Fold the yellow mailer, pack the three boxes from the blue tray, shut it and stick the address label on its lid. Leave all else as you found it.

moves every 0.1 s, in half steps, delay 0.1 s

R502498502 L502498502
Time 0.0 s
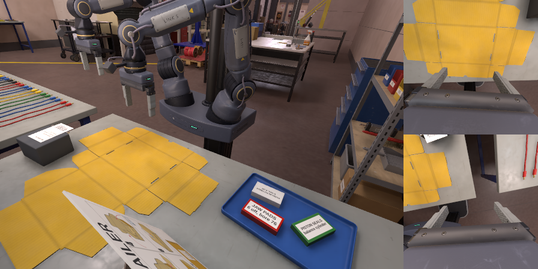C531 R388561470500600500421500562110e438484528 L452573405500600500421500561110e523487425

R502492502 L502494502
R502480502e500482498 L502480502e500482500
R502464500e500464498 L502462502e500464500
R502452500e500456498 L502450500e500456500
R502448502e500458500 L502448500e500458500
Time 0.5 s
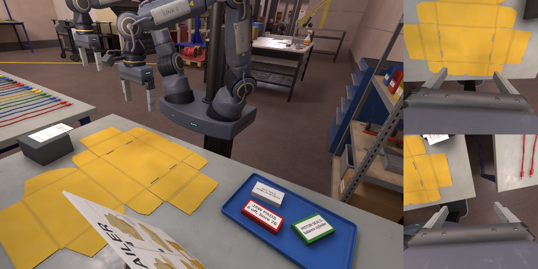C531 R388556470500600500421500562110e438480528 L452568405500600500421500561110e523483425

R504450501e500458500 L502452500e500458500
R504458501e500458498 L502460502e498458498
R502470500e497458496 L502472502e495460497
hold
hold
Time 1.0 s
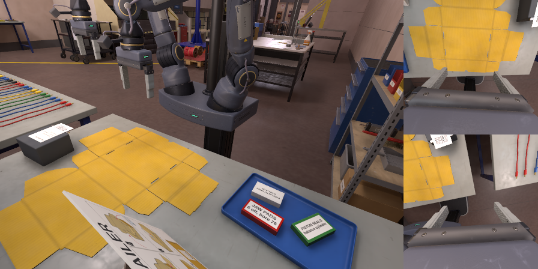C531 R388545470500600500421500562110e438469528 L452557405500600500421500561110e523472425

hold
hold
hold
B499501500
B490505503
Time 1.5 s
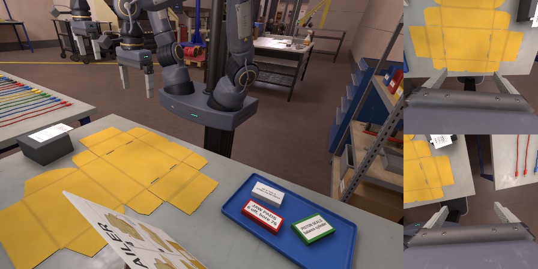C531 R388545470500600500421500562110e438468527 L452558405500600500421500561110e523471425

B476511507
B464517511
B460519512
L504498499 B464517511
B475512507
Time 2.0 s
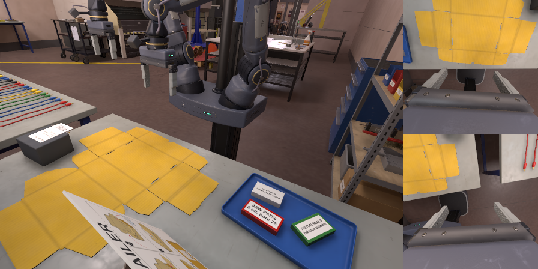C531 R406545475500600500419500559110e454468533 L473557412499600500419499559110e542471434

hold
hold
R496502499
hold
hold
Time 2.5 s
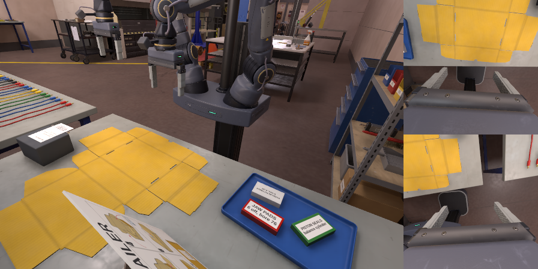C531 R407546475500600500419500559110e456468534 L475558412500600500419500558110e545472435

hold
hold
hold
R514528481500490500460 L532518479500510500460
R527556462500480500460 L563538458500520500460
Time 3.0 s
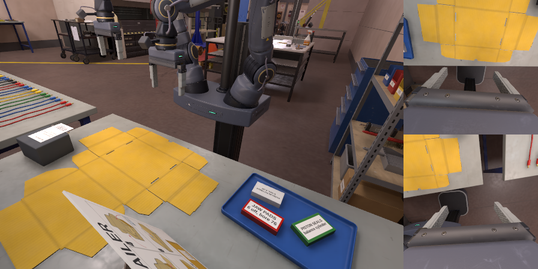C531 R408546475500600500419500558110e456468534 L475558412500600500419500559110e545471435

R535570450500474500460 L578548445500524502460
R535568450498474500500 L579546447500526502500
R533568452498476498460 L575544450500524500460
R531572455498478498460 L573546450500524500460
R528574457498478500460 L568552453500522500460
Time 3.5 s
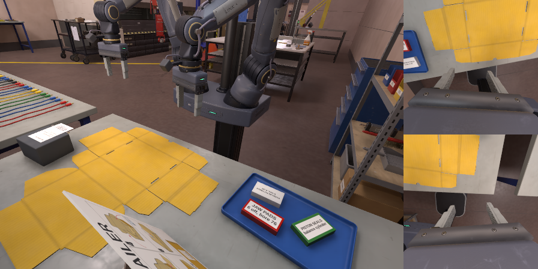C531 R416565462501600500408501538070e452469523 L495570398499600501434499575069e554472430

R524578460498480500460 L563560458500520500460
R522582467498482500460 L554566464500518500460
R519584472498486500460 L545570470500514500467
R516584478500488500470 L536574478500512500500
R513584485500492500500 L527576482498508500500
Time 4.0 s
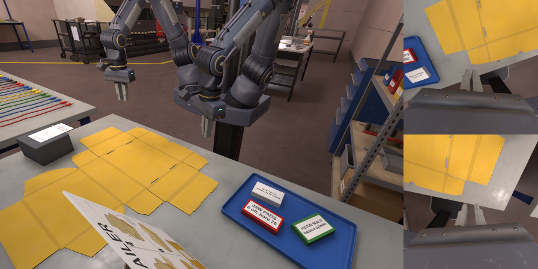C531 R422589452501600500402501522001e444476504 L510590387499600501449498586000e556477420

R508584490498494500500 L518580488498506500500
R505584495498496500500 L511580494
R502582500 L508580498500502500500
R502578502 L504576501
R502554502 L502554502
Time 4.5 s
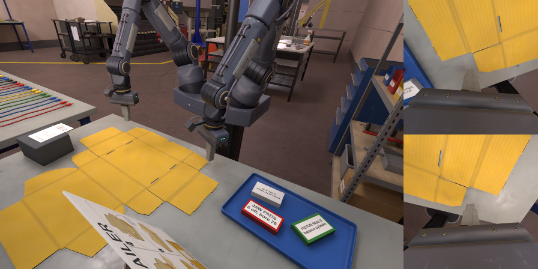C531 R424612450501600499402502519000e438486489 L513612385499600501452498587000e548487409

R500528502 L500528500
R500516502 L502516502
R500514502 L500514502
R500510502 L500510502
hold
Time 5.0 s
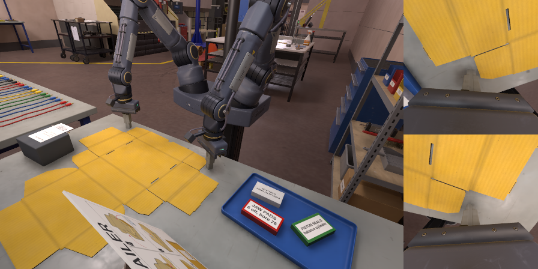C531 R423617450501600499402501519000e436490486 L513617385499600501451499587000e545490407

hold
R507502496 L497504505500500502500
R512502491 L491504508
R520502488 L484504511
R520502488 L481504516
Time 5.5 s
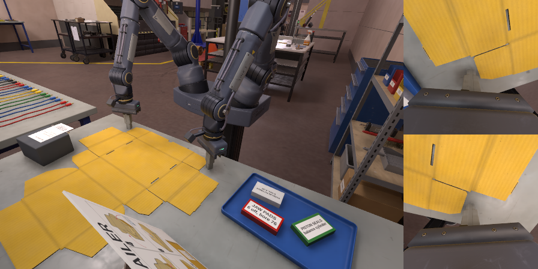C531 R425617449501600500402501519000e437490484 L512617386499600501451499587000e544490407

R514500491 L483502516
R507496496 L490498510
R507486496 L490490510
R509476496 L490478510
R513468493 L488468511
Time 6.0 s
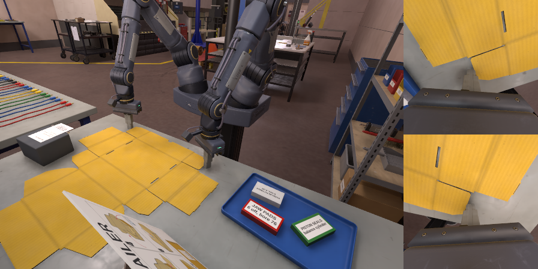C531 R426615448500600500402500519000e439488485 L511615387499600500451499587000e544489409

R514466491 L486464513
R518464488 L483462516
R520466488 L481466516
R518476488 L483476516
R511488494 L490490510
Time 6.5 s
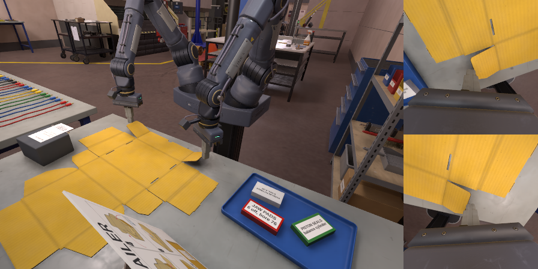C531 R428607446500600500402500519000e442483489 L509607388499600500451499587000e547484413

R495500507 L505500497
R477512519 L523512485
R470540525 L530540479
R477562519 L525562485
R491550508 L509550496
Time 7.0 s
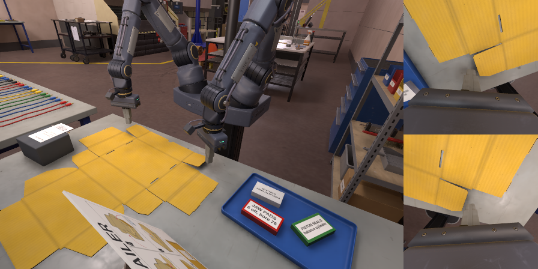C531 R424614450501600499402502519000e437488487 L513614385498600501451498587000e547489408

R506520499 L495520505
R515500493 L488500513
R518496490500500498500 L485498515
R516486490497500495500 L484486513503500505500
R514474491492500491500 L484472513508500511500
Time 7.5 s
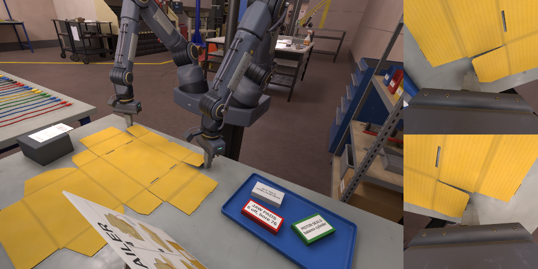C531 R426616448503600499402503519000e437489486 L511616387497600502451497587000e545490408

R523460485487500484500 L479460519512500518500
R534452477483500479500 L468452525515500521500
R545454470483500475500 L458454533517500525500
R553462462480498473500 L449462541520502527500
R555476462480498472500 L447476542520502527500
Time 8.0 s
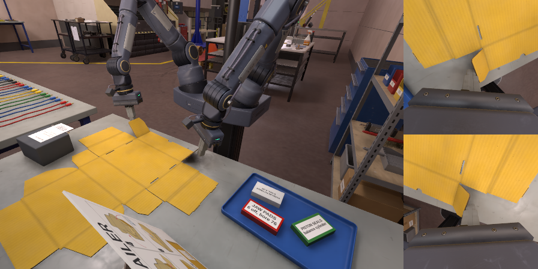C531 R435605442521597485404524517000e431487498 L502605393478596515454476585000e558488406

R553484462480500472500 L447484542520500528500
R553494462480500473500 L447494542520500528500
R555502462481500475500 L447502542519500525500
R554518464487500484500 L449518539511500516500
R546534468494500493500 L454534536506500507500
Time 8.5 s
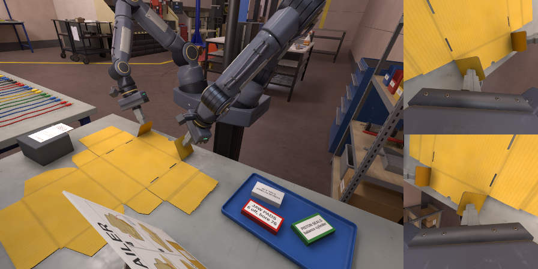C531 R449605432541586470412546511000e423495500 L488605403459586530462454580000e562496399

R536540476 L467540527
R523538485 L479538519
R513528493 L490528510
R508518498 L495518507
R504510499 L498510502
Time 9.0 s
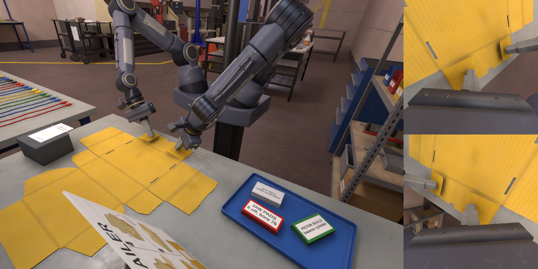C531 R455613427542586470412547511000e421501492 L482613407458585531462453580000e556502395

L498508502
hold
R498500502 L502500500
R476472513502500502500 L519474482498500498500
R450444525503500505500 L539446459495500495500
R427438521509500512500 L542438436489500488500
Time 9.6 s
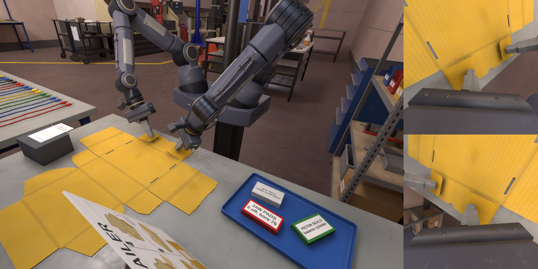C531 R451610429541586471412546512000e422496497 L485610405459586530462454580000e559498398

R414452510515500521500 L534452419484500481500
R405466493520500527500 L522466408480500473500
R407476487522500528500 L515476407479500470500
R407482485523500530500 L511482406477500470500
R412490481521500530500 L510490410477500470500
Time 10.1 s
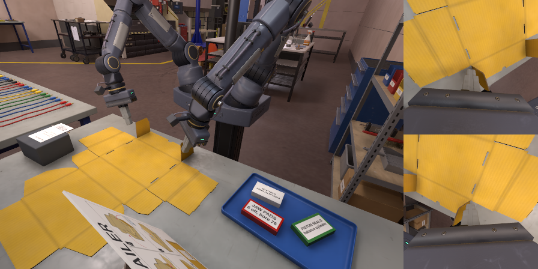C531 R430600429525595483405528516000e430490494 L491600385475595518455472585000e555491404

R427514472520500528500 L498514423478500472500
R450540465517500525500 L482540442481500475500
R483560467512500518500 L472558473489500484500
R510562471 L469562500494500493500
R519548482 L478548511
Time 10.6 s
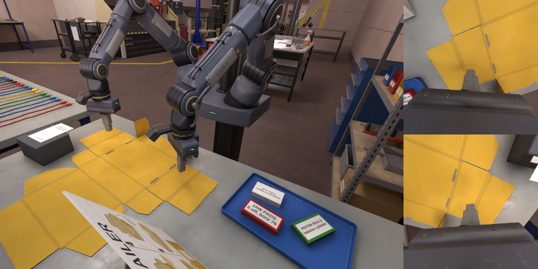C531 R414606422503600498402503519000e435496478 L489606367497600502451497587000e538497403

R512528489 L488528509
R505514497 L495512505
R504506499 L499506504
hold
hold
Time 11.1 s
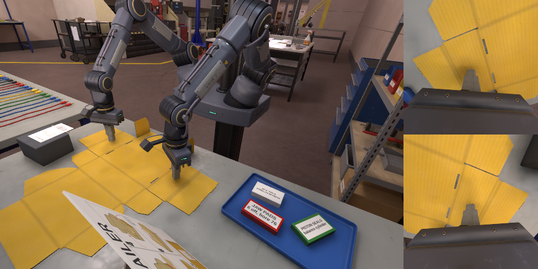C531 R417614419502600499402502519000e435501473 L485614369498600501451498587000e533502402

hold
hold
hold
R503498504 L503498504
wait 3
R498512498 L498512500
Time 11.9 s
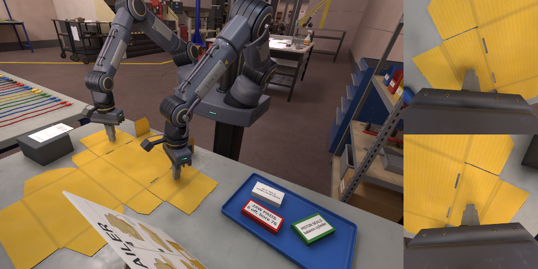C531 R417614419502600499402502519000e435501473 L486614369498600501451498587000e533502402

R496524499500500502500 L498522498
R498520500 L500518498500500498500
R501508504 L502508502
R509508514 L511508512
R520508528 L520508527
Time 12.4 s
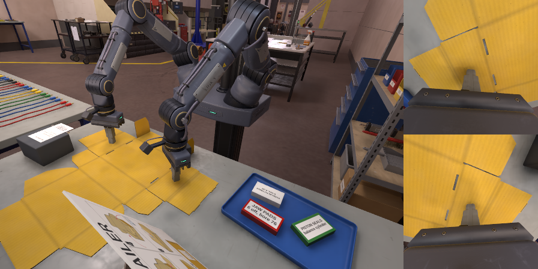C531 R417616418501600498402501519000e435503472 L485616369499600501451499587000e532504402

R529508541 L530508539
R529508543 L531508543
R529508543 L531508541
R529508539 L529508539
R520508527 L520508528
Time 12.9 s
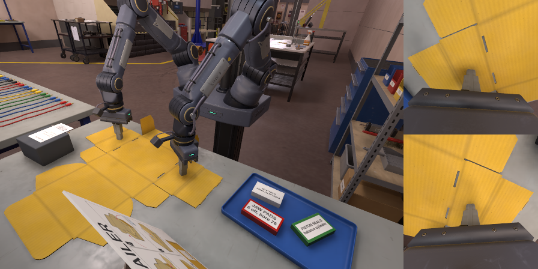C531 R422616427500600498402501519000e437497475 L491616377498600500451499587000e534498404

R511504516504500497500 L511506514
R506492509 L506492507
R498476502 L504478499
R468474482 L492476463
R433484463 L483486426
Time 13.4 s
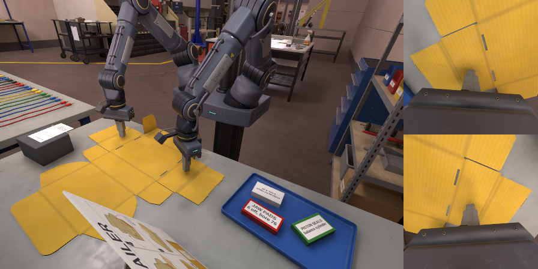C531 R423614428501600499402501519000e438495477 L493614378499600501452499587000e536496406

R415496452 L479494406
R417496452 L479496406
R428496458 L483494418
R437496464 L485494429
R456496474 L489496449
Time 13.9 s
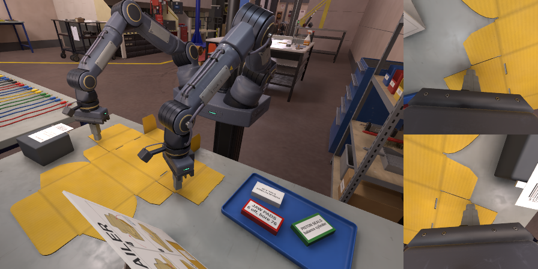C531 R401612415502600500402502519000e430508473 L487612353499600502451498587000e534509397

R475496487 L494498473
R489498496 L500498488
R496498499 L499498496
hold
hold
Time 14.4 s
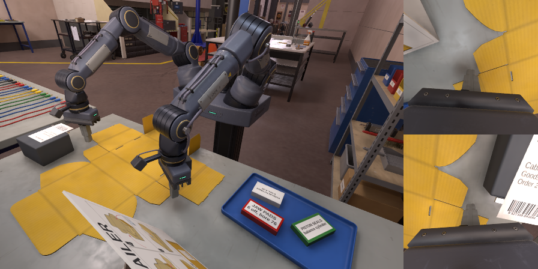C531 R397612413501600499402502519000e429511472 L486612348499600501451498587000e533512396

hold
R501516496 L496516501
R502532489 L490530500498500502500
R502532491 L490530500
R505516495 L493516504
R509506496 L491506508
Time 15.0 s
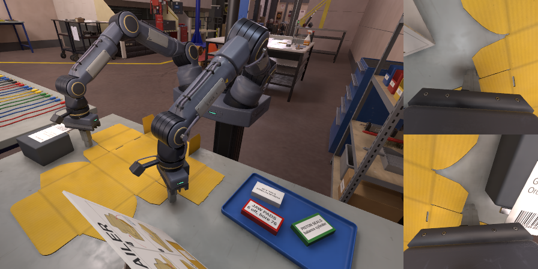C531 R397617411501600499402501519000e428516469 L484617348498600501451498587000e531515395

R515504493 L486504511
R516502490 L486502513
R511498494 L492498510
R511488494 L492490510
R511478494 L492478510
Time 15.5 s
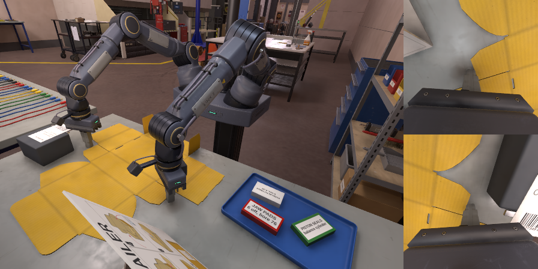C531 R398617410500600500402500519000e429515469 L483617349499600500451500587000e530515396

R515468493 L490468510
R519464492 L486464513
R520462490 L483462516502500502500
R522466487 L481464518
R520478488 L483476516
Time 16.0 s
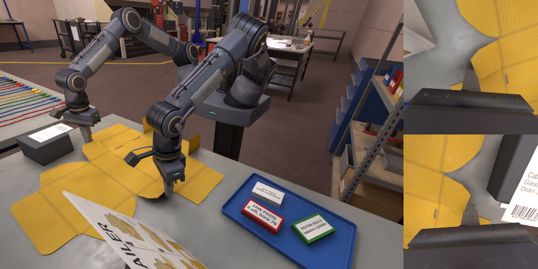C531 R399609409500600500402500519000e431510470 L482609350499600500451500587000e531510398

R515488493 L490490510
R497498505 L506500499
R479512519498498498500 L524510487
R472542524 L531540481
R478562521 L527564484
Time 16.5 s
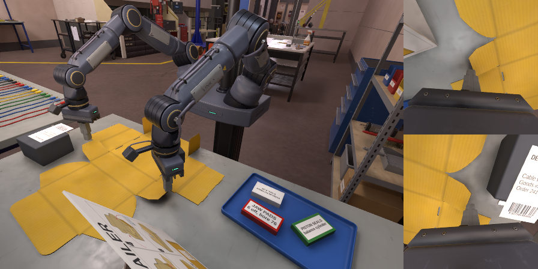C531 R397609411501600499402501518000e429512471 L484609348499600501451499587000e532512396

R493548507 L509550496
R506520499 L495520505
R515500493 L486498513
R516496490 L485496515
R518486488497500495500 L484486513503500505500
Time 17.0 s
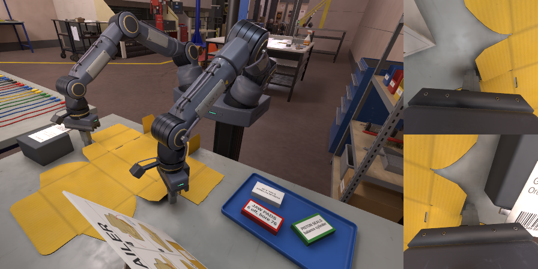C531 R397617411501600499402501518000e428515470 L485617348498600501451498587000e531516395

R516474490492500489500 L488474511506500511500
R525460485487500484500 L479460519512500518500
R534452479483500479500 L469452527517500521500
R549452469482500473500 L456454536519500525500
R558462464482500471500 L446462544520500527500
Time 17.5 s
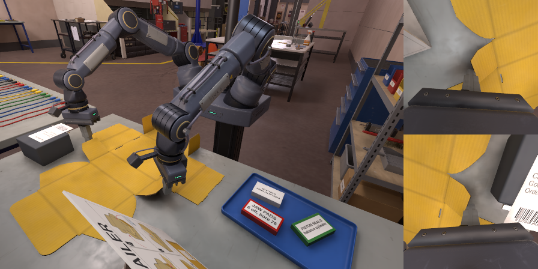C531 R402608407513599489403515518000e426511475 L479608352486599510452485586000e537512394

R557476462480500473500 L444476544520500528500
R553484462478500474500 L449484539520500528500
R555492462480500472500 L449494541520500528500
R557502462480500473500 L445502542518500527500
R553518462486500482500 L447518542511500516500
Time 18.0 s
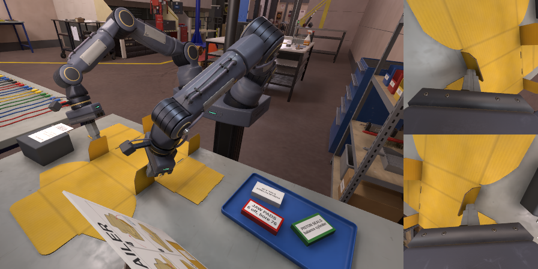C531 R415604398535590475409539514000e422514477 L466604361464590525458461582000e540515392

R548532468 L454532536
R538540476 L465540530
R524536487 L481536516
R513528493 L492528510
R507518496 L495518507
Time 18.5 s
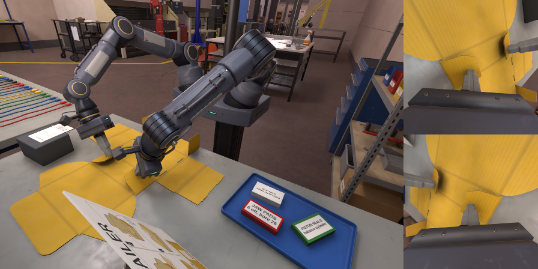C531 R426612390542586470412547511000e422522472 L455612369458586529461454580000e535523391

R504510499 L499510504
L499508504
R502506502
R499500504 L504502501
R480474521503500504500 L526474488500500498500
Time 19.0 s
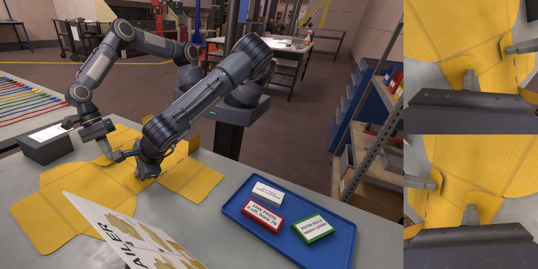C531 R427614389542586469412547511000e422523472 L455613369458586529461454580000e535523391

R458446543506500507500 L554446473494500493500
R449436562511500516500 L574436470489500486500
R450446574517500525500 L585446474483500477500
R458462572520500528500 L584464481480502472500
R462474571523500530500 L581474485477502470500
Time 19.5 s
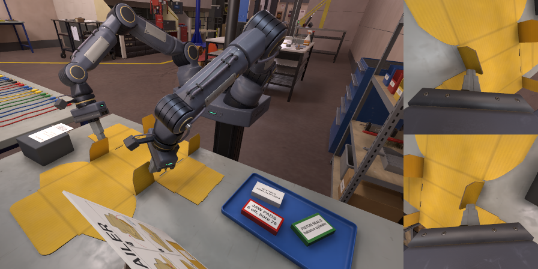C531 R416602403529593478407533515000e424510479 L471602363469593521456467583000e541511393

R461484578525500530500 L585482486477500468500
R458490584523500530500 L593488485477500470500
R456504591517498525500 L599504486483500475500
R457516597514498520500 L604518489486500480500
R459532596511500512500 L604534491491500488500
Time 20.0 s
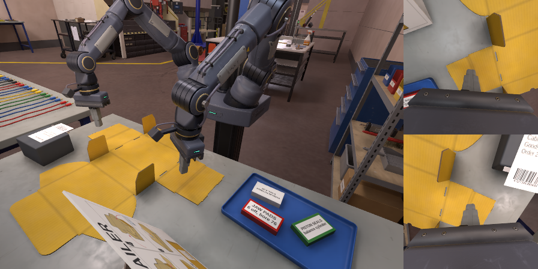C531 R404600425505600496402506518000e430496483 L495600359494600503451494587000e544497401

R465542587 L594540493497500495500
R468546580 L588544492
R475538566 L571536496
R482526549 L553528497
R488514529 L531516500
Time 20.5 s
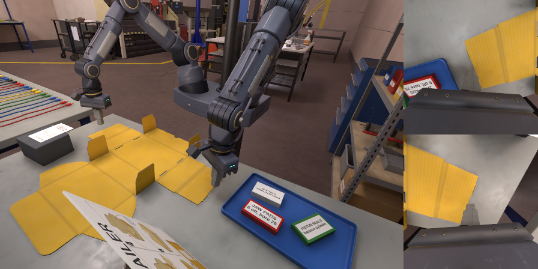C531 R395611446501600499402502519000e425496492 L518611357498600501451498587000e554496400

R495506513 L515508501
R499502506 L506502501
hold
hold
hold
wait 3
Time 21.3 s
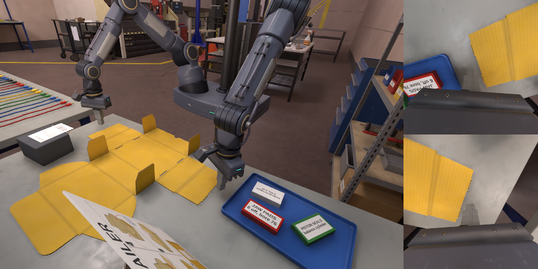C531 R394612448501600499402502519000e424496493 L520612357498600501451498587000e555497399

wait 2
R504514501 L497514505
R506528501500502500500 L493528506500500498500
R506528499 L493528506
R505516497 L493516506
R511506494 L492506510
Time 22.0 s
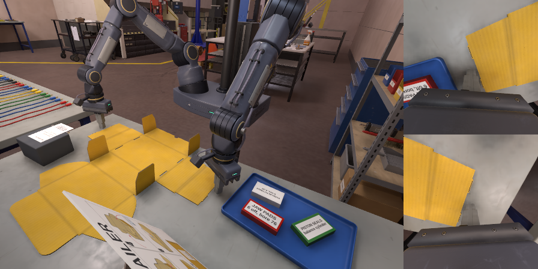C531 R395617447501600499402502519000e423499491 L519617358499600501451499587000e552499398

R518502490 L484504513
R518502490 L484504513
R513502493 L488502511
R511498494 L488500511
R511494494 L488494511
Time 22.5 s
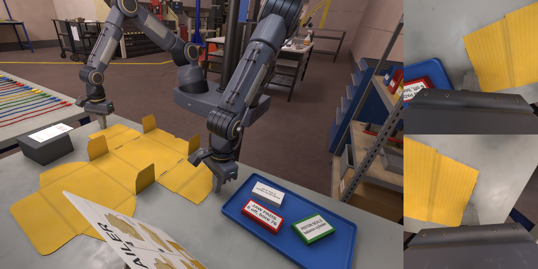C531 R397617446500600500402500520000e425499489 L517617359500600500451500587000e550499398

R511484494 L488486511503502504500
R513476493 L488476511
R516470490 L488470513e513488505
R516470490 L486470513
R518472490 L484472513
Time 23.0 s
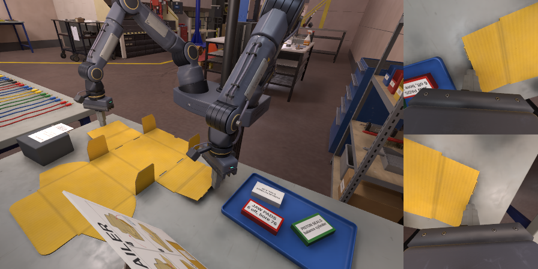C531 R397612446500600500402500520000e427495491 L516612359500600500451500587000e552496400

R518474488 L485474515
R516480490 L486480513
R511488494 L490488510
R497492505 L504492499
R483500516 L518500488
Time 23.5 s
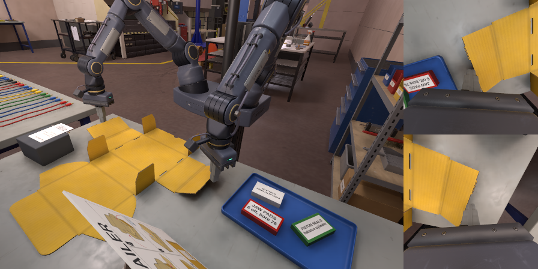C531 R398607445501600500402501520000e428493492 L516607360500600500451499587000e553493402

R479524517 L521524485
R482544514 L520546488
R490542510 L513542493
R495524507 L509524496
R499508504
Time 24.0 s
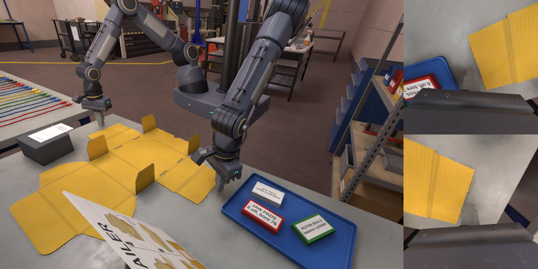C531 R394615448502600499402502519000e424497492 L519615357499600501451498587000e554498398

L502500502
hold
hold
R504502499 L495504507
R506508499500498500500 L492508510
R506510499 L493510507
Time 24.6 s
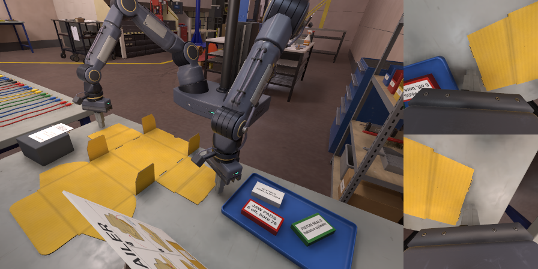C531 R395616448501600499402502519000e423499491 L519616358499600501451499587000e553499397

R506508499 L495508505
R511504494 L491504508
R516502490 L486504513
R514502491 L486504513
hold
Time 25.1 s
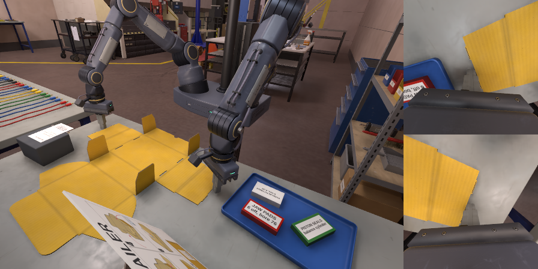C531 R396617446501600500402501519000e424499489 L517617359499600500451499587000e552499398

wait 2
R507502496
R509500494 L491502508
R511498494 L490500510
R513492493 L488494511
R514486491 L486488513
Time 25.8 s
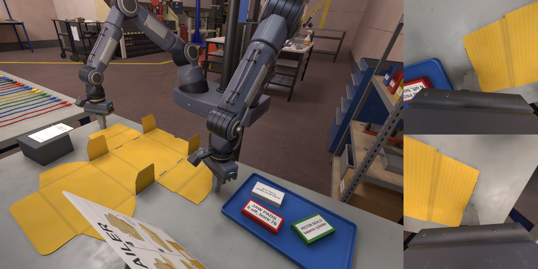C531 R396617446500600500402500519000e424499489 L517617359500600500451500587000e551499398

R516482490 L486482513
R518480490 L485480515
R518480488 L483480516
R520478488 L483478516
R509476496 L493476507
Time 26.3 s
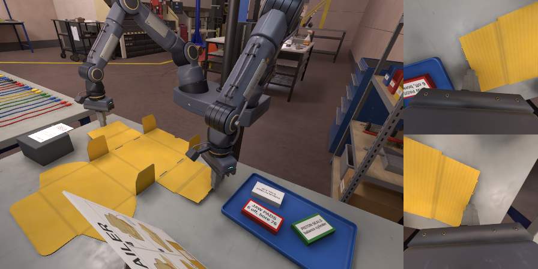C531 R399613445501600500402501519000e426496490 L515613361499600500451499587000e551497400

R508474498 L493474506
R508476498 L495476505
R505482497 L495482505
R502490498 L499490504
hold
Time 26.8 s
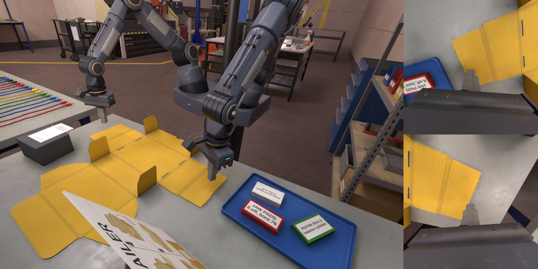C531 R401607444501600499402502519000e428493491 L513608362499600501451499587000e552493402

R502498502
hold
hold
R488510511 L530510475
R477522519500502500500 L554524454
R483540516 L545542462
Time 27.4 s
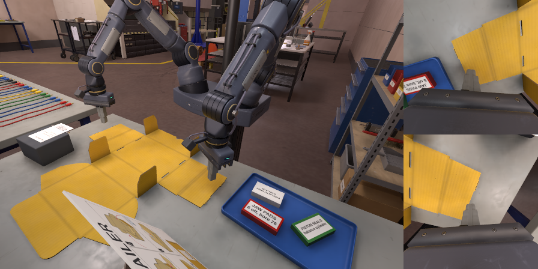C531 R399609445501600499402502519000e427494492 L517609359499600501451499587000e555496400

R497550505 L516550487500502500500
R502540502 L500538502
R504520499 L497518505
R511506496 L492504510
R518502490 L485504515
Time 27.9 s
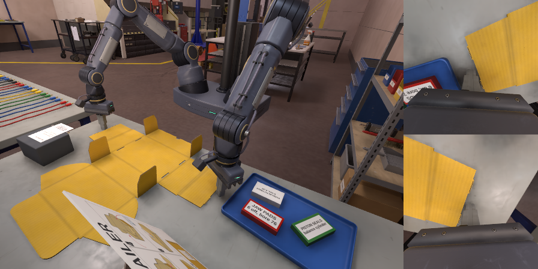C531 R398617446501600499402501519000e425499489 L520617355499600501452499588000e553500397

R518502490 L485504515
R513498493 L488500511
R512476491 L486478513
R516450489 L481452516
R525438485 L476440521
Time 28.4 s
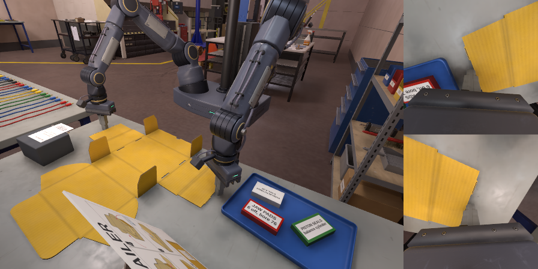C531 R399614444500600500402500520000e427496489 L519614357500600500452500587000e553497399

R529448484 L474448524
R524470487 L479470519
R513488493 L488486511
R493498507 L507496496
R477504519 L523504483
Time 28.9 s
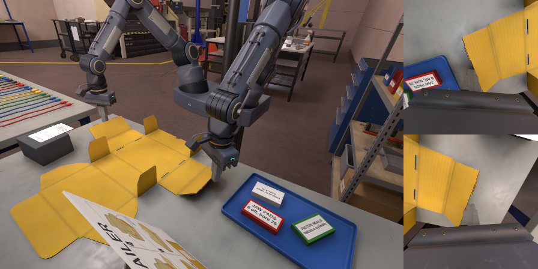C531 R402605442501600500402501520000e430491491 L516605359500600500452500588000e553493402

R474528522 L527528482
R479550519 L522552487
R488548513 L515548493
R493528507 L507528496
R499510504 L504508499
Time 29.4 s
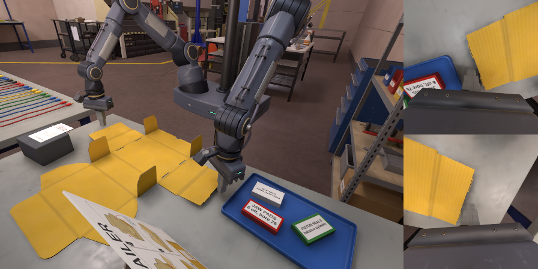C531 R397614446502600499402502519000e425497490 L521614355499600501452498588000e555499397

L502502502
hold
hold
R505504497 L497506505
R509510494 L491512508
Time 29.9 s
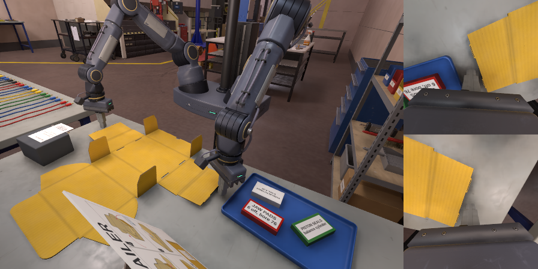C531 R397615446502600499402502519000e425497490 L521615355499600501452499588000e555499397

R514508491498500502500 L486510511
R516502490 L484502513
R513496493 L488496511500500502500
R509490496 L491492508
R509480496500500498500 L491480508
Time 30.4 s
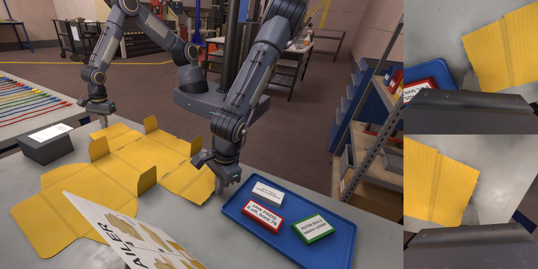C531 R399616444500600499402500520000e426498488 L519617357499600501452499588000e553500397

R511472494 L490468510
R512464491 L486460511
R516454490 L482454514
R522446487 L479446517
R527442482 L476440521
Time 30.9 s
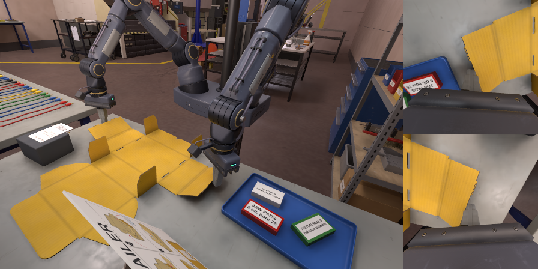C531 R402606442501600499402501520000e430491491 L516606359499600501452499588000e554493402

R530442479 L472442524
R536442474 L467444527
R543448471 L459446531
R548450466 L452448536
R555454462 L445452542
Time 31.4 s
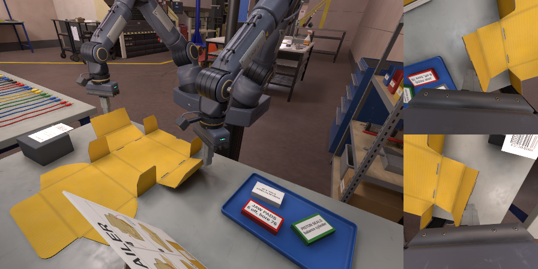C531 R410593436501600499402501520000e436486493 L508593364499600501452498588000e553487407

R560456457 L442458547
R564464454 L439466549
R564474454 L439474549
R562486456 L438484547
R560494457 L442494545
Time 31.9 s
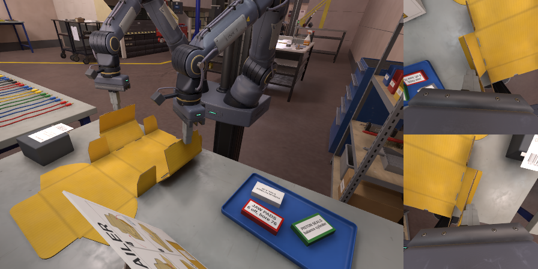C531 R428583423501600499402501520000e445482488 L490583378498600501452498588000e546483415

R544500468 L458500533
R525502485 L477502519
R481500516 L522500487
R442500547 L560498457
R423508561 L580508443
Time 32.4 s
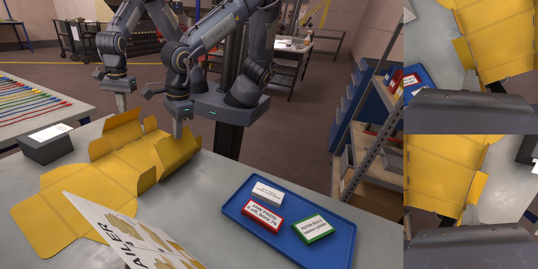C531 R430583422501600499402501520000e447482486 L488583379498600501452498588000e543483415

R423520561 L580520443
R426532556 L575532448
R433538551 L568536451
R437542550 L564542454
R442534547500498500500 L560534457
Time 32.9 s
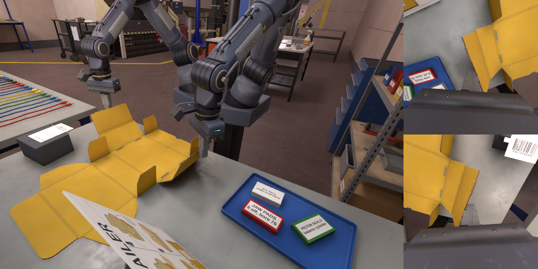C531 R409592437501600499402502520000e436485494 L509592364498600502452498588000e554486408

R460482535498486500500 L545482470500494500500
R485426515496472501540 L516428490498488500540
R514422507496464501540 L478422521498482498540
R537448502496462499540 L445446542500478498540
R555478499496462499540 L422476555500478498540
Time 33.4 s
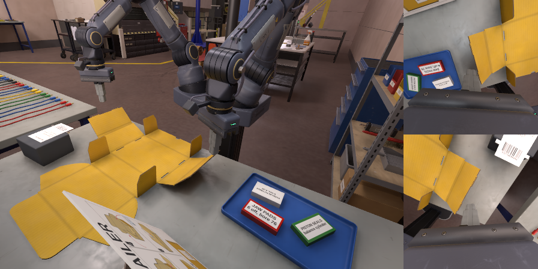C531 R407581442502600496400502495007e437480503 L509581364498600501442499581013e556482413

R565492499496460499540 L415494563500478498540
R569498500496462499540 L415512565500480498540
R573500499496462499540 L415524565500482500540
R571506500496462499536 L422540559500484500540
R569512498495460497500 L427554554500486500539
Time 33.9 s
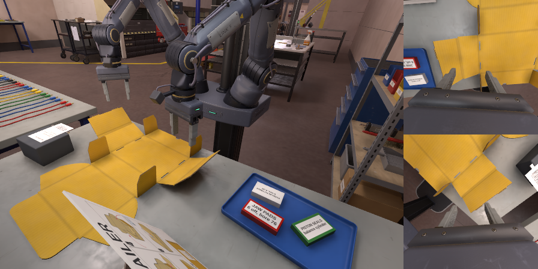C531 R423580441504600493407502464072e440477507 L488583378500600500429500571078e544482416

R567520498495462497500 L433566551500490500500
R567528500496462499500 L435570550500490502500
R568536502496462499500 L436570548498490502500
R566542503496462499500 L438568547498492500500
R560544502496464499500 L444566544500492500500
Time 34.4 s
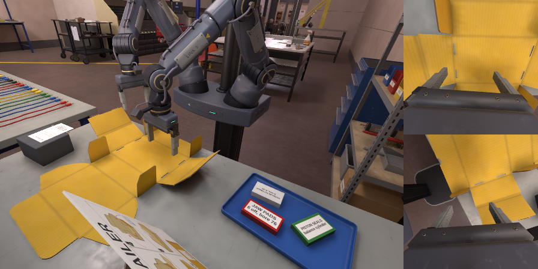C531 R441588441509599492426501433086e440477506 L470602391500600500422500563110e526491417

R551540502496470499500 L452556536500492502500
R539528500498480498500 L466538525
R522516499498488498500 L481520516498498500500
R508504500 L493506507
hold
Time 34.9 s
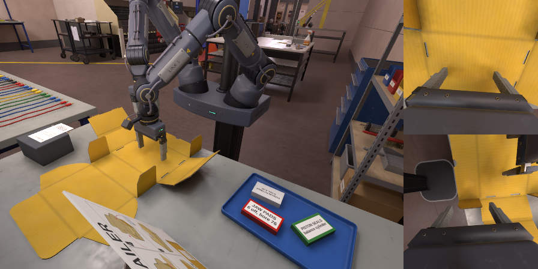C531 R450596441511599491441500419086e439480500 L460613398500600500419501559110e512500420

R502498502
hold
hold
R500520502 L502508500
R498540502 L502516500
R498548502502498502500 L502522500502498502500
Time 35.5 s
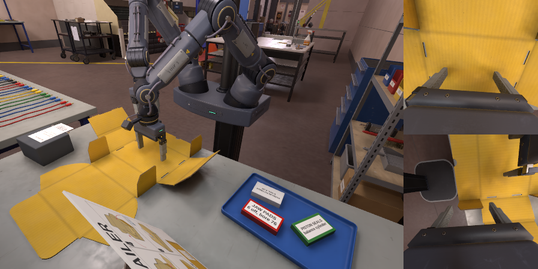C531 R450600441512599491441500420086e438482497 L460615398500600500420500559110e512501419

R500544500 L502520500
R499526496 L502520502
R494506491 L502524502
R489490488
R490480484
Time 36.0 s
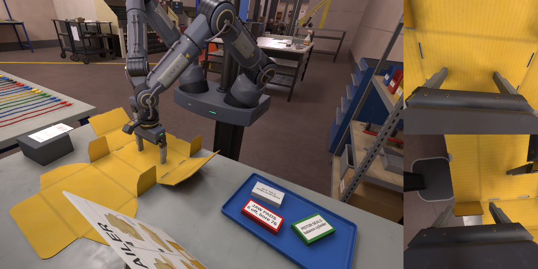C531 R449605440511599493441500419087e436486492 L460616398499600500419499559110e511502418

R487472476 L502524502
R484470471
R479470466
R473472459
R468478454
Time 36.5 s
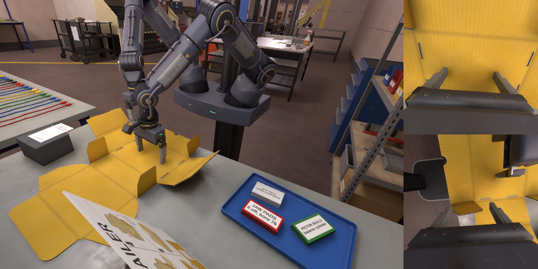C531 R446599434512599493441501419088e436485493 L460616398499600500419499558109e511503418

R466486452
R468494454
R468502454
R468510456
R469518459
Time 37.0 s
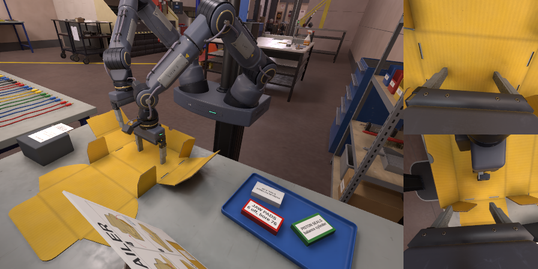C531 R438596423512599494441502419087e433489489 L460616398499600500419499558109e511503418

R469526459
R472528463 L505518503
R483522477 L505484503
L505444503
L500410502e537452509
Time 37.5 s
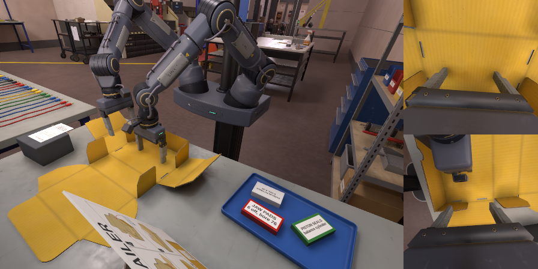C531 R431599414513599494441503419087e431497483 L460614398500600501419500558110e512502419

R498510500 L503402505e539450512
L515418521e537450521
L526438546e537450529
L539466568e531454532
L542488575e525462534
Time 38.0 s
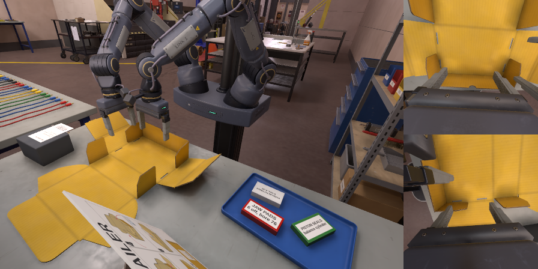C531 R431599415512599494441502419087e431497483 L465593406499600501419499559110e523486426

L535514560e509480523
L522532536e493500507
L510538516e483512497
R498506500 L503532505e482514493
R498488498 L502526502500500500500e486514493
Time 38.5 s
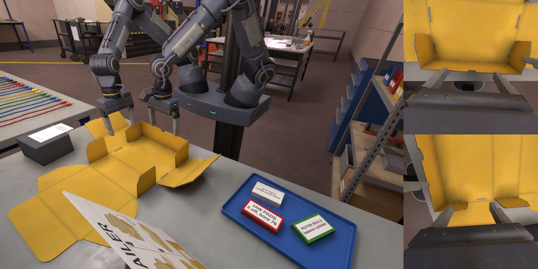C531 R431599415512599494441502419086e431496482 L470597415499600500419499559110e523484429

R494470493
R478470472 L502526502
R461486451
R455498440
R454498438
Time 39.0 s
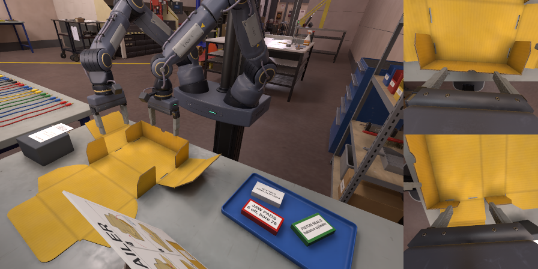C531 R425594407511599493441500419086e431498481 L470597415499600500419499559110e524484429

R458498443
R461498451
R475498466
R486498482
R494498493
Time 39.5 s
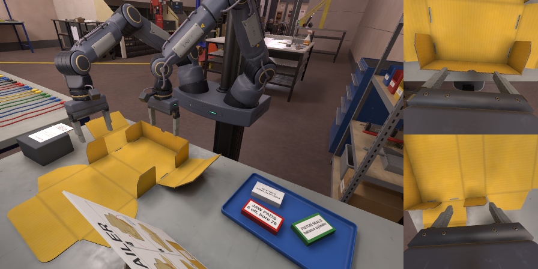C531 R416594395511599493441501419086e430510471 L470597415499600500419499559110e524484429

hold
R500500500
hold
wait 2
R500522498
R499546496
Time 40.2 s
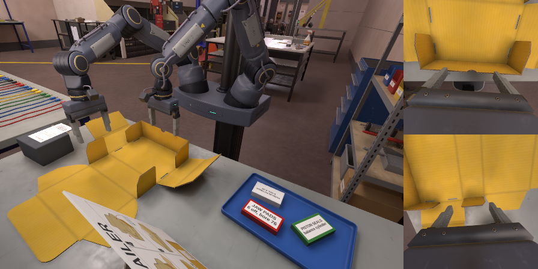C531 R415596394511599492441500419086e430512469 L470597415499600500419499559110e524484429

R499558496498498500500
R499552496
R503532504500498498500
R506508511
R509488514
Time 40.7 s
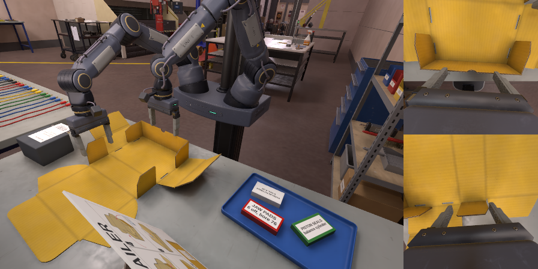C531 R416606394512599492443500418086e429518467 L470597415499600500419499559110e524484429

R511478516
R519474521
R524472528
R528472535
R531476541
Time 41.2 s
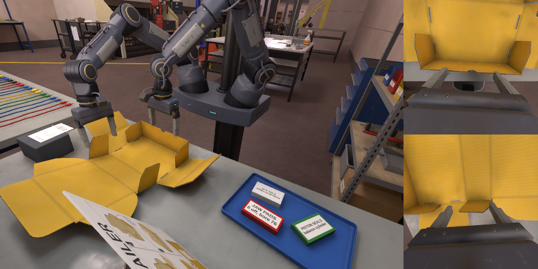C531 R419600398511599490442498418088e429510472 L470597415499600500419499559110e524484429

R536484546
R537492550
R535500550
R532502546
R529504541
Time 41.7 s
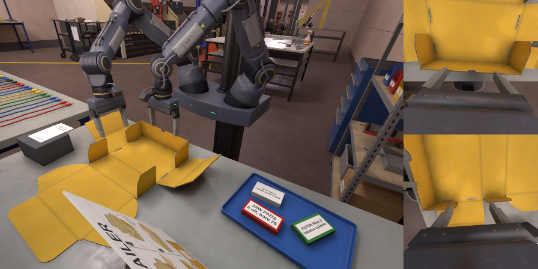C531 R428597410511599491442500418086e430498481 L470597415499600500419499559110e524484429

R529510539
R529516541500500500500
R526518537
R515522525
R508530511504500499490
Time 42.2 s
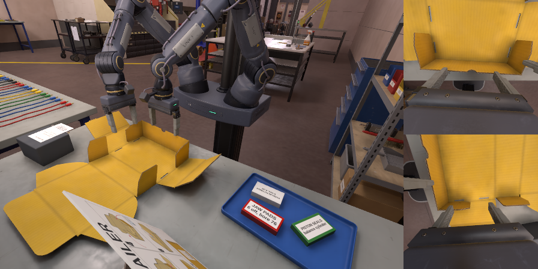C531 R433598417511599490442498418083e431493486 L470597416500600500419499559110e524484429

hold
hold
R503526505
L502520500502500500480
L506486489502498500500
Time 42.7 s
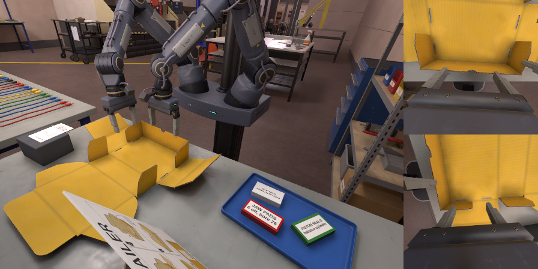C531 R433599418512599493443501418072e431494485 L470597415499600500419499559110e524484429

L515450474502496500500
R503524504496500503500 L538438449500496500500
L563454432
L574472423
L576480421
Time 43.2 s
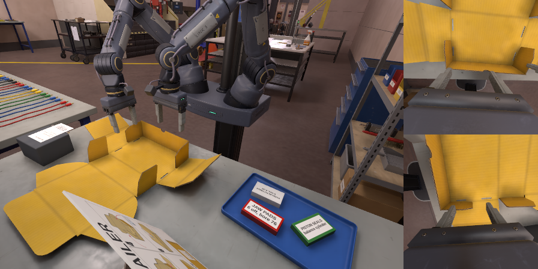C531 R433599418513599493443502418072e431495485 L481587402500600500418500557090e537479425

L577486419
L579492418
L578496421
L577498419
L577500419
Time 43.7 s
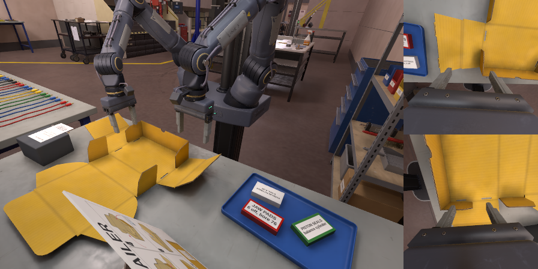C531 R433599418513599493443502418072e431495485 L500585382500600500418500557090e548478420

L577500419500500500500
L576500421
L576502421
L572514426
L564530434
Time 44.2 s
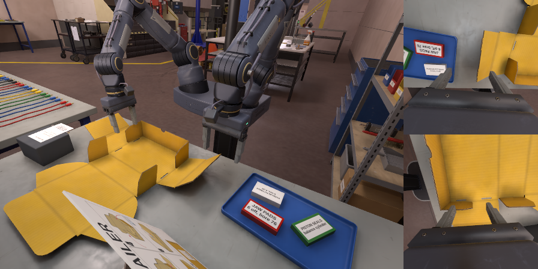C531 R433599418513599493443502418072e431494485 L520585361499600501418499557090e557482414

L542554459
L515572485
L502560500
L498532502
L500512502
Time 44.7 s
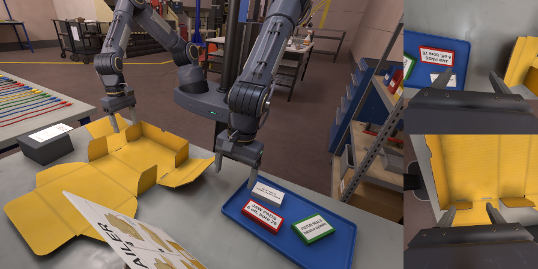C531 R433599418513599494443502418072e431494485 L527599353500600501418499557090e557489405

L500504502
hold
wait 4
L498498500
hold
hold
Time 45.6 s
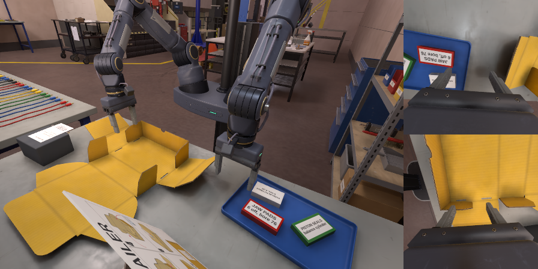C531 R433599418513599493443502418072e431494485 L527600353500600500418500557090e557490404

hold
R503522504493500506500 L495458503500504500500
R503520504489500508500 L486420503500510500496
R503518504488500509500 L470422504500522500500
R501518504488502509500 L456456505500532500500
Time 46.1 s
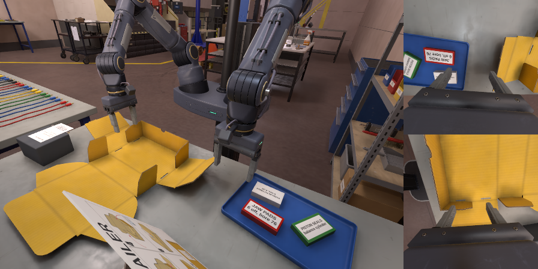C531 R434598418510599490443497418071e432493486 L524588353499600500423500564090e558486408

R501518504488502509500 L450482504500536500500
R501518506488500509500 L448492507500538502500
R501518506488500509500 L448496507500538502500
R501516504489500508500 L448498507500538502500
R501516504489500508500 L450498506500538500500
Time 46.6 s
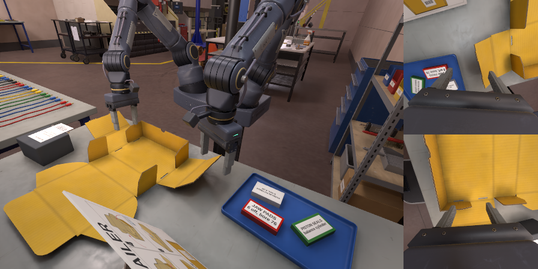C531 R434597418505598481443487419072e434489489 L511586354499600501449499586086e554488407

R501516506490500510500 L448498505498538500500
R501514506488500511500 L448498507498538502500
R501514506489500508500 L450498506500538502500
R501516504493500506500 L450498506500538502500
L450498506500536500500
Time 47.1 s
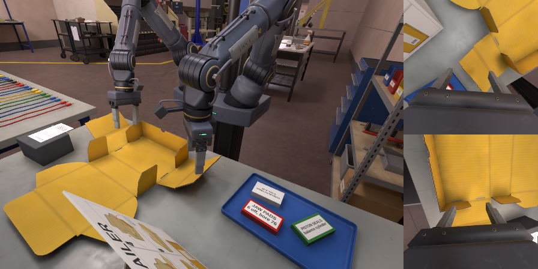C531 R434596418500597475444479420071e436487490 L499585355498600501479499598086e549491405

L448498507498536500500
L448498507498538502500
L450498504500538502500
L452500504500538500500
L450504506500538500500
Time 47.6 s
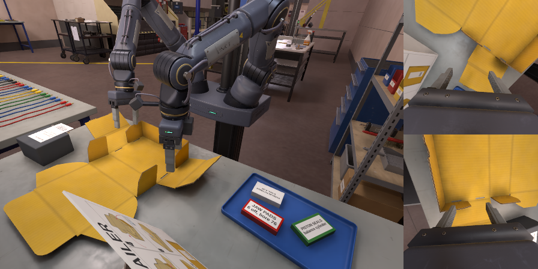C531 R434596418500597474444478420071e436486491 L485585356498600502513499599086e542496402

L448510507500536502500
L448518507498536502500
L452522506498536502500
L454524505500536502500
L462524504500530500500
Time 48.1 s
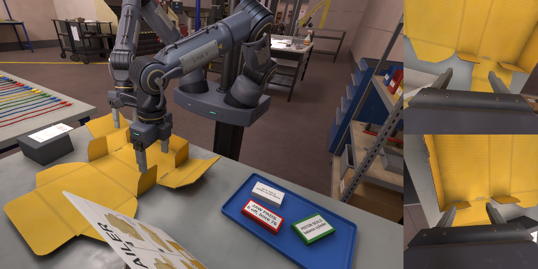C531 R434596418500597474444478420071e436486490 L471589357497600502546499589086e534504400

L472516504498520500500
L484508503498512500500
L495502503
hold
hold
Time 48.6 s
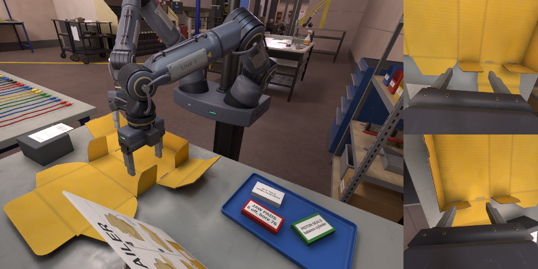C531 R434596418500597474444479420071e436486491 L466592358498600502558500582086e528510399

hold
hold
hold
L502500500
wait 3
L501522504
L503544504
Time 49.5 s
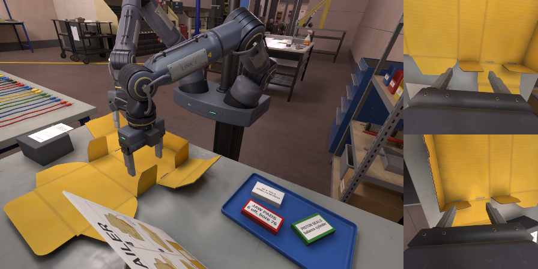C531 R434596418500597474444478420071e436486490 L466593357497600502558500582086e528510399

L503556504500500502500
L503550504
L506532509
L508508511
L511490514
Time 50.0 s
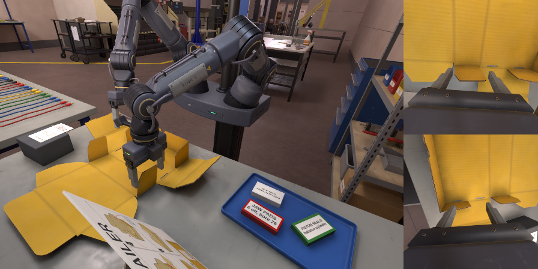C531 R434596418500597474444479420071e436486491 L467604359497600502558500582086e528513398

L512480518
L515474525
L520472528
L523476532
L521480532
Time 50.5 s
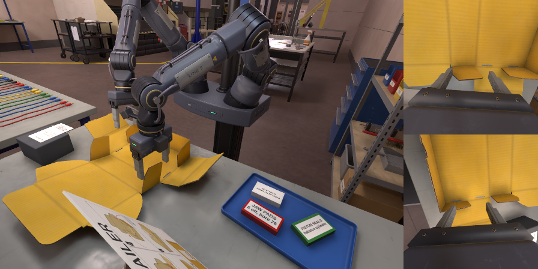C531 R434596418500597474444479420071e436486491 L471599364497600502558501582086e534505400

R499518504 L515488521
L506494509
hold
L500500502
hold
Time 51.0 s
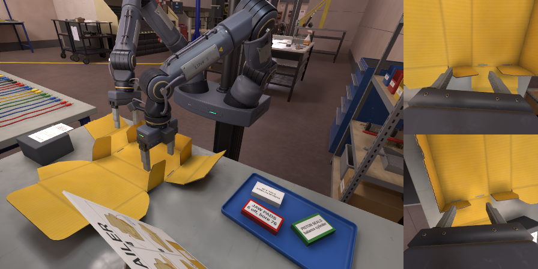C531 R434596418500597474444479420071e436486491 L473597367497600502558501582086e535502401

hold
L497488496
L494474493502498500524
L496462509500488500500
L500460531500476498500
L500474541500466498500
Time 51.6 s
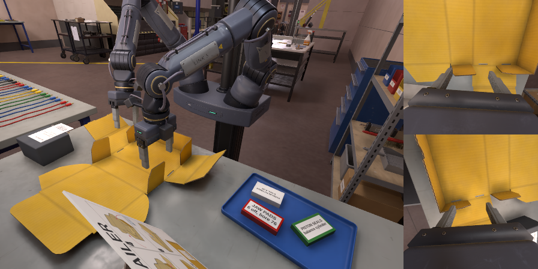C531 R434596418500597474444479420072e436486491 L473593367497600502555500584086e536500402

L500492539500464500500
L500500539500464500500
L500500541500464498500
L498500541500464498500
L498500539500464500500
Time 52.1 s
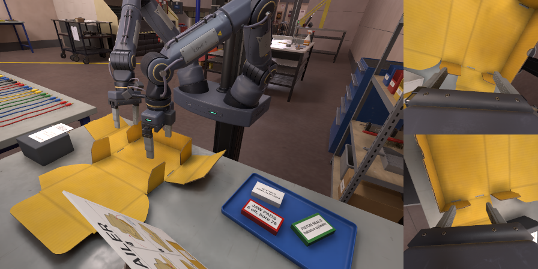C531 R434596418500597474444479420071e436486491 L473589378497600501525500597110e535493408

L500500539502464500500
L500500539502464500500
L498500541500462498500
L498500541500462498500
L498500541500464500500
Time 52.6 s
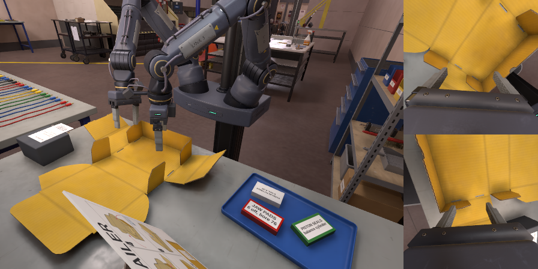C531 R434596418500597474444479420071e436486490 L472590389498600500487499599110e532487416

L500502539500464500500
L500500539500464500500
L500500539502464498500
L498500541502464498500
L498502541500464500500
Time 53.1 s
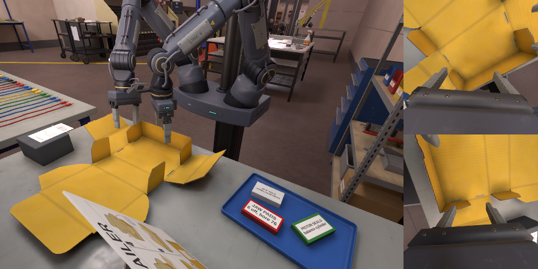C531 R434596418500597474444479420071e436486490 L472590399499600501455499589110e530484423

L500502541500464500500
L499500537500464500500
L498500539500464498500
L500500539500464498500
L500504541500464500500
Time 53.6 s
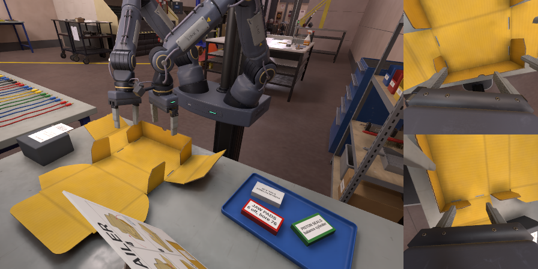C531 R434596418500597474444479420071e436486490 L471591410499600500428500569110e527481430

L500508539500466500500
L500526529500474500500
L499542516500484500500
L502544508
L501536504
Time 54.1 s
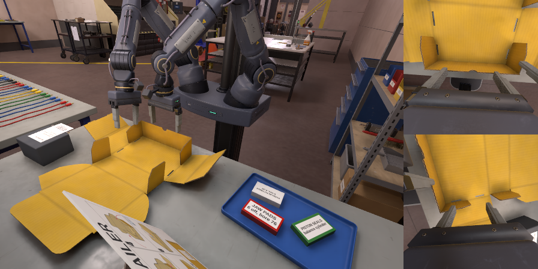C531 R434596418500597474444479420071e436486490 L471597417500600500414500550110e522482434

L502530502
R499514504
R499496504
R496474499500500502515
R481462469504498499500
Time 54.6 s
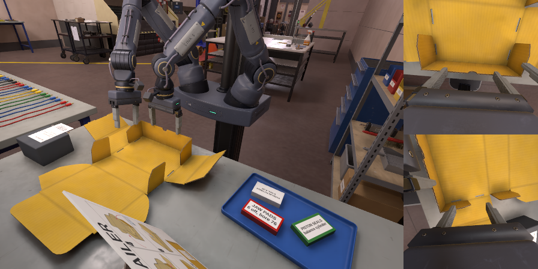C531 R434595419499597474444478420073e437486491 L471597417499600500414499550110e522482434

R464464434507496496500
R452488416512494491500
R454506414516492489500
R457512419518492488500
R463510432516494489500
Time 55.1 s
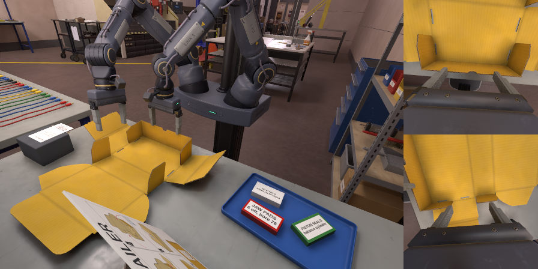C531 R425591403506598483446489416086e432497481 L471597417499600500414499550110e522482434

R473506450511496492500
R484504473505498497500
hold
hold
hold
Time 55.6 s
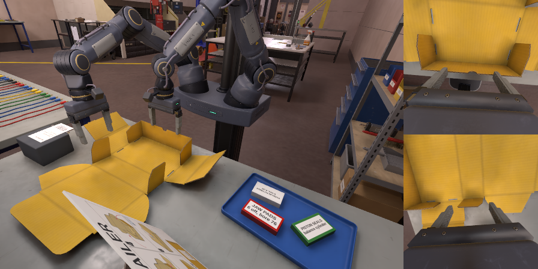C531 R419593391512599493449500414086e432513468 L471597417499600500414499550110e522482434

R500498500
hold
R500498498
hold
hold
hold
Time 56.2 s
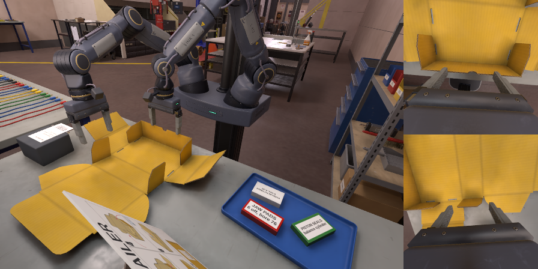C531 R419593391512599493449500414086e432513468 L471597417499600500414499550110e522482434

R500524502500498500500
R499546504
R499558506
R501552506
R504534507500498500500
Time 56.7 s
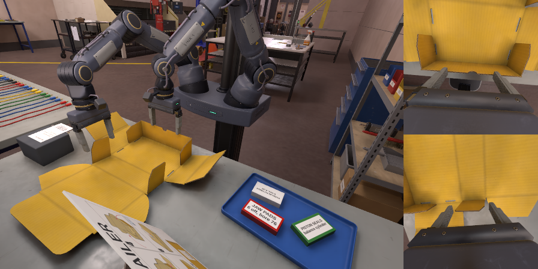C531 R419602392512599493450500414086e431516467 L471597417499600500414499550110e522482434

R506516511
R510496516
R512484520
R516476527
R521474532
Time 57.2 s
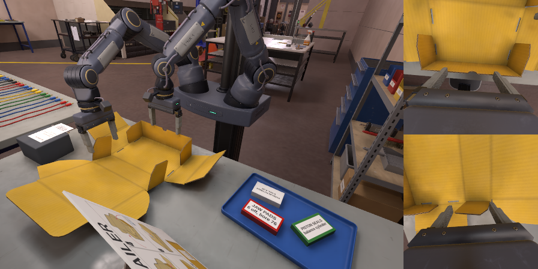C531 R421603395512599492450499413087e430514469 L471597417499600500414499550110e522482434

R524478538
R524486538
R518496529
hold
hold
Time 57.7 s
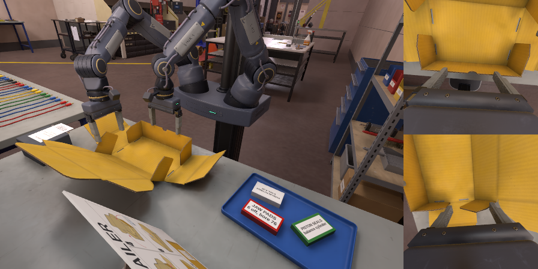C531 R425597402511599491450497413087e430504476 L471597417499600500414499550110e522482434

R504508509
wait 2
R515506523
R524504538
R528506547
R526512548
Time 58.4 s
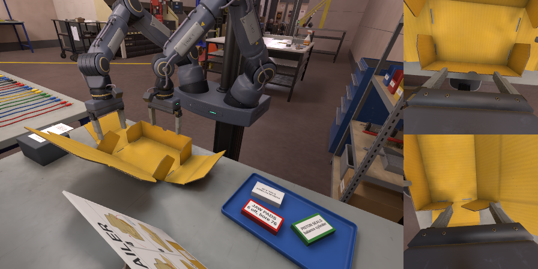C531 R428596406511599490450497413087e431499480 L471597417499600500414499550110e522482434

R526518546
R525524544
R523528540
R518530535
R508528519
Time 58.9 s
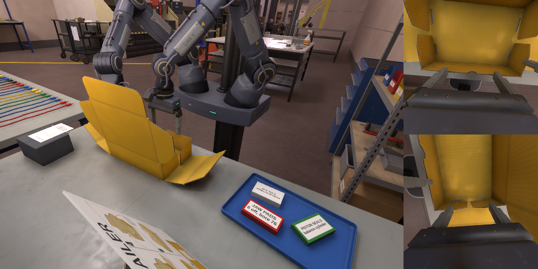C531 R433598415511599490451497413085e431495484 L471597417499600499414499550110e522482434

R507532513505500497482
R506532509
hold
hold
hold
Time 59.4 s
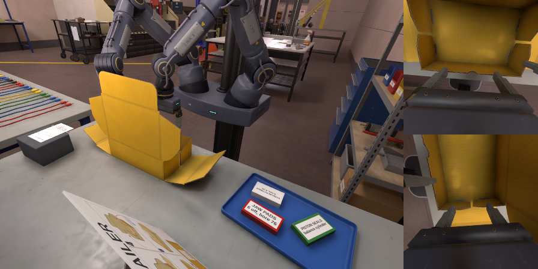C531 R434599417512599493450500413068e431496484 L471597417499600499414499550110e522482434

hold
L504522501502500498481
L511488494
L523452483
L546440458
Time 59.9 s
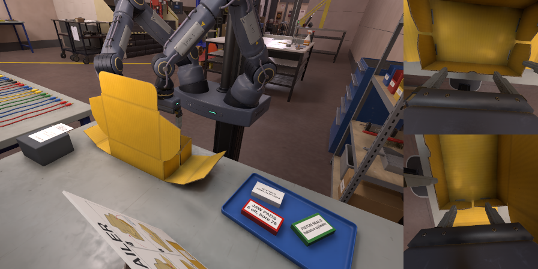C531 R434599417513599494450501413067e431496484 L471597417500600500414500550110e523482434

L569456439502500500500
L581472426
L581478426
L583486426
L583492426
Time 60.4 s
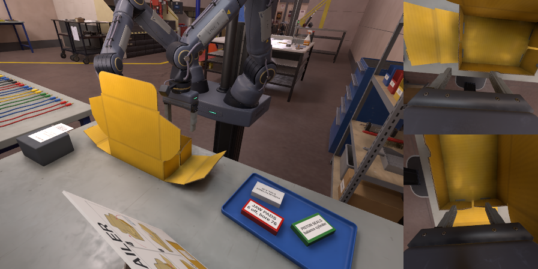C531 R434599417513599494450501413067e431496484 L489586401500600500414499550091e540476429

L583498426
L583500426
L582502424
L582500424
L581500426
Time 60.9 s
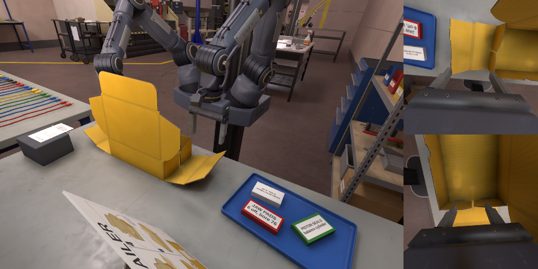C531 R434599417513599494450501413067e431496484 L513585379500600500414499550091e555476422

L581504426
L579516428
L567534439
L540558465
L514574487
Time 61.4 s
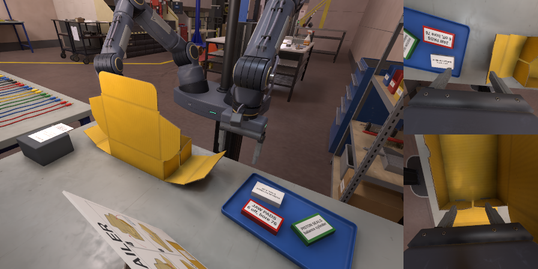C531 R434599417513599494450501413067e431496484 L532588363500600501414499550091e560480415

L500560500
L498536500
L500512500
hold
hold
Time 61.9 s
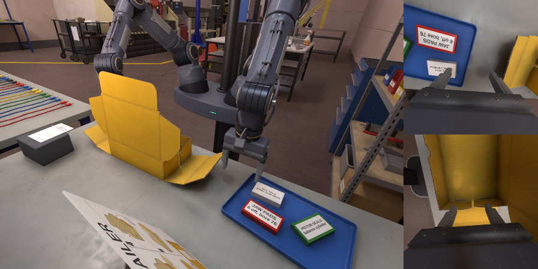C531 R434599417513599494450501413067e431496484 L534601361500600500414500550091e557486409

L498500500
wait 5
L498500500
hold
hold
hold
R500524500496500503500 L479504508
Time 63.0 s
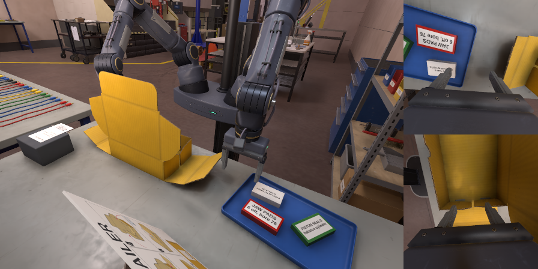C531 R434599417513599494450501413067e431496484 L534601361500600500414500550091e557486409

R500522500495500503500 L460504514500502500500
L455482520
L460456523
L456446525
L453450528
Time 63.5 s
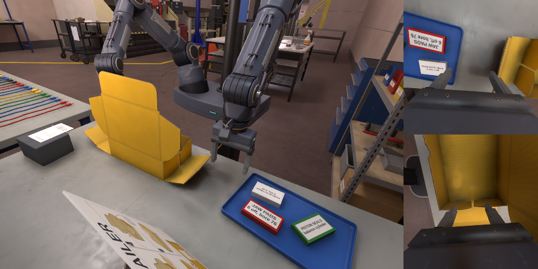C531 R434599417513599493450501413067e431495484 L523594365500600500414500551090e554482413

L446452534
L437456540
L435466542
L433476542
L431486543
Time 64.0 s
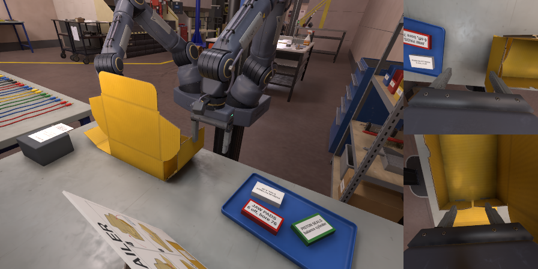C531 R434599417513599493450501413067e431495484 L509585374500600500414500551090e551478419

L433494540
L435506540
L439516539
L444530536
L449540531
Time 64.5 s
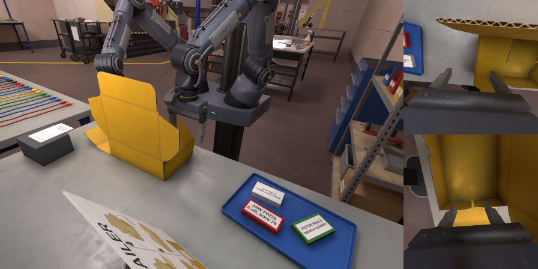C531 R434599417513599493450500413067e431495484 L491586384500600500414500551090e541479422

L466546521
L479548515498500502500
L488546502489500506500
L493544493480500512481
L494538489477500515500
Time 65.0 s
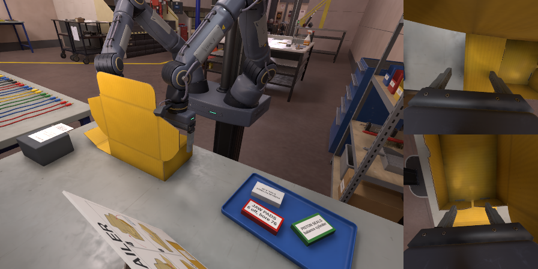C531 R434599417513599493450500413067e431495484 L484599387495600493414500551090e531484422

L496536491476500513460
L494534491476500513460
L496528489476500513463
L498516492484500510500
hold
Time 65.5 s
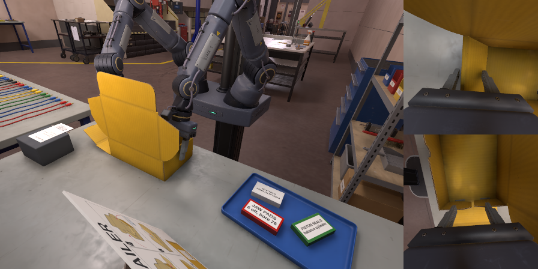C531 R434599417513599493450500413067e431495484 L482606385484595474414499551051e523485428

hold
hold
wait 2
R500512500 L501514496491498504495
R500504500 L502524491482498510500
R500502500 L507522493485500507500
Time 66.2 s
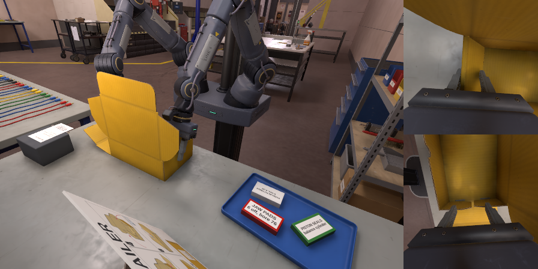C531 R434599417513599493450500413067e431495485 L482609384481593470414499550040e518486432

L513510493495500503460
L515510493498500500500
L511508494
L502508500
L502508502
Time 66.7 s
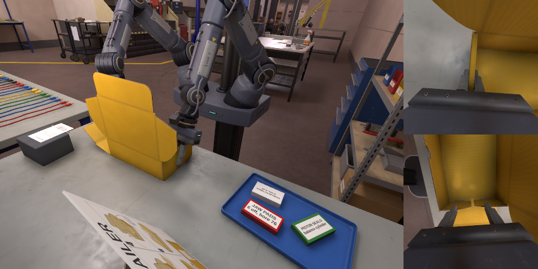C531 R434598417512599492450499413065e431494485 L484611382479591465414499550009e516487432

R500504500
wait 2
L502518502500500500507
L502526502
L502536502
L502540502
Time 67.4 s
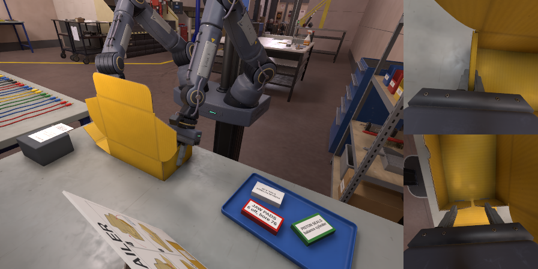C531 R434598417512599492450498413065e431494485 L484613382479591465413499550010e514489432

L502526502
L502520500498500500507
hold
hold
R492476510502512502525 L502512500498500502490
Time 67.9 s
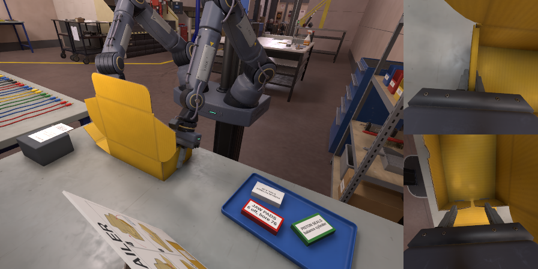C531 R434598417512599492450498413065e431494485 L484615383480592466413500550010e514490430

R479450519502524502500 L502510500
R473446526502530502500 L502508500496500501500
R470464531504534499500
R468476531504538499500
R467480529504536501500
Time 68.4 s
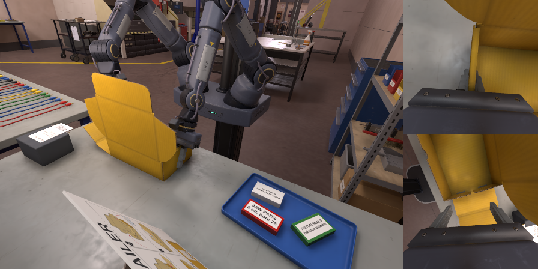C531 R426588423509599492428501430090e434487493 L484615383480592466413500550009e514490430

R467484527504536501500
R467486527504536501500
R464488526502538502500
R464492524502536502500
R464494524504536501500
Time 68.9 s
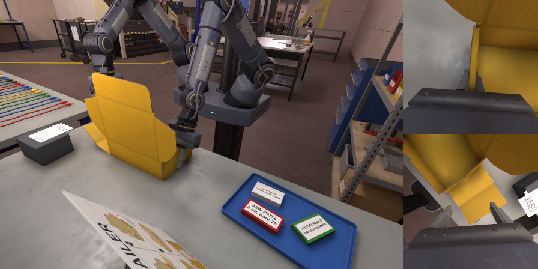C531 R417585430505600492409502458090e435484497 L484615383480592466414500550009e514490430

R464496522504536501500
R463498520504536501500
R464500522504536501500
R464500522504536501500
R463498520502536502500
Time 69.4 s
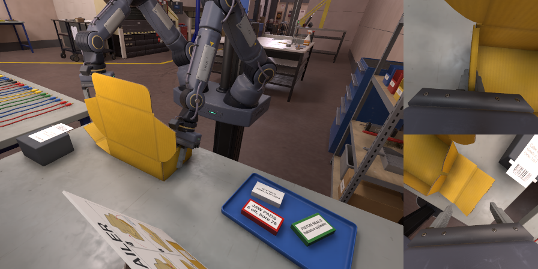C531 R406585436503600495400502491090e435484498 L484615383480592466414500550009e514490430

R463498520502536502500
R464500522504536499500
R466500521504536499500
R464500522504536501500
R463498520504536501500
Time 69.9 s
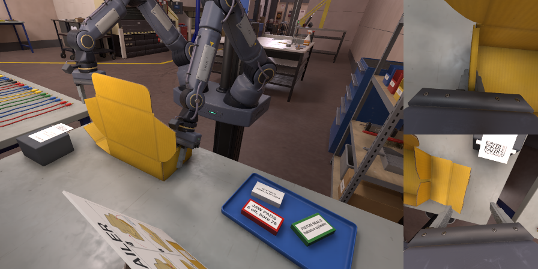C531 R397585441501600497402502522090e434485498 L484615383480592466414500550009e515490430

R464504522504536501500
R465524519502534502500
R471546518502530502500
R482566512502518502500
R495572503
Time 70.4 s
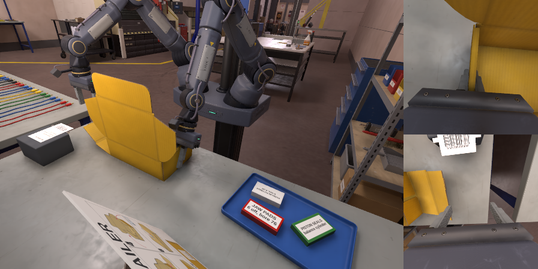C531 R387592446500600500413500550090e431488495 L484615383480592466414500550009e515490430

R502554500
R504528499
R504510501
hold
hold
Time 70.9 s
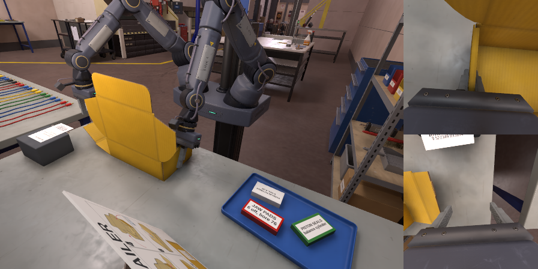C531 R387602446500600500414500550090e427494491 L484615383480592466414500550009e515490430

hold
R502498500
R502500500
R506506499
R513510495500502498500
R520508490
R527498484
R535468481
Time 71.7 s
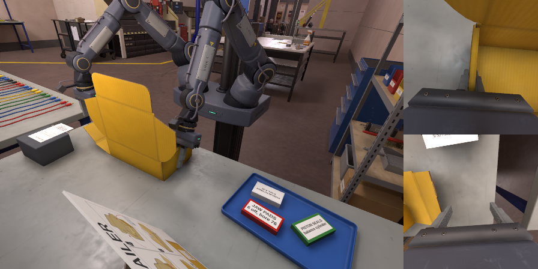C531 R389604445501600500414501551090e428494490 L484615383480592466414500550009e515490430

R542440477
R551432471
R557440468
R562446465
R568454461
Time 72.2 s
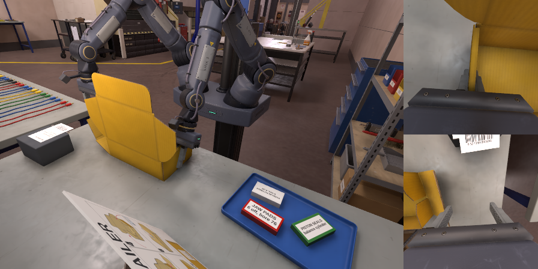C531 R400592438501600500414501551090e435487491 L484615383480592466414500550009e514490430

R570466461
R569474459
R569484459
R569494459
R568506461
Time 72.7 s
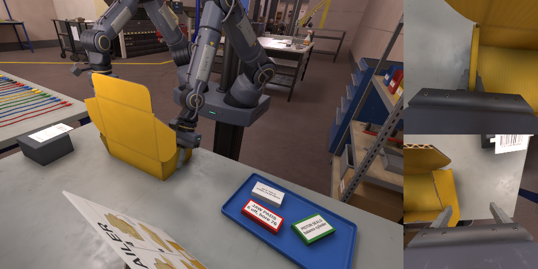C531 R420583427501600500414500551090e445482487 L484615383480592466413500550009e515490430

R566516464
R557528468
R549540471
R535546481
R524548487498500502500
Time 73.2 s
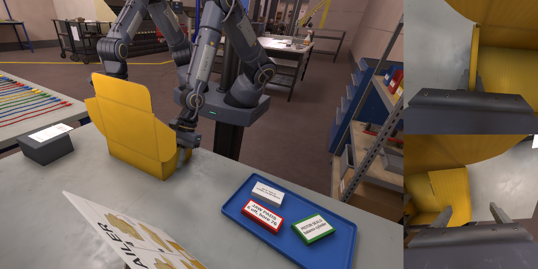C531 R433589418501600500414500551089e450484480 L485615383480592466413500550009e515490430

R509546492489500506500
R498540492480500512481
R494536491477500515500
R496534489477500515460
R496532489477500515460
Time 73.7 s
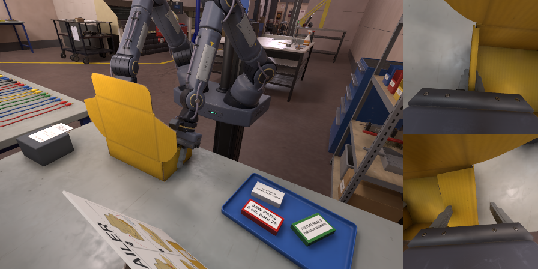C531 R436601415493599488414500551090e452486476 L485615383480592466413500550009e514490430

R496532489475500515460
R494530491475500515500
R491528494477500515460
R488520500486500509473
R487512505495500503460
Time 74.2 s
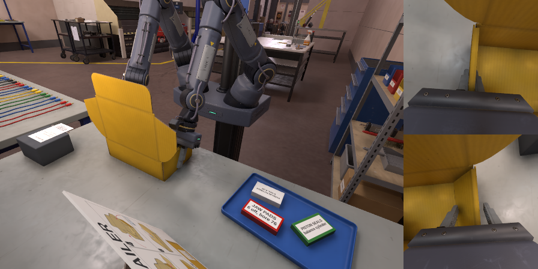C531 R434609412481592467414501551052e460488470 L485615383480592466413500550009e514490430

R486508509500500502460
R488508509
R489510508
hold
R491512508
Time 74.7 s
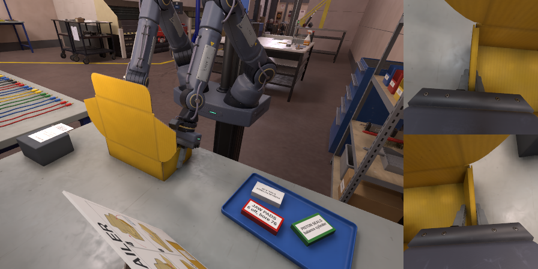C531 R433610413481591463414503550021e458489470 L484615383480592466413499550009e514490430

hold
hold
hold
hold
hold
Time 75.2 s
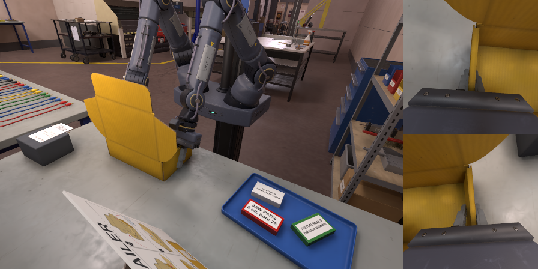C531 R432610413481591463414503550020e458489470 L484615383480592466413499550009e514490430

hold
hold
hold
hold
hold
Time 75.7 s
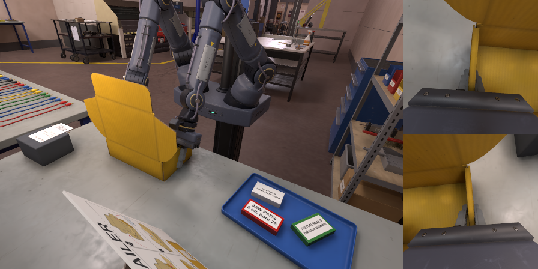C531 R431610413480591464414501551009e459489469 L484615383480592466413500550009e514490430

hold
R500500502
R500494502
R500492502
hold
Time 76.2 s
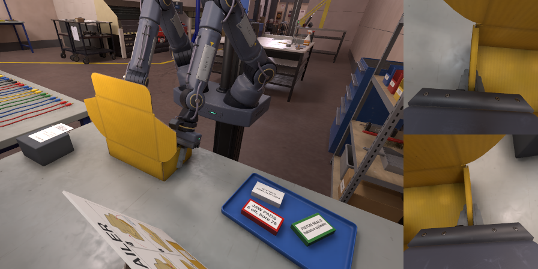C531 R431610413479591465414500551009e460488469 L484615383480592466413499550009e515490430

hold
R500496502
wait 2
R500506502500500498507
R500514502
R500522502
R500528502
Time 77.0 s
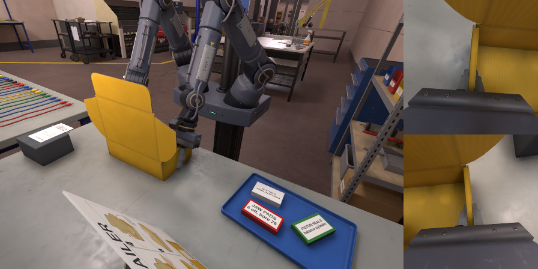C531 R431611413479591464414500551009e460489469 L484615383480592466413500550009e514490430

R500536502
R500532500500502500507
R500526502
hold
R500516500
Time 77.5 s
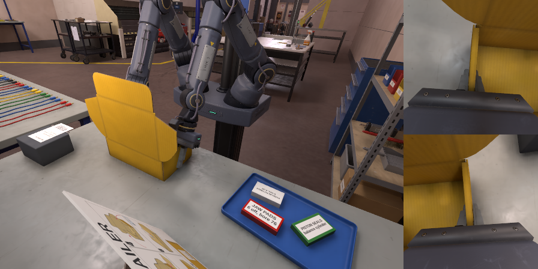C531 R431614414480592465414500551010e459491467 L484615383480592466413500550009e514490430

R500516500498500500500
hold
hold
R500500500500500500500 L500500500500500500500
hold
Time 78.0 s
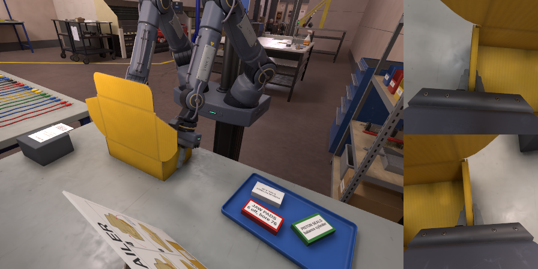C531 R431615414480592466414501551009e458491467 L484615383480592467413500550009e515490430

hold
hold
R502498502500500500500 L502498502500500500500
hold
hold
hold
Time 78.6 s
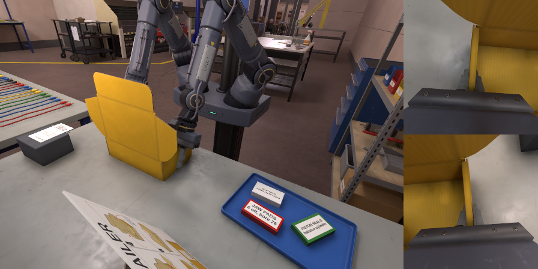C531 R431614414481592466414501550009e458491467 L484614382480592467413499550009e515489430

hold
R500498502498500500521 L500500502500500500521
hold
hold
hold
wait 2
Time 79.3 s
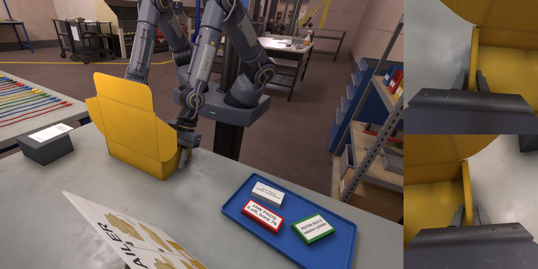C531 R431614414481592466414501550030e458491468 L484614383480592467413499550030e515489430

R503484504504500499500 L503486504502500498500
R508452511515502493500 L506456511511500492500
R513418522525502485540 L508426519522502487500
R513400534531500481540 L509410523527502484500
R509412553527500482540 L504412528525502485540
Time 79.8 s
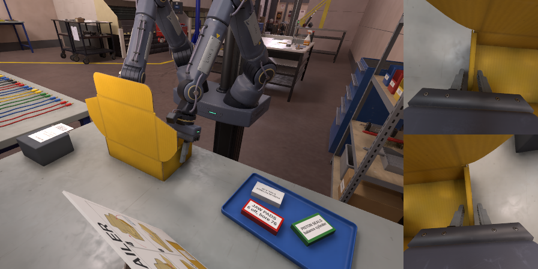C531 R433605416486596476414500551030e454486475 L485606385485596475414500551030e525484427

R501440582520504488540 L492414540522504487540
R495470605514506491540 L480424551516504490540
R493480614511506494534 L471428559511506492540
R493484614509506494500 L468434564509506494540
R493486614507506494500 L468436564509506494540
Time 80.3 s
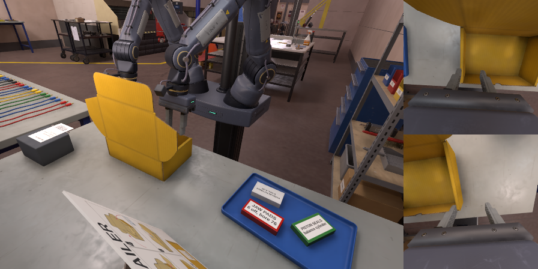C531 R432591438496600492416500554070e450476495 L482585395495600492416500554051e537476430

R494486609507506494500 L472438561509506494540
R494486601507506496500 L473442557507506494532
R496490578507504496500 L479454545505504497500
R498494549505502497500 L487472527504504499500
R501496526 L495486513504502499500
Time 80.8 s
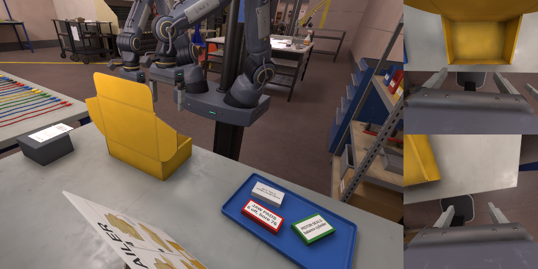C531 R430587464500600498419501558079e450470514 L474569411499600499419500558110e538473436

R502498510
hold
hold
hold
hold
hold
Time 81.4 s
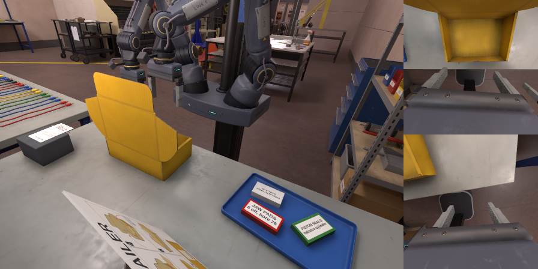C531 R430587468500600500419501559079e451470516 L473567412500600501419500559110e538473437

L504498501
R504498501
hold
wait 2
B501502503
B503510511
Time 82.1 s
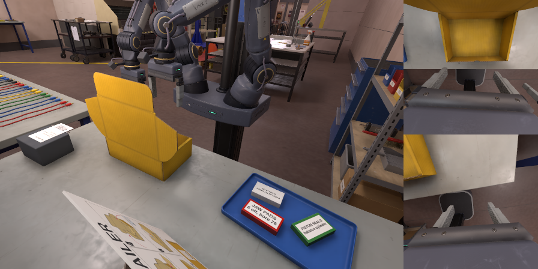C531 R430587468500600500419501559079e451470516 L473567412500600500419500559110e539473437

R502500500 B507523523
B511536536
B513546547
B515553555
B516560561
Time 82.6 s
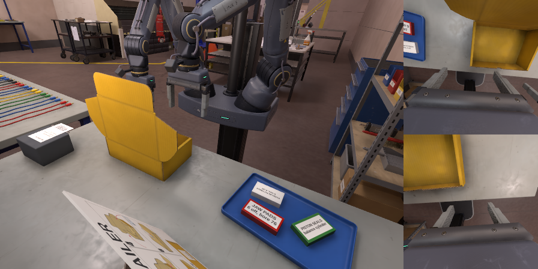C531 R447587442501600500412501548079e459470496 L496568392500600501412500548110e555473426

B517562564
B516561563
B515557559
B514551552
B513543545
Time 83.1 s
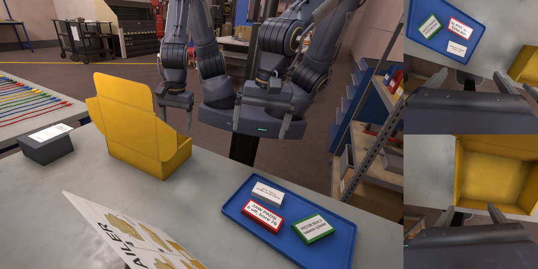C531 R486587400500600500404500527079e486470456 L546567362499600501404499528110e595473409

B510532534
B506519520
hold
hold
hold
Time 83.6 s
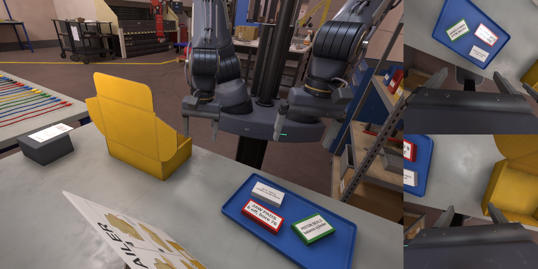C531 R503587387500600500402500519079e501470439 L566567355499600500402499519110e614473404

hold
hold
R502498502
hold
hold
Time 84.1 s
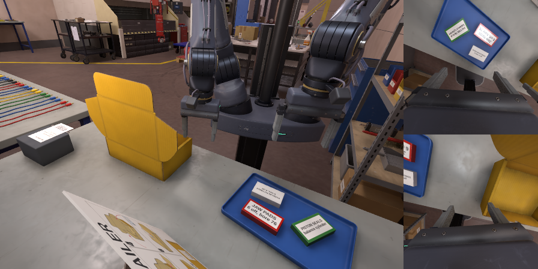C531 R503587387501600500402501519079e501470439 L565567354500600500402499519110e614473404

hold
L507510486500514500460
L515522472500530500460
L517528464500536500460
L517526464500536500500
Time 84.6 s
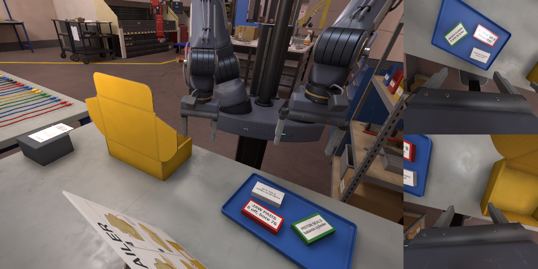C531 R503587387501600500402501519079e501470439 L567571349500600501407500536105e614475400

L515526466500536500461
L517526466498536500500
L517528466498536500500
L515526466500536500500
L515526464500536500500
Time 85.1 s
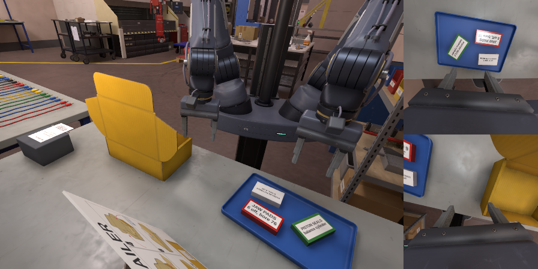C531 R503587387501600500402501519079e501470439 L571579340500600501424500565066e615481391

L517528464500536500500
L517528466500536500500
L515528466498536500500
L516532468498534500500
L516540468500534500500
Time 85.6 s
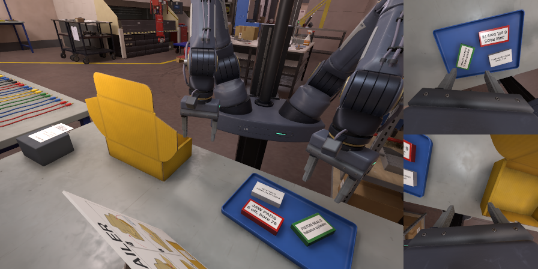C531 R503587387501600500402501519079e501470439 L575587330500600500450500586066e617488383

L512550477500524500500
L506558489500514500500
L504546497
L502526500498502500500
L502508500
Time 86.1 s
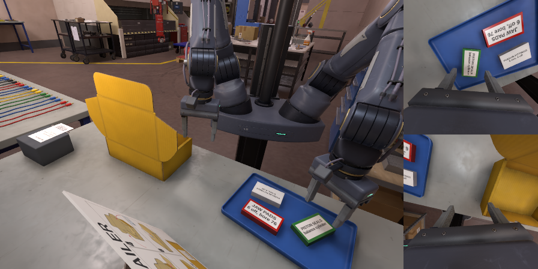C531 R503587387501600500402501519079e501470439 L577599326500600500461500592066e616494377

hold
hold
hold
L500528502500500502503
L500558502
L501572504
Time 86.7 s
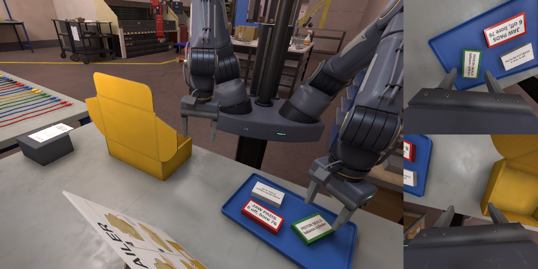C531 R503587387501600500402501519079e501470439 L577603326500600500461500592066e615498374

L500564502
L500544502
L500522502
hold
hold
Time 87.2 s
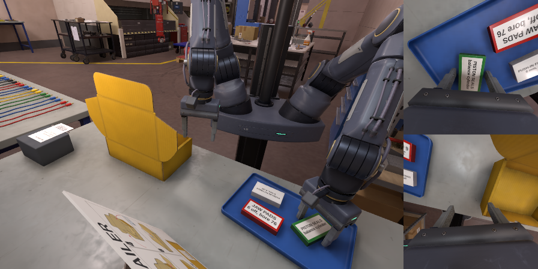C531 R503587387501600500402501519079e501470439 L576615326500600500461500592069e612503371

L502498502500500500460
L502500502500500500460
L500500502500500500460
L500498502
L500498502500500500460
L500498502500500500490
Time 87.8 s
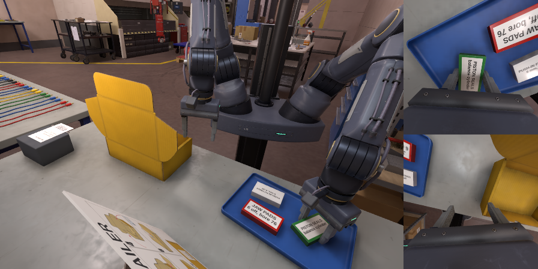C531 R503587387501600500402501519079e501470439 L577616326500600500461500592054e612503371

L500498502500500500490
L502498502500500500490
hold
hold
L500498502
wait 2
L513464512500492500500
L527432523500484500500
L545432540498474500500
R506498499500498500484 L556458552500468500500
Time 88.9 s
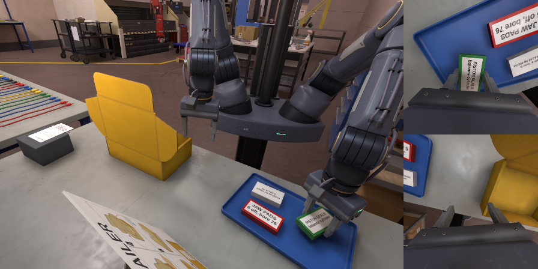C531 R503587387501600500402501519079e501470439 L579609328500600500456500590053e615497374

R522500477500486500500 L560468555500464500500
R539500453500472500500 L562468554500462500500
R549500441500466500500 L564470554502464500500
R551502440500464500500 L564470554502464500500
R551502442498464500500 L563468556500462500500
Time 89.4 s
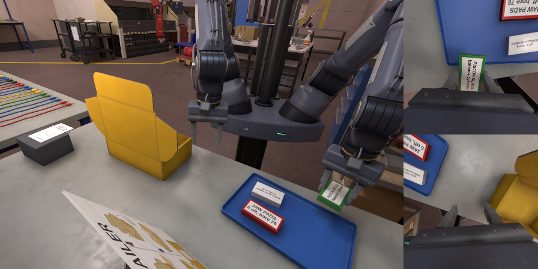C531 R511588377501600501400501499063e504473429 L597598344500600500427500568053e627481390

R549500443498466500500 L561468557500464500500
R549500443498466500500 L561468557500464500500
R549502441500464500500 L563470556502462500500
R547500443500466500500 L562470554502464500500
R549500441500466500500 L558470551500466500500
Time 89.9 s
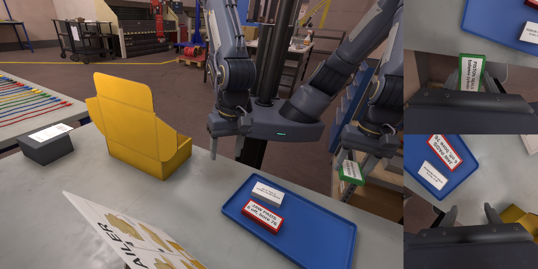C531 R523588363500600500405500470063e508477419 L611591357499600500410499543053e635473403

R549500441498464500500 L536480533500478498500
R549502443498464498500 L513494514
R549502441500466498500
R547502441500466500500
R547506443498466500500
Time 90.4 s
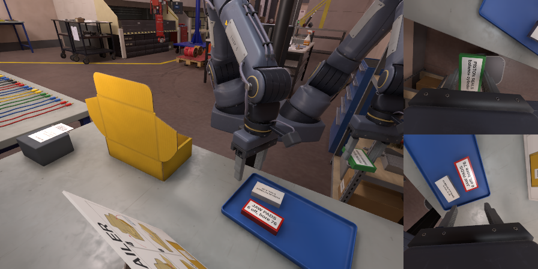C531 R536589346500600501419501441063e513485406 L619587364500600500404500527053e640470412

R544514446498468500500 L498498502
R531534463498478500500
R517550482498488500500
R505542495
R500524500500498498500
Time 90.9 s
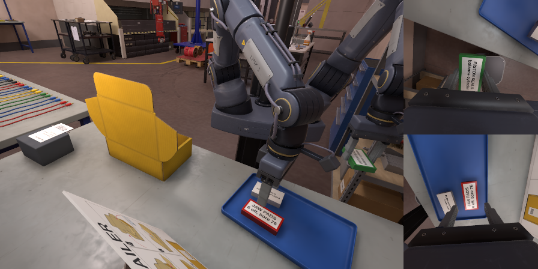C531 R546596335500600500435500424063e519495395 L619587364500600500404500528053e640470412

R500508502
R500502502
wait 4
R498498502
R496498503 L498496502
hold
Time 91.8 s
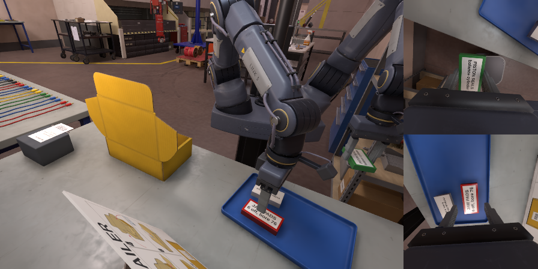C531 R546599334500600500436500423063e519497394 L619587364500600500404500528053e640470412

hold
hold
R501528504
R501558504
R501572506
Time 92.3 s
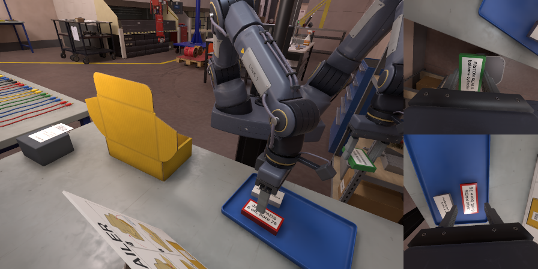C531 R546603335500600500436500423063e519500392 L619587364500600500404500528053e640470412

R501564504498502502500
R499542504
R501522504
R500506502
hold
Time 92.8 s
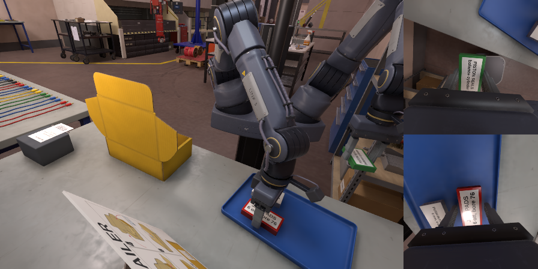C531 R546615335499600500435499424063e521505389 L619587364500600500404500528053e640470412

hold
R498498502500500500460
R498498502500500500460
R498498502500500498460
hold
R500498502500500500500
R500498502500500500460
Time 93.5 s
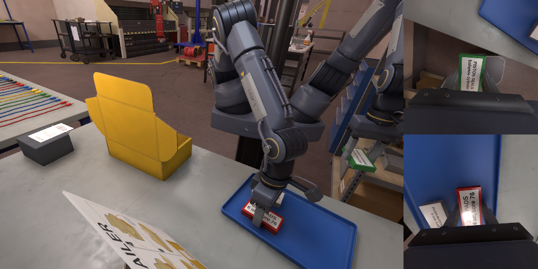C531 R546615335500600500435500424050e521505388 L619587364500600500404500528053e640470412

R500500502500500500490
R498500502500500500490
R498498502500500500490
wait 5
R497456505
R493412507500504500500 L498500500
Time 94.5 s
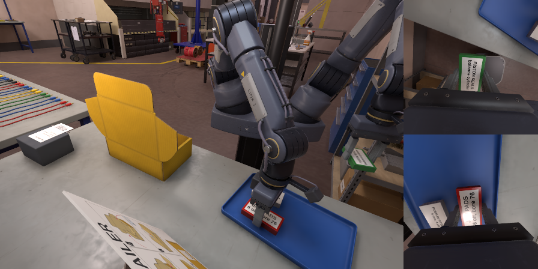C531 R546615335500600500435500424049e521505388 L619587364500600500404500528053e640470412

R486390513500508500500
R480396521500512500500
R478398523500512500500
R476396523500512500500
R476396521502514502500
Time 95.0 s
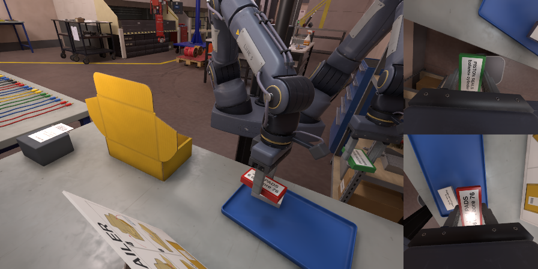C531 R542587339500600499429500429049e516490400 L619587364500600500404500528053e640470412

R478398521502514502500
R478398521500514500500
R478398523500514500500
R478398523500512500500
R478398521500512500500
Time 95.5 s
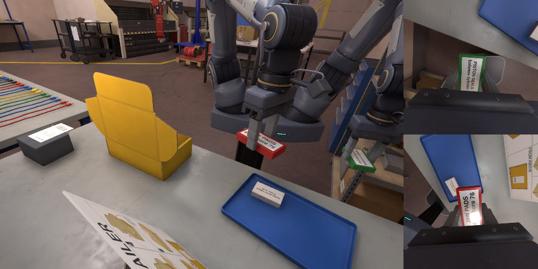C531 R536560344500600500421500439049e512479415 L619587364500600500404500528053e640470412

R473400526500516500500
R468404531500518500500
R458416541500524500500
R447432552502532500500
R438454558502536500500
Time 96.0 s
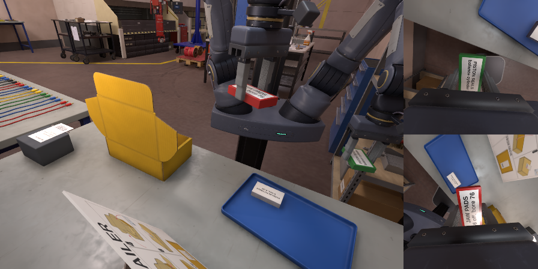C531 R525534354500600499409500458049e507471431 L619587364500600500404500528053e640470412

R437476560502536500500
R437488560500536502500
R439496560500536502500
R439498560500538500500
R437498560500538500500
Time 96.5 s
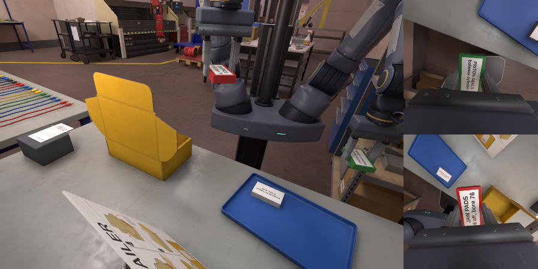C531 R508531369500600500400500490049e502468448 L619587364500600500404500528053e640470411

R437498560500538500500
R439498560500536500500
R444498555502534500500
R451498549502530502500
R466500534500520502500
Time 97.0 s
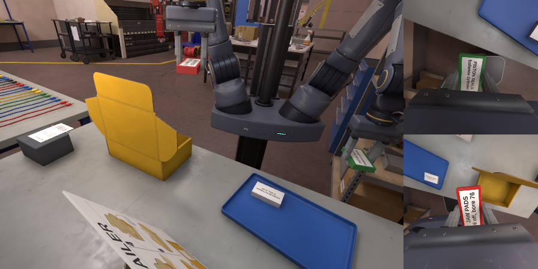C531 R494531383500600500402500520049e499468460 L619587364500600500404500528053e640470411

R482498520500510500500
R494498509500504500500
hold
hold
hold
hold
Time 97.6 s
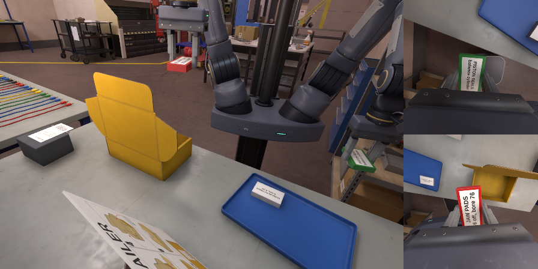C531 R490531386500600500404500527049e498468464 L619587364500600500404500528053e640470411

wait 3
B499497495
B497489482
R498500502 B494478464
L495496505500500500500 B492469450
B490463441
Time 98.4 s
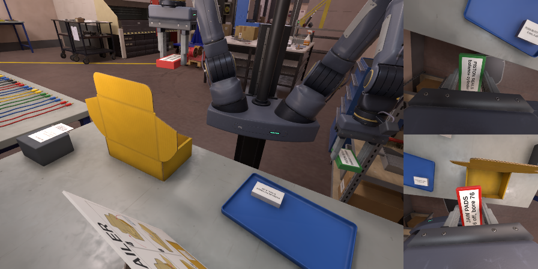C531 R479531395499600500406499534049e494468470 L606587364500600500406500534053e633470410

L498498502 B489463440
B491468448
B493476460
B497487479
hold
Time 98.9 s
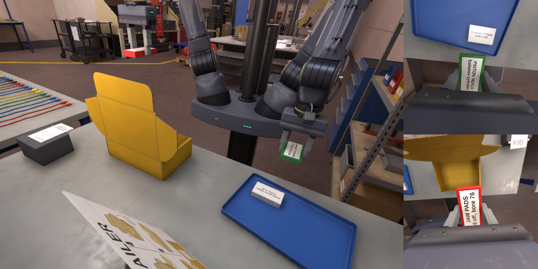C531 R452531424500600500414500551049e481468497 L571587370500600500414500551053e604470410

hold
hold
hold
hold
hold
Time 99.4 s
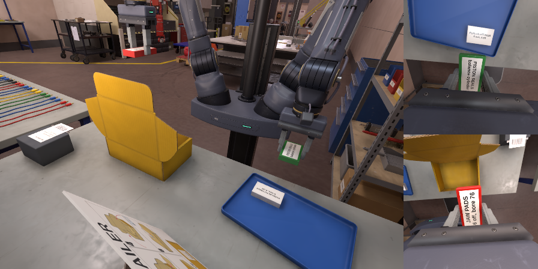C531 R452531424500600500414500551049e480468497 L571587370500600500414500551053e604470410

hold
R496540491
R490582482
R485604479
R487600478
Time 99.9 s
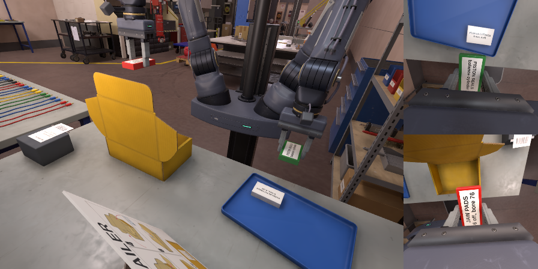C531 R450545420500600501414500551049e479468490 L571587369500600500414500551053e604470410

R487600478
R487598478
R487598478
R485600479
R487598478
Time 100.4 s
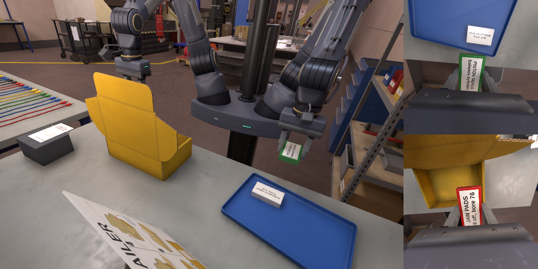C531 R447570414500600501414500551049e475470477 L571587369500600500414500551053e604470410

R487600478
R490596484
R494590489
R499590496
R500584500
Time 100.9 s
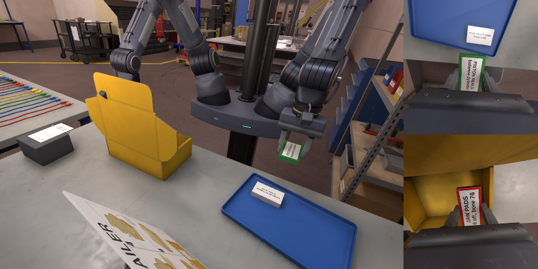C531 R444596410500600501414500551049e467478459 L571587369500600500414500551053e604470410

R500584502
R500580502
R502556502
R500524502498500500510
R500506502498500500508
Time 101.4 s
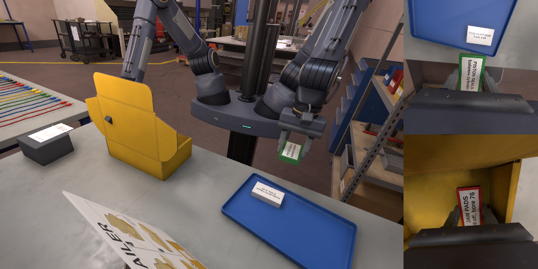C531 R444615410500600500414500551049e462489446 L571587369500600500414500551053e604470410

R502500502
hold
hold
hold
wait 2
R500454500
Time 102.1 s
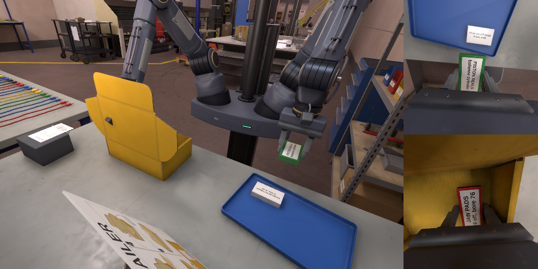C531 R444616410500600500414500551057e461489446 L571587369500600500414500551053e604470410

R502410502
R507388505500498500500
R517400511
R544424524500496500500
R574452540500492500500
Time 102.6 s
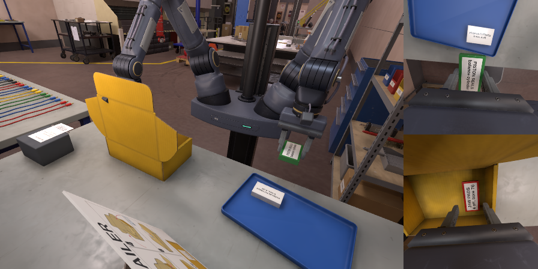C531 R446595410500600500414500550057e467478459 L572587370500600500414500551053e604470410

R588468549500490500500
R586476550502490500500 L495498505
R556488533 L459498519
L421498533
R502500502500500498500 L402498541
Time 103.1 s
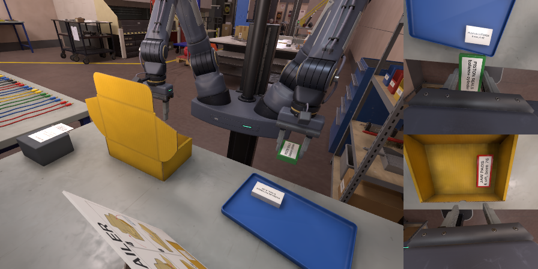C531 R465587421499600500410499544057e476470472 L566587372500600500414500551053e600470409

L401500543
L403498543
L401498543
L403498543
L403500543
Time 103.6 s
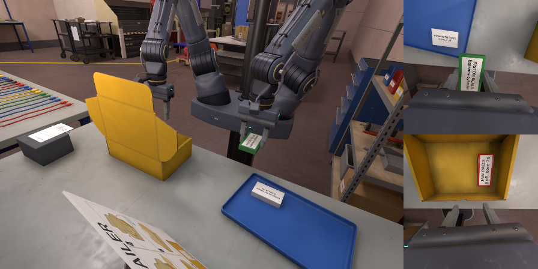C531 R465587421500600500410500544057e476470473 L539587382500600500414500551053e583471409

L403500543
L403498543
L405498542
L404498540
L402500541
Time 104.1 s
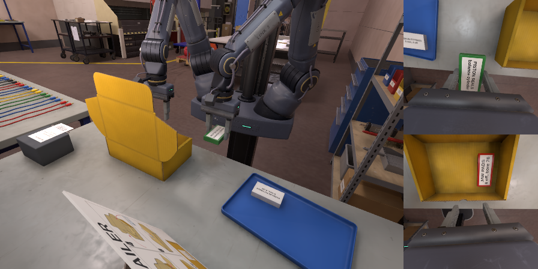C531 R465587421500600500410500544057e476470473 L513587393500600500414500551053e565476412

L402500541498500500500
L402500541
L405500532
L406502507
L414510477
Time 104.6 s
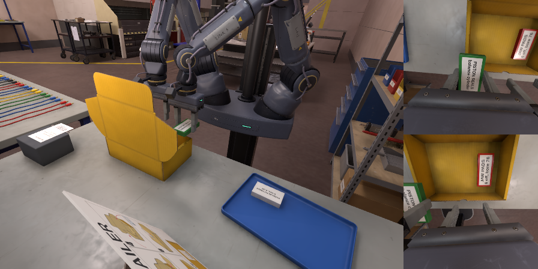C531 R465587421500600500410500544057e476470473 L488587402501600500414501551053e550483417

L430528457
L446550454
R524496499 L467574468
L491590486
L501586494
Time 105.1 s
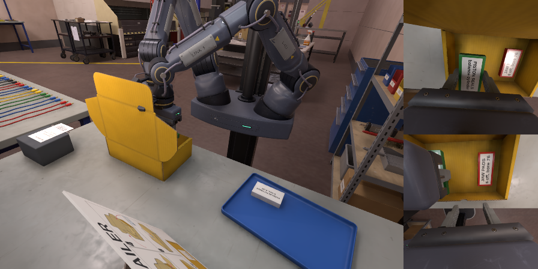C531 R465587421502600500411502545057e476470473 L473601393501600500414501551053e535501411

L505582497
L504556499
L502528502500500502510
L502506500500500502508
hold
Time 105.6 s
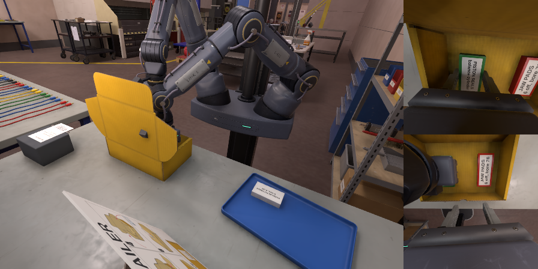C531 R464587421500600500410500544057e476470473 L473616393500600500414500551053e531507410

hold
hold
hold
hold
hold
L502456502
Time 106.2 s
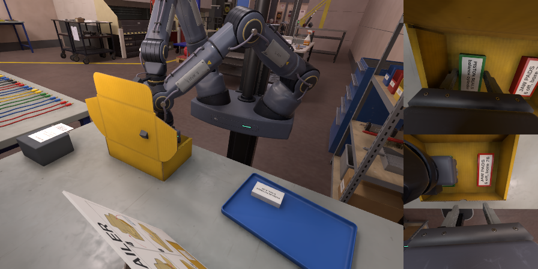C531 R464587421500600500410500544057e476470473 L473616393500600500414500551061e531507409

L502412502
L506394499500496500500
L515404495500492500504
L538430484500482500500
L560462473500470500500
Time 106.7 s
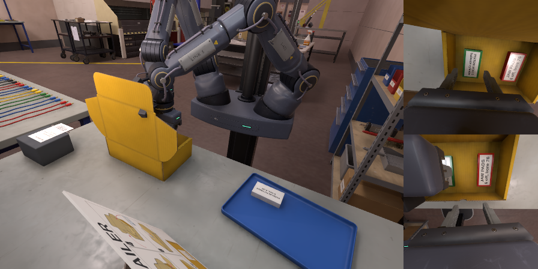C531 R464587421500600500410500544057e476470473 L475594392499600500412499547061e541494412

L569484467500464500500
L571492467500464500500
L569494469500464498500
L569494467500464498500
L571494467500464500500
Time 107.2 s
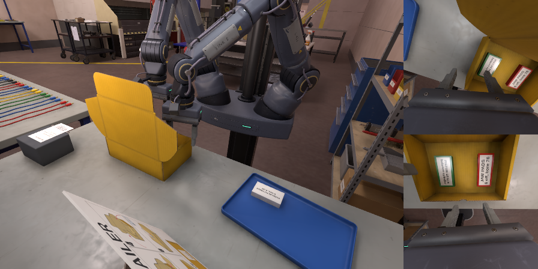C531 R464587421500600500410500544057e476470473 L493591383500600500401500516065e551485410

L569496469500464500500
L571494467500464500500
L571494467500464500500
L571494469500464500500
L569494469500464500500
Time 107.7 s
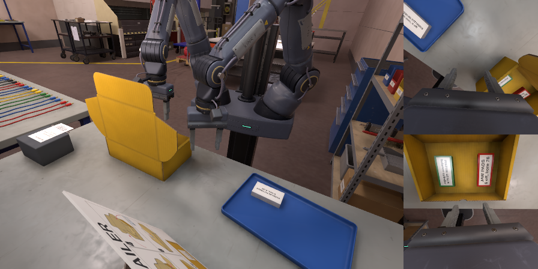C531 R465587421500600500410500544057e476470473 L509590375500600500401500486065e559481409

L571494467500462500500
L569496467500464500500
L569496467500464498500
L569494469500464498500
L569494469500464500500
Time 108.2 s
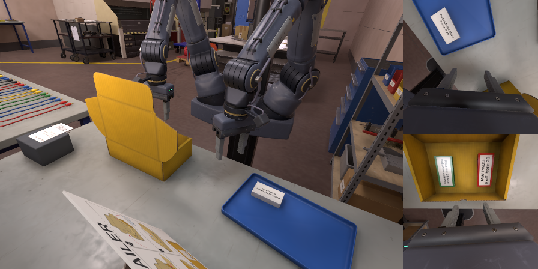C531 R465587421500600500410500544057e476470473 L527589366500600500412500453065e567477408

L571494467500464500500
L569496469500464500500
L567494470498464500500
L563494471500468500500
L558496474500470500500
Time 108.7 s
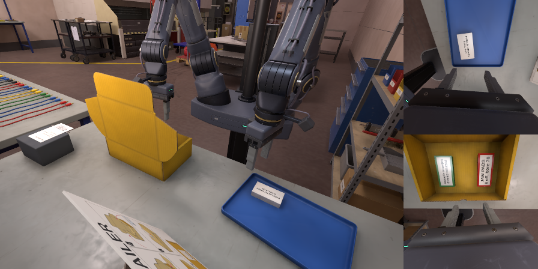C531 R465587421500600500410500544057e476470473 L547588357500600500434500425065e577475406

L539498482500480498500
L523498491500488498500
hold
hold
hold
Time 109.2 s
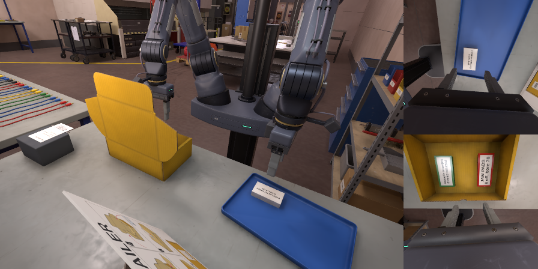C531 R465587421500600500410500544057e476470473 L554587353500600500445500416065e578475405

L507536503
L511574502498498500500
L511590502
L511588502500496502500
L509582502500498502500
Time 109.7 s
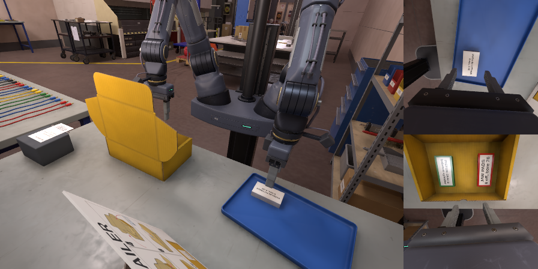C531 R465587421500600500410500544057e476470473 L556600354501600500446500416065e574479399

L505568503
L503546504
L500522502
hold
hold
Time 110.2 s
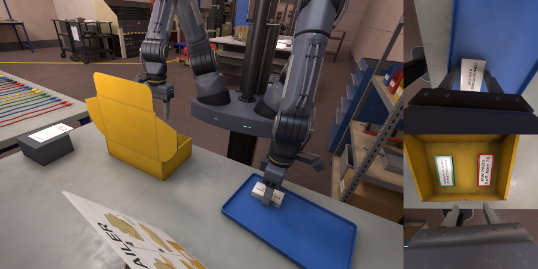C531 R465587421500600500410500544057e476470473 L557615354500600500447500416065e569488390

L502498500500500500460
L502500500500500500460
L502500502500500500460
hold
L500498502500500500460
L500498502500500500460
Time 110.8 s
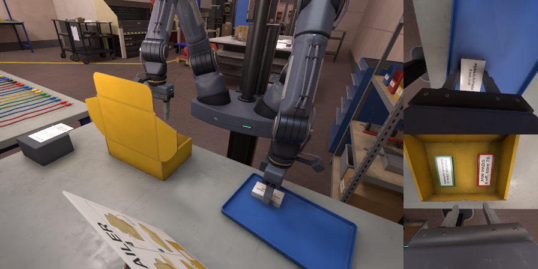C531 R465587421500600500410500544057e476470473 L557615354500600500447500416050e569488390

L500498502500500500490
L502498502500500500490
L502498502500500500490
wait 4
L491466506498508500500
L480436512498518500500
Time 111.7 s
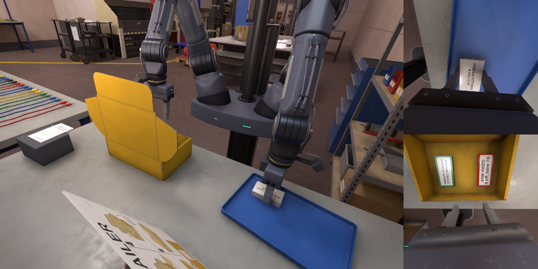C531 R465587421500600500410500544057e476470473 L557615354500600500446500416049e569488390

L470440521500528500500
L466468525502534500500
L463480526500536500500
L461482527500536500500
L461480529500538500500
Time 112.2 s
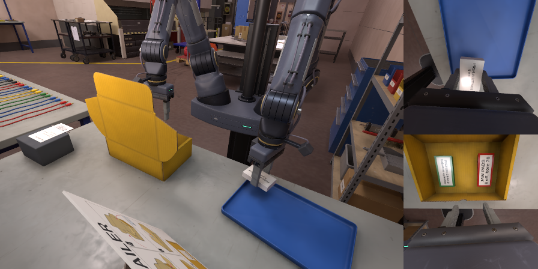C531 R465587421500600500410500544057e476470473 L547603360500600500422500437049e570481399

L461480527500536500500
L463480526500536500500
L461480527500538500500
L463480526500536502500
L461480527502536502500
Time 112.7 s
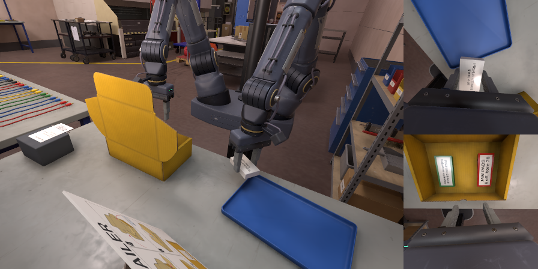C531 R465587421500600500410500544057e476470473 L537599366500600499407500464049e569479402

L461480527500536500500
L463482526500536500500
L461480527500538500500
L463480526500538500500
L461480527500538500500
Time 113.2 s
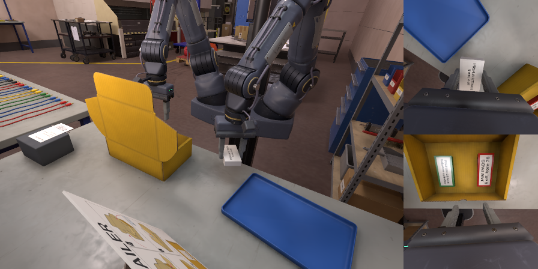C531 R465587421500600500410500544057e476470473 L526594373500600500400500497049e569478405

L461480529500536500500
L461480527500536500500
L463480526500536500500
L464482526500534500500
L470484521500530502500
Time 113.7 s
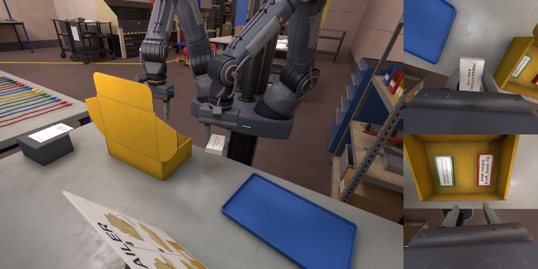C531 R465587421500600500410500544057e476470473 L515589380500600500405500531049e567478407

L480490514500520502500
L489494508500512500500
L497496505
L500498502500502500500
L502498502
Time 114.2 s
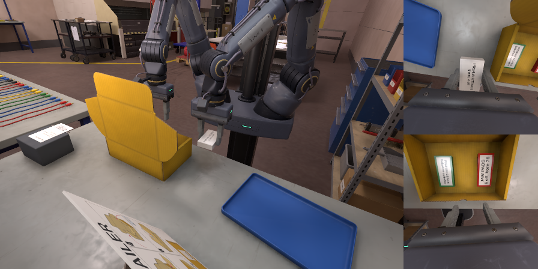C531 R465587421500600500410500544057e476470473 L511587382500600500410500544049e565478408

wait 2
B499496499
B498486497
B496473493
B493459490
B491449488
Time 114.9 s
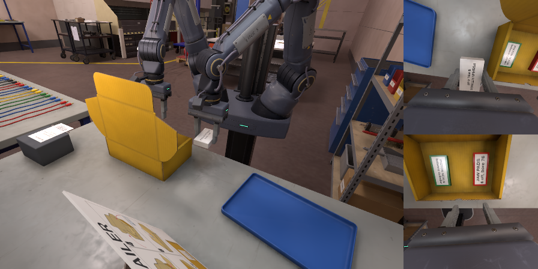C531 R458587426500600500411500545057e467470480 L504587387499600500411499545049e556478414

B490442487
B490442486
B491445486
B492450488
B494460491
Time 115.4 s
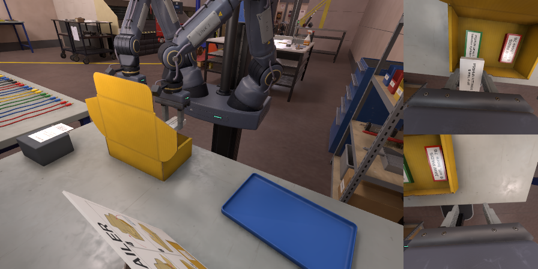C531 R433587448500600500413500549057e447470498 L477587406500600500413500549049e533478428

B496475494
B498489497
hold
hold
hold
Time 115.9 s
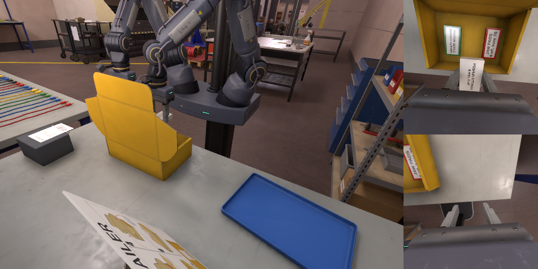C531 R423587456500600500414500551057e438470507 L466587414500600500414500551049e523478435

hold
hold
hold
hold
L483506467
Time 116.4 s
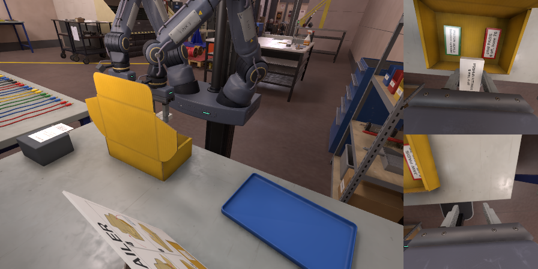C531 R423587457500600500414500551057e438470507 L466587415500600500414500551049e522478436

L466516434
L465540432
L476558452
L487572478
L496578493
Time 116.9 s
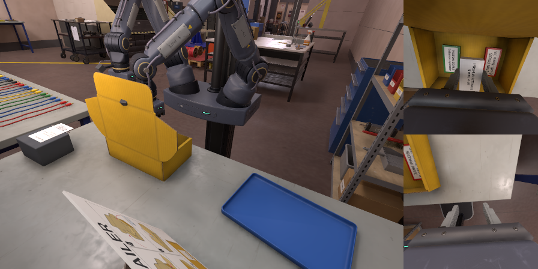C531 R423587457500600500414500551057e438470507 L459597401500600500414500551049e514487428

L502582500
L502574502
L502552502
L502526502500500500510
L502506500500500500508
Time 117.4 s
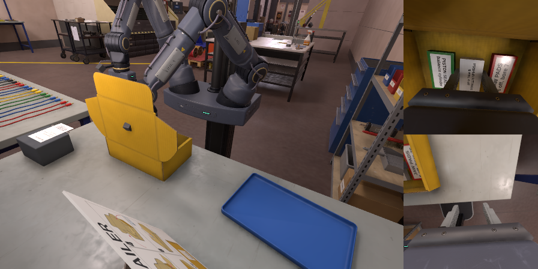C531 R423587457500600500414500551057e438470508 L459615401500600500414500550049e506497423

hold
hold
hold
hold
R503486485491486498477 L502454502
R506472468483472495500 L502408502
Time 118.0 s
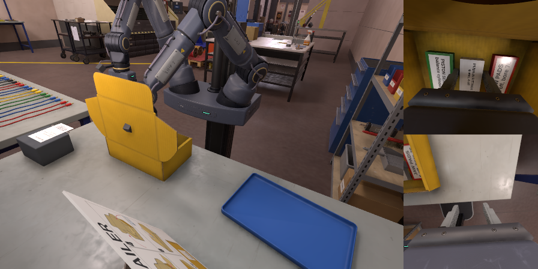C531 R423586455501600498412502547057e438470508 L459613401500600500414500550057e507496424

R506466462478468494500 L504386501498502502500
R506468462478468494500 L510394498499506504477
R506466460479468496500 L520412490498516511500
R508466462479468496500 L531434483497526517500
R508466462478468494500 L539452482496532519500
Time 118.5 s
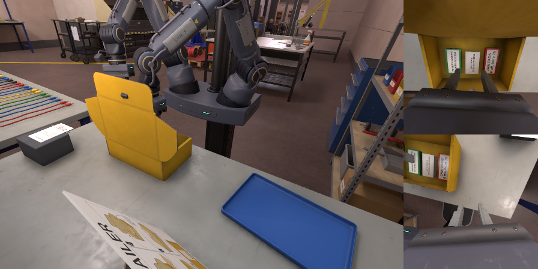C531 R424579446508598482403512521034e437470514 L461589399494600499418496557042e519484428

R508466462478466494500 L539460480494532520500
R507466464478466494500 L537464482494532522500
R507466464478466494500 L537464482494532522500
R509466463478468494500 L537464482496532521500
R509466463478468494500 L537464482496532519500
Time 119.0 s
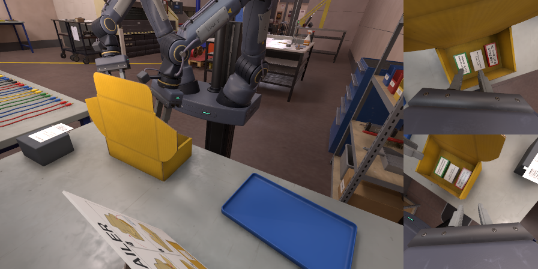C531 R426569435522592466403518485034e434471516 L472578394473596499443485581034e545476425

R506468462478466494500 L540464484496532519500
R504468462478466494500 L538464486494532522500
R501470463478468494500 L538462484494534522500
R498472462478468494500 L538464484496534521500
R494476460478468494500 L535464482496532521500
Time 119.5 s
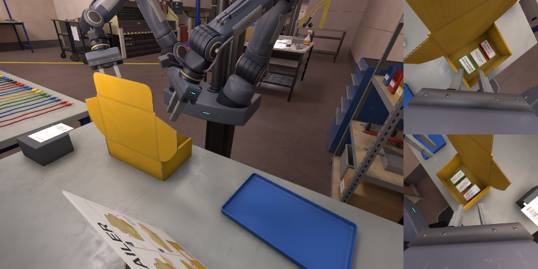C531 R426561424539582459414517453034e428474513 L482568389455589505473482595034e564476424

R489478457478468494500 L533464481494532520500
R484482454479468496500 L528466478494532520500
R480484451478466494500 L523468473494534522522
R473488450478466494500 L515472464496534521500
R469492449478468494500 L505476456496532521500
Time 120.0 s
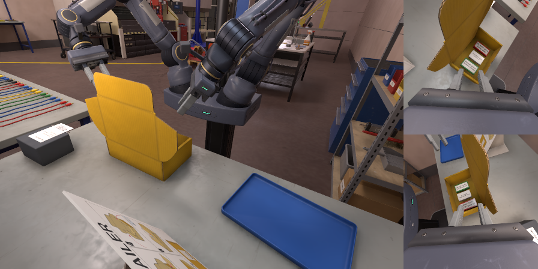C531 R421556412556572458433509426034e417484502 L489560382443580516506485599034e574479422

R464494446478468494500 L490482443494532522500
R465496448480470494500 L478486431494532522500
R477498468487482497500 L463492420494532522500
L455494413494532520500
R502496502498500500500 L457494421496530519500
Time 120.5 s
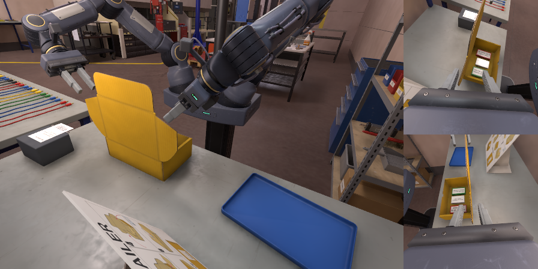C531 R414556401567564462450501413034e409496492 L483557364435570529534493594056e571491407

L461496432495526517500
L473498450496516511500
L485498475497508507500
L496496491
L500498500
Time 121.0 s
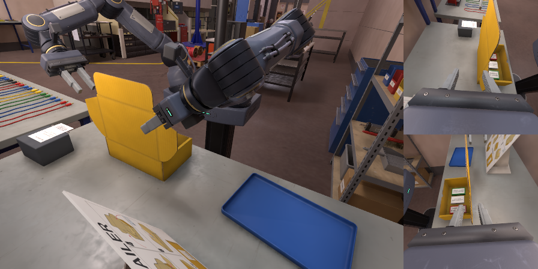C531 R414556401566564462450500413034e409496492 L476556351434564539550500586056e558509393

hold
hold
hold
R530526488 L506526499
R561552471 L512552498
R576564462 L516566497
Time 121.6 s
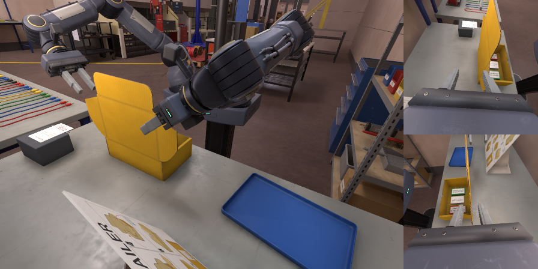C531 R416558400566564461450500414034e409496491 L476558350434564538550500587056e558510393

R570560465 L516560497
R543538481 L510536500
L504510501
R500498502
R498498502500500500466
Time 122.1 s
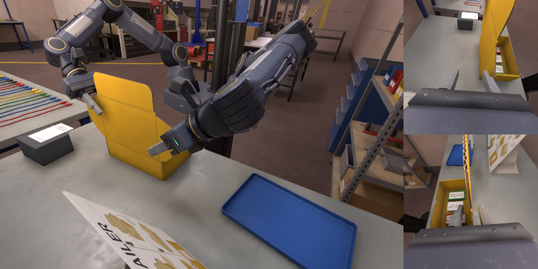C531 R430570393567564462450500413034e410499485 L479570349434564538550500587056e560515390

hold
hold
hold
hold
hold
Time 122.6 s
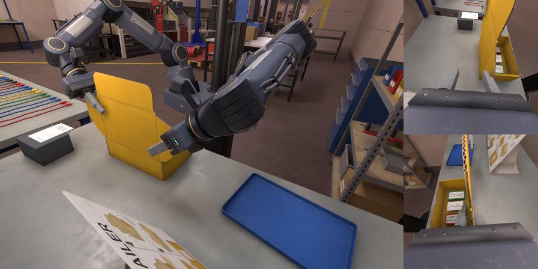C531 R430570393567564462450500413003e410500485 L479570349434564538550500587056e560515391

L503500505
L514510526
L522518547
L518522558
R502498502 L505528562
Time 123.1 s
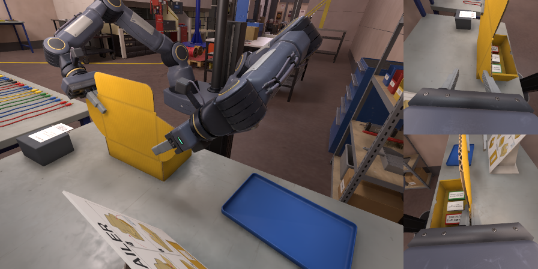C531 R430570393567564462450500413002e410500485 L481571354433564538550500587056e565512392

L484534562
L469520556
L455516550
L445512542
L440506535
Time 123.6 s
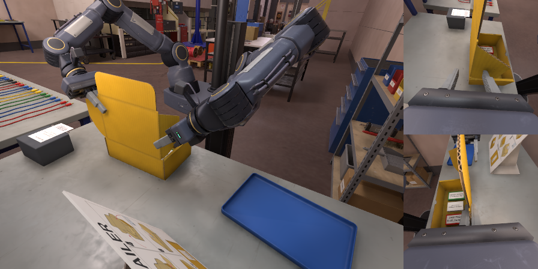C531 R430570394567564462451500413003e410500485 L477577367434564539550500587056e567508394

L441500529
L461498518
hold
hold
L500498500500500500460
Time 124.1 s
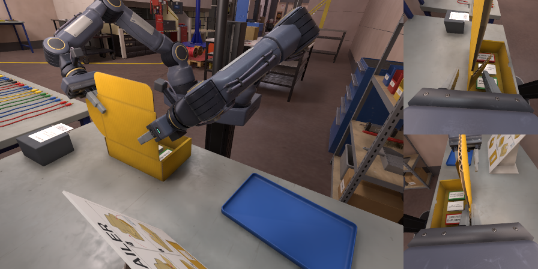C531 R429570393566564462450500413002e410500485 L466578373434564539550500586057e561508394

L500498500500500500460
L500498502500500500460
hold
hold
L500500500498498502460
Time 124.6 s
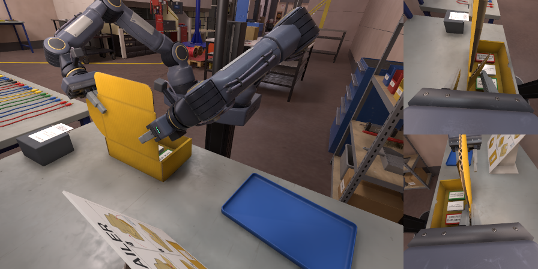C531 R430570393566564461449500414002e410499485 L466578373434564539551499586042e561508394

hold
L502498500500500500500
hold
hold
hold
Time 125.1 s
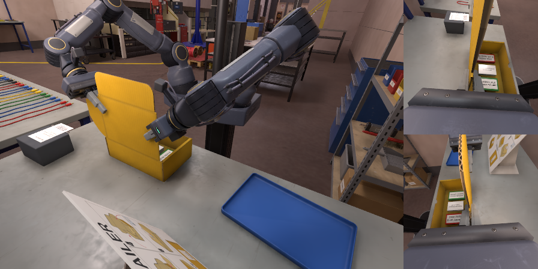C531 R430570393567564462450500413002e410499485 L466578373434564539551500586008e561508394

hold
hold
hold
R499498504
hold
hold
hold
R499498504500500500517
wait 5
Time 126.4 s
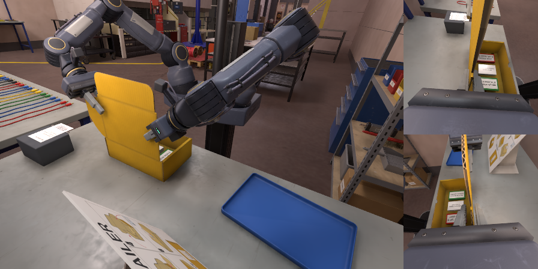C531 R429570394566564462450500414019e410499485 L466578373434564539550500586008e561508394

R485484507500500500536
R453458520
R430438529
R423432532
R431450504
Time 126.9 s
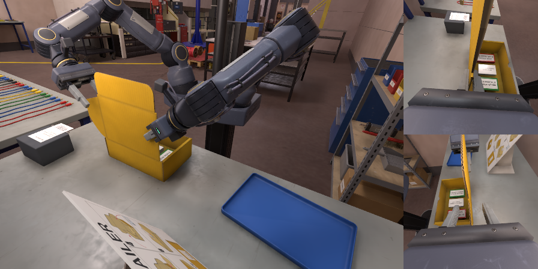C531 R418560398566564461450500414055e409498490 L466578373434564539550500586008e561508394

R439476453
R457508440
R478538472
R489556504
R491568518
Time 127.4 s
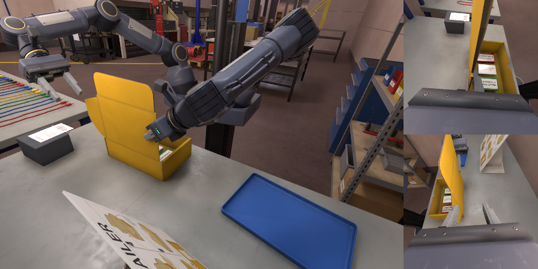C531 R406559390567564462450501413055e407508480 L466578373434564539551500586008e561508394

R501560526
R518542539
R536526546
R547524541e508466527
R554524526e511474512
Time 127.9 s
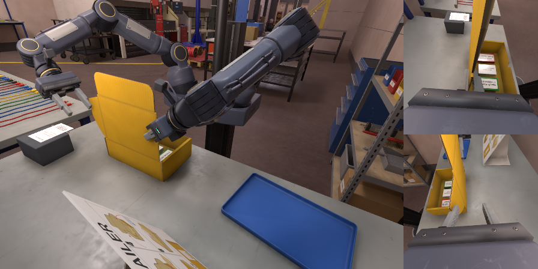C531 R409573398566564461450500414055e404507486 L466578373434564539551500586008e561508394

R558522506e509486502
R562516491
R563512479
R559508469
R555502462
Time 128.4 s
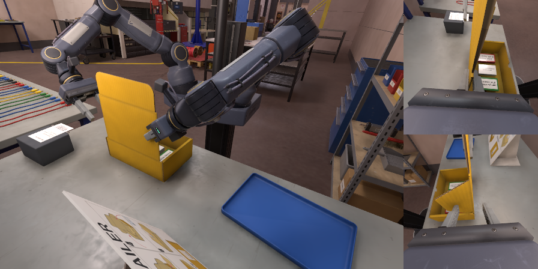C531 R423578399567564462450500413055e406503487 L466578373434564539551500586008e561508394

R543498469
R523498483
hold
hold
R500498502500500500460
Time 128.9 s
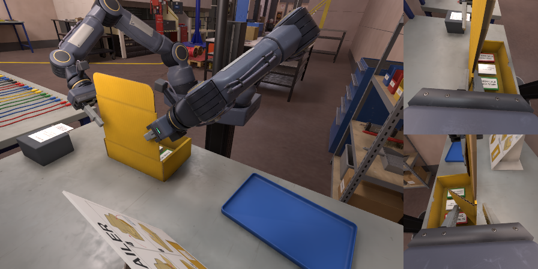C531 R431578393567564462450500413056e408503483 L466578372434564538550500587008e561508394

R500498500500500500460
R500498500500500500460
hold
R500498502498502500460
R502498502500502500490
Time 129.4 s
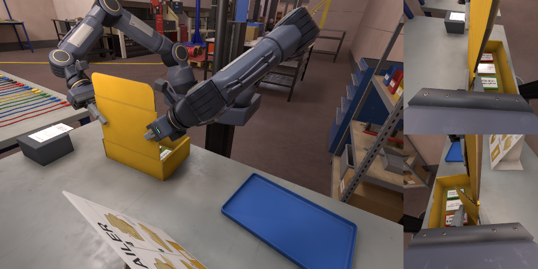C531 R431578393567564462450500413017e408503483 L466578373434564539551500586008e561508394

R502498502500500500483
hold
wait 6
R500498502500502500527
hold
hold
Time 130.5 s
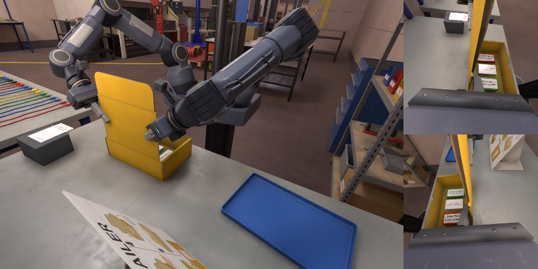C531 R431578393567564462451500413007e408503483 L466578373434564539551500586008e561508394

hold
hold
L501498504
R502498502
hold
R485498515500500500522
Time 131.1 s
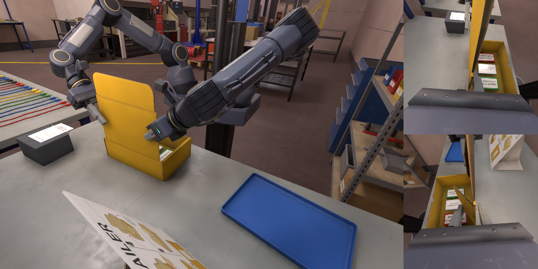C531 R431578393567564462450500413034e408503483 L466578373434564538550500587008e561508394

R453500540
R425492554501502504528
R420480549502502508500
R432460526504502518500
R454442497508502527500
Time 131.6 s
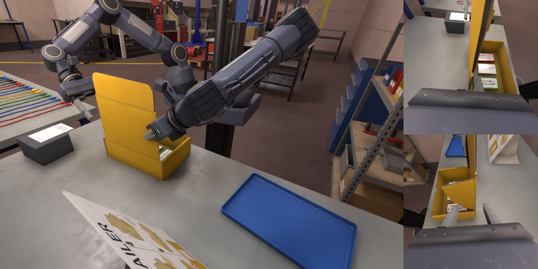C531 R416576403563567462449499414062e407500490 L466578373434564538550500586008e561508394

R470424474509502533500
R475420466509504533500
R479422466509504533500
R481422467509504535500
R491426465509504535500
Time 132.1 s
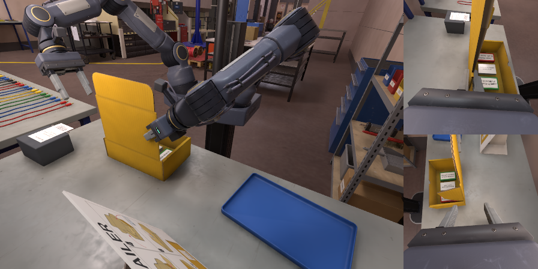C531 R408556395540585466448491415062e418491485 L466578373434564538550500587008e561508394

R504434462509506535500
R526448458509504535500
R550466455511504532500
R568480453508504531500
R579488455508504529500
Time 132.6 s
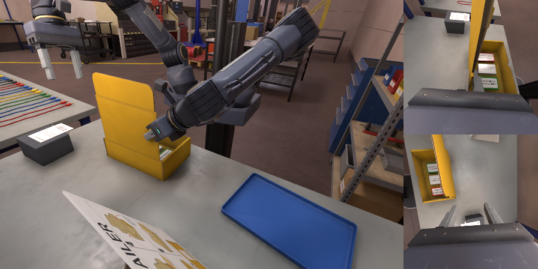C531 R412543385513595473449483416062e430487476 L466578373434564538550500587008e561508394

R579494459508504527500
R583496458508502527500
R572498481504502520500
R551498520502502510500
R530500547502500502500
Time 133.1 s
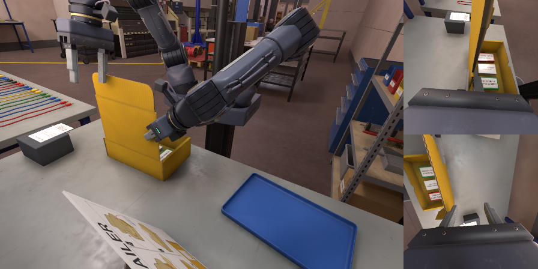C531 R434542375488597479451476416062e448484467 L466578373434564539550500586008e561508394

R525504550
R526512546504500497500
R525522544505500495500
R525536542507500494500
R520548537507500496500
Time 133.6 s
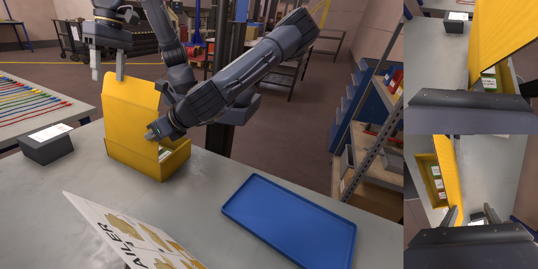C531 R440543386489598481451478416061e448479475 L466579373434565539552501586009e561508394

R514558528507500496500
R508562517505500497500
R504556511504500497500 L502496502502498500540
R504542507504500497500 L505496505502498500540
R504528507504500497500e503508487 L508496509502498500540
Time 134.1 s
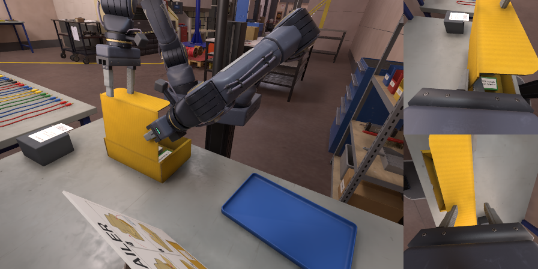C531 R443556391492599486450484415062e447479476 L466579373434564539551501586009e561508394

R501514506 L511496512502498500540
L534498505502498500538
L566498484
L587506474497500495540
L583516479491500488540
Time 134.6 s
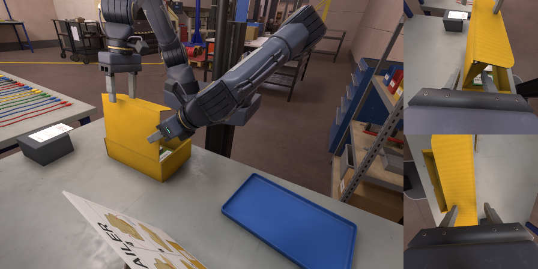C531 R444559392493599488450486415062e448479475 L474578373433564539550500587056e567507395

R498502500500500500500 L562526502487500478500
L541534520484500471500
L521536534481502469500
L516538538481500467500
R499508504498500500491 L505544542484500471500
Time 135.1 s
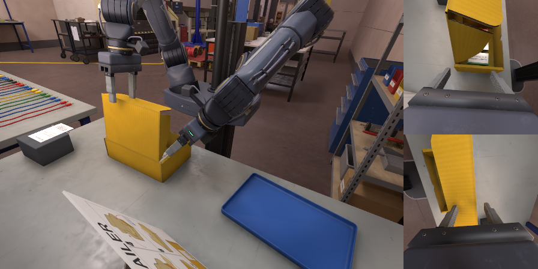C531 R444559392493599488450487414062e448479475 L489587375450582529550500586096e567496402

R504514511496500503500 L483552544487500476500
R504516511 L477550535491500486500
L486538519494500493500
R498504502 L497524507
hold
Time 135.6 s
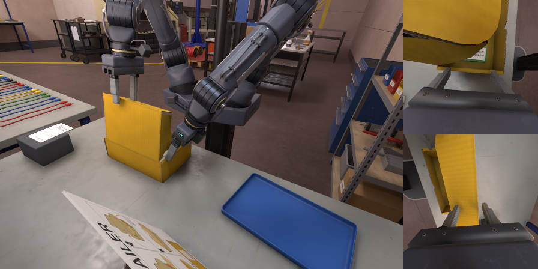C531 R445561394492599487450485415053e448478476 L486597382463591521550500587095e559495402

hold
hold
hold
hold
R508514517495500503500
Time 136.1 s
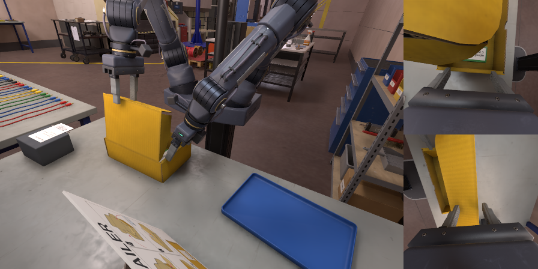C531 R445561394492599487450485415053e448479476 L486597382462590521550500587095e559495402

R518526537489500506500
R527536550486500509500
R527544552484500510500
R526552548482500510500
R523558542482500512500
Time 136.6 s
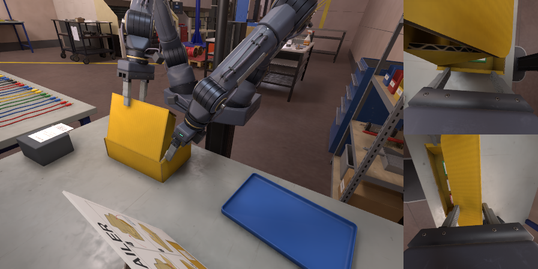C531 R451570404486596476451472417054e452472486 L486597382462590521550500587095e559495402

R519560535482500512500
R514560526484500510500
R510554518
R507548513
R504542507500500500500
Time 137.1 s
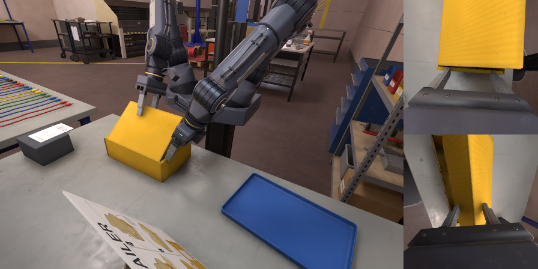C531 R455583411479591464454458422054e462471484 L486597382462590521550500587095e559495402

R504540509500500500521
R508540521
R514540530
R514540526 L501516504
R507538515
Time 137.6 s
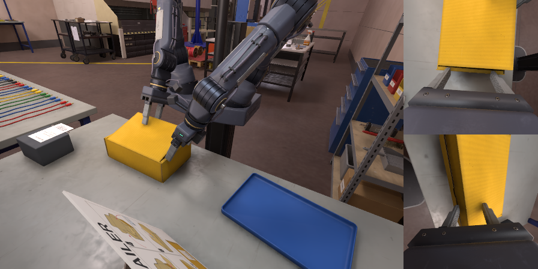C531 R458593416479591463454458422055e471474479 L486597382462590521550500587095e559495402

R501534506
R501532504
R500520502
hold
hold
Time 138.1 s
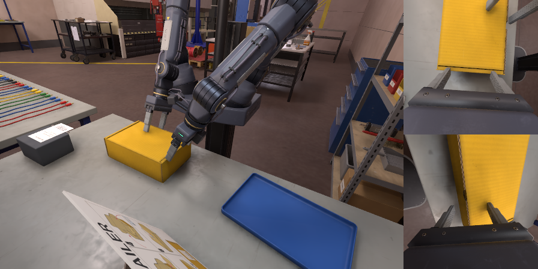C531 R459602418479591464454458422076e481478472 L486597382462590521550500587095e559495402

hold
hold
hold
R498502500
hold
hold
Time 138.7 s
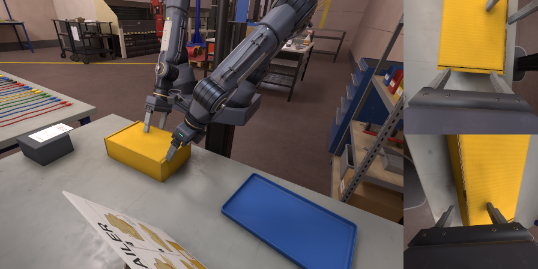C531 R459602418479591464454458422076e481478472 L486597382462590521550500587095e559495402

hold
R504460509 L502482498499500496460
R504422518498500500460 L499452494496500491460
R476418521493502506500 L472440494490500484460
R443438522490504512500 L450452496485500479500
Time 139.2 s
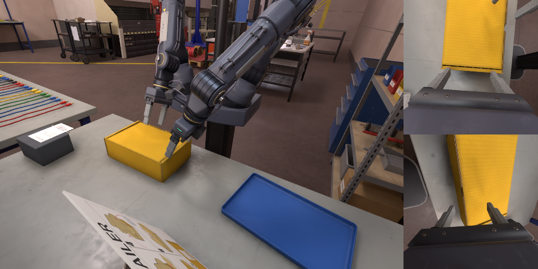C531 R457590420477590462454456423076e473471484 L484590381468593519550500587088e556491406

R415468514487504515500 L437468493485500475460
R402492508485506517500 L439478492485500477460
R398500509483506518500 L460486496490500484460
R398496509484506520500e636576419 L488494500497500495460
R399492507484506520500e595590409 L502500502498500500460
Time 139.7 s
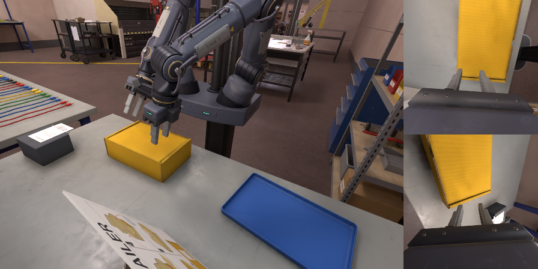C531 R432586423463580452459440432036e495478478 L473585379484598510550500587026e541490409

R397494507482506520500e555598403
R396496509482506520500e521598404 L498500502500500500500
R396496509482506520500e489592408
R394498510484506520500e466588413
R394500510483506518500e449586421
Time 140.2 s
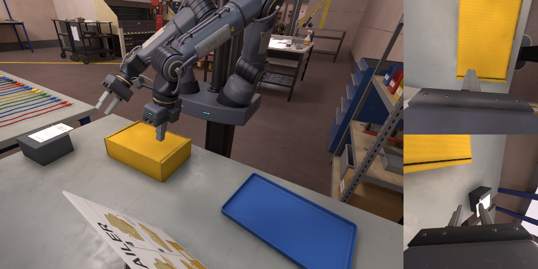C531 R407585424449565444466425443036e501497458 L473585379483598509550500587000e541489409

R400504510483506518500e439584431
R404514512483506518500
R430536508486504513500
R462554506493502507500
R483548506497502505500
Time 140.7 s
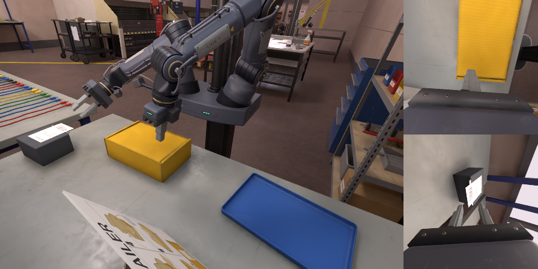C531 R384591426438550439475414455036e485519441 L472585379483598509550500587000e541489409

R493528504
R498510502
hold
R500500502
L500498502
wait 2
R490500482498500500500
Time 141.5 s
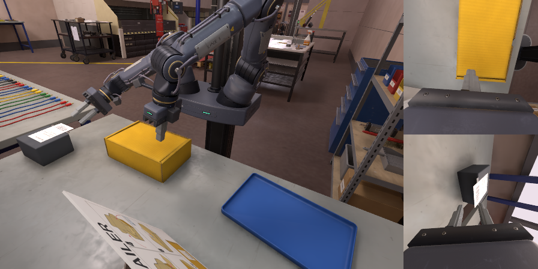C531 R382596426437549439476414456036e482528438 L473585379483598509550500587000e541489409

R478502462
R472504453e485508497
R474504454e487510497
R486502472
R496498493
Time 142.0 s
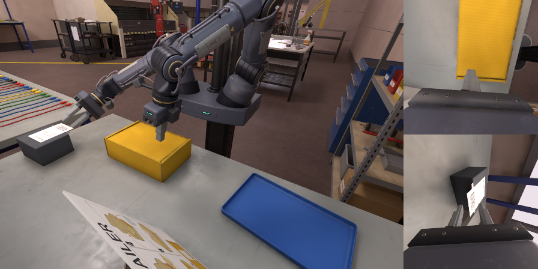C531 R377597417437548439476413456036e479529437 L473585379483598509550500587000e541489409

R500498502
R500498502500498500464
hold
hold
hold
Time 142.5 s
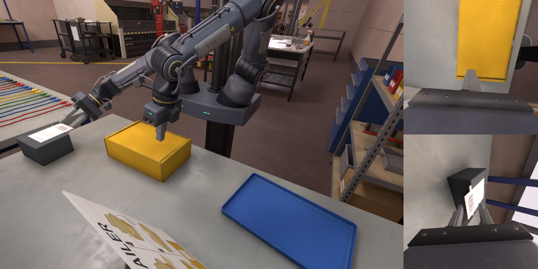C531 R376597415438548438476413456036e479529437 L473585379483598509550500587000e541489409

hold
R500498502
hold
hold
hold
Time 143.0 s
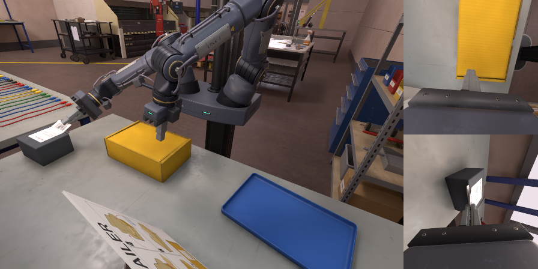C531 R376596415437547438477413457001e479528437 L473585379483598509550500587000e541489409

Re479468506
Re456436515
Re443424522
Re438426527
Re433430532
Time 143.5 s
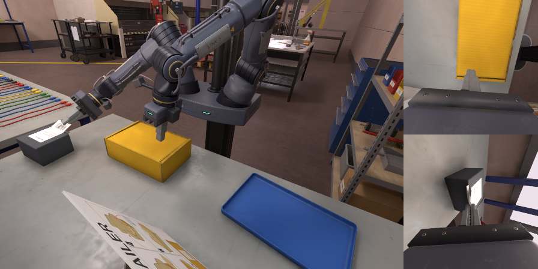C531 R376596415437546437477412458001e472519440 L473585379483598509550500587000e541489409

Re432436537
Re430444539
Re431452541
Re431458543
Re432464545
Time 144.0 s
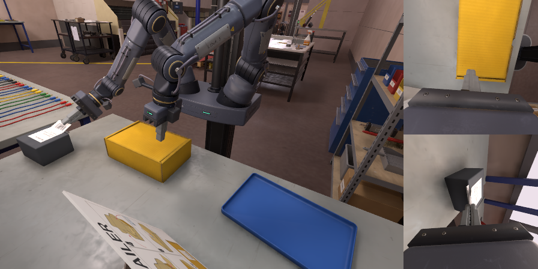C531 R376596415437546437477412458001e455503449 L473585379483598509550500587000e541489409

Re432470547
Re432476549
Re434482548
R501500504e450480545
R501476504e480470541
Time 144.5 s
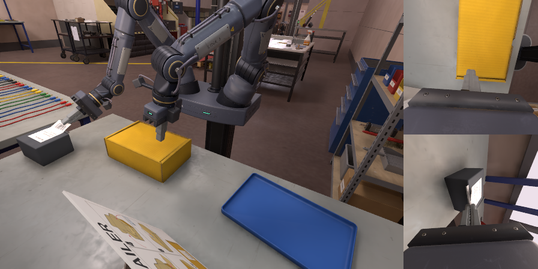C531 R376596415437546437477412458001e439495461 L473585379483598509550500587000e541489409

R503446505504500497500e509454545
R503414505
R513404503
R530412498
R556438495
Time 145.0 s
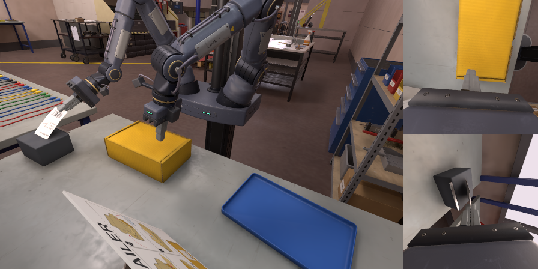C531 R378578415438548438476413457000e444479477 L473585379483598509550500587000e541489409

R582468491500502500500
R596490490
R600500490
R600500490e583498485
R600500491500502500500e587500488
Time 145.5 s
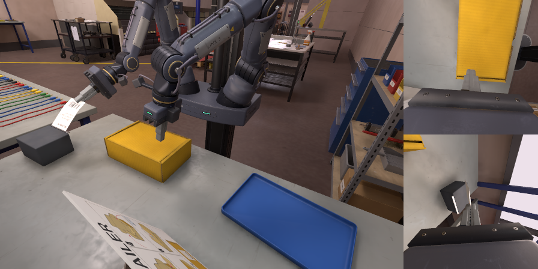C531 R401572413437548439476413457000e465475477 L473585379484598509550500587000e541489409

R598500492e593504493
R600500491e598508498
R602500491e601512506
R602500491500502500500e603516513
R598500490e600520518
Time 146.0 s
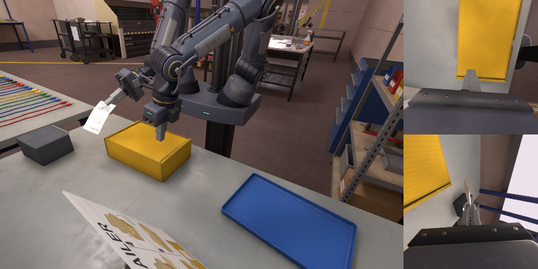C531 R428572410437548439475413457000e491477478 L473585379484598509550500587000e541489409

R600500490e597524525
R594500493e582522530
R588500492500502500500e563520530
R568500494e539512519
R546500497
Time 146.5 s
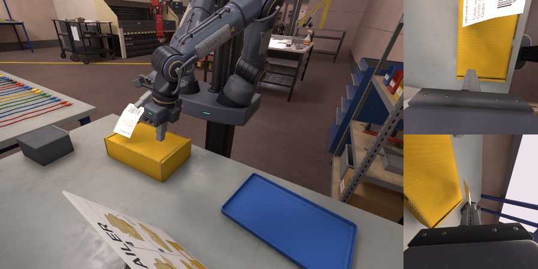C531 R453573407436548440475413457000e511482485 L473585379483598509550500587000e541489409

R521500502
R507500503
hold
hold
hold
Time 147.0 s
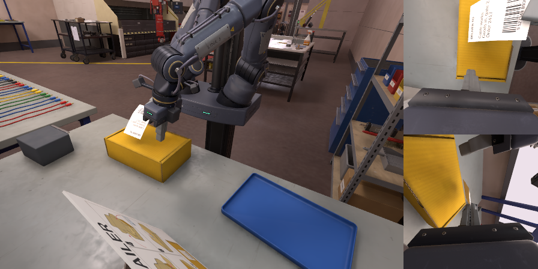C531 R457573407436548440475413457000e512482486 L473585379483598509550500587000e541489409

hold
hold
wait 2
R499530506 L484504513497500496500
R500560508 L467508527496500493500
R500566510 L450514535494500491500
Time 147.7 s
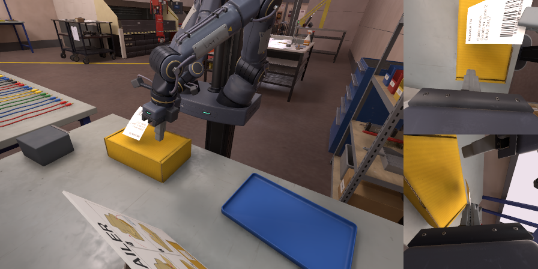C531 R457579408436548440475413457000e515486482 L469586382486599508550500587000e537490410

R502552512500498500500 L444516536494500489500
R505536513 L450516533494500489500
R504526511 L459514527494500491500
R506518507 L466512521494500493500
R504518507 L464514524494500493500
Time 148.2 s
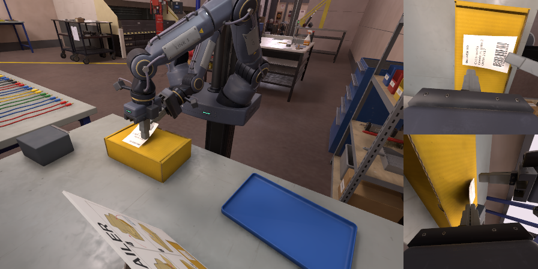C531 R458589410436548440475413457000e519493477 L458590388494600504550500587000e525492413

R504520509 L459522527494500493500
R504522509 L457528527494500491500
R504514507 L471526518
L489520508
L500514502
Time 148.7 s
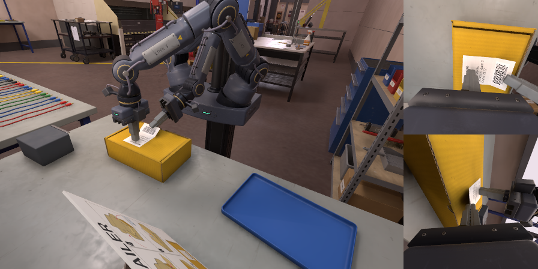C531 R459593411436548440475413457000e521496475 L449597393500600500550500587000e512498416

R500498502502500500515 L502510502
hold
hold
hold
hold
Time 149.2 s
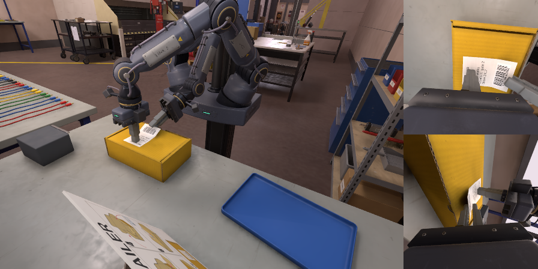C531 R459593411436549440475414456015e521496475 L449597393499600500550500587000e512498416

R501498504
hold
hold
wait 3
R502500500
hold
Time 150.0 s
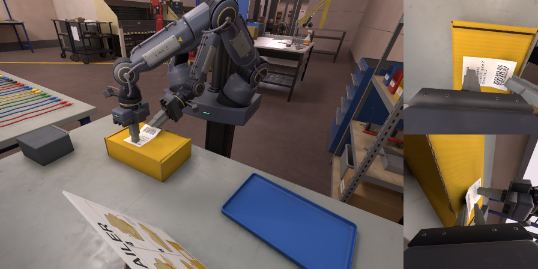C531 R459593411436549440475414456015e521496475 L449597393499600500550500587000e512498416

hold
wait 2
Re481492490
Re464482483
R500496502e462482485
R500492502e479486496
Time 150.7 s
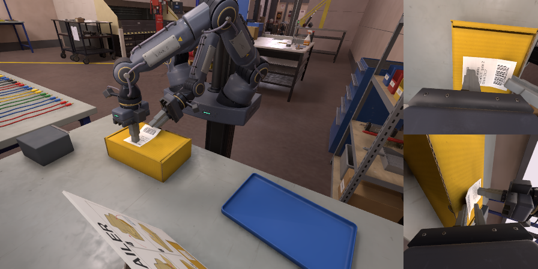C531 R459593411436549440475414456015e517494473 L449597393499600500550500587000e512498416

R507488515e496488511
R523488540e512486530
R524490558e516484538 L503504504
R508486560e507484535 L503498505
R493482555e500480531 L504492507
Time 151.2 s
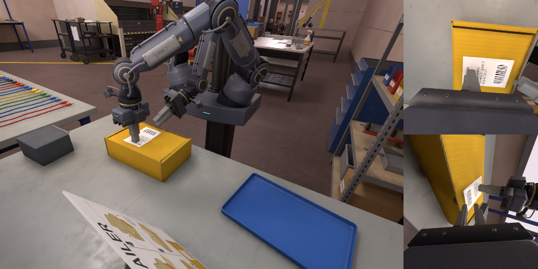C531 R463591420436549440475414456015e517489480 L449597393499600500550500587000e512498416

R489482553e495480527 L504486507
R489482555e494480528 L507484513
R489482555 L513492522
R489482553 L516498529
R487482554 L519500531
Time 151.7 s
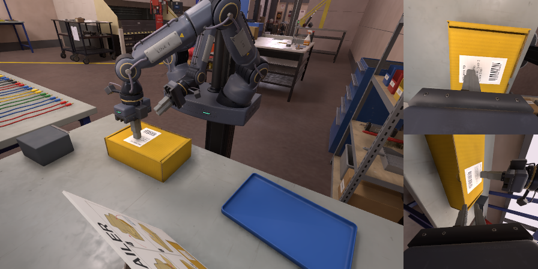C531 R460586432436549440475414456015e516484487 L450595396500600500550500587000e514496418

R490484549 L516506527
R492488538e486486513 L510518518
R495492524e486490503 L506520509
Re489496498 L503512504
L503500504
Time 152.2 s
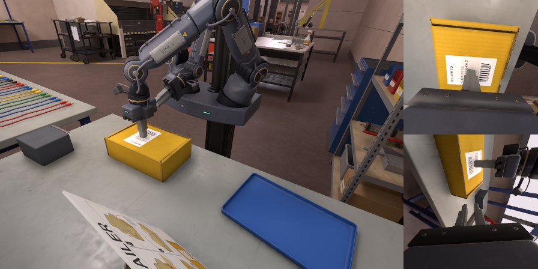C531 R457583443436549440475414456015e513479492 L454597402500600500550500587000e515493419

L506488507
L513482522
R501498504 L523488542
L526504546
L519518531
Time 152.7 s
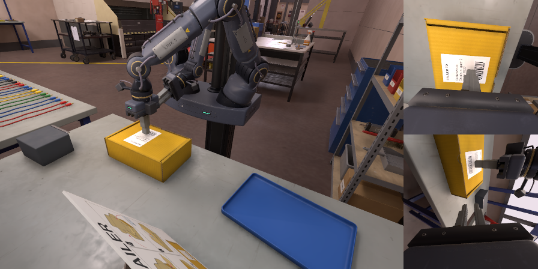C531 R457583443436549440475414456015e512479492 L456595406500600500550500587000e517490421

L507520513
hold
hold
hold
L504472501
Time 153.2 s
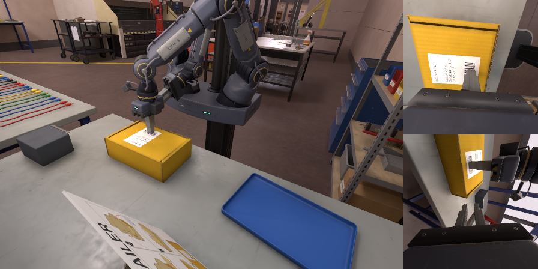C531 R457583443436549440475414456015e512479492 L458598410500600500550500587000e517489422

L510438500502500502540
L529426494503500505500
L551442487504500507500
L564452483506500511500
L568458482509500512500
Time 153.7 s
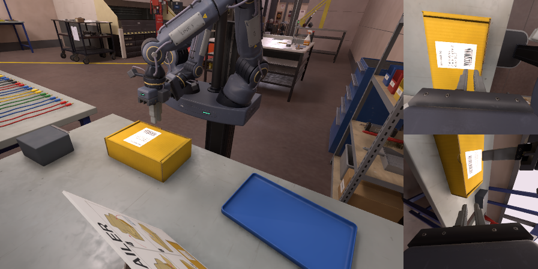C531 R457583443436549440475414456015e512479492 L468583407494600503550500587028e533480423

L566462482508500511500
L556468484506500509500
L537478490503500505500
L522488496503500504500
L508494500
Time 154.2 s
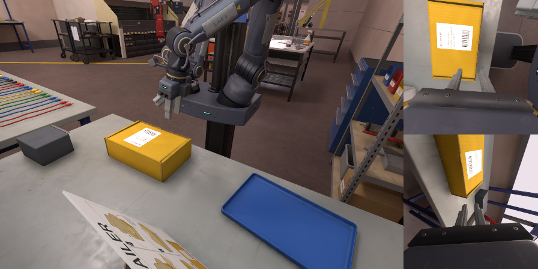C531 R457583443436549440475414456015e512479492 L480576403486599508550500587040e549476424

L502498502500500500500
hold
hold
hold
hold
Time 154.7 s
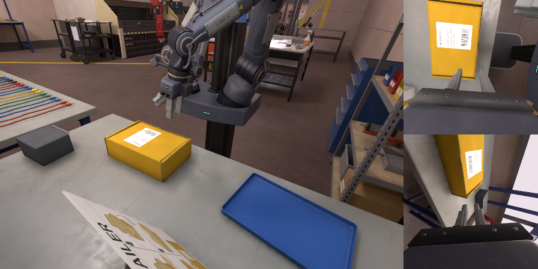C531 R457583443436549440475414456015e512479492 L481576403486599508550500587040e550476424

hold
hold
hold
hold
hold
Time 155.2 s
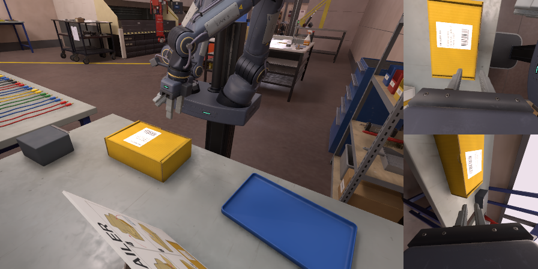C531 R457583443436549440475414456015e512479492 L481576403486599508550500587040e550476424

done
